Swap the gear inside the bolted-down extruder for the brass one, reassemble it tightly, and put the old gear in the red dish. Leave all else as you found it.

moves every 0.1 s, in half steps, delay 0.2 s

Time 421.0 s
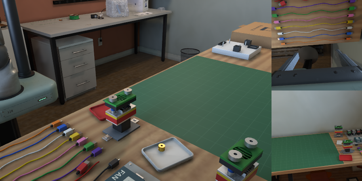C526 R403560367500600500434500425110e374480451

hold
B500505500
B500518500
B500533500
B500545500
B501550500
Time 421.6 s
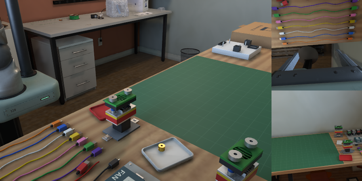C526 R407560373500600500434500425110e379480456

B501548500
B500538501
B500524501
hold
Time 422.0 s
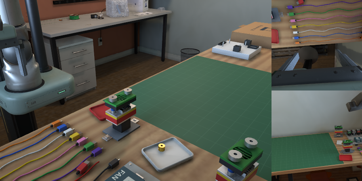C526 R422560389500600500434500425110e393480471

hold
hold
hold
hold
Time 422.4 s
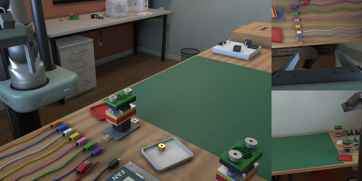C526 R423560390500600500434500425110e394480473

R511500502500502500490
R527498505500506500500
R553496511500522500500
R573494514500540500500
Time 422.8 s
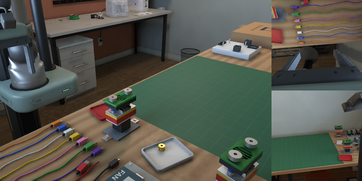C526 R426560390500600500433500426100e395480473

R589494517500556500500
R596496519500568500500
R598498520500572500500
R598498520500574500500
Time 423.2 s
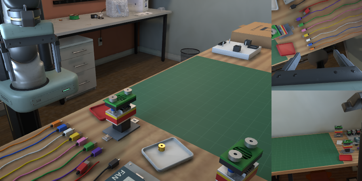C526 R444559394500600500409500459100e401482471

R598500520500574500500
R599504522499572498500
R594510519499566498500
R582514515500556500500
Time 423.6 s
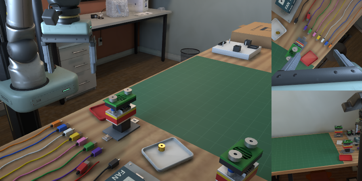C526 R467559399500600500401500514100e411485469

R559518511500536500500
R535518509499516498500
R516512503499506498500
R506508500
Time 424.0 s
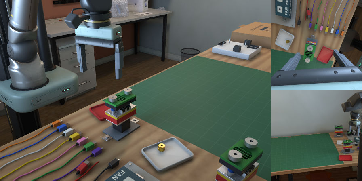C526 R480563402500600500409500542100e420489467

R502504499
hold
hold
hold
hold
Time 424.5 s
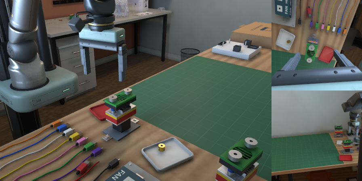C526 R481564402500600500410500543100e420489467

hold
R497500499
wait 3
R504504499500528500460
R508508497500558500460
R512512498500578500460
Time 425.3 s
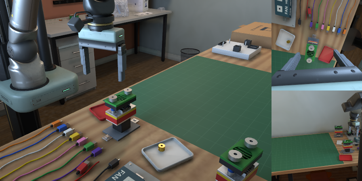C526 R481564401500600500411500545100e421490467

R512514498500590500474
R511516496500594500500
R511520496500596500500
R511524496500596500500
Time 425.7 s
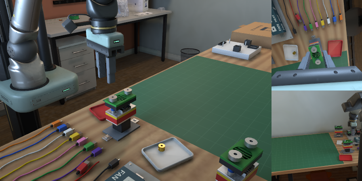C526 R483567401500600500454500589035e425492468

R511528496500592500500
R509528497500568500500
R506526498500542500500
R502520499500520500500
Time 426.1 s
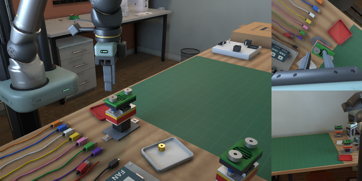C526 R486572400500600500522500598035e431494468

R500510500
R500504500
hold
hold
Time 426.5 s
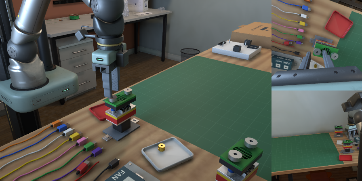C526 R486576400500600500535500594035e432495468

hold
R501512502
R501526502
R501528502
R500520500
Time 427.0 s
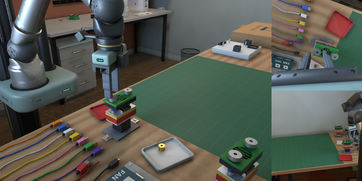C526 R486578400500600500535500594035e432496468

R500510500
hold
hold
R500498500500490500465
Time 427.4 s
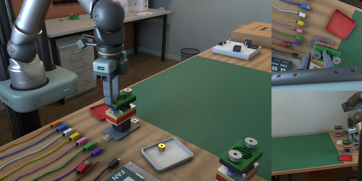C526 R486581400500600500535500594035e433496468

R500498500500474500500
R500500500499442498500
R499500498499408498500
R499500498500394500500
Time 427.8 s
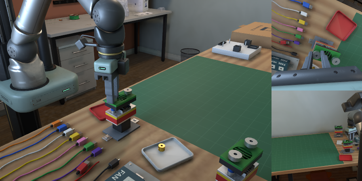C526 R486581400500600501520500598022e432496467

R499500498500392500500
R499500498499392498500
R499500498499392498500
R500500500499392498500
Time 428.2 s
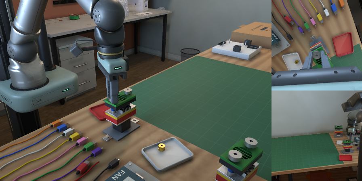C526 R486581400500600500444500583022e428495463

R500500500499392498500
R499500498500392500500
R499500498500392500500
R499500498502392499500
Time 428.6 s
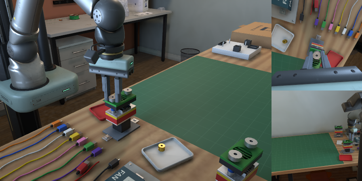C526 R486581400499600500401499514022e425495460

R499500498502392499500
R499500498502392499500
R499500498502392499500
R499500498502394499500
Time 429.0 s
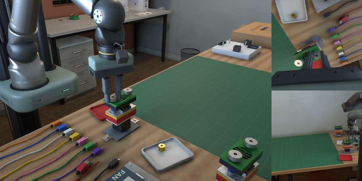C526 R486581400500600500423499436022e422495457

R499500498502392499500
R499500498502392499500
R499500498502392499500
R499500498503392501500
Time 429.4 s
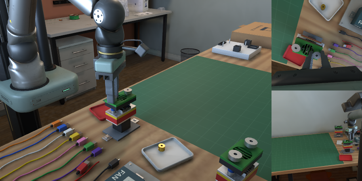C526 R486581400500600499496499400022e418495453

R499500498501392502500
R499500498501392502500
R499500498501392502500
R499500498501394502500e482510473
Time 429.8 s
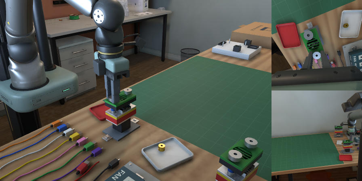C526 R486581400500600500571499430022e415496449

R499500498501392502500
R499500498501392502500
R499498498500400500500
R499498498500438500500
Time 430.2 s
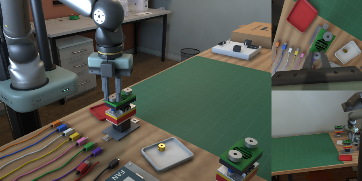C526 R486581400500600500600500505022e411498444

hold
hold
hold
R500500500500500500500
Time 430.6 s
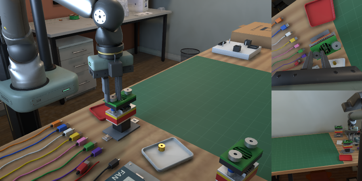C526 R486581400500600500591500542022e409498442

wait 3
R499500498500510500513
R499500496500526500500
R499500498500560500500
R500500500500592500500
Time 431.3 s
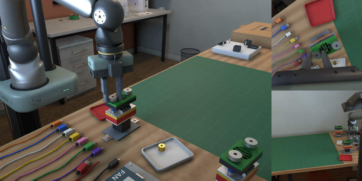C526 R486581400500600500593500537035e410498442

R501498502501604502500
R500498500501608502500
R500500500500608500500
R500500500500608500500
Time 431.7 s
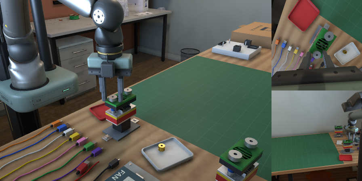C526 R486581400500600500595500469035e413496447

R500500500500608500500
R500500500500608500500
R500500500501608502500
R500500500501608502500
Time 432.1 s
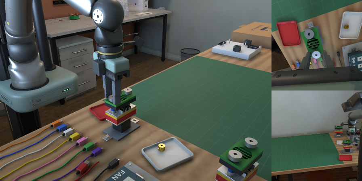C526 R486581400500600500541500409035e417495451

R500500500500608500500
R498500501500608500500
R500500500500608500500
R500500500500608500500
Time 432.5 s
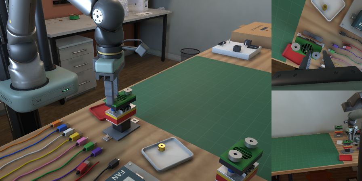C526 R486581400500600500460500408035e420494455

R500500500500608500500
R500502500501608502500
R500500500501608502500
R500500500500608500500
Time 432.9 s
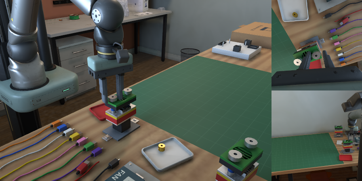C526 R486581400500600500405500468035e424494459

R501500502500608500500
R501500502500608500500
R500500500500608500500
R500500500498606501500
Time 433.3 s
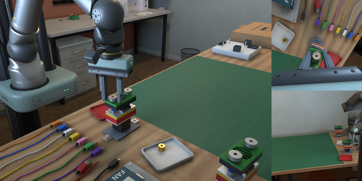C526 R486581400500600501418500558035e428495463

R500500500498606501500
R500500500500608500500
R499500498500608500500
R502500499500600500500e512504510
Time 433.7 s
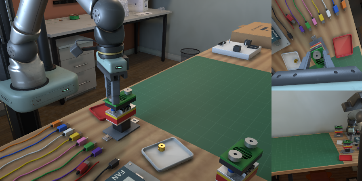C526 R486581400500600500477500597035e431495466

R501500502500562500500
hold
hold
hold
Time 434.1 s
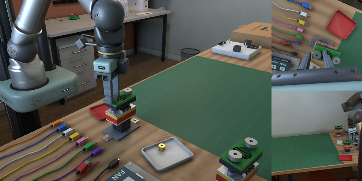C526 R486581400500600500535500594035e433496468

R500500500500500500500
R500500500500498500465
R500500500500490500500
R499500498500476500500
R499500498500442500500
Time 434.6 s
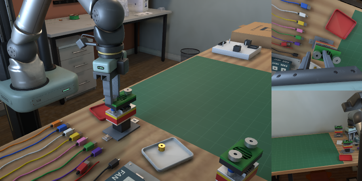C526 R486581400500600500533500594022e433496468

R499500498500408500500
R499500498500394500500
R499500498500392500500
R499500498500392500500
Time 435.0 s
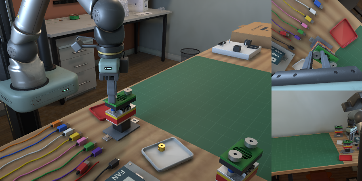C526 R486581400500600500482500598022e430495465

R499500498500392500500
R499500498500392500500
R499500498500392500500
R499500498500392500500
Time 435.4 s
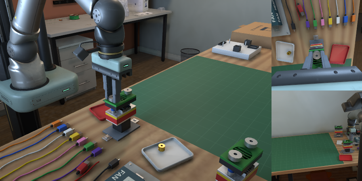C526 R486581400500600500415500552022e427495462

R499500498502392499500
R499500498502392499500
R497500499500392500500
R497500499500392500500
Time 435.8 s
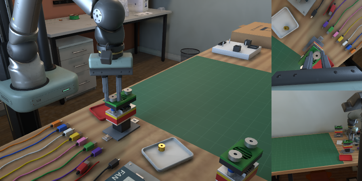C526 R486581400500600500404500472022e423494458

R497500499502394499500
R497500499500392500500
R497500499500392500500
R497500499500392500500
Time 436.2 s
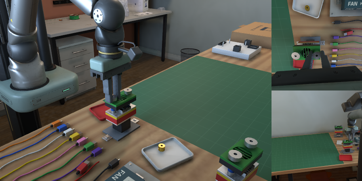C526 R486581400500600500455500410022e420494455

R497500499500392500500
R497500497501392502500
R497500497500392500500
R497500497500392500500
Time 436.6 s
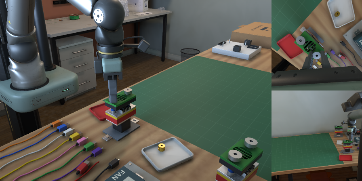C526 R486581400500600500537500407022e417495451

R497500497500392500500
R499500496500392500500e480510473
R499500496500394500500
R499500496500392500500
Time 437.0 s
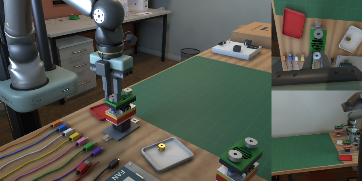C526 R486581400500600500594500465022e413497446

R499500496500400500500
R499498496500438500500
hold
hold
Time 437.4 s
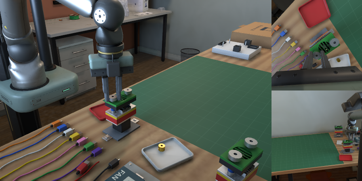C526 R486581400500600500592500538022e410498442

hold
R500500500500500500500
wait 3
R499500498500512500513
R499500496500526500500
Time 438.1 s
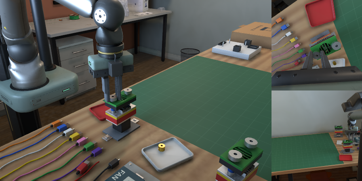C526 R486581400500600500591500541022e410498442

R499500496500558500500
R500500500500592500500
R501498502500606500500
R501500502500608500500
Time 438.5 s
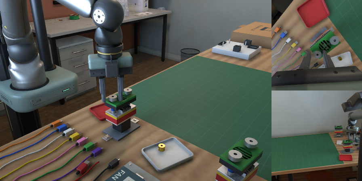C526 R486581400500600500600500499035e411497445

R500500500500608500500
R500500500500608500500
R500500500501608502500
R500500500501608502500
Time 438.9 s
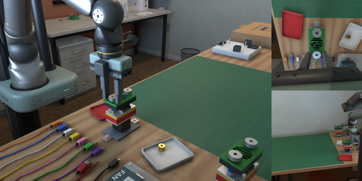C526 R486581400501600500567500426035e415495450

R500500500500606500500
R500500500500606500500
R500500500500608500500
R500500500500608500500
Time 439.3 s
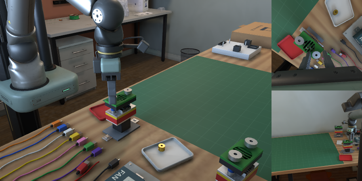C526 R486581400500600500490500400035e419495453

R500500500500608500500
R500500500501608502500
R500500500501608502500
R500500500500608500500
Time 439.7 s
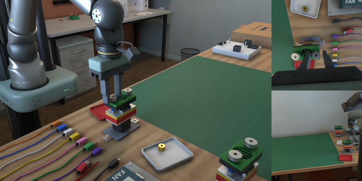C526 R486581400500600500420500440035e422494457

R500500500500608500500
R500500500500608500500
R500502500500608500500
R500500500500608500500
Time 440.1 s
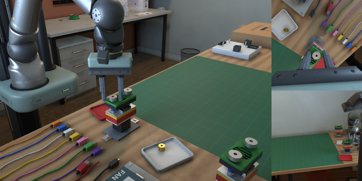C526 R486581400500600500402500519035e426495461

R500500500500608500500
R500500500500606500500
R501500502500606500500
R501500502500608500500
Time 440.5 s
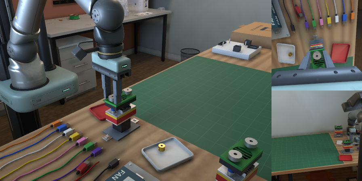C526 R486581400500600500448500585035e429495465

R500500500500608500500
R499500498500600500500
R500500500499562503500
R500500500
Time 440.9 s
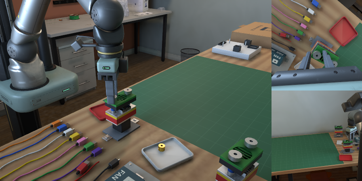C526 R486581400501600500526500597035e433496468

R500500500500502500500
hold
R500500500500498500465
R500500500500490500500
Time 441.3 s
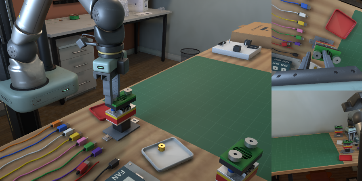C526 R486581400500600500535500594035e434496469

R499500498500476500500
R499500498500442500500
R499500498500408500500
R499500498500394500500
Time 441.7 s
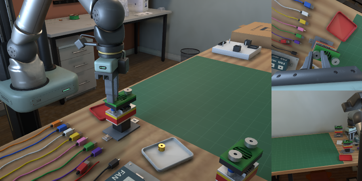C526 R486581400500600500512500599022e433496468

R499500498500392500500
R499500498500392500500
R499500498500392500500
R499500498500390500500
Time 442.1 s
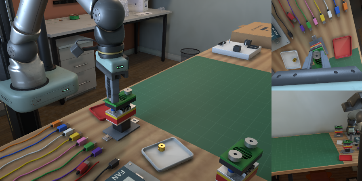C526 R486581400500600500436500577022e429495464

R499500498500392500500e477498478
R499500498502392499500
R499500498502392499500
R499500498500392500500
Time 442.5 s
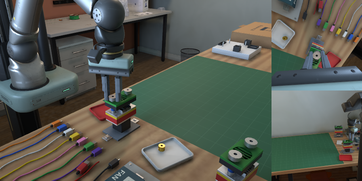C526 R486581400500600500400500503022e425495460

R499500498500392500500
R497500499500392500500
R497500499500392500500
R497500499500392500500
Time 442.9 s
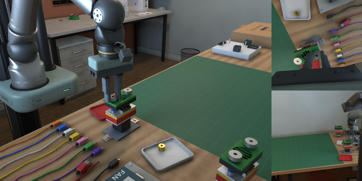C526 R486581400500600500430500428022e421494457

R497500499500392500500
R497500499500392500500
R497500499500392500500
R497498499500392500500
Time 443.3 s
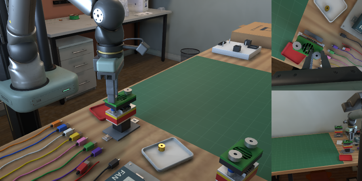C526 R486581400500600500506500400022e418495453

R497498497500392500500
R497496497500392500500
R499496496500392500500
R499494496500392500500
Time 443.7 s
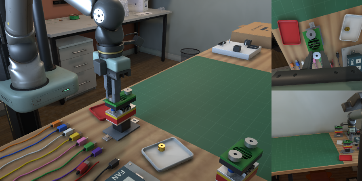C526 R486581400500600500578500438022e415496449

R499494496500394500500
R499492496500394500500
R499492496500400500500
R499492496500438500500
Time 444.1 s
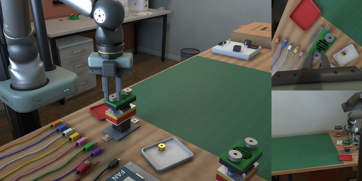C526 R486581400500600500599500515022e411497444

R499492496500478500500
hold
hold
R500500500500500500500
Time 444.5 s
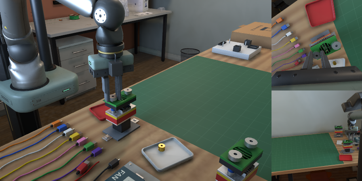C526 R486581400500600500590500543022e410498443

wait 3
R499496498500512500513
R499494496500528500500
R499494498499560498500
R501500502500592500500
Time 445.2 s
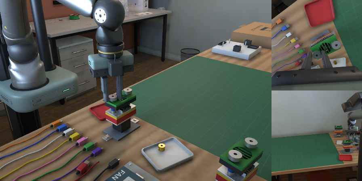C526 R486580400500600500594500534035e411498443

R500500500500606500500
R500500500500608500500
R500500500500608500500
R500500500500608500500
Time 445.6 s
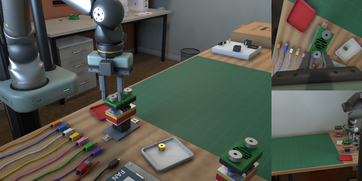C526 R486580400500600500591500459035e414496448

R500500500500606500500
R501500502500608500500
R502502499500608500500
R500500500500608500500
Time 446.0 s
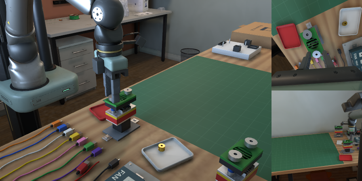C526 R486580400500600500531500405035e417495452

R500500500500608500500
R500500500500608500500
R500502500502608499500
R500500500502606499500
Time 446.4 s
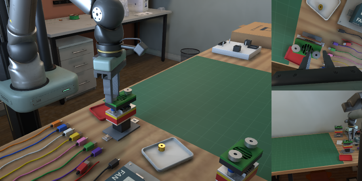C526 R486580400500600500450500413035e421494456

R500500500501608502500
R500502500501608502500
R500502500500608500500
R498500501500608500500
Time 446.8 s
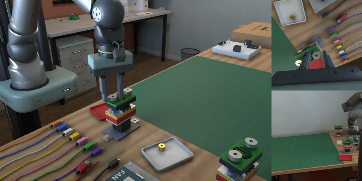C526 R486580400500600500402500478035e424495460

R500500500500608500500
R500502500500608500500
R500500500500608500500
R500500500500608500500
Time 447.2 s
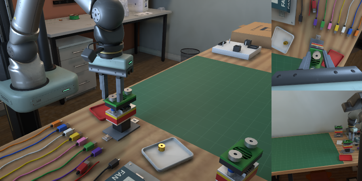C526 R486580400500600500418500557035e428495463

R500500500498606501500
R500500500498608501500
R500500500500608500500
R500502500500600500500
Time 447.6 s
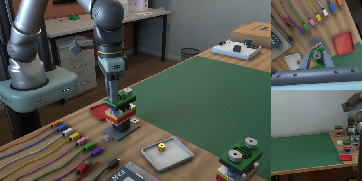C526 R486580400500600500487500599035e431495467

R500502500500562500500
hold
R500500500500502500500
hold
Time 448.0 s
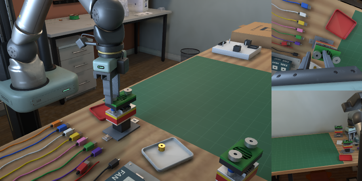C526 R486581400500600500535500594035e434496469

R500498500500498500465
R500500500500490500500
R500500500500476500500
R499500498500442500500
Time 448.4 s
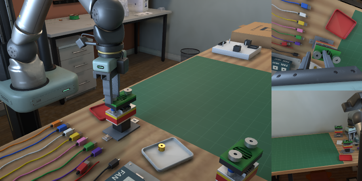C526 R486580400500600500532500595022e434496469

R499500498500408500500
R499500498500394500500
R499500498500392500500
R499500498500390500500
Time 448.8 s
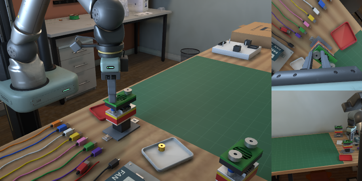C526 R486580400500600500472500596022e431495466

R499500498500392500500
R499500498500394500500
R499500498500392500500
R499500498500392500500
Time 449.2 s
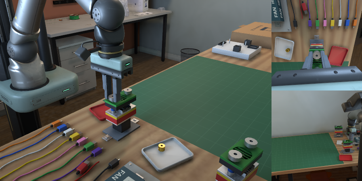C526 R486580400500600500410500544022e427495463

R499500498500392500500
R499500498500392500500
R497500499500392500500
R497500499500392500500
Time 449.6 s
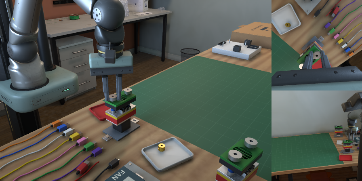C526 R486580400500600500407500463022e424494459

R497500499500392500500
R497500499500394500500e481502477
R497500499500392500500
R497500499500392500500
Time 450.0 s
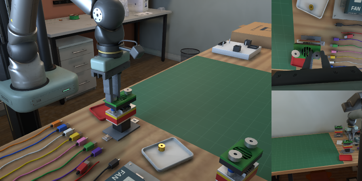C526 R486580400500600500465500406022e420495455

R497500499500392500500
R497498497500392500500
R497498497500392500500
R497496497500392500500
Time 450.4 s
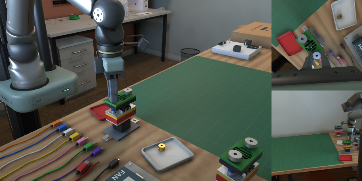C526 R486580400500600500546500411022e417495451

R497496497500392500500
R499494496500392500500
R499494496498392501500
R499498496498392501500
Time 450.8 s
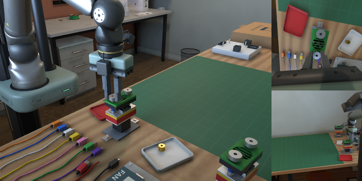C526 R486580400500600501597500474022e413496447

R499500496500400500500
R499500496500440500500
R499500496500480500500
hold
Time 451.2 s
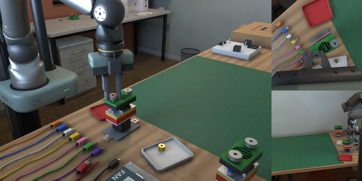C526 R486579400500600500591500541022e410498443

hold
R499492498
R500480500
R504466511497508499500
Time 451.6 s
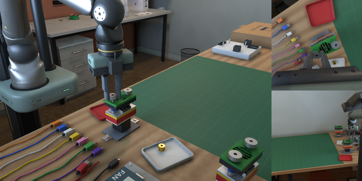C526 R486579400500600501591500542022e410498443

R513462529500520500500
R523476553500546500500
R532496571500574500500
R534512583501590502500
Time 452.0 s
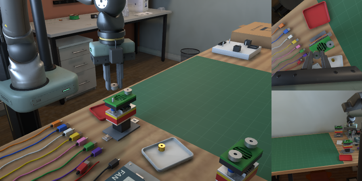C526 R489572406501600500597500525022e411494449

R535524585501598502500
R533532581500602500500
R533534580500602500500
R532538578500602500500
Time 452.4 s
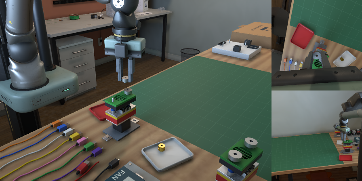C526 R496577425500600500588500453022e417491459

R532542578500602500500
R531544576500604500500
R531548574500604500500
R530552572500602500500
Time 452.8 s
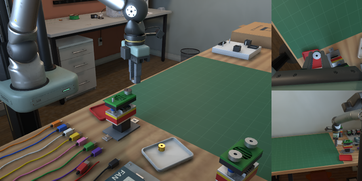C526 R504586442500600500529500404022e425492467

R529554568500600500500
R527562565500592500500
R525564557499578498500
R515558537499550498500
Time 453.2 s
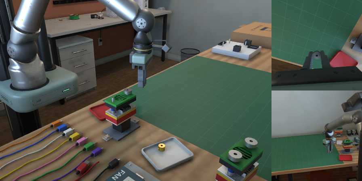C526 R510599457499600500456500410022e434495474

R506546517500522500500
R502532506502508499500
R501516502
R500506500
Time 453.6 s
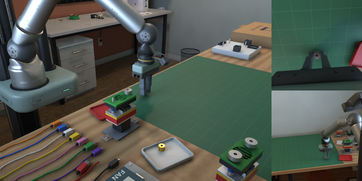C526 R512609463500600500436500423022e440498477

hold
hold
R500500500
hold
hold
hold
R500500500500500500513
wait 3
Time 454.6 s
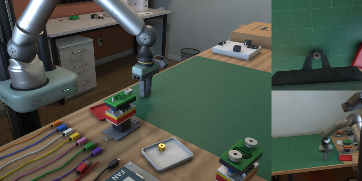C526 R512610463500600500436500423035e440498476

R500496500
R500486500500502500500
R499472496500508500500
R497460486500524500500
R492450473500546500500
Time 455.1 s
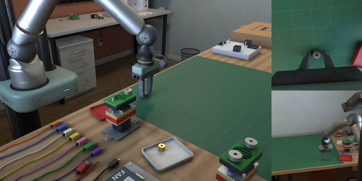C526 R512608463500600500434500424035e439497477

R486446456500572500500
R483446447500592500500
R481448441501598502500
R480450439501600502500
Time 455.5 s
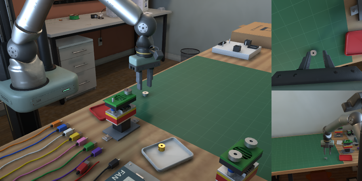C526 R510595454500600500405501468035e434493479

R481452435500600500500
R481456435498600501500
R481458435498600501500
R481460435500600500500
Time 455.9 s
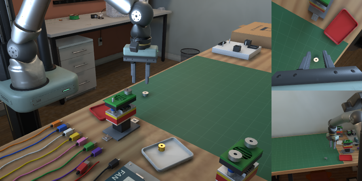C526 R506585441500600500406500535035e431492479

R478462432500600500500
R477466430500600500500
R479470429500600500500
R479482431500592500500
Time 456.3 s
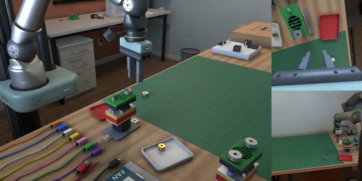C526 R501576426500600500458500591035e432492478

R482502445498568501500
R488518462498544501500
R495530480500524500500
R498534494500512500500
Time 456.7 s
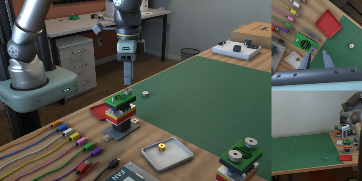C526 R497574413500600500517500599035e435495475

R498528501
R501518502
R501508502
R500502500
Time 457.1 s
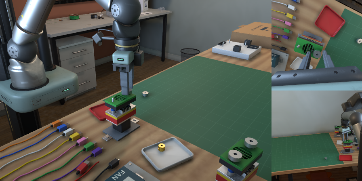C526 R496581411500600500526500597035e437496474

hold
hold
R500500500500490500465
R500500500500474500500
R499500498500442500500
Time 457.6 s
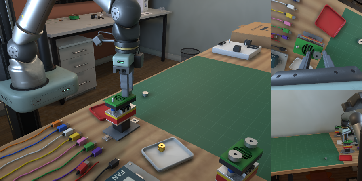C526 R496581411500600500525500597032e437496474

R499500498500408500500
R499500498500394500500
R499500498500392500500
R499500498500392500500
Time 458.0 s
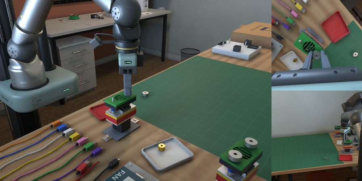C526 R496581412500600500472500596022e434496471

R499500498500392500500
R499500498500392500500
R499500498500392500500
R499500498500392500500
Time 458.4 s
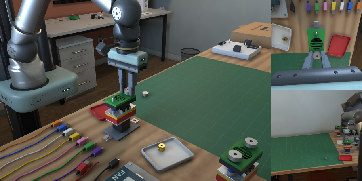C526 R496581411500600500410500544022e431495467

R499500498500392500500
R499500498500392500500
R497498499500392500500
R497498499500392500500
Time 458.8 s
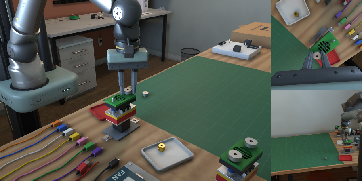C526 R497581411500600500407500463022e428495463

R497498499500392500500
R497498499500392500500
R497498499500392500500
R497498499500392500500
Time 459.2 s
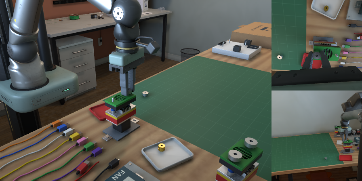C526 R497581411500600500465500406022e425495459

R497498499500392500500
R497498497500392500500
R497498497500392500500
R497498497500394500500
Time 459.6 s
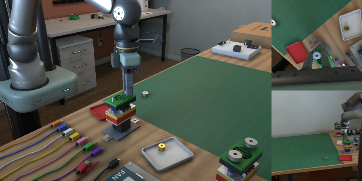C526 R497581412500600500546500411022e422495455

R499498496500394500500
R499498496500392500500
R499498496500392500500
R499498496500392500500
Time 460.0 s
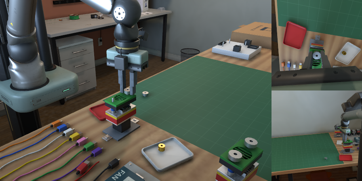C526 R497581412500600500596500474022e419497451

R499498496500400500500
R499498496500438500500
hold
hold
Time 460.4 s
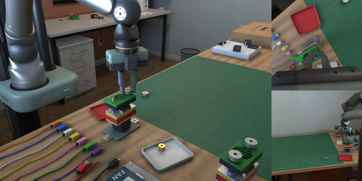C526 R497581412500600500587500550022e416498446

hold
R500500500500500500500
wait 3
R499500498500512500512
R499498496500526500500
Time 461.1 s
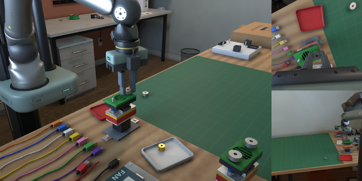C526 R497581412500600500586500551022e416498446

R499498496500560500500
R501500502500592500500
R501500502500606500500
R500500500500608500500
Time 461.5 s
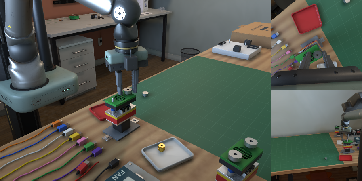C526 R496581411500600500598500519034e418497449

R500500500500608500500
R500500500501608502500
R500500500501608502500
R502500499500608500500
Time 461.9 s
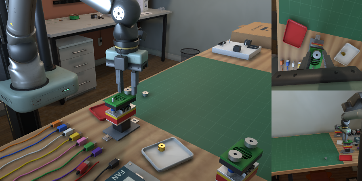C526 R496581411500600500580500441034e421496454

R501500502500606500500
R500500500500608500500
R500500500500608500500
R500500500500608500500
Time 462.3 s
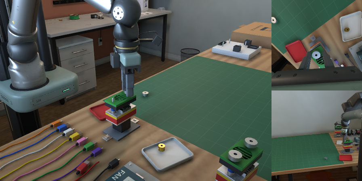C526 R496581411500600500511500401034e424495458

R500500500501608502500
R500500500501608502500
R500500500500608500500
R498500501500608500500
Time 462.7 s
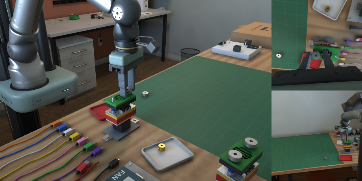C526 R496581411500600500433500425034e427495462

R498500501500608500500
R500502500500608500500
R500500500500606500500
R500500500500606500500
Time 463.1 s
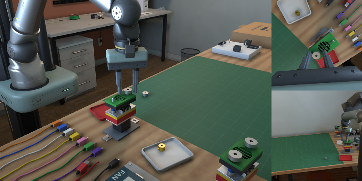C526 R496581411500600500400500499034e430495466

R500500500500608500500
R500500500500608500500
R500500500500608500500
R500500500500608500500
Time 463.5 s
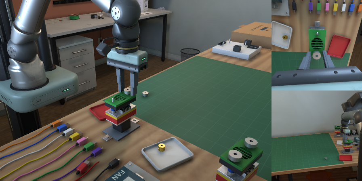C526 R496581411500600500432500573034e433495470

R502500499500608500500
R502500499501600502500
R500500500501562502500
hold
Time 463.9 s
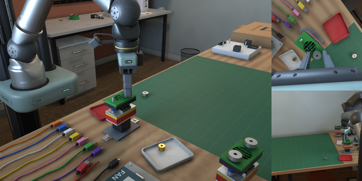C526 R496581411500600500508500600034e437497474

hold
R500500500498500501500
hold
hold
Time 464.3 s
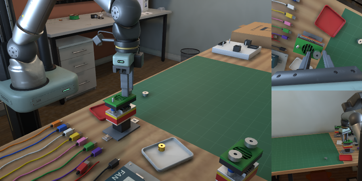C526 R496581411500600500525500597034e437497475

R500502500500490500466
R500500500500474500500
R499500498500442500500
R499500498500408500500
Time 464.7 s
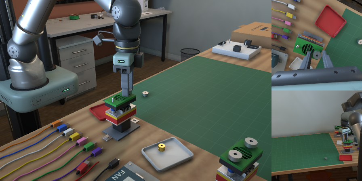C526 R496581412500600500520500598023e437497474

R499500498500394500500
R499500498502392499500
R499500498502392499500
R499500498500392500500
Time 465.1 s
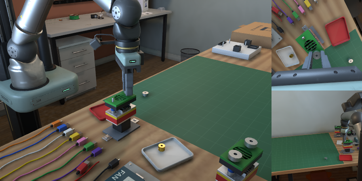C526 R496581411500600500453500588023e434496471

R499500498500392500500
R499500498500392500500
R499500498500392500500
R499500498500392500500
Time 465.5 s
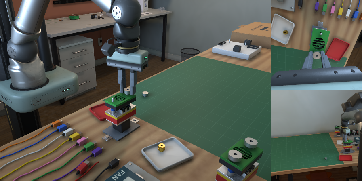C526 R497581411500600500403500525023e430495467

R499500498500392500500
R499500498500392500500
R497500499500392500500
R497500499500392500500
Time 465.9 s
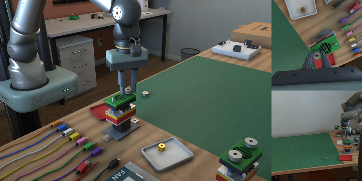C526 R497581411500600500417500445023e427495463

R497500499500392500500
R497500499500392500500
R497500499500392500500
R497500499500392500500
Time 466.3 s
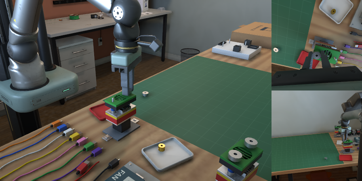C526 R497581412500600500485500401023e424495459

R497500497500392500500
R497500497500392500500
R499500496500392500500
R499500496500392500500
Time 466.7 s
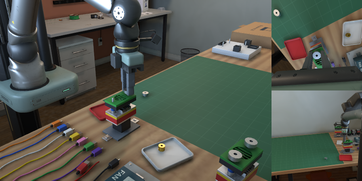C526 R497581412500600500563500422023e421496455

R499500496500392500500
R499500496500392500500
R499500496500392500500
R499500496500402500500
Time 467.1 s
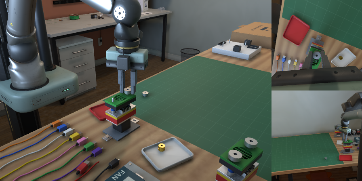C526 R497581412500600500600500495023e419497450

R499500496500440500500
R499500496500478500500
hold
hold
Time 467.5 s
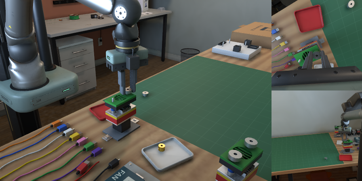C526 R497581412500600500586500550023e417498447

R500500500500500500500
hold
hold
hold
R500500500500500500500
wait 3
R500500500500502500512
R499500498500512500500
R499500498500528500500
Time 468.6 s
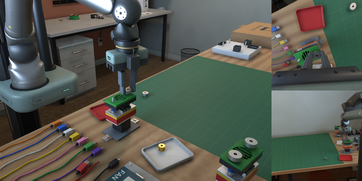C526 R497581412500600500586500552024e417498447

R499500498500560500500
R500500500500590500500
R500498500500604500500
R500500500500608500500
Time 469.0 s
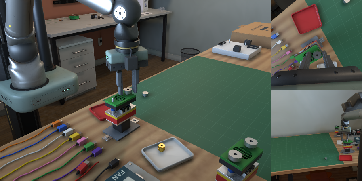C526 R496581411500600500598500519035e418497450

R500500500500608500500
R500500500500608500500
R500500500500608500500
R500500500501608502500
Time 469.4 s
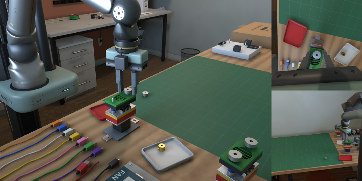C526 R496581411500600500581500441035e421496454

R500500500501608502500
R500500500500608500500
R501500502500608500500
R500500500500608500500
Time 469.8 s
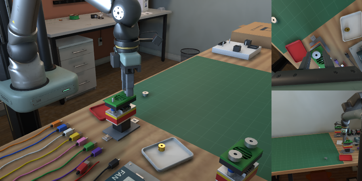C526 R496581411500600500510500401035e424495459

R500500500500608500500
R500500500500608500500
R500500500501608502500
R500500500501608502500
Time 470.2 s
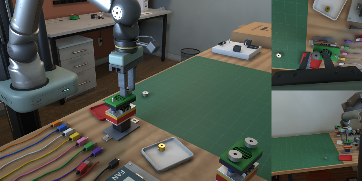C526 R496581411500600500433500426035e427495463

R500500500500606500500
R500500500500608500500
R500500500500608500500
R500500500500608500500
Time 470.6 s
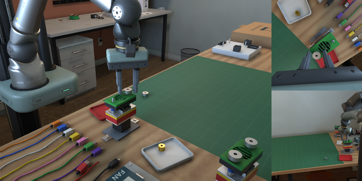C526 R496581411500600500400500499035e431495467

R500500500498608501500
R500502500498608501500
R501502502500608500500
R500500500500608500500
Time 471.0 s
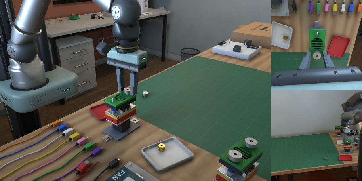C526 R497581411500600500432500573035e434496471

R500500500500608500500
R500500500500600500500
R500500500500562500500
hold
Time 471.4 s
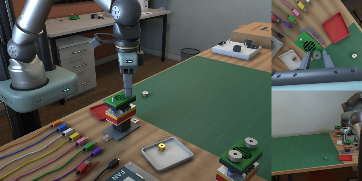C526 R496581411500600500508500600035e437497475

hold
hold
hold
R500500500500500500500
R500500500500496500465
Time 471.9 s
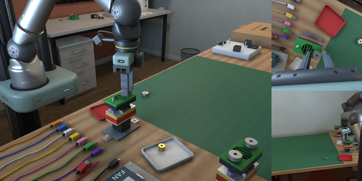C526 R496581411500600500525500597035e438497475

R500500500500486500500
R500500500500460500500
R499500498500422500500
R499500498500398500500
R499500498500394500500
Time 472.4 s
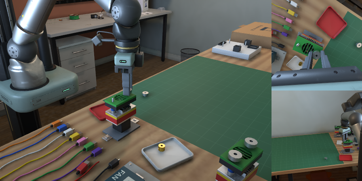C526 R497581412500600500492500600023e436496473

R499500498500392500500
R499500498500392500500
R499500498500392500500
R499500498500392500500
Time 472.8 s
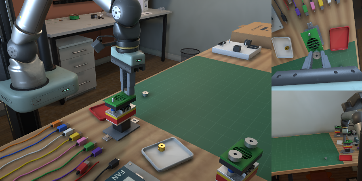C526 R497581412500600500428500569023e433495469

R499500498500392500500
R499500498500392500500
R499500498500392500500
R499500498500392500500
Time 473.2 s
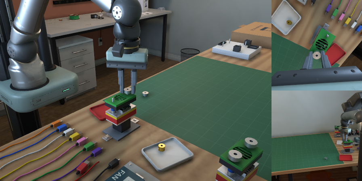C526 R497581412500600500400500493023e430495466

R499500498500392500500
R499500498500392500500
R499500498500392500500
R499500498500394500500
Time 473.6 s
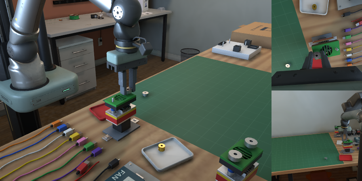C526 R497581412500600500438500422023e426495462

R499500498500392500500
R499498498500392500500
R499498498500392500500
R499498498500392500500
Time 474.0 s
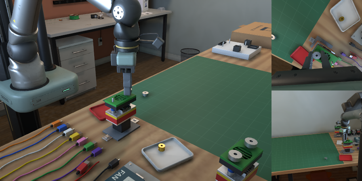C526 R497581412500600500516500401023e423495458

R499496498500392500500
R499496498500392500500
R499494498500394500500
R499494498500392500500
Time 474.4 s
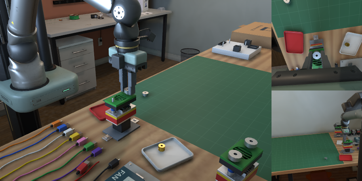C526 R497581412500600500584500445023e420496453

R499492498500392500500
R499492498500392500500
R499492498500418500500
R499492498500462500500
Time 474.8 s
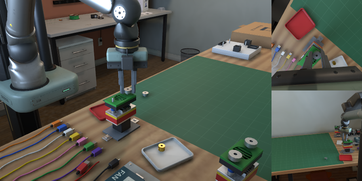C526 R497581412500600500597500525023e417497449

R499492498500490500500
hold
hold
R500500500500500500500
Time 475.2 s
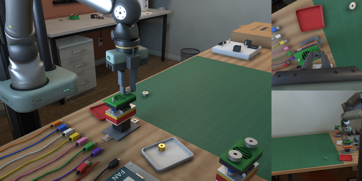C526 R497581412500600500586500551023e417498448

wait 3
R499496498500512500512
R499494498500528500500
R499494498500560500500
R500500500500592500500
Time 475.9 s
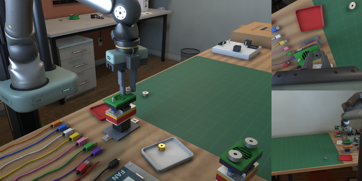C526 R496580411500600500589500546035e417497448

R501502502500604500500
R500500500501608502500
R500500500501608502500
R500500500500608500500
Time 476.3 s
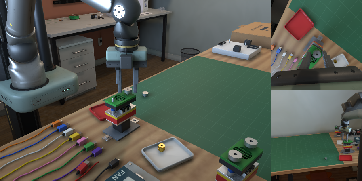C526 R496580411500600500598500479035e420496453

R498500501500608500500
R500502500500608500500
R500502500500608500500
R500500500500608500500
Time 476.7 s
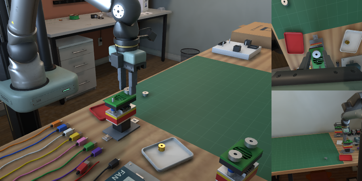C526 R496580411500600500550500413035e423495457

R500500500500608500500
R500500500500608500500
R500500500501608502500
R500500500501608502500
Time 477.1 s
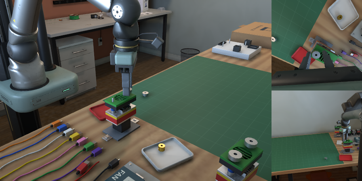C526 R496580411500600500469500405035e426494461

R501502502500606500500
R501500502500606500500
R500500500500608500500
R500502500500608500500
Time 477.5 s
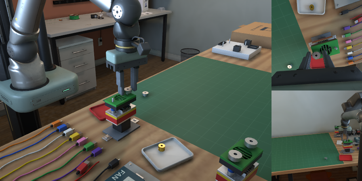C526 R496580411500600500409500458035e429495465

R500500500500608500500
R500500500500608500500
R500500500500608500500
R500500500500608500500
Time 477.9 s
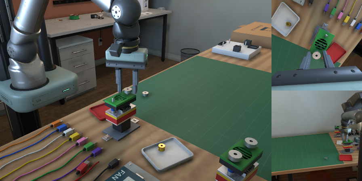C526 R496580411500600500408500540035e432495469

R500502500498608501500
R500502500500608500500
R500500500500608500500
R499500498500600500500
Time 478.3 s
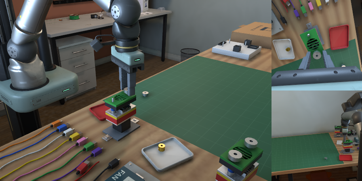C526 R496580411500600500467500595035e435496473

R500500500500562500500
R500500500
hold
hold
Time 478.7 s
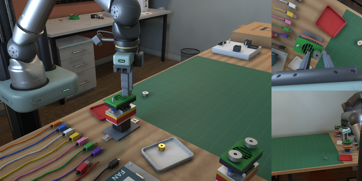C526 R496580411500600500526500597035e438497475

R500500500500500500500
R500500500500498500465
R500500500500490500500
R500500500500476500500
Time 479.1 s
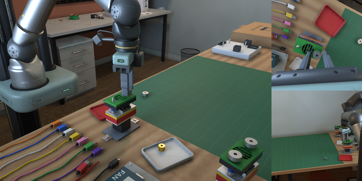C526 R496580411500600500525500597035e438497475

R500500500500442500500
R500500500500408500500
R500500500500396500500
R499500498500394500500
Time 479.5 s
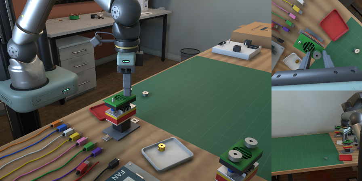C526 R497581412500600500482500598024e436496473

R499500498500392500500
R499500498500392500500
R499500498500392500500
R499500498500392500500
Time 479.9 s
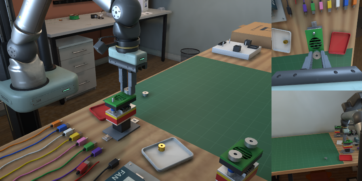C526 R497581411500600500415500553023e432495469

R499500498500392500500
R499500498500392500500
R499500498500392500500
R499500498500392500500
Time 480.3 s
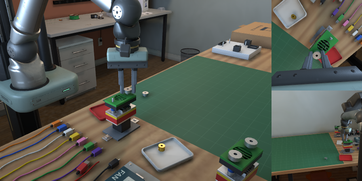C526 R497580411500600500404500473023e429495465

R499498498500392500500
R499498498500392500500
R499498498500392500500
R499498498500392500500
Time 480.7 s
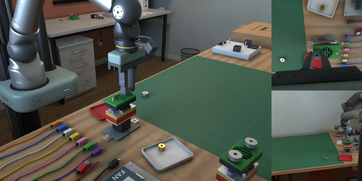C526 R497580412500600500455500411023e426495461

R499498498500392500500
R499498498500392500500
R499498498500392500500
R499496496500392500500
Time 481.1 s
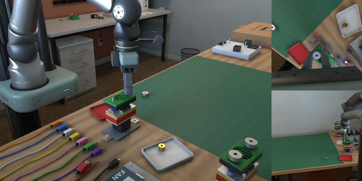C526 R497580412500600500536500407023e423495457

R499496496500392500500
R499494496500392500500
R499494496500392500500
R499492496500392500500
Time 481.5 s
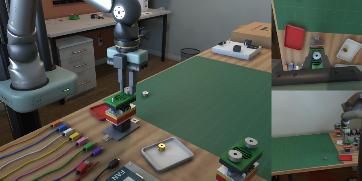C526 R497580412500600500593500464023e420496453

R499492496500392500500
R499494498500400500500
R499502498498438501500
hold
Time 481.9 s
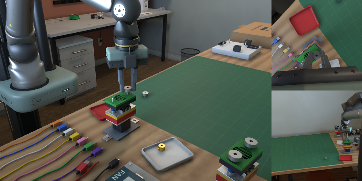C526 R497579411500600500590500543023e417497448

hold
hold
R499492498
R500482500
R499472509500504500500
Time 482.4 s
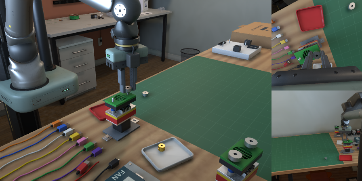C526 R497579411500600500586500551023e417497448

R502472523500512500500
R504488545500530500500
R505512566501548502500
R505532579500562500500
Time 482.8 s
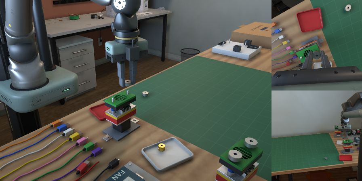C526 R497574415500600499590500544023e416494452

R504544582500574500500
R504552582500578500500
R506560576500578500500
R505564573502578499500
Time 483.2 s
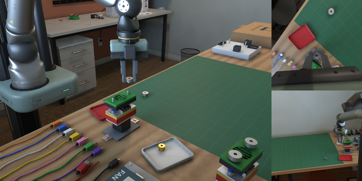C526 R498582432500600500600500495023e418491461

R503568567502578499500
R502572559500572500500
R504572547500560500500
R503558527500538500500
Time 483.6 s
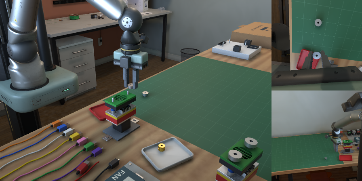C526 R498597448500600500580500440023e424491467

R500544511500516500500
R499528503500504500500
R500516500
R500506500
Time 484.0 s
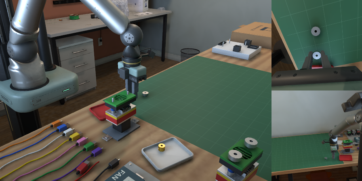C526 R499609453500600500564500423023e429494467

hold
hold
R500500500500500500511
hold
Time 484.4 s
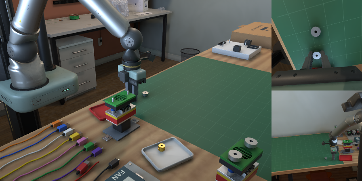C526 R499610453500600500564500423023e430494467

hold
hold
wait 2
R500486500500500500540
R500470500500502500540
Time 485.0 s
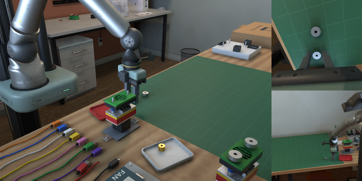C526 R499610453500600500564500423034e430494467

R499446496500510500540
R499424490500522500534
R495410474500542500500
R493412458500562500500
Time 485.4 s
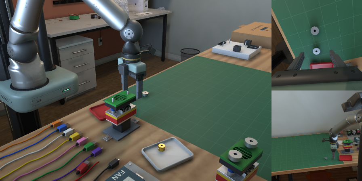C526 R499598452500600500557500418102e425490470

R491420439500574500500
R490432425500576500500
R486448414501574502500
R485460405500574500500
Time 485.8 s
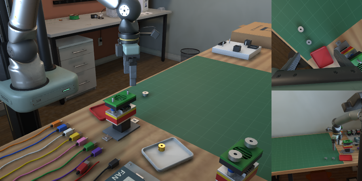C526 R497580439500600500507500400101e420487472

R485474399500574500500
R484488402500572500500
R486504407500562500500
R486518420500546500500
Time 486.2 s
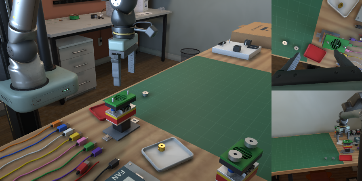C526 R493574418500600500452500412101e422490467

R493536450500524500500
R496550478498508501500
R498566494
R499578498
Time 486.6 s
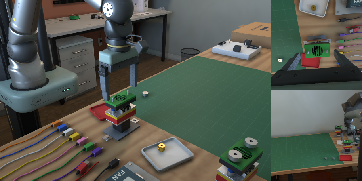C526 R491581406500600500433500425101e425495460

R500566500
R500546500
R501526502
R501514502
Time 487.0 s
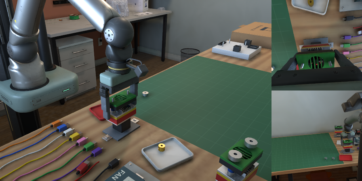C526 R491595405499600500433500425101e429498458

hold
hold
hold
R500500500500500500496
hold
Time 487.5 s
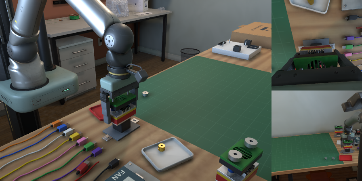C526 R491597406499600500434499425101e429498457

R500500500500500500496
hold
R500500500500500500496
hold
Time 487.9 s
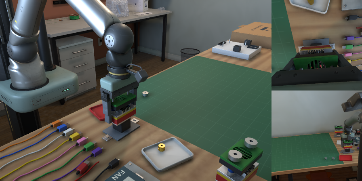C526 R491597406499600500434499425094e429498457

R500500500500500500496
hold
R500500500500500500496
hold
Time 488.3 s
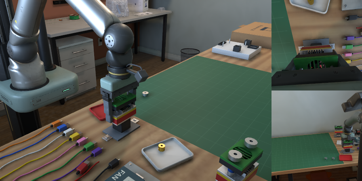C526 R491597406499600500434499425083e429498457

R500500500500500500496
hold
R500496500
R500486500
R500472500
R500462500
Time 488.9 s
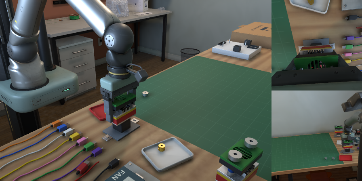C526 R491596406499600500434499425083e429498458

R500454500
R499450498
R500452500
R500454500
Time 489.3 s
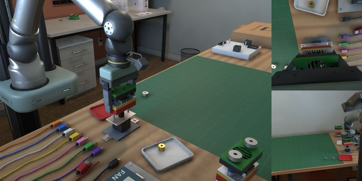C526 R491586406500600500434500425083e426496460

R500454500
R500456500
R508462510
R521468524
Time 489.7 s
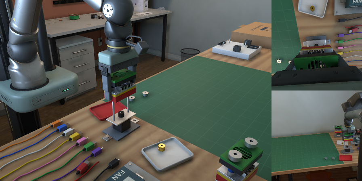C526 R491576406499600500434499425083e424494461

R538480540
R551494554
R556508563
R558522566
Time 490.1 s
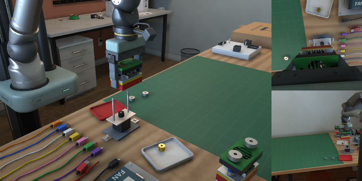C526 R499572414499600500434499425083e427494464

R556534563
R555546559501500497500
R549556553
R542566547
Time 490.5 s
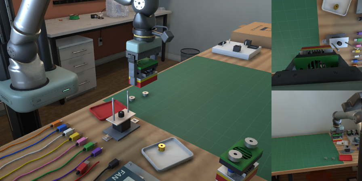C526 R512579428500600500433500425083e434497468

R532574537
R522580526
R514578516
R507566508
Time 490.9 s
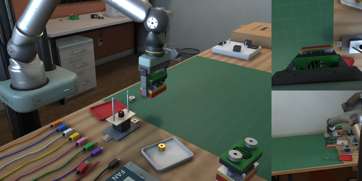C526 R519596436500600500434500425083e442503468

R501550504
R500532500
R500520500
R500512500
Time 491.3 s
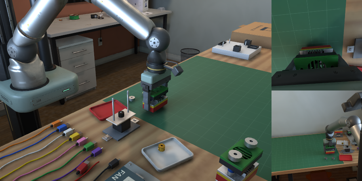C526 R520608438500600500433500425083e446507467

R500506500
hold
hold
R500500500
hold
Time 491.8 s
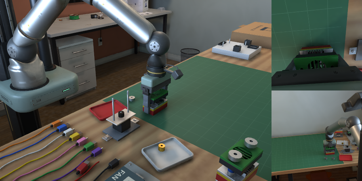C526 R520609438500600500433500425083e447507467

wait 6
R500500500500500500518
hold
hold
hold
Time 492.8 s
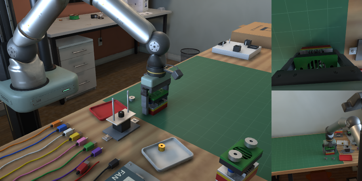C526 R520609437500600500433500425101e446507467

R500498500
R500486500
R500468500
R500442500
R500424500
R497424497500502500500
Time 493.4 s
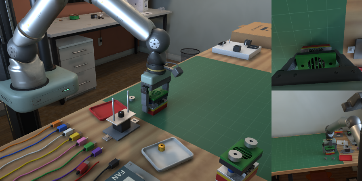C526 R520604438500600500433500425101e444505468

R490434489500508500500
R473440467500530500500
R454444449501554502500
R440452434501568502500
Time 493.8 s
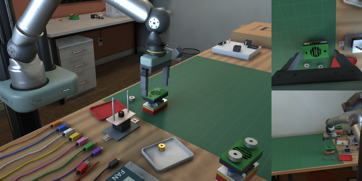C526 R518588436500600500429500429101e439499470

R436458427500574500500
R431464425500576500500
R431472425500574500500
R437486431500564500500
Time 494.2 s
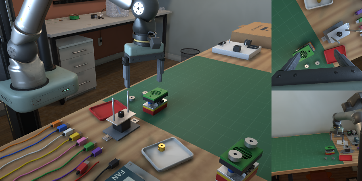C526 R505578421500600500403500475101e431495469

R447504440500550500500
R468526463500526500500
R486546484500508500500
R497570497
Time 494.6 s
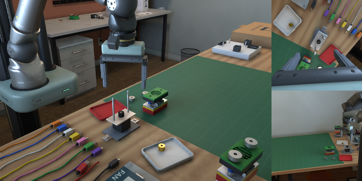C526 R492576407501600500402501519101e428494466

R500582500
R500570500
R500548500
R502528499498500501500
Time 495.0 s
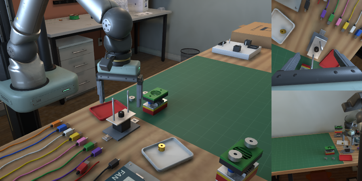C526 R491592406500600501402500520101e432497463

R501516502
R501506502500500500500
R500500500
hold
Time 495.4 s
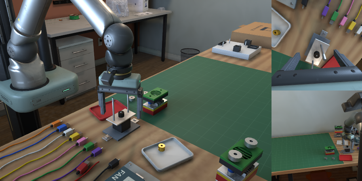C526 R491597406500600500402500520101e434499463

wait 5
R501500502500500500460
R501500502500500500460
R500500500500500500460
R499500498500500500460
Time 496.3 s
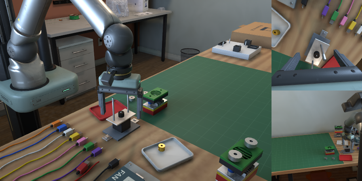C526 R491597406500600500402500520074e433499463

R500500500500500500460
R500500500500500500479
hold
hold
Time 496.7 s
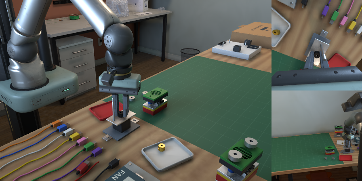C526 R491597406500600500402500520016e433499463

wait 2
R500492500
R500484500
R500474500
R500462500
R500448500
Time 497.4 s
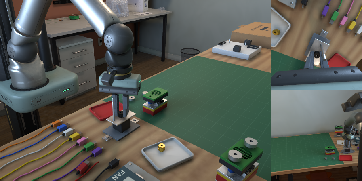C526 R491597406500600500402500520016e433499463

R500432500
R500410500
R501376502
R496428508
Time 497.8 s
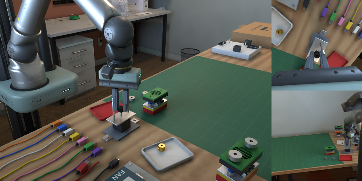C526 R491582406501600499402501520016e430495465

R490478519501502502500
R481508541501510502500
R470520564501518502500
R466540576500522500500
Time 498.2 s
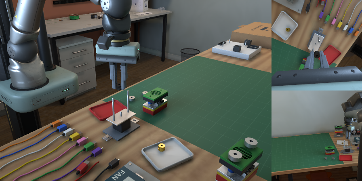C526 R489576410500600500403500524016e426491469

R464560577500526500500
R465574570503528501500
R470580559502526499500
R481580543500520500500
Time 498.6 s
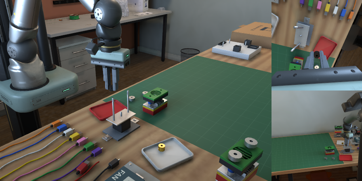C526 R481588427500600500409500542016e420486477

R489572527500514500500
R495552510500508500500
R499528503
R500512500
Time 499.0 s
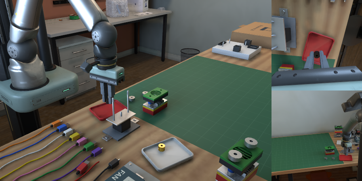C526 R478603433500600500415500552016e424488478

hold
hold
hold
R500510500
R500518500
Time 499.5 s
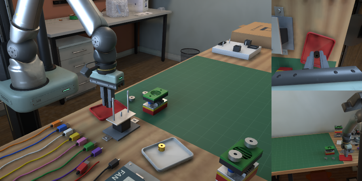C526 R478605433500600500415500552016e424488477

R500518500
R500514500
R500508500
hold
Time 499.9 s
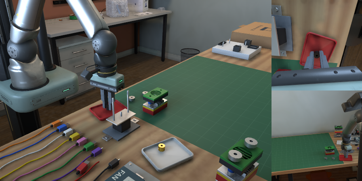C526 R478608433500600500415500552016e426490476

hold
R500500500500500500510
hold
hold
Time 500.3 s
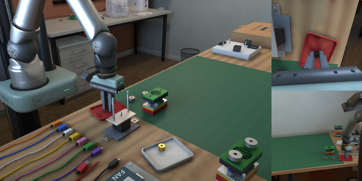C526 R478609433500600500415500552021e427490476

hold
R500492500
R500480500
R501456497
R503428497500496500500
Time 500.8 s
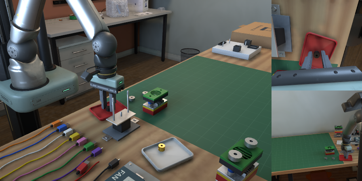C526 R478607433500600500415500552026e425489477

R510410488500488500500
R519404476500478500500
R533412461501472502500
R544426446501468502500
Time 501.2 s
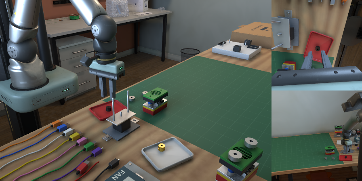C526 R480591431500600500412501547026e419485479

R556448431500468500500
R563468420500468500500
R568488418500466500500
R570506417500466500500
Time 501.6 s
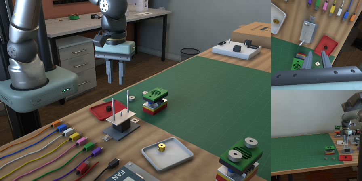C526 R491576418500600500403500524026e426491471

R566520417500468500500
R565534419499468498500
R562544423499468498500
R559556428499468498500
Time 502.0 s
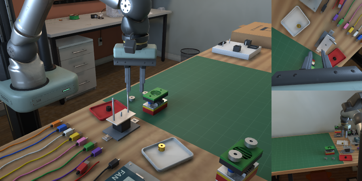C526 R506578400499600500400499499026e440507456

R552568437499472498500
R543574448499476498500
R530570464500484500500
R517556481500492500500
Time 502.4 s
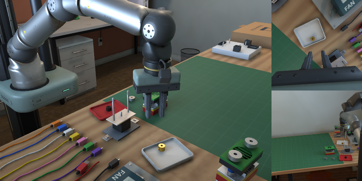C526 R518591385500600501403500476026e450532443

R506534494
R501518497
hold
hold
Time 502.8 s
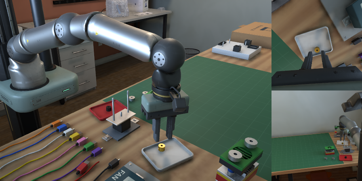C526 R521602381500600501405500470026e453540440

R500500500
hold
hold
R498508501
R498516501
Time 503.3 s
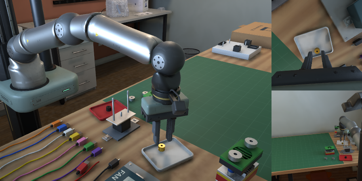C526 R521602381500600501405500470026e452540440

R498522501
R500526500
R500522500
R500514500
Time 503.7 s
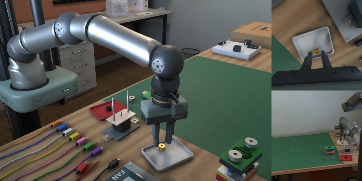C526 R520606381500600501405500470026e453540440

R500504500
hold
hold
R500500500500500500474
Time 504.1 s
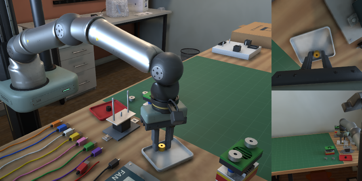C526 R520609381500600501405500470026e453540440

hold
hold
hold
R500498500
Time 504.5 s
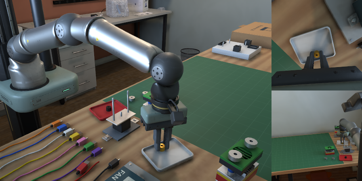C526 R520609381500600501405500470016e453540440

R500488500
R498472501
R492450507500504500500
R482430515500512500500
R468422529500522500500
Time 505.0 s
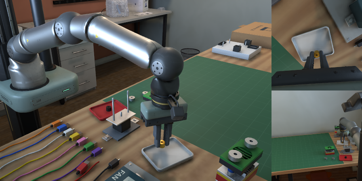C526 R520602382500600501404500471015e452537441

R453424540500530500500
R443430548500534500500
R438436552500534500500
R435444555501534502500
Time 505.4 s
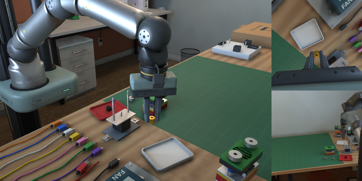C526 R510586390501600500400501492015e443515450

R435452557501532502500
R440468551501526502500
R449486542501518502500
R467512527501510502500
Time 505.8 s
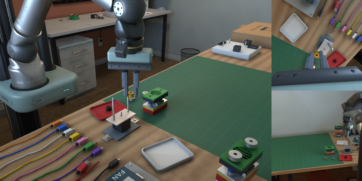C526 R496575402500600500401500516015e432497463

R487538511
R497560503
R500568500
R500554500
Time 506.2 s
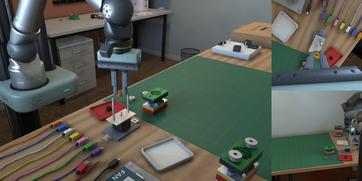C526 R491583406500600500402499520015e430495465

R500536500
R500518500
R500508500
R500502500
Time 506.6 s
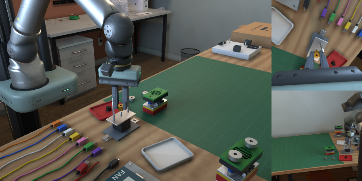C526 R491592406500600500402500520015e432497464

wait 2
R500500500
hold
R500504500
R500508500
R500510500
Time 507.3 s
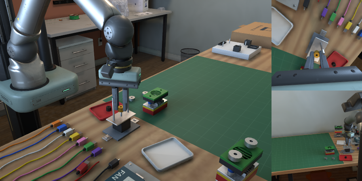C526 R491592406500600500402500520015e432497463

R500510500
R500510500
R500512500
R500516500
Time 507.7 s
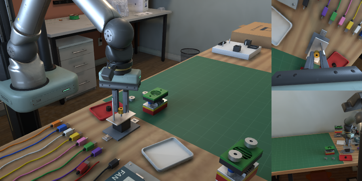C526 R491594406500600500402500520015e433498463

R500520500500500500500
R499522498
R499526498
R499528498
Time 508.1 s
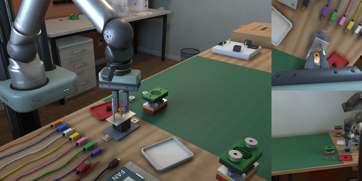C526 R492595406501600500402501520015e433498463

R500530500
hold
R499520498
R499516498
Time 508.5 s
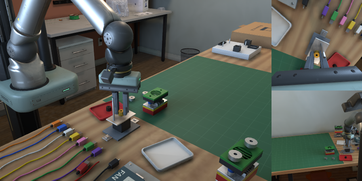C526 R492596406500600500402500520015e433498463

R499514498
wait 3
R499520498
R499524498
R499528498
hold
hold
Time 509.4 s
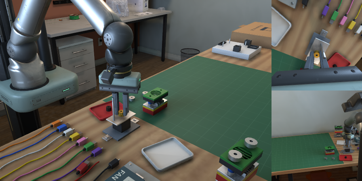C526 R492597406500600500402500520015e433499462

R499516498
R499512498
R499508498
R499506498
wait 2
R499508498
R499510498
R499514498
R499518498
R499522498
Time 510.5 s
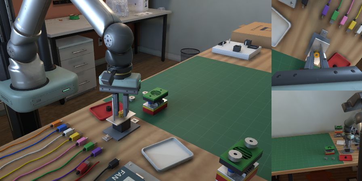C526 R492597406500600500402500520015e433499462

R499526498
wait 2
R499520498
R499514498
R499510498
R499506498
R499504498
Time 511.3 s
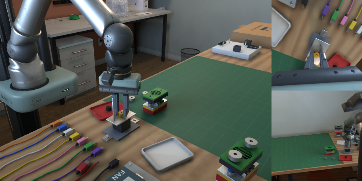C526 R492597406500600500402500520015e433499462

hold
hold
R499508498
R499512498
R499516498
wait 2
R499512498
R499506498
R499500498
R499496498
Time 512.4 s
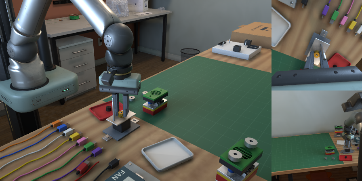C526 R492597406500600500402500520015e433499462

R499490498
R499486498
hold
hold
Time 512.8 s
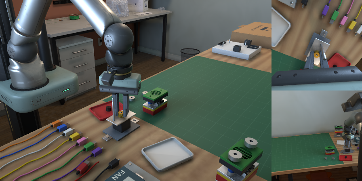C526 R491597406500600500402500520015e433499463

R499494498
R500502500
R500510500
R499520498
R499528498
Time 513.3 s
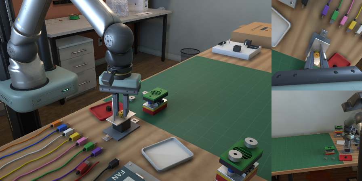C526 R491597406500600500402500520015e434499462

R499536498
R500538500
hold
hold
R499532498
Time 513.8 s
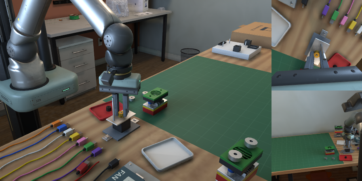C526 R492597406500600500402500520015e434499462

R499528498
R499522498
R500516500
R500510500
R499504498
hold
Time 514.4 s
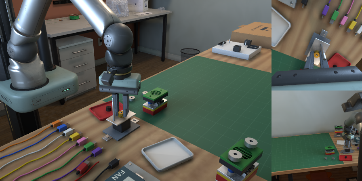C526 R491597406500600500402500520015e433499462

hold
R500500500
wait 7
R500500500500500500511
hold
hold
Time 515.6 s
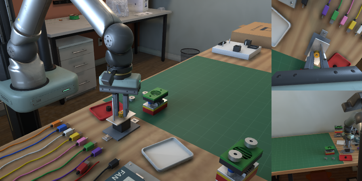C526 R491597406500600500402500520015e433499463

hold
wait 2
R500488500500500500540
R500472500500500500540
R500444500500500500540
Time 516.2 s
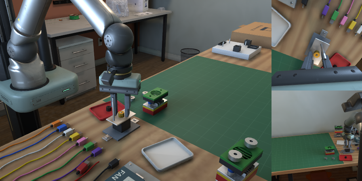C526 R491597406500600500402500520026e433498463

R500424500500500500540
R500422500500500500535
R504436505500496500500
R521458522500484500500
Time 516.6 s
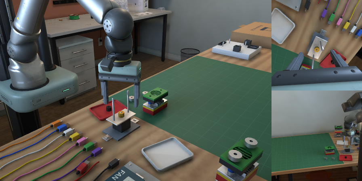C526 R492583406500600500402500520102e429495465

R539478543500468500500
R556498563501446502500
R567512574500430500500
R570526577500422500500
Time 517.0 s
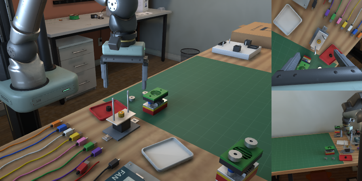C526 R498575413500600500400500502101e430494468

R568532578500422500500
R564538571500426500500
R556544561500436500500
R538542542500460500500
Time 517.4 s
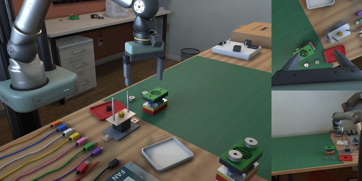C526 R513581430500600500416500446101e437498470

R521534522499482498500
R508522510
R501512502
hold
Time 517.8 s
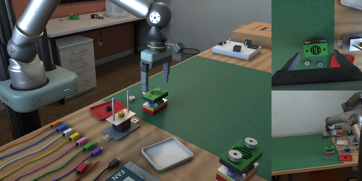C526 R520589438500600500433500425101e441501470

hold
R500500500
hold
R500502500
R500514500
R500528500
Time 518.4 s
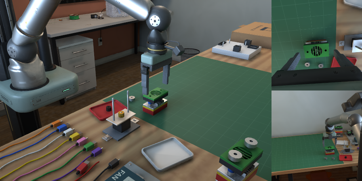C526 R520590438500600500433500426101e441501470

R502550499
R500566500
R500566500
R500554500
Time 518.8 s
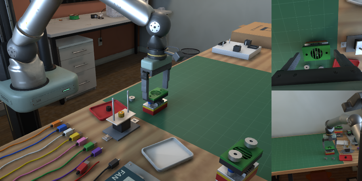C526 R520599438500600500433500426101e444504469

R500534500
R500518500
R500506500
R500502500
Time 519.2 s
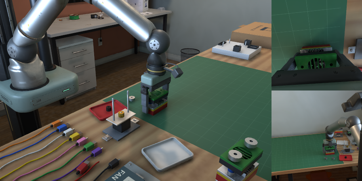C526 R520609438500600500433500426101e446507467

hold
hold
R500500500500500500496
hold
R500500500500500500496
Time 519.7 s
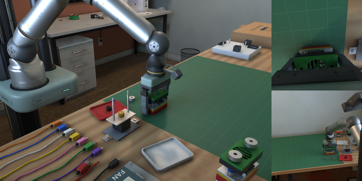C526 R520609438500600500433500426101e446507467

hold
R500500500500500500496
hold
R500500500500500500496
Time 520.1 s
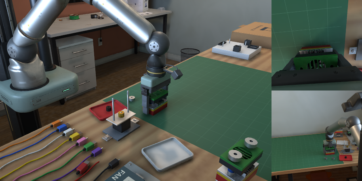C526 R520609438500600500433500426089e446507467

hold
R500500500500500500496
hold
R500500500500500500496
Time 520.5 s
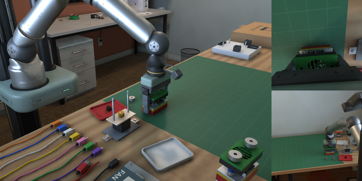C526 R520609438500600500433500426083e446507467

hold
R500498500
R500492500
R500480500
R500462500
R499446498
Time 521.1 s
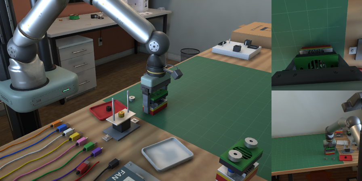C526 R520608438500600500433500426083e446506468

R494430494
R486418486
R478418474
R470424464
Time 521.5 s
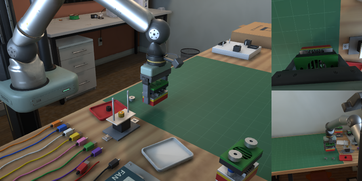C526 R519595437500600500433500426083e441501469

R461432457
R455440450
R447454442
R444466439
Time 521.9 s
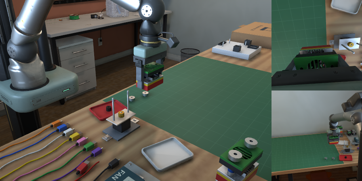C526 R512579428500600500433500426084e433496468

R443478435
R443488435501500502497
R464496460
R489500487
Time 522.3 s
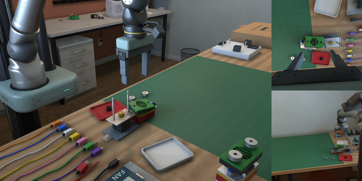C526 R498572413500600500433500426076e426493464

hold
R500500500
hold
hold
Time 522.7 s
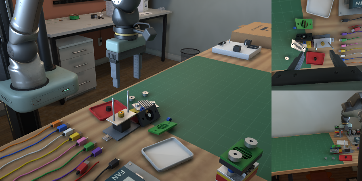C526 R496572411500600500433500426076e426493464

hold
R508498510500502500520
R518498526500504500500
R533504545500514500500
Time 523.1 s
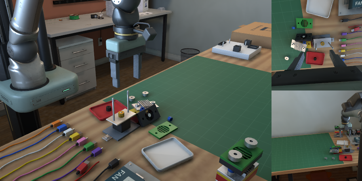C526 R496572411500600500433500426079e426493464

R545516560500526500500
R550538567500534500500
R546560564500538500500
R534578547500536500500
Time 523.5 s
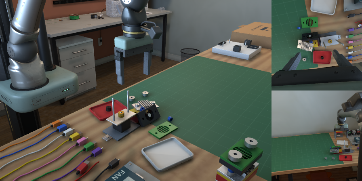C526 R504574422500600500423500436096e431494468

R519582529500532500500
R508566512499522498500
R503544503499510498500
R500526500
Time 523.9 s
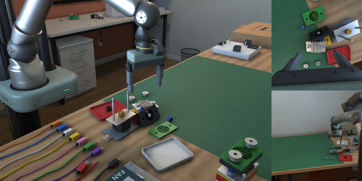C526 R511591431499600500409500458096e437498470

R500512500
hold
hold
hold
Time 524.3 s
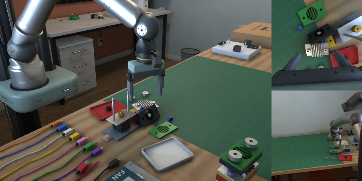C526 R511596431500600500408500460096e438499470

R501510502496500506500
R501524502491500510500
R503534501491500510500
R499534498492500507500
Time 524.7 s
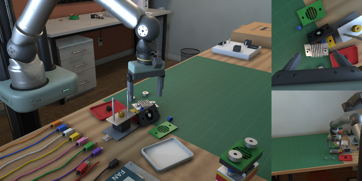C526 R511598432496600497408495460096e441500471

R499526498
R497516499
R499508498
R500502500
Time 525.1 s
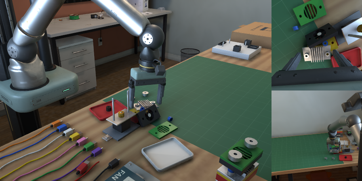C526 R511604431493600493409491461096e444503472

hold
hold
R500500500501500502496
hold
R500500500500500500496
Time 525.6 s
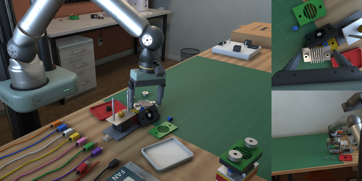C526 R511604431493600493409491461096e444503471

hold
R500500500500500500496
hold
R500500500500500500496
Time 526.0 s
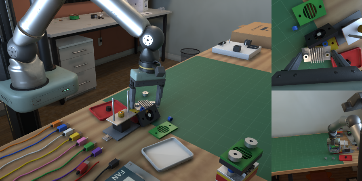C526 R511604431493599493409490461084e444503471

hold
hold
hold
R501500502500500500496
R499496504
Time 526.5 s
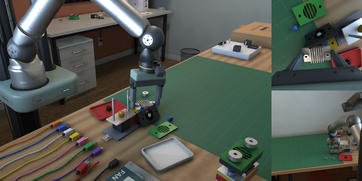C526 R511604431492599493409490461083e444503471

R499492509
R498488513
R504486522500498500500
R519482536501490497500
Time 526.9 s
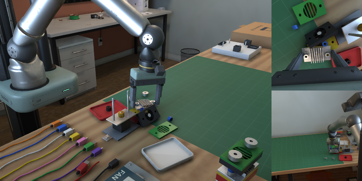C526 R511603433493599493409490461083e443502473

R535482549503484497500
R547488555505478496500
R556496556507476495500
R558504556507476495500
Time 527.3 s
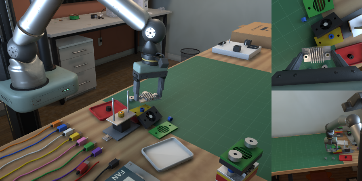C526 R516600442495600494412493453083e444502475

R558514556505476496500
R551528548505478496500
R543540536505480496500
R524540519
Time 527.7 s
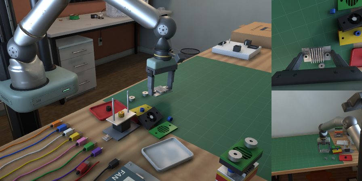C526 R529602454498600498423498437083e450508477

R510532509502496499500
R501520502
R499512498
hold
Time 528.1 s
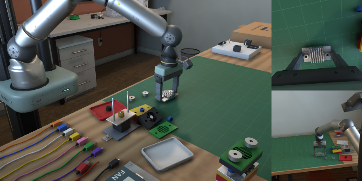C526 R533610458500600500428500431083e454512476

hold
R500504500499500498514
hold
hold
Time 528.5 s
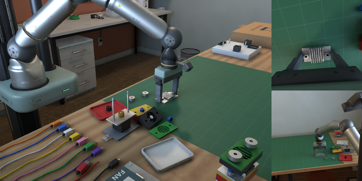C526 R533610458499600500428500431086e454512476

hold
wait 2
R502494499
R502482499
R497464492501500502500
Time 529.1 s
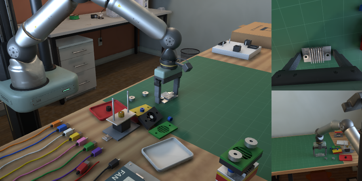C526 R533610458500600500428500431097e454512476

R492450477503498503500
R486448454507496508500
R479454431511494513500
R476464415514492516500
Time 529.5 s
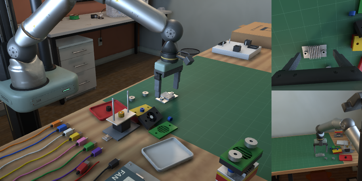C526 R531600452497600502429499430097e452510473

R471474406516492515500
R468484405516492515500
R468490405515492518500
R468500410514492516500
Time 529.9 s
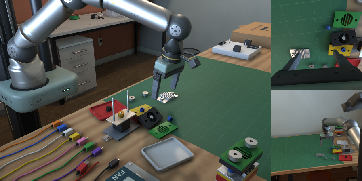C526 R525594432485598513433500426097e453519460

R467512419511494513500
R472518440508496510500
R483524470
R490520491501498502500
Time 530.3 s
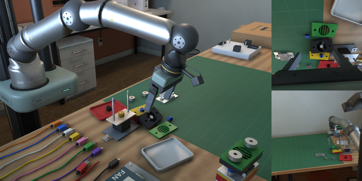C526 R519595415474594521437500422097e456534449

R496510499
R498508501
hold
hold
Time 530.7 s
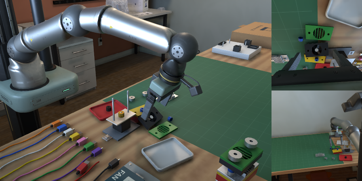C526 R517599414473594521438500422097e456535448

hold
R499510503
R496522506
R493530509
R492532507
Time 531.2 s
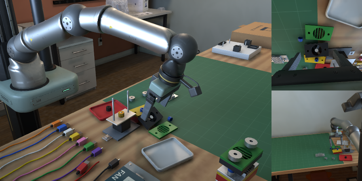C526 R517600414473594521438500422097e456534448

R493526505
R495514504
R499506503
hold
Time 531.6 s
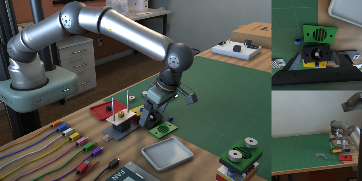C526 R515606415473594521437500422097e455532449

R500500500
hold
R500500500500500500496
R500500500
R500500500500500500496
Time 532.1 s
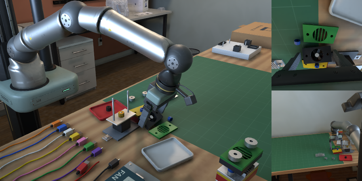C526 R515607416473594521437500422097e455532449

hold
R500500500500500500496
hold
R500500500500500500496
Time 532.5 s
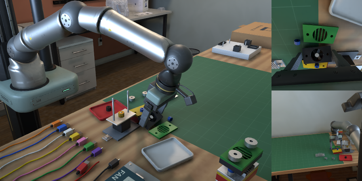C526 R515607416473594521437500422085e455532449

hold
R500500500500500500496
hold
R500500500500500500496
hold
R500498500
R502490499
R504480499
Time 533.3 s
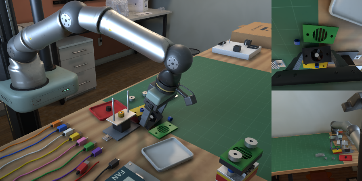C526 R515607416473594521437500422083e455532449

R510472503499500498500
R519470510496500495500
R536474530489500487500
R553482547481500477500
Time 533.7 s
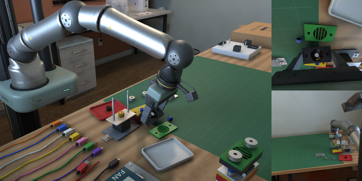C526 R517602416474594521437500422083e455531450

R561490557477498470500
R563498558476500468500
R564506560476500468500
R562512561476500468500
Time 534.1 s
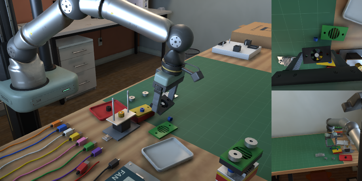C526 R528599427492599506438500422083e453518461

R559522558476500468500
R552530549479500471500
R534536530487500481500
R515536512493500492500
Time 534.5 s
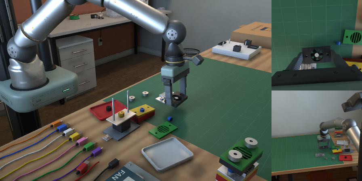C526 R542603440515598488438500422083e453512473

R505526502
R501514502
R500506500
hold
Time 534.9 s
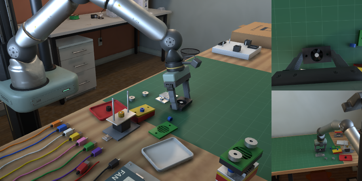C526 R545609442521596484438500422083e455513475

hold
R500500500500500500512
hold
hold
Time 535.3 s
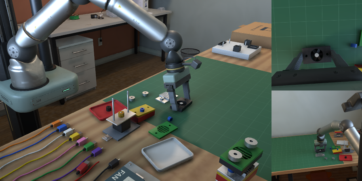C526 R545610442521596484438500422088e455513475

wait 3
R498496501
R497484503
R488468502502508499500
R476454498503522501500
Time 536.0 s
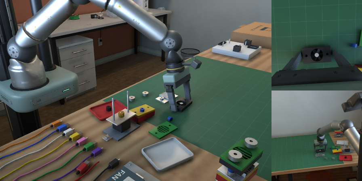C526 R545609443521596484438500422095e454512475

R464450488504542501500
R455458480508564499500
R446468473511578500500
R444474469511582500500
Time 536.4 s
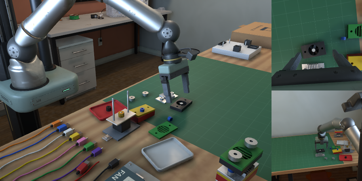C526 R539599441517597482421503439095e449506479

R444482467509582501500
R444486467509582501500
R443490465508582499500
R442494463508580499500
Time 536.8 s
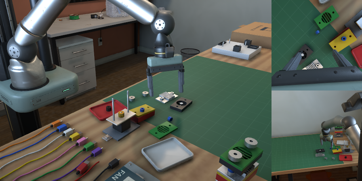C526 R526594434505598482400505498095e447503481

R445502466511576500500
R447510466511574500500
R456516471506556500500
R472520482503530501500
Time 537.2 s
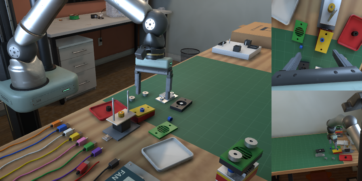C526 R514593426497599489417503556095e446502479

R488518491
R497512497500502500500
R500506500
R500502500
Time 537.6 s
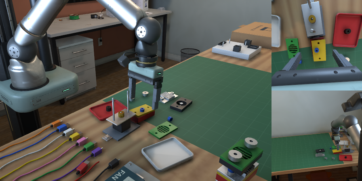C526 R508597423495600492431502572095e446503478

hold
hold
R500508500500500500496
R499514498
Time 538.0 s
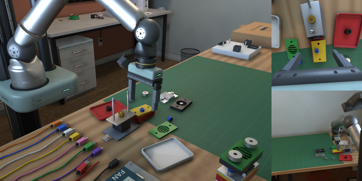C526 R508598423495600492431502572095e446503478

R499518498500500500496
R499520498
R499518498500500500496
R499512498
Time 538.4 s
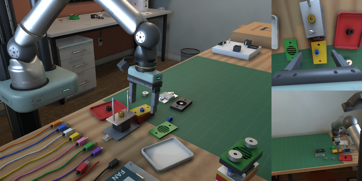C526 R508602422495600492431502572083e447504478

R500506500500500500496
hold
R500500500500500500496
hold
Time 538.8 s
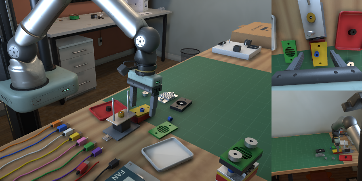C526 R508603422495600492431502572079e448505477

R500500500500500500496
hold
R500500500500500500496
hold
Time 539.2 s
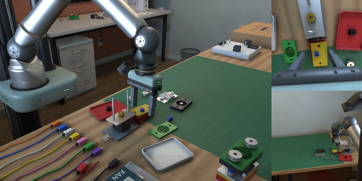C526 R508603422495600492431502572071e448505477

R500500500500500500496
hold
R500500500500500500496
hold
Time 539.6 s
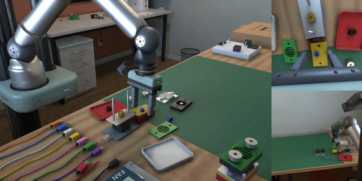C526 R508603422495600492431502572063e448505477

R500500500500500500496
hold
R500500500500500500496
hold
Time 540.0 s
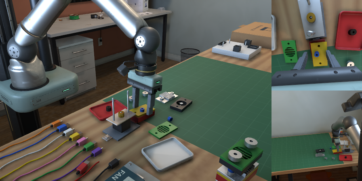C526 R508603422495600492431502572055e448505477

R500500500500500500496
hold
R500500500500500500496
hold
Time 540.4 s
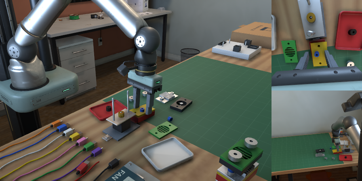C526 R508603422495600492431502572047e448505477

R500500500500500500496
hold
R500500500500500500496
hold
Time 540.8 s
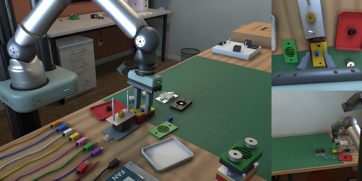C526 R508603422495600492431502572039e448505477

R500500500500500500496
hold
R500500500500500500496
hold
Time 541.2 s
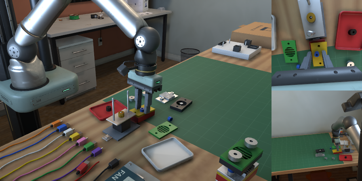C526 R508603422495600492431502572031e448505477

R500500500500500500496
hold
R500500500500500500496
hold
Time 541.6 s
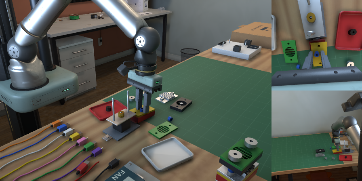C526 R508603422495600492431502572023e448505477

R500500500500500500496
hold
R500500500500500500496
hold
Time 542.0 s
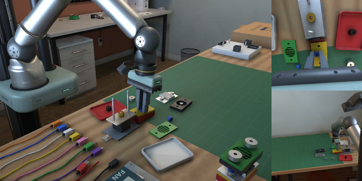C526 R508603422495600492431502572015e448505477

R500500500500500500496
hold
R500500500500500500505
R500492500
R501482502
R506476511
R514478522
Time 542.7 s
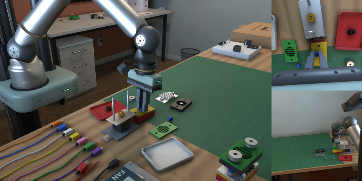C526 R508601422495600492431502572014e447504478

R527484541504500499500
R542490564505500496500
R551498577505500496500
R553506583507500495500
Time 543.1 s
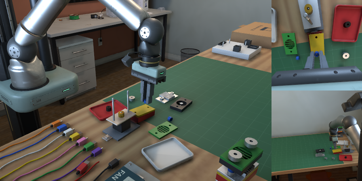C526 R514598431496600494431502572014e447503481

R549516578507500495500
R545522571507500495500
R533526552
R518526526
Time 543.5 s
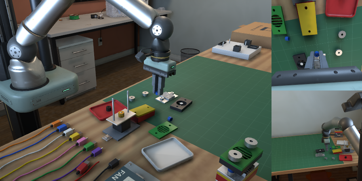C526 R525600449499600499431500572014e451506487

R508520510
R503512503
R500506500
hold
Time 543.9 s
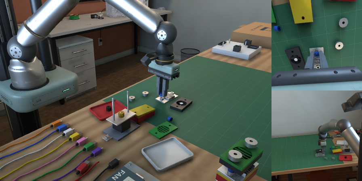C526 R528605453500600500431500572014e453508488

hold
R500500500
R500502500
R502506499
R502508499
R500506500
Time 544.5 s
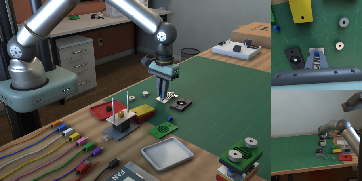C526 R528606453500600500431500572014e454509487

hold
R500502500
hold
hold
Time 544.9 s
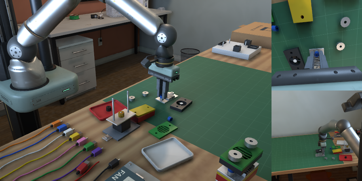C526 R528607452500600500431500572014e454509487

R500502500500502500512
hold
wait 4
R500486500500500500540
R499472496
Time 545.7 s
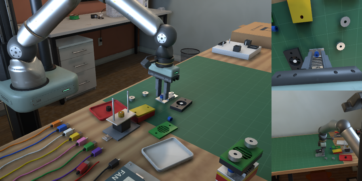C526 R528607452500600500432500573026e454509487

R487462481500498500500
R474460463498498501500
R457466439495498504500
R444480420494498506500
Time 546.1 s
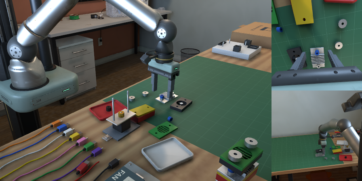C526 R526600449500600499431500572066e451505486

R439496413493498505500
R444506420493496505500
R458518443495498504500
R477524466497500503500
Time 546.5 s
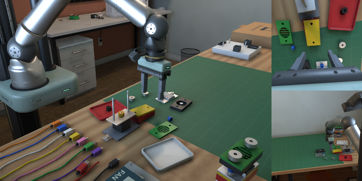C526 R514597433497600495430501571066e446503481

R490518484
R496510495
hold
R501502502
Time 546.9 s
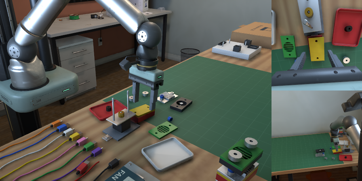C526 R509601426495600493429501571066e447504479

hold
hold
R500510500
R499518498
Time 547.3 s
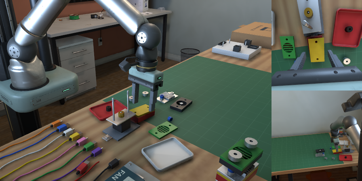C526 R509601426495600493429501571066e447504479

R499524498
R499524498
R499520498
R499512498
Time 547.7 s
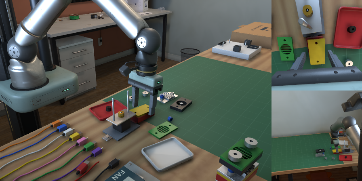C526 R509606425494600493429501571066e449505478

R500506500
hold
hold
hold
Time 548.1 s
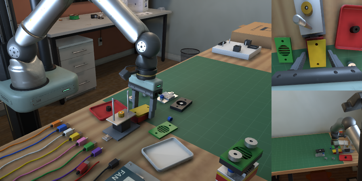C526 R509608425495600493429501571066e449506478

R500500500500500500496
hold
R500500500500500500496
hold
R500500500500500500496
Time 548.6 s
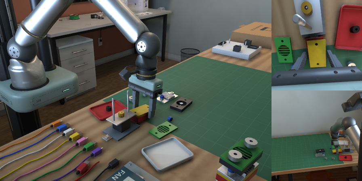C526 R509608425495600493429501571058e449506478

hold
R500500500500500500496
hold
R500500500500500500496
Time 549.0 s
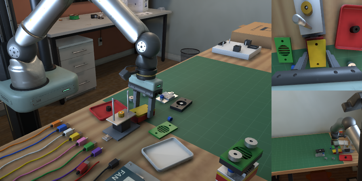C526 R509608425495600493429501571050e449506478

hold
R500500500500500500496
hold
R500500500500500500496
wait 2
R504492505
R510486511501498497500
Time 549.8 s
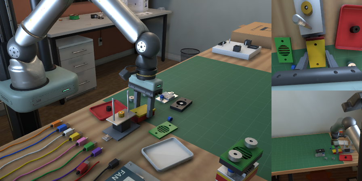C526 R509608425495600493429501571048e449506478

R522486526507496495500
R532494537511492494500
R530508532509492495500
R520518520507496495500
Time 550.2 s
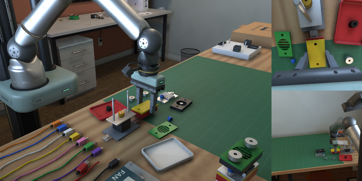C526 R513606431498600497427500568048e449505478

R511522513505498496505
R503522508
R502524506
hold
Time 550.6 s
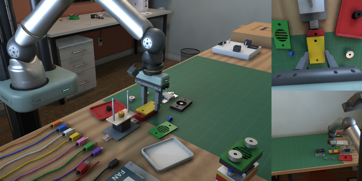C526 R516606433499600499426500567047e450506478

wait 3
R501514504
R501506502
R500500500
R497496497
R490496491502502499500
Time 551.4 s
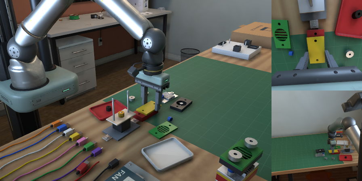C526 R516606433500600499425500567047e449506478

R489496487500504500500
R489500487500504500500
R488502490500504500500
R493502492
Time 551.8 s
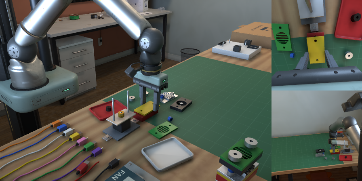C526 R514605431500600500427500568047e448505477

R499502496
R500504500
hold
hold
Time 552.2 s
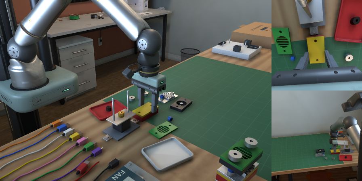C526 R513606430500600500428500569047e448505476

hold
R500502500500500500540
R500502500500500500540
R500502500500500500531
hold
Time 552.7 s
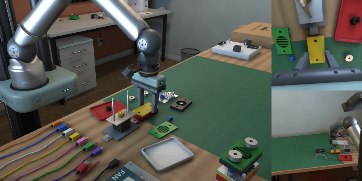C526 R513606430500600500428500569080e448505477

hold
hold
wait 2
R500494500
R500482500
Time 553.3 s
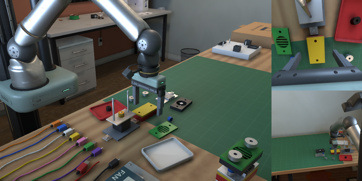C526 R513606430500600500428500569096e448505477

R500472500500486500500
R500468500502458499500
R499472498500434500500
R499478498500418500500
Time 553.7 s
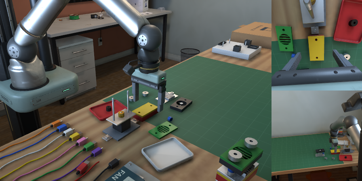C526 R513601430500600500418500557096e446503476

R497482499500410500500
R494484494500408500500
R494492494500408500500
R495502493500408500500
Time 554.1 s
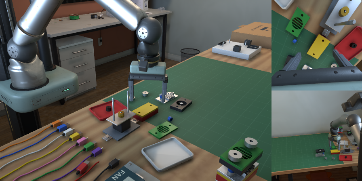C526 R512596429500600500400500494096e441501472

R495512493500416500500
R497516497500430500500
R498514501500450500500
R500510500500478500500
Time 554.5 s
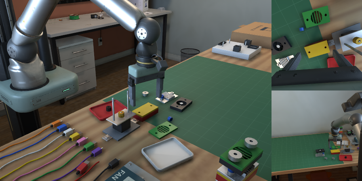C526 R511598428500600500423500436096e439501467

R499506498
R500502500500500500500
hold
hold
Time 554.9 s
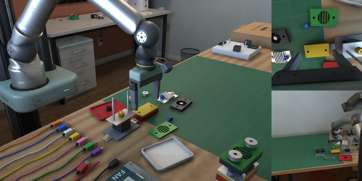C526 R511600428500600500430500428096e439501466

R500512500
R500524500
R500532500
R498534501
R498528501
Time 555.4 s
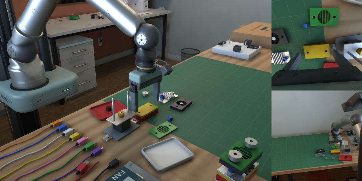C526 R511603428500600500430500429096e440503465

R500516500
hold
R500502500
hold
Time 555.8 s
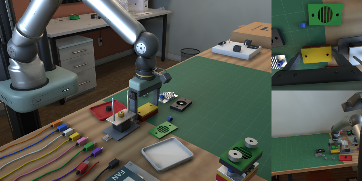C526 R511608428500600500430500429096e442504465

hold
R500500500500498500481
hold
hold
hold
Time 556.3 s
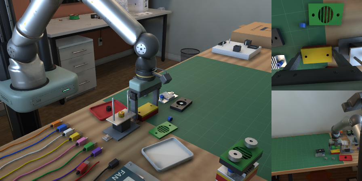C526 R511608428500600500431500428083e442504464

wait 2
R500490500
R500476500
R500456500
R500440500
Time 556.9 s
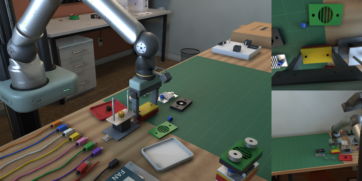C526 R511606428500600500431500428083e441503465

R500424500
R499414498
R492412490
R482416481501498502500
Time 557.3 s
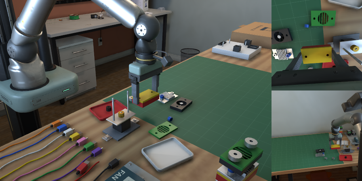C526 R511590428500600500431500428083e436498467

R469428467
R460440455500498500500
R452456443500498500500
R446474439500498500500
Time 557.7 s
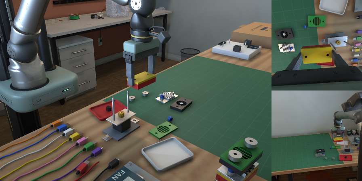C526 R505573421500600500432500427083e430494467

R447498440500496500500
R454514449
R471524466
R486524484
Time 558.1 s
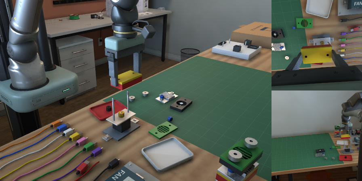C526 R493572408500600500433500425083e425493463

R495518493
R499510498
hold
hold
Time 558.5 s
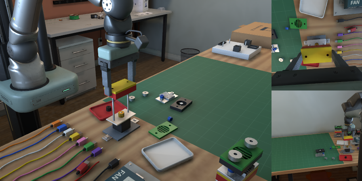C526 R491576406500600500433500426083e425494462

hold
R500502500
R499508503
R499510503
R500510500
R500510500
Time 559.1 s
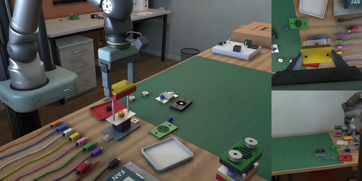C526 R491577406500600500433500426083e425494462

R500512500
R500510500
R500510500
R500510500
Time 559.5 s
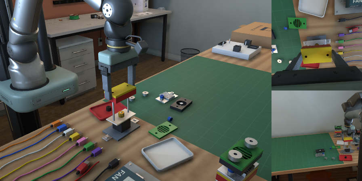C526 R491579406500600500433500426083e425494462

R500512500
R500510500
R500510500
R500510500
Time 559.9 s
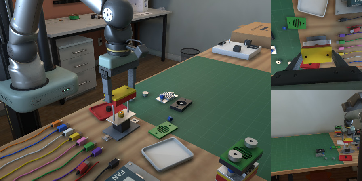C526 R491582406500600500433500426083e426495461

R500510500
R500510500
R500510500
R500510500
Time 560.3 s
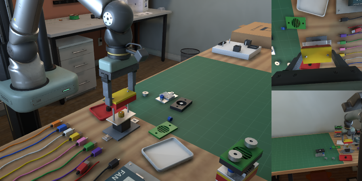C526 R491584406500600500433500426083e426495461

R500510500
R500510500
R500510500
R500512500
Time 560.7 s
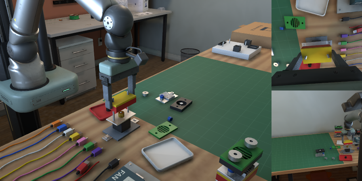C526 R491586406500600500433500426083e427496460

R500512500
R500510500
R500510500
R500510500
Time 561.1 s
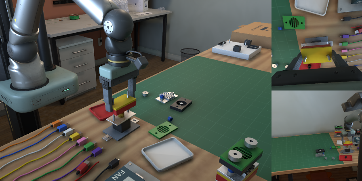C526 R491589406500600500433500426083e427496460

R500510500
R500510500
R500510500
R500510500
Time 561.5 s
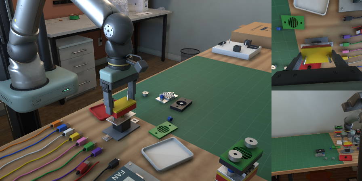C526 R491591406500600500433500426083e428497459

R500510500
R500510500
R500510500
R500510500
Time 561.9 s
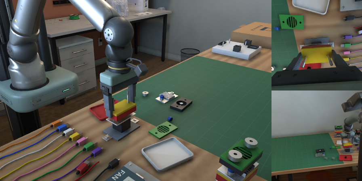C526 R491594406500600500433500426083e429497459

R500510500
R500508500
hold
hold
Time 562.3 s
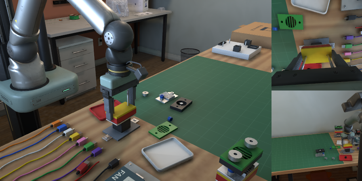C526 R491596406500600500433500426083e429498458

R500502500500500500513
hold
hold
hold
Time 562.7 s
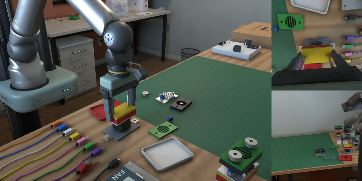C526 R491596406500600500433500426096e429498458

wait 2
R500494500
R498482501
R498462501
R500438500
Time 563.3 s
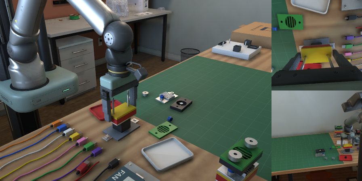C526 R491594406500600500433500426096e429497459

R502424499
R503426501
R512442515
R527460535
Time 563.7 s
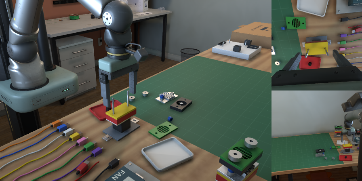C526 R491579406500600500433500426096e425494462

R542478553501502502500
R556494567500504500500
R561508576
R562516578500502500500
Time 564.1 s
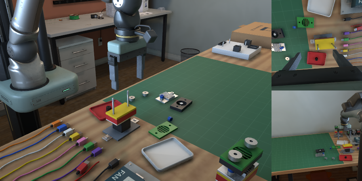C526 R500574417500600500432500427096e428493466

R561524576500504500500
R561530576500504500500
R560534572500504500500
R559538570500504500500
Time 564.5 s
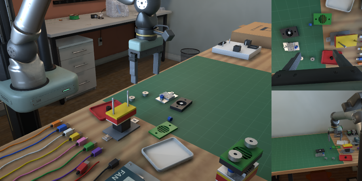C526 R514579434500600500430500428096e435496471

R557542569
R554550568500502500500
R549558561500504500500
R541562549
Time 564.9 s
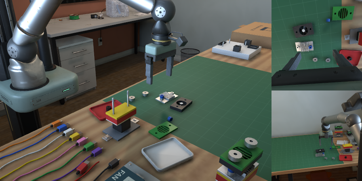C526 R527588450499600500429499430096e445502476

R527556535
R514544516
R504528505
R500514500
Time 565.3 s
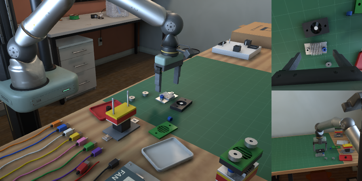C526 R533600458499600500428499431096e452509478

R500504500
hold
hold
R500500500
hold
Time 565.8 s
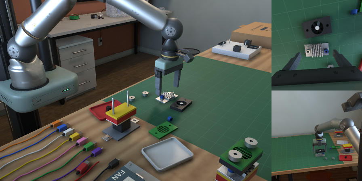C526 R533602458500600500428500431096e452509478

R500506500
R498516501500502500500
R498526501
R500532500
R500530500
R500520500
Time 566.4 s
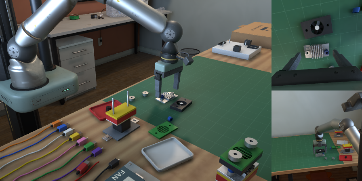C526 R533606458500600500427500431096e454511477

R500508500
hold
hold
R500500500500500500481
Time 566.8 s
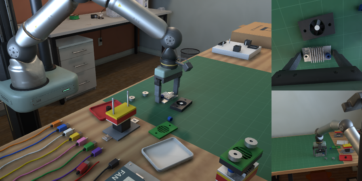C526 R533610458499600500427499431096e454512477

hold
hold
hold
hold
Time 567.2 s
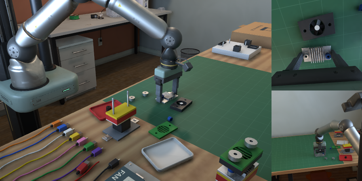C526 R533610458499600500427499431083e454512477

R500500500500500500494
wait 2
R500492500
R500482500
R497464497
R492450490
R483440476500498500500
R472436463
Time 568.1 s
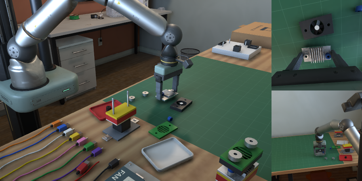C526 R533605457500600500427499431083e452509477

R462440454500498500500
R458446449500496500500
R455452446
R454456442500498500500
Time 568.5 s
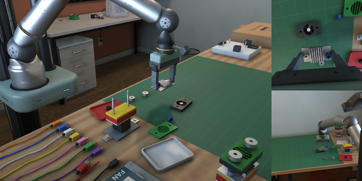C526 R526591449500600500429500430083e444502475

R453460440500496500500
R451464439
R450466437500498500500
R450468437500498500500
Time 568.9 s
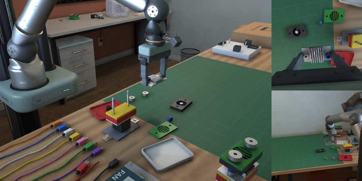C526 R515582436500600500430500428083e435497471

R450472437501496502500
R449476435
R447482436500498500500
R448488438500498500500
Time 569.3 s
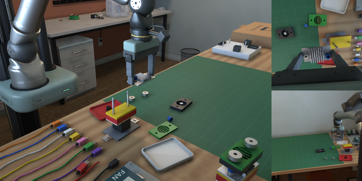C526 R504575422500600500432500427083e429494467

R456500443500498500500
R465510455
R478518474
R489520487498500501500
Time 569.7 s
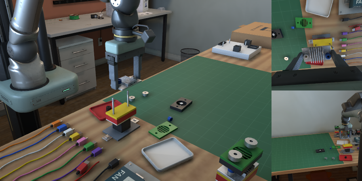C526 R494574408500600500433500426083e425493463

R498516494
R500508500
R501504502
hold
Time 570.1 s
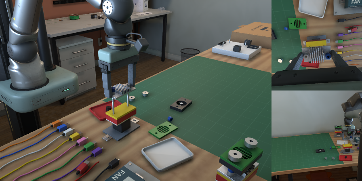C526 R491577406500600500433500426083e425494462

hold
R500502500
R500506500
R500510500
R500510500
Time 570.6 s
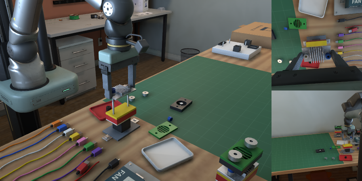C526 R492578406500600500433500426083e425494462

R500510500
R500512500
R500512500
R500510500
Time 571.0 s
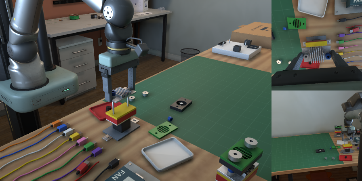C526 R491581406500600500433500426083e426494461

R500510500
R500510500
R500510500
R500510500
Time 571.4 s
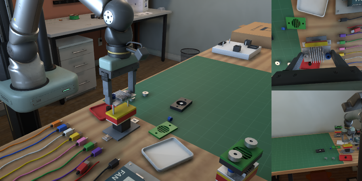C526 R491583406500600500433500426083e426495461

R500510500
R500510500
R500510500
R500510500
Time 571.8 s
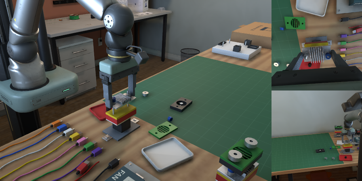C526 R491586406500600500433500426083e427495460

R500510500
R500510500
R500510500
R500512500
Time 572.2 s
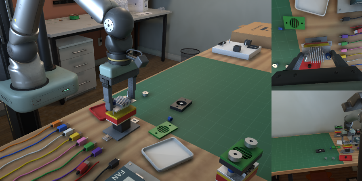C526 R491588406500600500433500426083e427496460

R500512500
R500510500
R500510500
R500510500
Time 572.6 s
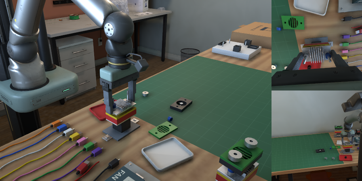C526 R491591406500600500433500426083e428497459

R500508500
hold
hold
R500500500
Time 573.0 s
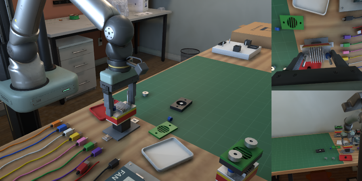C526 R491592406500600500433499426083e428497459

hold
hold
hold
R500500500500500500513
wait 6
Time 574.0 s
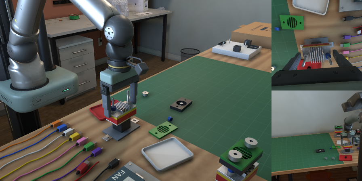C526 R491592406500600500433499426096e428497459

hold
R500496500
R500486500
R500468500
R500442500
R503424503499500498500
R513420506497500497500
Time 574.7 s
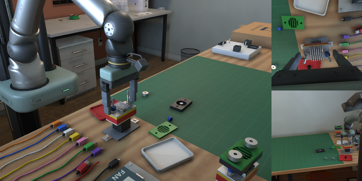C526 R491587406500600500433499426096e427495461

R533434514491504493500
R560458525484508485500
R580486533477508478500
R589512534472510476500
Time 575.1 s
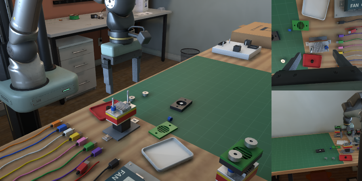C526 R497571408505600494431499427096e425492466

R587534535472510474500
R580552533472510474500
R571566526469512473500
R561578521469512473500
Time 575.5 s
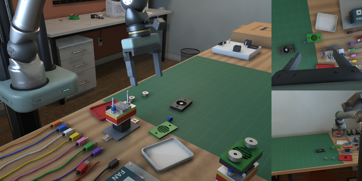C526 R516575416521594474426498433096e430492475

R547584517472510474500
R533586509475508477500
R519576506481506483500
R507556502490502491500
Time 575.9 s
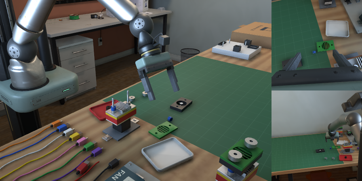C526 R528592420535580452420499440096e443498489

R502536499
R499520498497500499500
hold
R498502501
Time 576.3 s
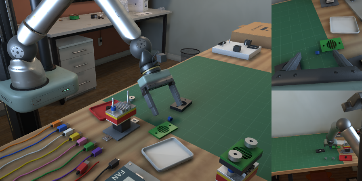C526 R530603420539575446419500441096e450504496

hold
hold
hold
R500500500500502500460
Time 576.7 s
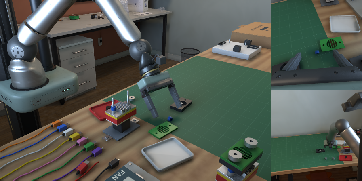C526 R530604421540574446419500441096e451505497

R500500500500500500460
R500500500500500500460
R499500498500500500465
hold
hold
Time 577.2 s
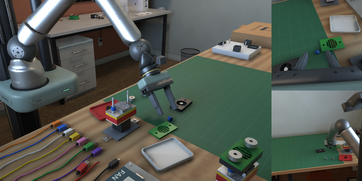C526 R530604420539574446419500441032e451505497

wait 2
R502504499
R503510497
R506516492
R507518489
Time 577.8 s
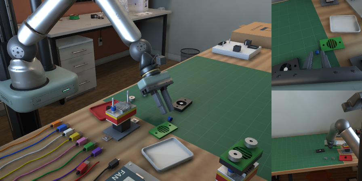C526 R530604420539574446419500441022e451506496

R507516491
R506512494
R504508494
hold
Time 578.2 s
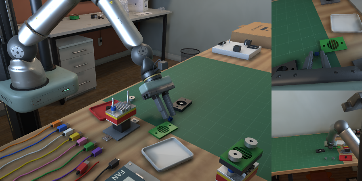C526 R531608418539574446419500441022e454508495

hold
R500500500500500500488
hold
hold
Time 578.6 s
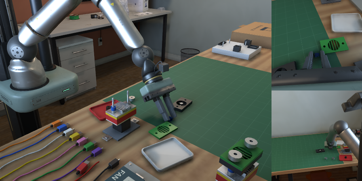C526 R532609418539574446419500441021e454509495

hold
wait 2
R500490500
R498478501501500502500
R496460499501494510500
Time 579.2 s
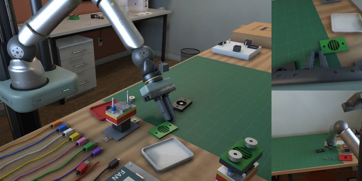C526 R532608418539574446419500441013e454508494

R496446499502486518500
R492444496504478530500
R489450498505472538500
R486454497507470542500
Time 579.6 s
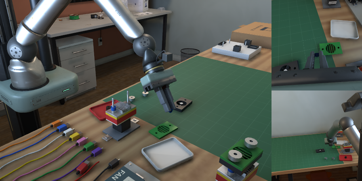C526 R531598418533580450426490433013e445501484

R485458499507470542500
R482464498507468542500
R478464497507468542500
R475464494507470542500
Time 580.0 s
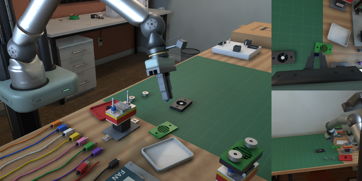C526 R527588417516590461450473418013e441500473

R475466494507470542500
R473468495505470543500
R471470496505470545500
R468470494505470545500
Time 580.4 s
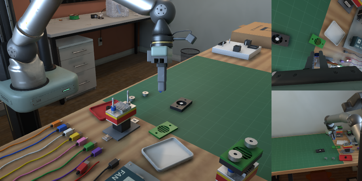C526 R521580416495594466481466408013e443503469

R466474493505468543500
R464474496507468542500
R464476494507470542500
R461480493505470543500
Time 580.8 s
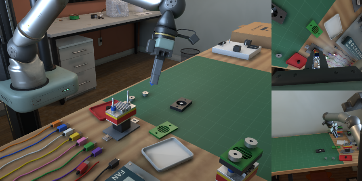C526 R514574415472590467515470406013e447508467

R459482493505470543500
R459486493505470543500
R457496492504470541500
R457512492505472538500
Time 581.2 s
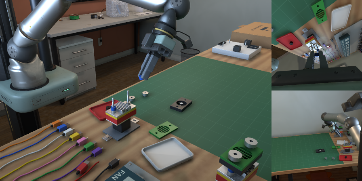C526 R505570413453579461545484412013e449510468

R459526493504476535500
R475534496503484520500
R491532499501494508500
R499522498
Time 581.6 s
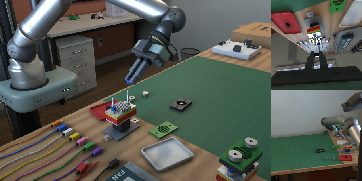C526 R497574412442567454562499421013e449509468

R502512499500500500500
R500504500
hold
hold
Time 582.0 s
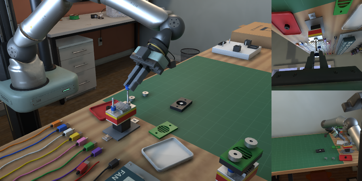C526 R497578412442567454562500422013e450510468

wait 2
R498502501
R498506501
R500510500
R500512500
R500512500
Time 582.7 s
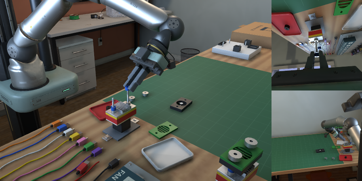C526 R497579412442567454562500422013e450511468

R500510500
R500510500
R500510500
R500512500
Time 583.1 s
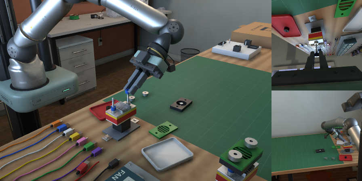C526 R497581412442567454562500422013e451511468

R500512500
R500510500
R500510500
R500512500
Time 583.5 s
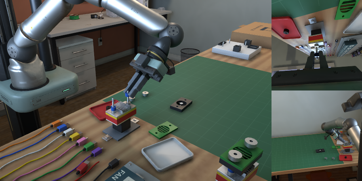C526 R497584412442567454562500422013e451512468

R500512500
R500512500
R500510500
R500510500
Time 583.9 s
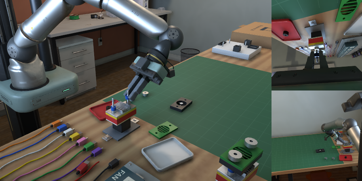C526 R497586412442567454562500422013e452513467

R500512500
hold
hold
hold
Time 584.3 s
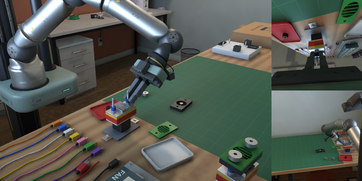C526 R497588412442567454562500422013e453514467

R500502500500500500540
R500502500500500500540
R500500500500500500540
R499498498500500500540
R500500500500500500533
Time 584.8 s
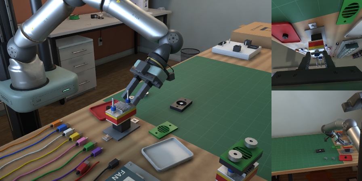C526 R497589412442567454562500422053e453514467

R500500500
R503498501
R509488507
R521480516499502498500
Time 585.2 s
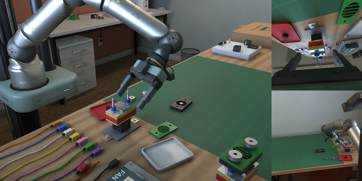C526 R497589412442567454562500422095e453514467

R538472529501506496500
R550474537500516489500
R556486544500534477500
R560498544501546466500
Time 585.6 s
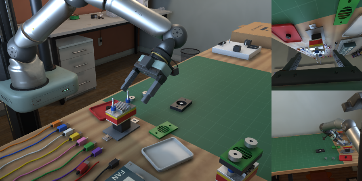C526 R503584416442569456559498419095e456517469

R562508542500550464500
R562514542500552464500
R562518542500552464500
R561520540502550463500
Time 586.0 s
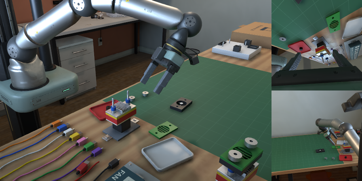C526 R516584426449582475526487404095e461526468

R560524538501550461500
R560528536499552462500
R559532534500552464500
R558540532502550463500
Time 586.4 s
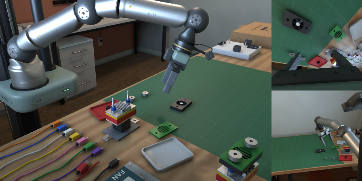C526 R532589436471596493477486404095e463529467

R552548526500548464500
R542552521499542468500
R526548512499526479500
R510536505501512491500
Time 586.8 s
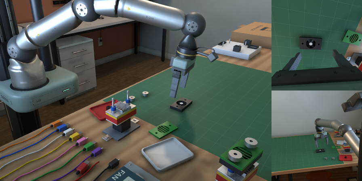C526 R542598442493600500445496416095e461525468

R504522501
R502510499499500498500
R500504500
hold
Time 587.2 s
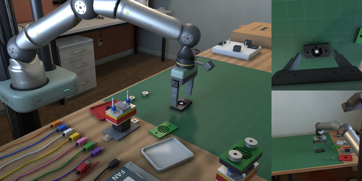C526 R545605443500600500438500422095e461525468

hold
hold
R500506500
R500514500
R500518500
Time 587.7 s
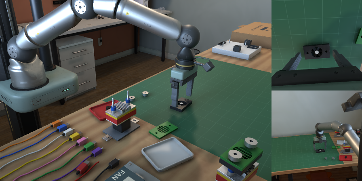C526 R545605443500600500438500422095e461525468

R500520500
R500516500
R500510500
hold
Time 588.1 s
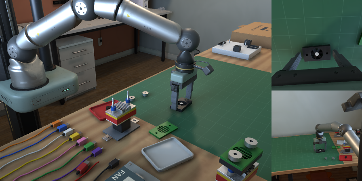C526 R545609443500600500438500422095e461526467

hold
hold
R500500500500500500481
hold
hold
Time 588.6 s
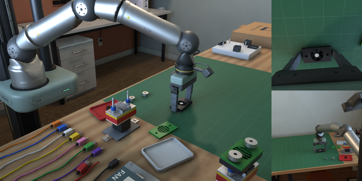C526 R545610443500600500438500422095e461526467

hold
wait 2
R500488500
R499472498
R492448494
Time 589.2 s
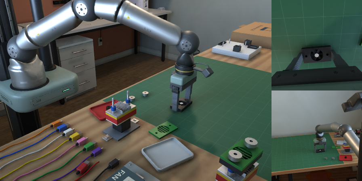C526 R545610443500600500438500422082e461526468

R481432488
R463424475
R449428463501502502500
R435436455501504502500
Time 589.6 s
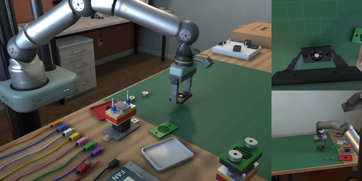C526 R542597441500600500438500422082e456518467

R430446453
R427454450500502500500
R424458447500504500500
R421464445
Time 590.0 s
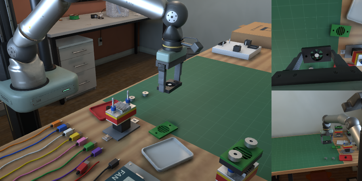C526 R527584431500600500436500423082e444506465

R421470445
R420476444501502502500
R420480442501504502500
R424490447
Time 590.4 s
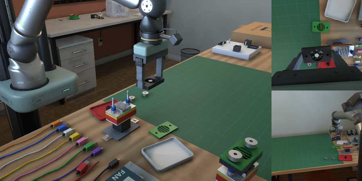C526 R510576419500600500435500424082e432498463

R430498453500502500500
R452508466
R474516482
R491516493
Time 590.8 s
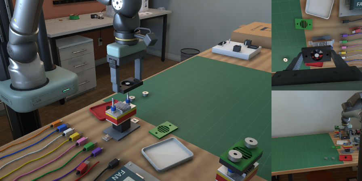C526 R493575407500600500433500425082e424494461

R497510497
R500504500
hold
hold
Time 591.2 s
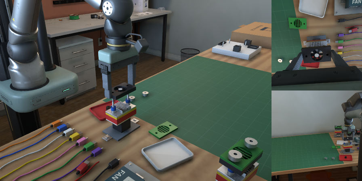C526 R491578406500600500433500425082e424494460

hold
R500502500
R500508500
R500510500
R500510500
R500512500
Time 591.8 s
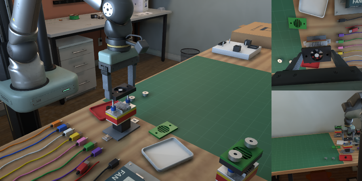C526 R491579406500600500433500425082e424494460

R500512500
R500510500
R500510500
R500512500
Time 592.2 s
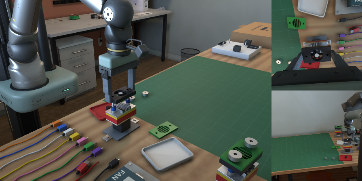C526 R491581406500600500433500425082e425495460

R500512500
R500510500
R500510500
R500510500
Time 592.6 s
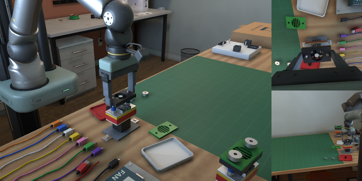C526 R491584406500600500433500425082e425495459

R500510500
R500508500
hold
hold
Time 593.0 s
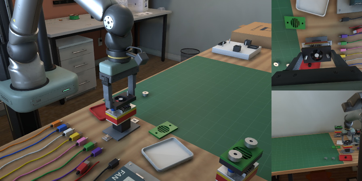C526 R491586406500600500433500425082e426496459

R500504500500502500513
hold
R500502500500500500500
hold
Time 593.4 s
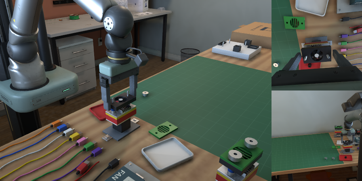C526 R491587406500600500433500426095e426496459

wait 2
R502492499
R502478499
R502462499
R503446501
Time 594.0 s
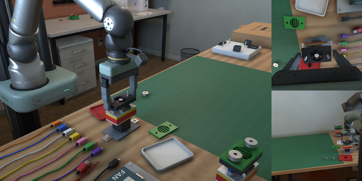C526 R492585406500600500433500426095e425495459

R519450500
R544476499500504500500
R567514497500506500500
R582540496500508500500
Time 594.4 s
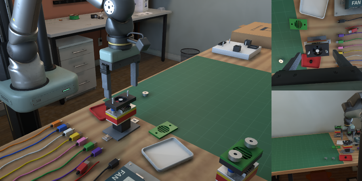C526 R495575406500600500433500426095e427496459

R583560496500508500500
R579572495500508500500
R571578496499508498500
R560584496499508498500
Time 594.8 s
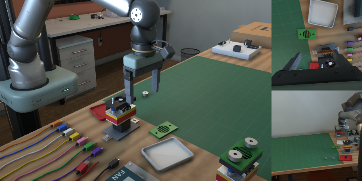C526 R512585405499600500428500430095e441510454

R542574498500506500500
R521554499500504500500
R509534501
R503518501
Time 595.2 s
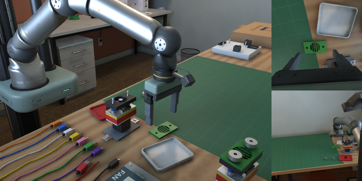C526 R524602404499600500425500434095e450522451

R500508500
hold
hold
R500506500
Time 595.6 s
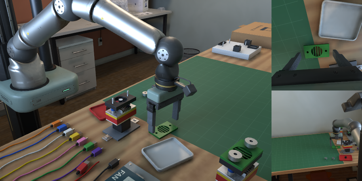C526 R524605404500600500424500434095e451523451

R501514502500502500500
R501520502
R500518500
R500514500
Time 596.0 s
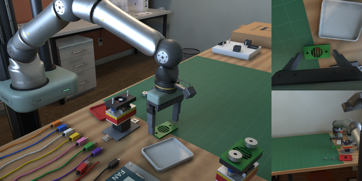C526 R524608404500600500424500435095e451524451

R500510500
hold
hold
hold
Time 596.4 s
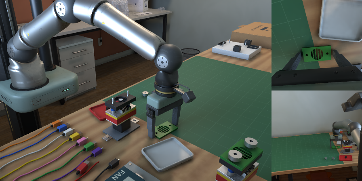C526 R524610404500600500424500435095e452525451

R500500500500500500482
hold
hold
hold
hold
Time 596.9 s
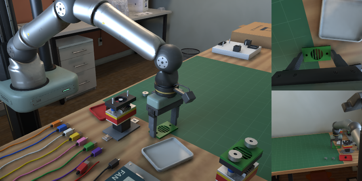C526 R524610404500600500424500435083e452524451

hold
R500488500
R500474500
R496450499
R489430500500498500500
R477416500500494500500
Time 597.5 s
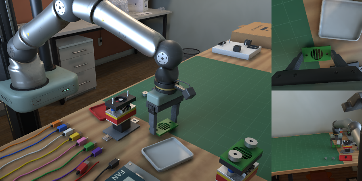C526 R524604404500600500424500435083e450522451

R463414503500492500500
R446420502500492500500
R433428503500492500500
R423438504500490500500
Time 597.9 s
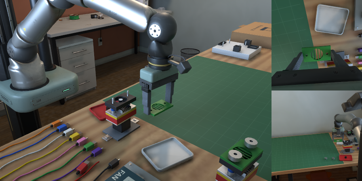C526 R516586405500600500427500431083e442510454

R418450504501490502500
R420470503501492502500
R429488502
R453504504500498500500
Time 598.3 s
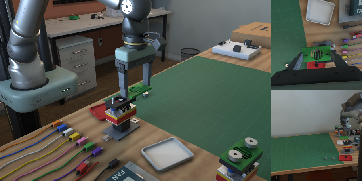C526 R498575405500600500432500426083e428497459

R477516502
R494516500
R499510498
hold
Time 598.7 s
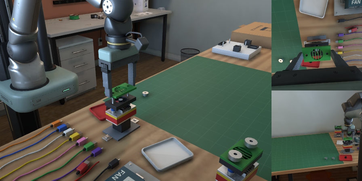C526 R492577406500600500433500426083e424494461

hold
hold
R500502500
R500506500e497502492
R500510500
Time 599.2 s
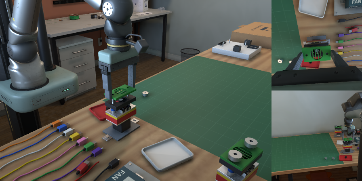C526 R492578406500600500433500426083e424494461

R498512501
R501510502
R500510500
R500510500
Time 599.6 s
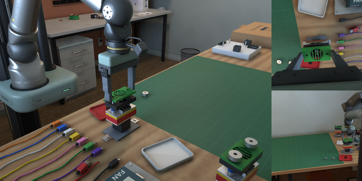C526 R491580406500600500433500426083e424494460

R500510500
R500510500
R500510500
R500508500
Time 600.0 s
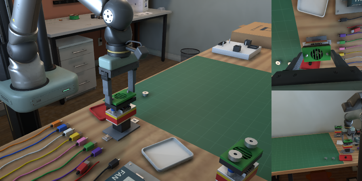C526 R491583406500600500433500426083e424495459

hold
hold
R500502500501500502519
hold
hold
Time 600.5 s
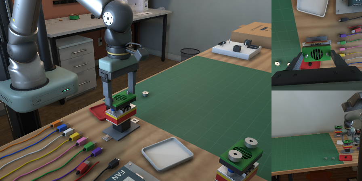C526 R491583406500600500433500426083e425495459

hold
R500494500
R500482500
R501464504499498498500
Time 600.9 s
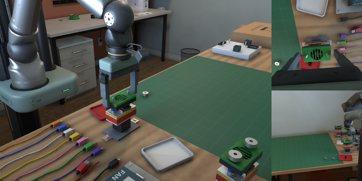C526 R491583406499600500433500426102e425495459

R504448511499496498500
R511450532500484500500
R524466561501466502500
R532490582501452502500
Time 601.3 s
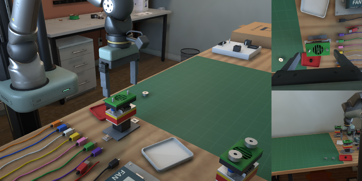C526 R493573409500600500438500422102e422492462

R533508592500442500500
R534522594500438500500
R533532592500438500500
R534540590502438499500
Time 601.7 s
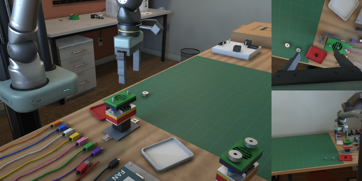C526 R500574429500600499475499403102e422490468

R534546588502438499500
R530554585500438500500
R529558581500438500500
R526564572500442500500
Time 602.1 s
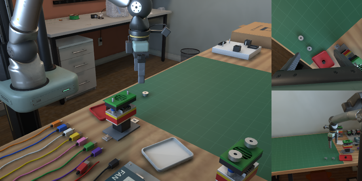C526 R507585449500600500523500403102e426491470

R522570560500450500500
R517564541502466499500
R507548521502484499500
R503530508
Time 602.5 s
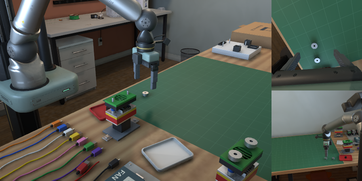C526 R512599462500600500558500418102e434496469

R501516502
hold
R499502498
hold
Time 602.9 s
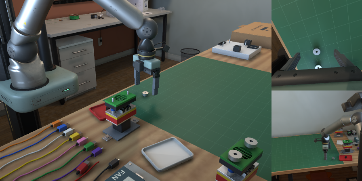C526 R512604463500600500559500419102e436497469

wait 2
R500508500500500500460
R498516501500500500460
R498522501500500500460
R500522500500500500466
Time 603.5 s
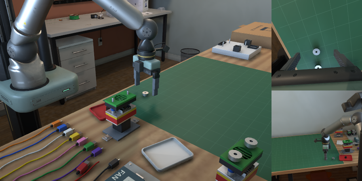C526 R512605463500600500559500419084e436498469

R500518500
R500512500
hold
hold
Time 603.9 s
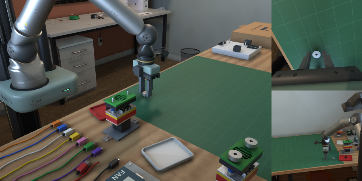C526 R512609463500600500559500419034e438499468

hold
R500500500500500500466
hold
hold
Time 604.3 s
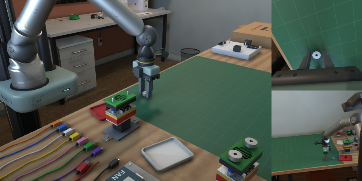C526 R512610463500600500559500419032e438500468

hold
R500498500
R500488500
R499472498500496500500
R493450486500486500500
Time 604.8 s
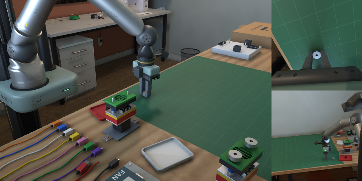C526 R512609463500600500559500419023e437499468

R487432469500474500500
R479428448500460500500
R474432433500448500500
R468438422500444500500
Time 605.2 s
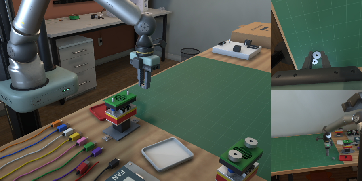C526 R509595456500600500574500432023e430495466

R466444417500442500500
R465450415500442500500
R465456413500444500500
R464460411500444500500
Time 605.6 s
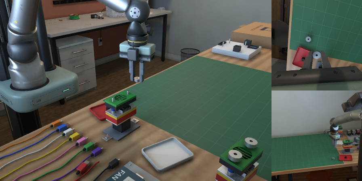C526 R502582438500600500596500470023e420492461

R463466409500442500500
R463470409498442501500
R463476409498444501500
R464488411500454500500
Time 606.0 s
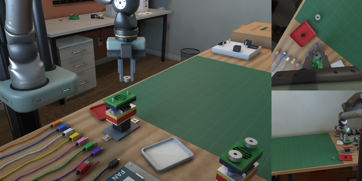C526 R494574418500600500599500514023e414493453

R467502420500464500500
R477516447500478500500
R489524474
R497520491
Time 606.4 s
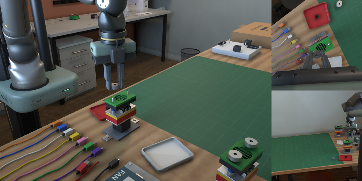C526 R487574401500600501591500541023e410496445

R499510498
R500504500
hold
hold
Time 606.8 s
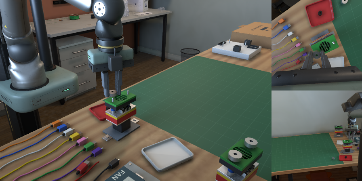C526 R486577400500600500591500541023e410497444

hold
R500504500
R502508499
R502512499
R500512500
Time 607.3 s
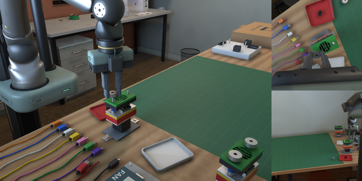C526 R486578400500600500591500541023e411497444

R500512500
R500510500
hold
hold
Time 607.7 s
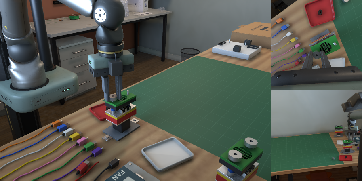C526 R486580400500600500591500541023e411498444

R500504500500508500500
R500504500500524500500
R500504500500560500500
R500504500500592500500
R500504500500606500500
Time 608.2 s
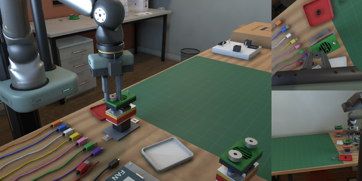C526 R486580400500600500596500527023e412497445

R500504500500608500500
R500504500500610500500
R500504500500610500500
R500504500500610500500
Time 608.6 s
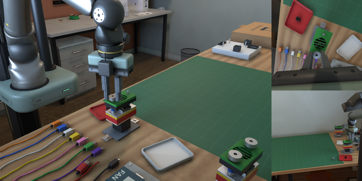C526 R486580400500600500587500451023e415496449

R502504499500610500500
R502504499500610500500
R502504499500608500500
R502504499500608500500
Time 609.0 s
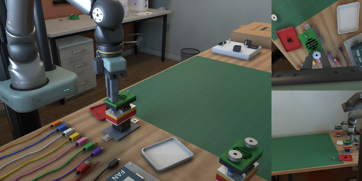C526 R486580400500600500521500402023e419495454

R502504499500610500500
R502504499500610500500
R502504499500610500500
R502504499500610500500
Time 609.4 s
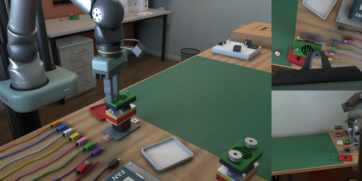C526 R486580400500600500442500418023e422494458

R502504499500608500500
R502504499500608500500
R501504497500610500500
R499504498500610500500
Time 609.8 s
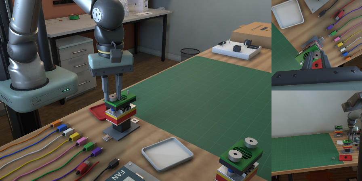C526 R486580400500600500401500487023e425494461

R499504498500610500500
R500504500500610500500
R500504500500610500500
R500504500500610500500e514504510
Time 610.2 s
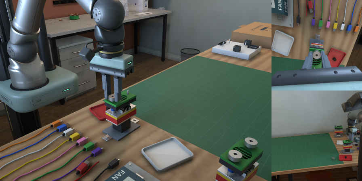C526 R486580400500600500424500565023e429495465

R500504500500610500500
R500504500500610500500
R500504500500602500500
R500504500500562500500
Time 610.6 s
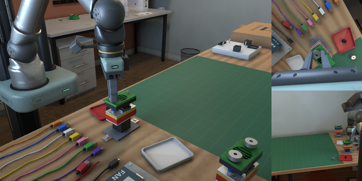C526 R486580400500600500497500600023e432496468

R500504500500522500500
hold
hold
R500500500
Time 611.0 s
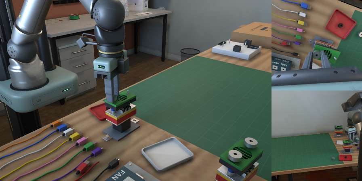C526 R486580400500600500535500594023e434496469

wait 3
R500502500500490500512
R500504500500476500500
R500502500500442500500
R500500500500408500500
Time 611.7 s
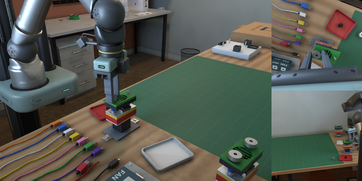C526 R486581400500600500529500596035e434496469

R500500500500394500500
R500500500502392499500
R500500500502392499500
R500498500500394500500
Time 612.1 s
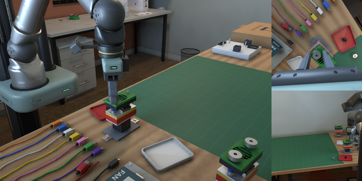C526 R486581400500600500462500592035e430495465

R500498500500392500500
R500500500500392500500
R500500500500394500500
R500500500500392500500
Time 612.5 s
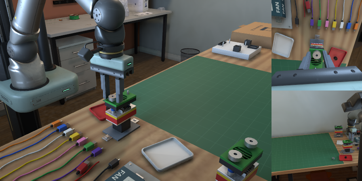C526 R486581400500600500406500534035e426495462

R500500500500392500500
R500500500500392500500
R500500500500392500500
R500500500500392500500
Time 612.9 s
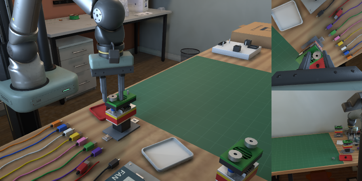C526 R486581400500600500411500453035e423494458

R500500500500392500500
R500500500501392502500
R500502500501392502500
R500500500500392500500
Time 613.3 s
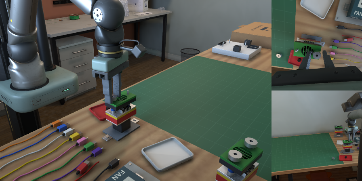C526 R486581400500600500475500403035e420495455

R500498500500392500500
R500500500500392500500
R499500498500394500500
R500500500500394500500
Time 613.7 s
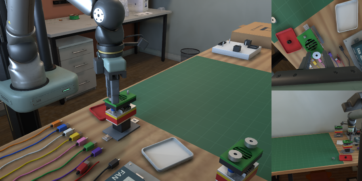C526 R486580400500600500555500416035e416495451

R500500500502392499500
R500500500502392499500
R500500500500392500500
R500500500500400500500
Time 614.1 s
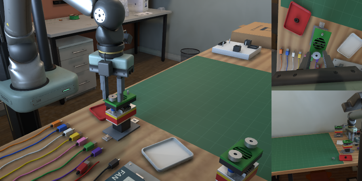C526 R486581400500600500599500484035e413497446

R500500500500438500500
R500500500
hold
R500500500500500500500
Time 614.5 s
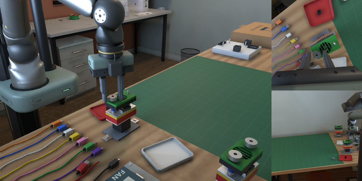C526 R486580400500600500591500541035e411498444

hold
R500500500500502500465
R500500500500510500500
R500500500499524498500
R500500500500558500500
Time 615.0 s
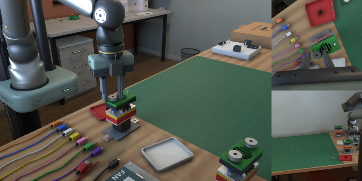C526 R486581400500600500592500540023e411498444

R500500500500592500500
R500500500499606498500
R500500500500608500500
R500500500500608500500
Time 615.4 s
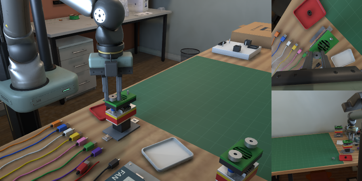C526 R486581400500600500599500489023e414496448

R500500500500608500500
R500500500500608500500
R500500500500608500500
R500500500500608500500
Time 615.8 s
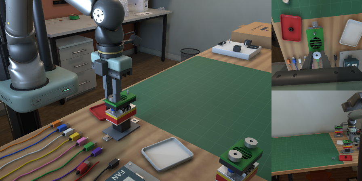C526 R486581400500600500559500419023e417495452

R500500500500608500500
R502500499500606500500
R502500499500606500500
R502500499500608500500
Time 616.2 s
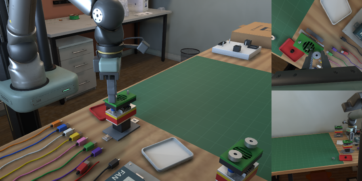C526 R486581400500600500479500402023e421494456

R500500500500608500500
R500500500500608500500
R500500500501608502500
R500500500501608502500
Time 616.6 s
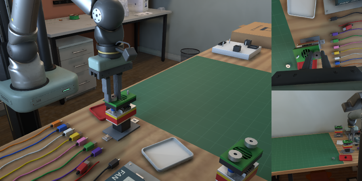C526 R486581400500600500414500449023e424494460

R500500500500608500500
R500500500500608500500
R500500500500608500500e512504509
R500500500500608500500
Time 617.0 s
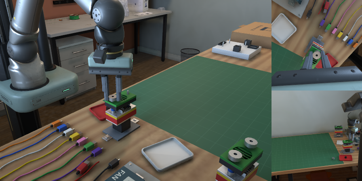C526 R486581400500600500404500530023e427495463

R500500500500608500500
R500500500500608500500
R500500500500608500500
R500500500500608500500
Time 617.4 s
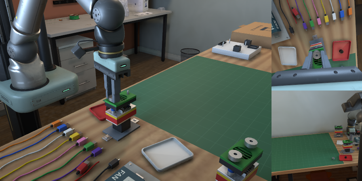C526 R486581400500600500458500591023e430495466

R500500500500600500500
R500500500500562500500
R500500500500520500500
hold
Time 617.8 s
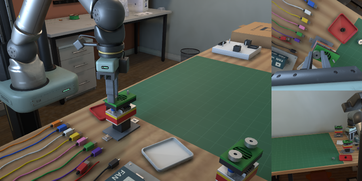C526 R486581400500600500532500595023e434496469

hold
R500500500500490500512
R500500500500474500500
R500500500500442500500
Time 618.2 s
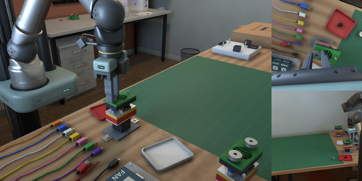C526 R486581400500600500534500594028e434496469

R499500498500410500500
R500500500502394499500
R500500500502392499500
R500500500500392500500
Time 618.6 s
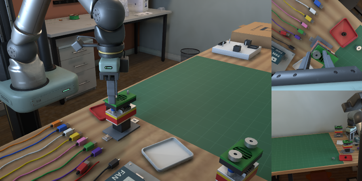C526 R486581400500600500482500598035e431496466

R500500500500392500500
R500500500500392500500
R500500500500392500500
R500500500500392500500
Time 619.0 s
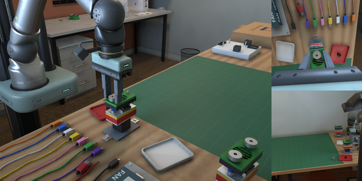C526 R486581400500600500415500553035e427495463

R500500500500392500500
R500500500500394500500
R500500500500392500500
R500500500500392500500
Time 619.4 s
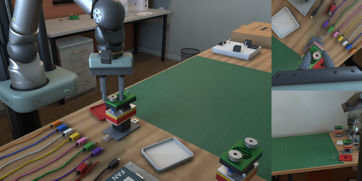C526 R486581400500600500404500473035e424495459

R500500500500392500500
R500500500500392500500
R500502500501392502500
R500500500501392502500
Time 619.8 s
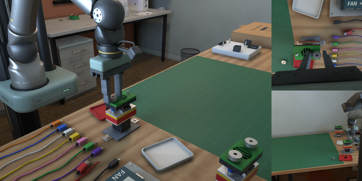C526 R486581400500600500465500406035e420495456

R500500500500392500500
R498500501499392498500
R500500500500392500500
R500500500500392500500
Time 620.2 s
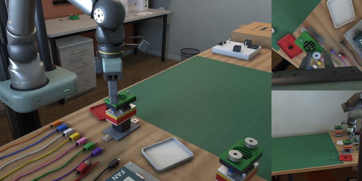C526 R486581400500600500536500407035e417495452

R500500500500392500500
R500500500500392500500
R502500499500392500500
R500500500500392500500
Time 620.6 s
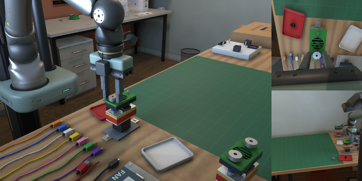C526 R486581400500600500593500464035e414496448

R500500500500400500500
R500500500500440500500
R500500500500480500500
hold
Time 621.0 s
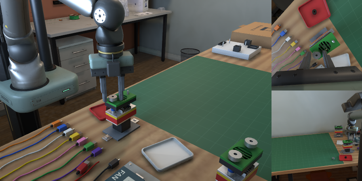C526 R486581400500600500592500538035e411498444

hold
R500500500500510500465
R500500500500526500500
R500500500500560500500
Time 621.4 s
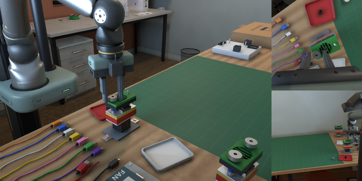C526 R486581400500600500592500539024e411498444

R500500500500592500500
R500500500500606500500
R500500500500608500500
R500500500500608500500
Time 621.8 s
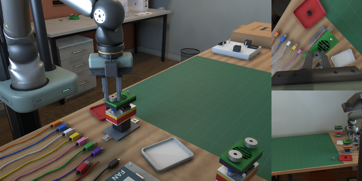C526 R486581400500600500599500489023e414496448

R500500500500608500500
R500500500500608500500
R500500500500608500500
R500500500500608500500
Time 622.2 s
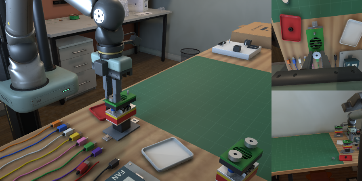C526 R486581400500600500559500419023e417495452

R500500500500608500500
R500500500500608500500
R500500500500608500500
R500500500500608500500
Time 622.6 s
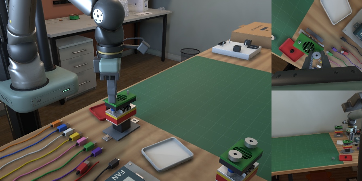C526 R486581400500600500479500402023e421495456

R500500500500606500500
R500500500500608500500
R500500500500608500500e512500509
R500500500500608500500
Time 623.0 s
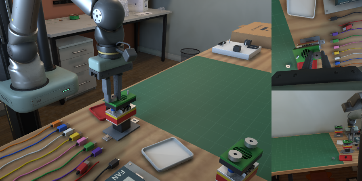C526 R486581400500600500414500449023e424495460

R500500500500608500500
R500500500500608500500
R500500500500608500500
R500500500500608500500
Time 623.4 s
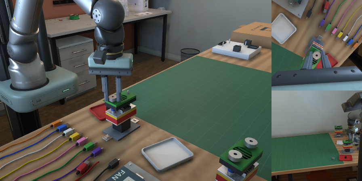C526 R486581400500600500405500530023e427495462

R500500500500608500500
R500500500500608500500
R500500500500608500500
R500500500500608500500
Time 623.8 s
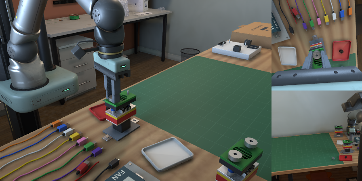C526 R486581400500600500458500591023e431495466

R500500500500600500500
R500500500500562500500
hold
hold
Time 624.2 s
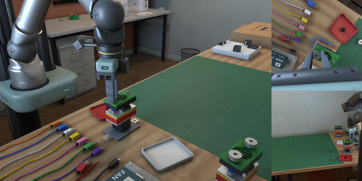C526 R486581400500600500532500595023e434496469

hold
R500500500500490500512
R500500500500474500500
R500500500500442500500
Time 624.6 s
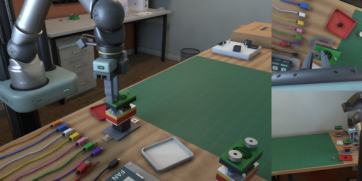C526 R486581400500600500534500594023e434496469

R499500498500410500500
R500500500500394500500
R500500500500392500500
R500500500500392500500
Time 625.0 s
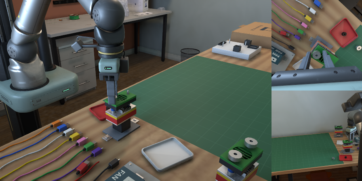C526 R486581400500600500482500598035e431495466

R500500500500392500500
R500500500500392500500
R500500500500392500500
R500500500501392502500
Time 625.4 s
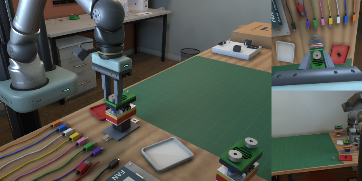C526 R486581400500600500415500553035e427495463

R500500500501392502500
R500500500500392500500
R500500500500392500500
R500500500500392500500
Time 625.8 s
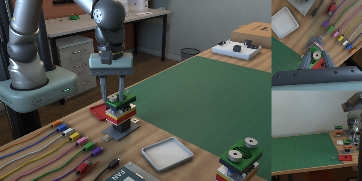C526 R486581400500600500404500473035e424495459

R500500500502394499500
R498500501500392500500
R500500500500392500500
R500500500500392500500
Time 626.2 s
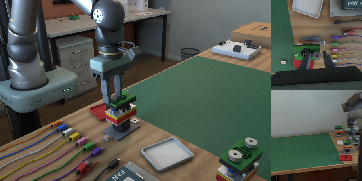C526 R486581400500600500455500411035e420495456

R500500500500392500500
R500500500500392500500
R500500500500392500500
R500500500500392500500
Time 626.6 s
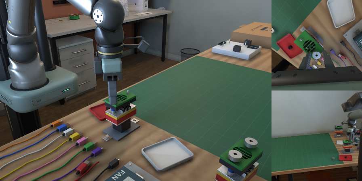C526 R486581400500600500536500407035e417495452

R500500500500392500500
R500500500500394500500
R500500500500394500500
R500500500500392500500
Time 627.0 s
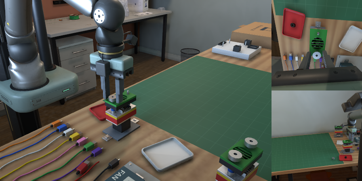C526 R486581400500600500593500464035e414496448

R499500498500398500500
R500500500500438500500
hold
hold
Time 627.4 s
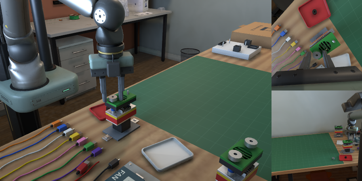C526 R486581400500600500592500538035e411498444

hold
R500500500500510500465
R500500500500526500500
R500500500500558500500
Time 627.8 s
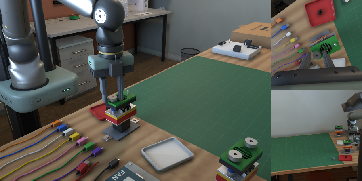C526 R486581400500600500592500540032e411498444

R500500500500590500500
R500500500500606500500
R500500500500608500500
R500500500500608500500
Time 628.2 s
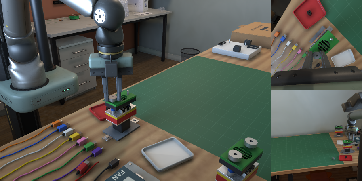C526 R486581400500600500599500489023e414496448

R500500500500608500500
R500500500500608500500
R500500500500608500500
R500500500500608500500
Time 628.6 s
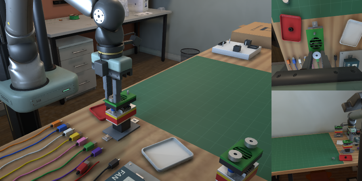C526 R486581400500600500559500419023e417495452

R500500500500608500500
R500500500500608500500
R500500500500608500500e510498511
R500500500500608500500
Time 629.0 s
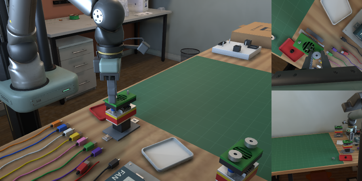C526 R486581400500600500480500402023e421495456

R500500500500608500500
R500500500500608500500
R500500500500608500500
R500500500500608500500
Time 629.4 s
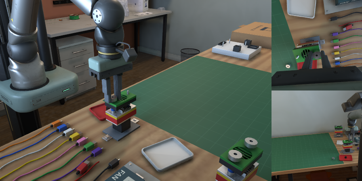C526 R486581400500600500414500449023e424494459

R500500500500608500500
R500500500501608502500
R500502500501608502500
R500502500500608500500
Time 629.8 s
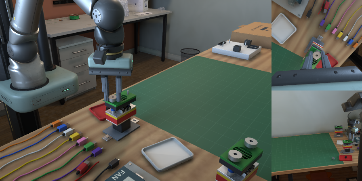C526 R486581400500600500405500530023e427495463

R500502500500608500500
R500502500500608500500
R500502500500608500500
R500502500500610500500
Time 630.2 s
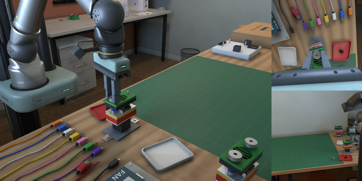C526 R486581400500600500457500590023e431495466

R500502500500604500500
R500500500500472500500
hold
hold
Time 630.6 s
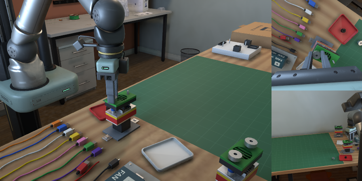C526 R486581400500600500507500600024e433496468

hold
hold
R500500500500514500500
R500500500500534500500
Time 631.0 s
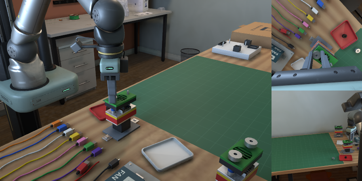C526 R486581400500600500496500600022e432496468

R500500500500540500500
R500500500500536500500
R500500500500524500500
R500500500500514500500
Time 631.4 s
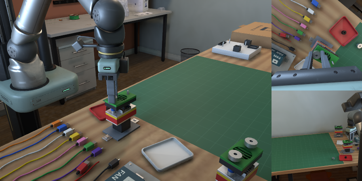C526 R486581400500600500513500599022e433496469

hold
hold
R500500500500508500513
hold
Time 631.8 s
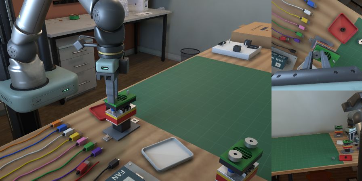C526 R486581400500600500519500598022e433496469

hold
hold
hold
hold
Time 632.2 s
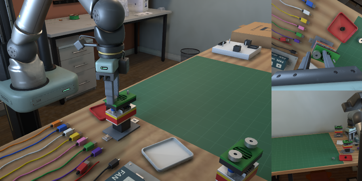C526 R486581400500600500522500598035e434496469

R500488500500498500500
R499474503500494500500
R501466510500486500500
R506468523500472500500
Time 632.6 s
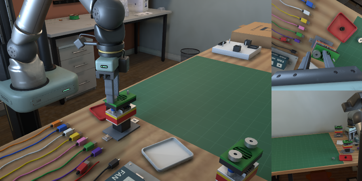C526 R486578400500600500520500598035e433495469

R512478547500444500500
R515488567500418500500
R519498576500404500500
R519506578500400500500
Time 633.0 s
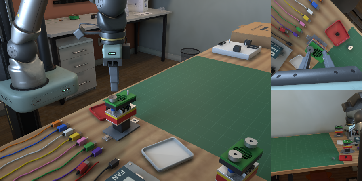C526 R489573410500600500479500598035e428491473

R518514579501398502500
R516518575501400502500
R517524572500400500500
R517530572502400499500
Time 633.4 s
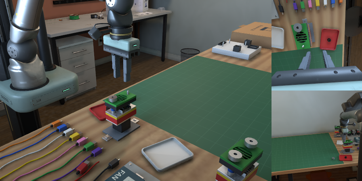C526 R493576427500600500416500555035e424488478

R517536570502398499500
R517542566500398500500
R515550559500400500500
R513558553500402500500
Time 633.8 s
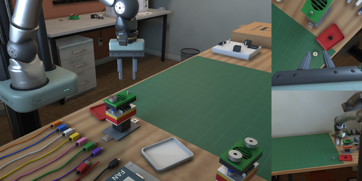C526 R496584443500600500402500480035e423487479

R509564542500412500500
R507568531500428500500
R504556516502458499500
R500538506500482500500
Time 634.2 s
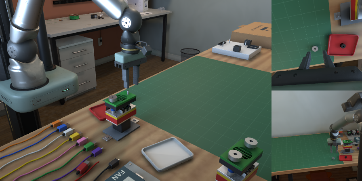C526 R499598452500600500436500423035e427490477

R501520502
R501510502
R500504500
hold
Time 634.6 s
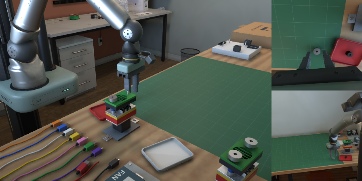C526 R499604453500600500442500418035e429491476

hold
R500506500
R500514500
R500522500
R500524500
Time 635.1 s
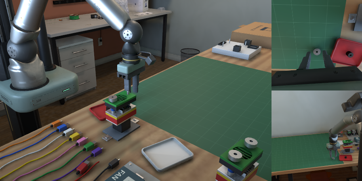C526 R499605453500600500442500419035e430492476

R500520500
R500512500
R500506500
hold
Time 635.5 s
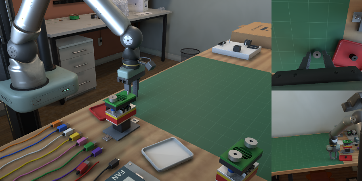C526 R499609453500600500442500419035e432493475

hold
hold
R500500500500500500465
hold
hold
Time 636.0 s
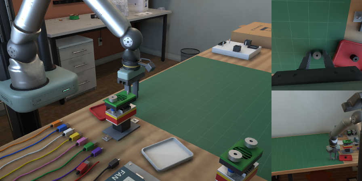C526 R499610453500600500442500419035e432493475

hold
R500492500500498500500
R499480498500496500500
R499464492500478500500
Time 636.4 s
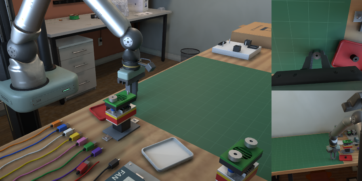C526 R499609453500600500443500418022e432493475

R499450479500446500500
R498444465501420502500
R498444458501404502500
R496450455500396500500
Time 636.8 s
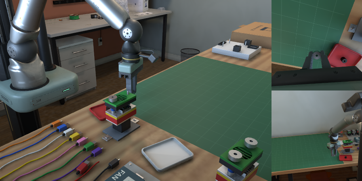C526 R499599449500600500477500403022e427491472

R498452452502394499500
R499452449500394500500
R498454448500392500500
R496456448500392500500
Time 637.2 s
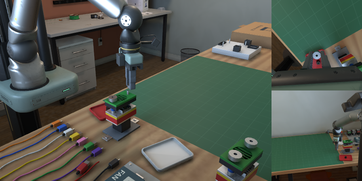C526 R498588438500600500554500416022e421490466

R498460446500394500500
R498462446500392500500
R496464442500392500500
R496470440500400500500
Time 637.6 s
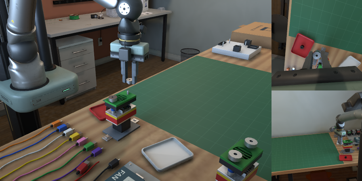C526 R497578426500600500599500483022e418492458

R497478439500410500500
R497494450500434500500
R497514469500466500500
R499520485499486498500
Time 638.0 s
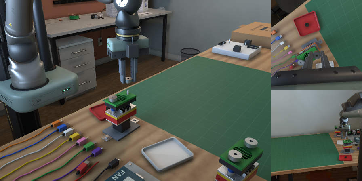C526 R497574413499600500588501547022e416496450

R501516496
R500508500
hold
hold
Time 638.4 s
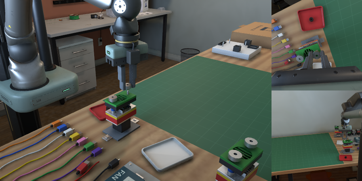C526 R497577411500600500585500552022e416497448

hold
R500504500
R500508500
R500512500
R501512502
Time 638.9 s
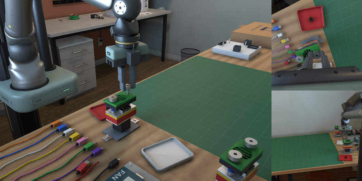C526 R497578411500600500585500552022e417497448

R500512500
R500510500
hold
hold
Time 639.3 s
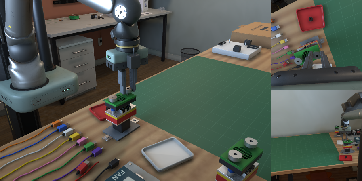C526 R497580412500600500585500552022e417498447

R500504500500510500500
R500504500500524500500
R500504500500558500500
R500504500500592500500
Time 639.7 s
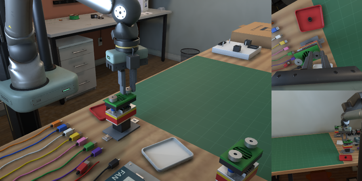C526 R497580412500600500589500545022e417498448

R500504500501606502500
R499504498501610502500
R499504498500610500500
R499504498500610500500
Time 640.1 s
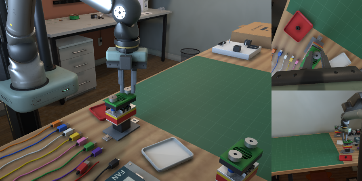C526 R497580412500600500596500471022e420496452

R500504500501610502500
R500504500501610502500
R500504500500610500500
R500502500500610500500
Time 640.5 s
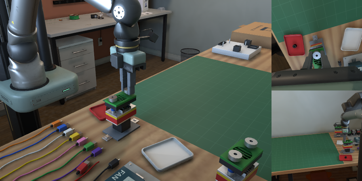C526 R497581412500600500543500410022e423495457

R500502500502610499500
R500502500500610500500
R500502500500608500500
R500502500502608499500
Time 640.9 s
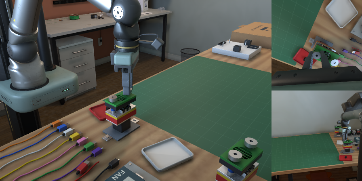C526 R497581412500600500462500408022e426495461

R500502500502608499500
R500502500500608500500
R500502500500608500500
R500502500500608500500
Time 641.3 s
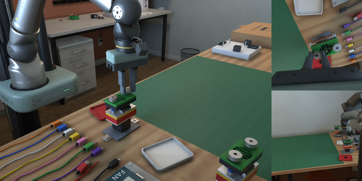C526 R497581411500600500406500466022e429495465

R500502500500608500500
R500502500500608500500
R500502500500608500500
R500502500500608500500
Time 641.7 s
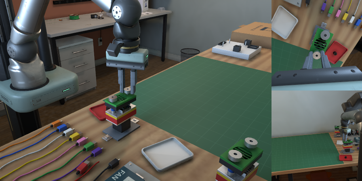C526 R497581411500600500412500547022e432495469

R500502500500608500500
R500502500500608500500
R500502500500608500500
R500502500500600500500
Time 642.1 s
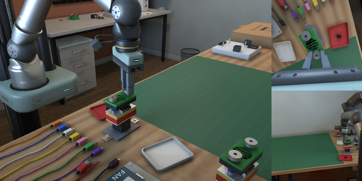C526 R497581412500600500475500597022e435496473

R502502499500562500500
R502502499500522500500
hold
hold
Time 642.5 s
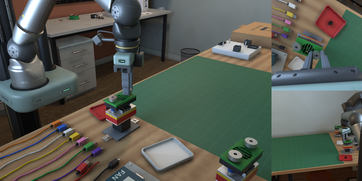C526 R497581412500600500524500597022e438497475

R500500500500500500500
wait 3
R500500500500488500513
R502502499500472500500
R502502499500440500500
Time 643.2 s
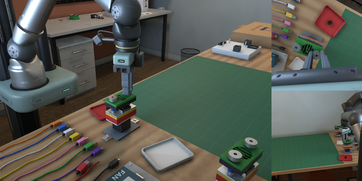C526 R497581412500600500523500597022e437497475

R499500498500408500500
R498498501500394500500
R500500500500392500500
R500500500500392500500
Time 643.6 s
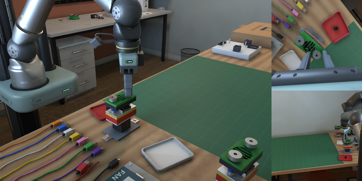C526 R497581411500600500470500595035e435496472

R500500500500392500500
R500500500500392500500
R500500500500392500500
R500498500502392499500
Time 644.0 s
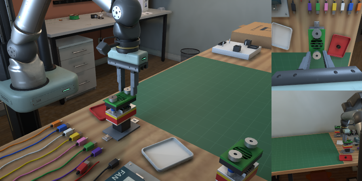C526 R497581412500600500409500542035e431495468

R500498500502392499500
R499500498500392500500
R500500500500392500500
R500500500500392500500
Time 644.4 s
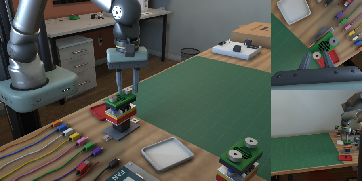C526 R497581411500600500408500461035e428495464

R500500500500392500500
R500500500500394500500
R500500500500394500500
R500500500500392500500
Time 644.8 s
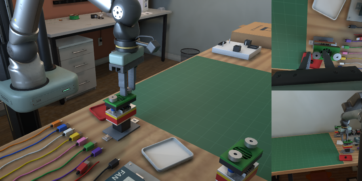C526 R497581411500600500467500406035e425495460

R500500500500392500500
R500500500500392500500
R500500500500392500500
R500500500500392500500
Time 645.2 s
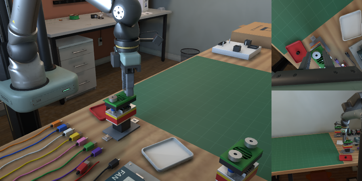C526 R497581411500600500547500412035e422495456

R500500500500392500500
R500500500500392500500
R500500500500392500500
R500500500500392500500
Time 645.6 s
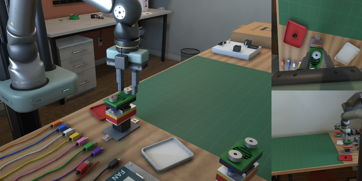C526 R497580411500600500597500476035e420496451

R500500500500400500500
R500500500500438500500
hold
hold
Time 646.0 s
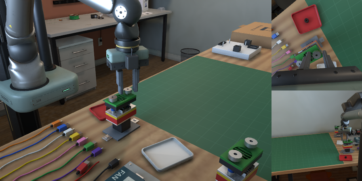C526 R497580411500600500587500550035e417498448

hold
R500500500500510500465
R500500500500526500500
R500500500500560500500
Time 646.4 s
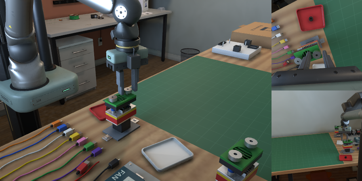C526 R497580411500600500586500552035e417498448

R500500500500592500500
R500500500500604500500
R500500500500606500500
R500500500500608500500
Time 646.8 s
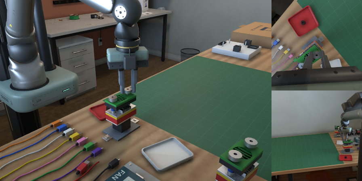C526 R497580411500600500600500501022e420497451

R500500500500610500500
R500502500500608500500
R500502500500606500500
R502502499500608500500
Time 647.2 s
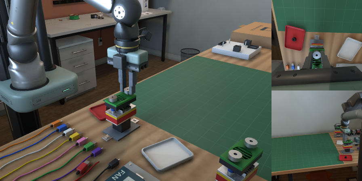C526 R496580411500600500568500427022e422495456

R502502499500608500500
R502502499500608500500
R502502499500608500500
R502502499500608500500
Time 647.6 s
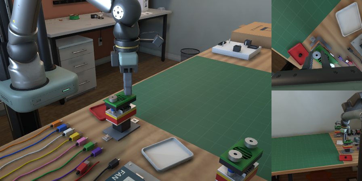C526 R496580412500600500492500400022e425495460

R502502499500608500500
R502502499500608500500
R502502499500608500500
R501502497500608500500
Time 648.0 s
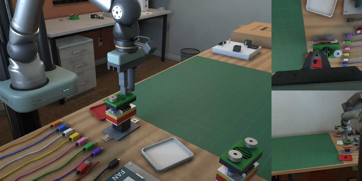C526 R497580412500600500421500439022e428495464

R501502497500608500500
R501502497500608500500
R499502498500608500500
R499502498500608500500
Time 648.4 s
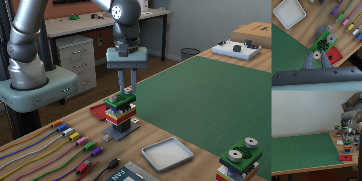C526 R497581412501600500402501517022e431495468

R499502498501608502500
R499502498501608502500
R499502498500608500500
R499502498500608500500
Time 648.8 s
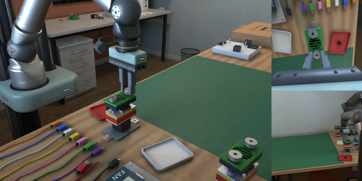C526 R497581412500600500447501585022e435496472

R500502500500600500500
R500502500500562500500
hold
hold
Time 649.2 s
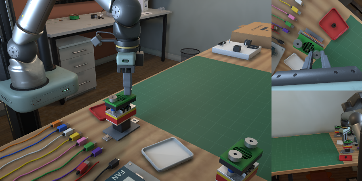C526 R497581412500600499520501598022e438497476

hold
R500502500500490500512
R500502500500474500500
R500502500500440500500
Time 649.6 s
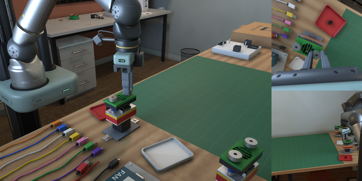C526 R497581412500600499522501597022e438497476

R500500500500408500500
R499498498500396500500
R500498500500392500500
R500500500500392500500
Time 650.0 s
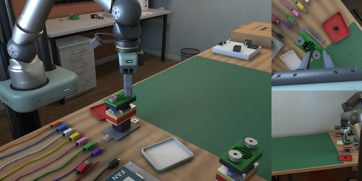C526 R497581411500600499470501595034e435496472

R500500500501392502500
R500500500501392502500
R500500500502392499500
R500500500502392499500
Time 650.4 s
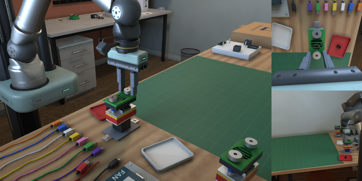C526 R497581411500600499409500542034e432495468

R500500500500392500500
R500500500500392500500
R500500500500394500500
R500500500500394500500
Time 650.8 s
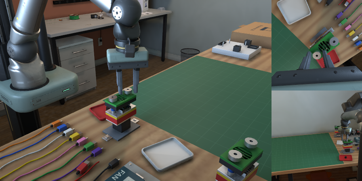C526 R497581412500600500408500461034e428495464

R500500500500392500500
R500500500500392500500
R500500500500392500500
R500500500500392500500
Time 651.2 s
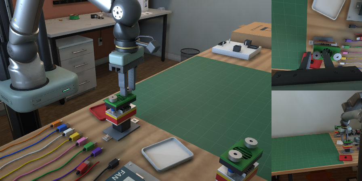C526 R497581411500600500467500406034e425495460

R500500500500392500500
R500500500500392500500
R500500500500392500500
R500500500500392500500
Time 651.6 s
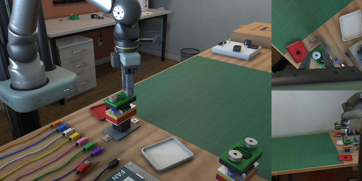C526 R497581411500600500547500412034e423495456

R500500500500392500500
R500500500500392500500
R500500500500394500500
R500500500500394500500
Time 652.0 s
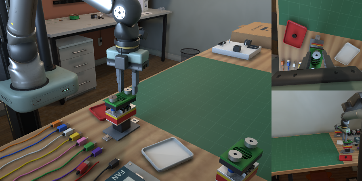C526 R497581411500600500597500476034e420496452

R500502500500400500500
R500502500500438500500
R500500500500478500500
hold
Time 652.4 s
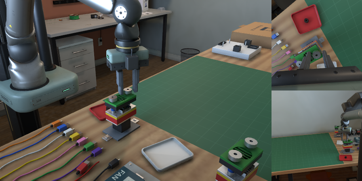C526 R497581411500600500587500549034e417498448

hold
R500500500500512500466
R500500500500526500500
R500500500500560500500
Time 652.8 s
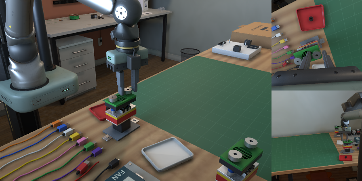C526 R497581411500600500585500552034e418498448

R500500500500592500500
R500500500500604500500
R500500500500608500500
R500500500500608500500
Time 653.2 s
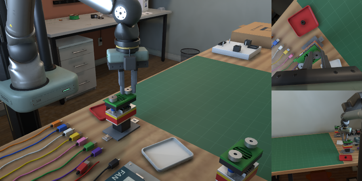C526 R497581411500600500600500501023e420497451

R500500500500608500500
R500500500500608500500
R502500499500608500500
R502500499500608500500
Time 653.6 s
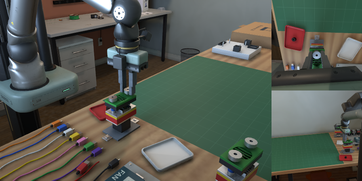C526 R496581411500600500568500427023e423495456

R502500499500608500500
R502500499500608500500
R502500499500608500500
R502500499500608500500
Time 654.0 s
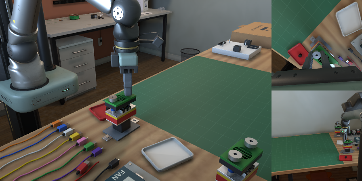C526 R496581412500600500481500402023e425495460

R502500499500608500500
R502500499500608500500
R501500497500608500500
R501500497500606500500
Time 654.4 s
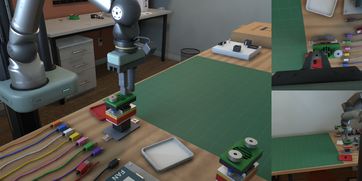C526 R496581412500600500421500439023e428495464

R501500497500608500500
R501500497500608500500
R501500497500608500500
R499500498500608500500
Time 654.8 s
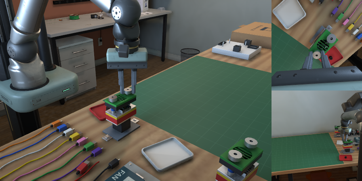C526 R497581412500600500402501517023e431495468

R499500498500608500500
R499500498500608500500
R499500498500608500500
R499500498500608500500
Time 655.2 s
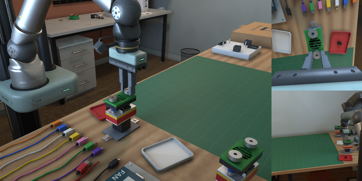C526 R497581412500600500447501585023e435496472

R499500498500600500500
R500500500500562500500
hold
hold
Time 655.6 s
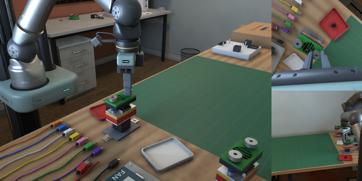C526 R497581411500600499519501598023e438497476

R500500500500500500500
hold
R500500500500498500512
R500500500500490500500
R500500500500476500500
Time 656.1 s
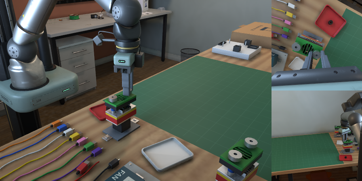C526 R497581411500600499523501597034e438497476

R500500500500442500500
R500500500500408500500
R499500498500394500500
R500500500502392499500
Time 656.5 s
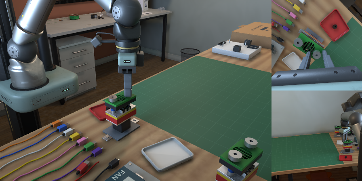C526 R497581411500600499480501598035e436496474

R500500500502394499500
R500500500500392500500
R500500500500392500500
R500500500500392500500
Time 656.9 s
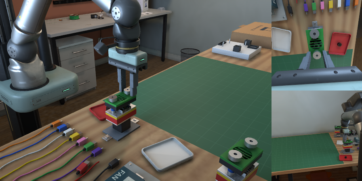C526 R497581411500600500414500551035e432495469

R500498500500392500500
R498500501500392500500
R500500500500392500500
R500500500500392500500
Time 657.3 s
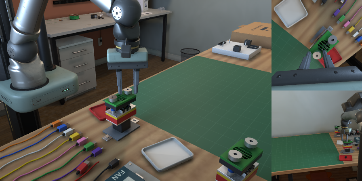C526 R497581411500600500404500471035e429495465

R500500500500392500500
R500500500500392500500
R500500500500394500500
R500500500500394500500
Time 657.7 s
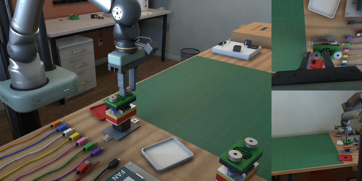C526 R497581411500600500458500409035e426495461

R500500500500392500500
R500500500500392500500
R500500500500392500500
R500500500500392500500
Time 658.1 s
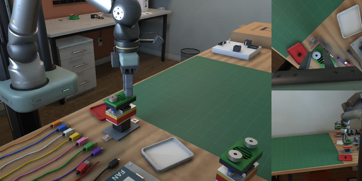C526 R497581411500600500538500408035e423495457

R500500500500392500500
R500500500500392500500
R500500500500392500500
R500500500500392500500
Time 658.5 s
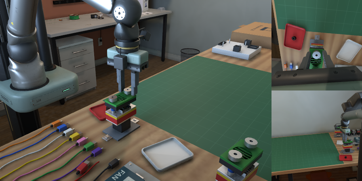C526 R497581411500600500594500466035e421496453

R500500500500392500500
R500502500500400500500
R500502500500440500500
R500500500500480500500
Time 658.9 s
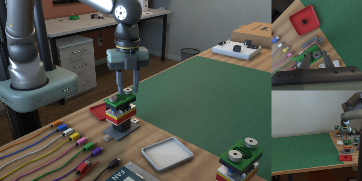C526 R497581411499600500590501544035e418498448

hold
hold
R500500500500510500465
R500500500500526500500
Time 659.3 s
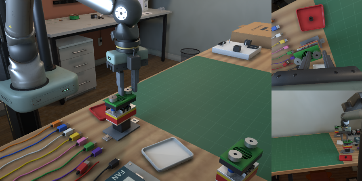C526 R497581411499600500585501552035e418498448

R500500500500558500500
R500500500500592500500
R500500500500606500500
R500500500500608500500
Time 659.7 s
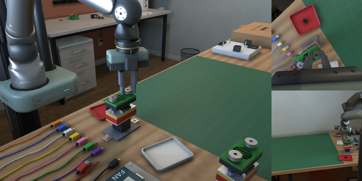C526 R497581411500600500599500512023e419497450

R500500500500606500500
R500500500500606500500
R501500502500608500500
R502500499500608500500
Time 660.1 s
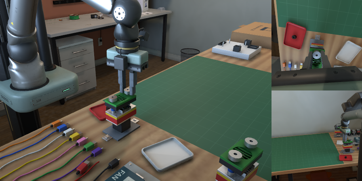C526 R496581411500600500576500435023e422496455

R502500499500608500500
R502500499500608500500
R502500499500608500500
R502500499500608500500
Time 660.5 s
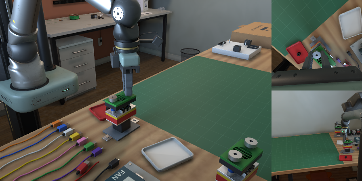C526 R496581412500600500502500400023e425495459

R502500499500608500500
R502500499500608500500
R502500499500608500500
R501500497500608500500
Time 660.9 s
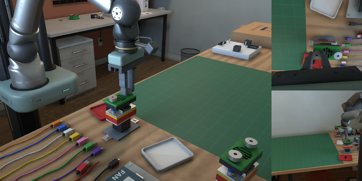C526 R496581412500600500428501431023e428495463

R501500497500608500500
R501500497500608500500
R501500497500608500500
R501500497500608500500
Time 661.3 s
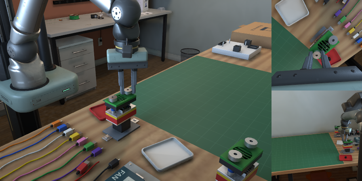C526 R497581412501600500400501507023e431495467

R499500498500606500500
R499500498500608500500
R499500498500608500500
R499500498500604500500
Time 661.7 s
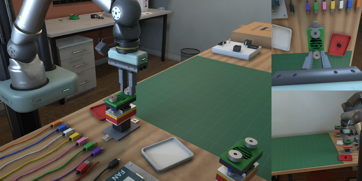C526 R497581412500600500438501578023e434495471

R499500498500580500500
R500500500500488500500
hold
hold
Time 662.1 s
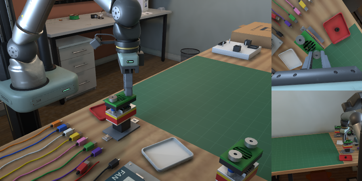C526 R497581412500600499474501597023e436496473

hold
hold
R500500500500516500500
R500500500501534502500
R500500500501538502500
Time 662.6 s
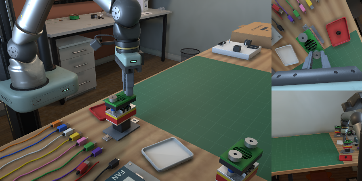C526 R497581412500600500470501595022e436496473

R500500500500534500500
R500500500500522500500
hold
hold
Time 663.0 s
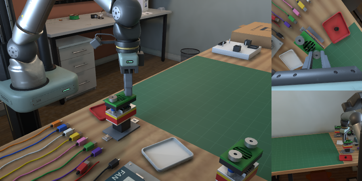C526 R497581412500600500491500600022e437497474

R500500500500506500513
hold
hold
hold
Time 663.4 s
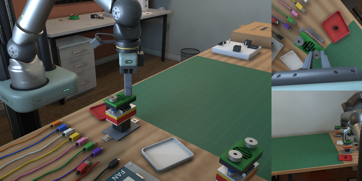C526 R497581412500600500493500600035e437497474

hold
hold
R500486500
R500470500
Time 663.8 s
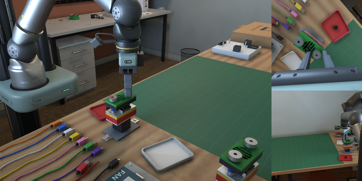C526 R497581412500600500495500600035e437497474

R498444501
R500422500
R500420500
R500434500
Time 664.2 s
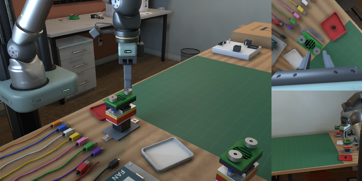C526 R497569412500600499495501600035e434494475

R500458500
R500478500
R500492500
hold
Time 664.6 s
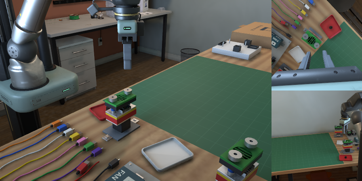C526 R497559412500600500495500600035e433493475

hold
hold
hold
hold
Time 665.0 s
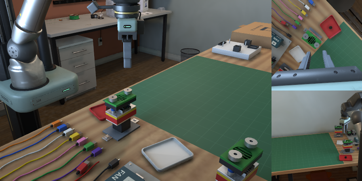C526 R497559412500600500495500600035e433493475

hold
hold
hold
hold
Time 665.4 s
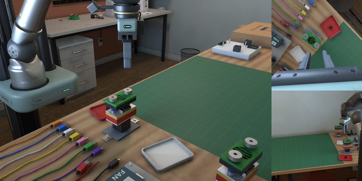C526 R497559412500600500495500600035e433493475

done
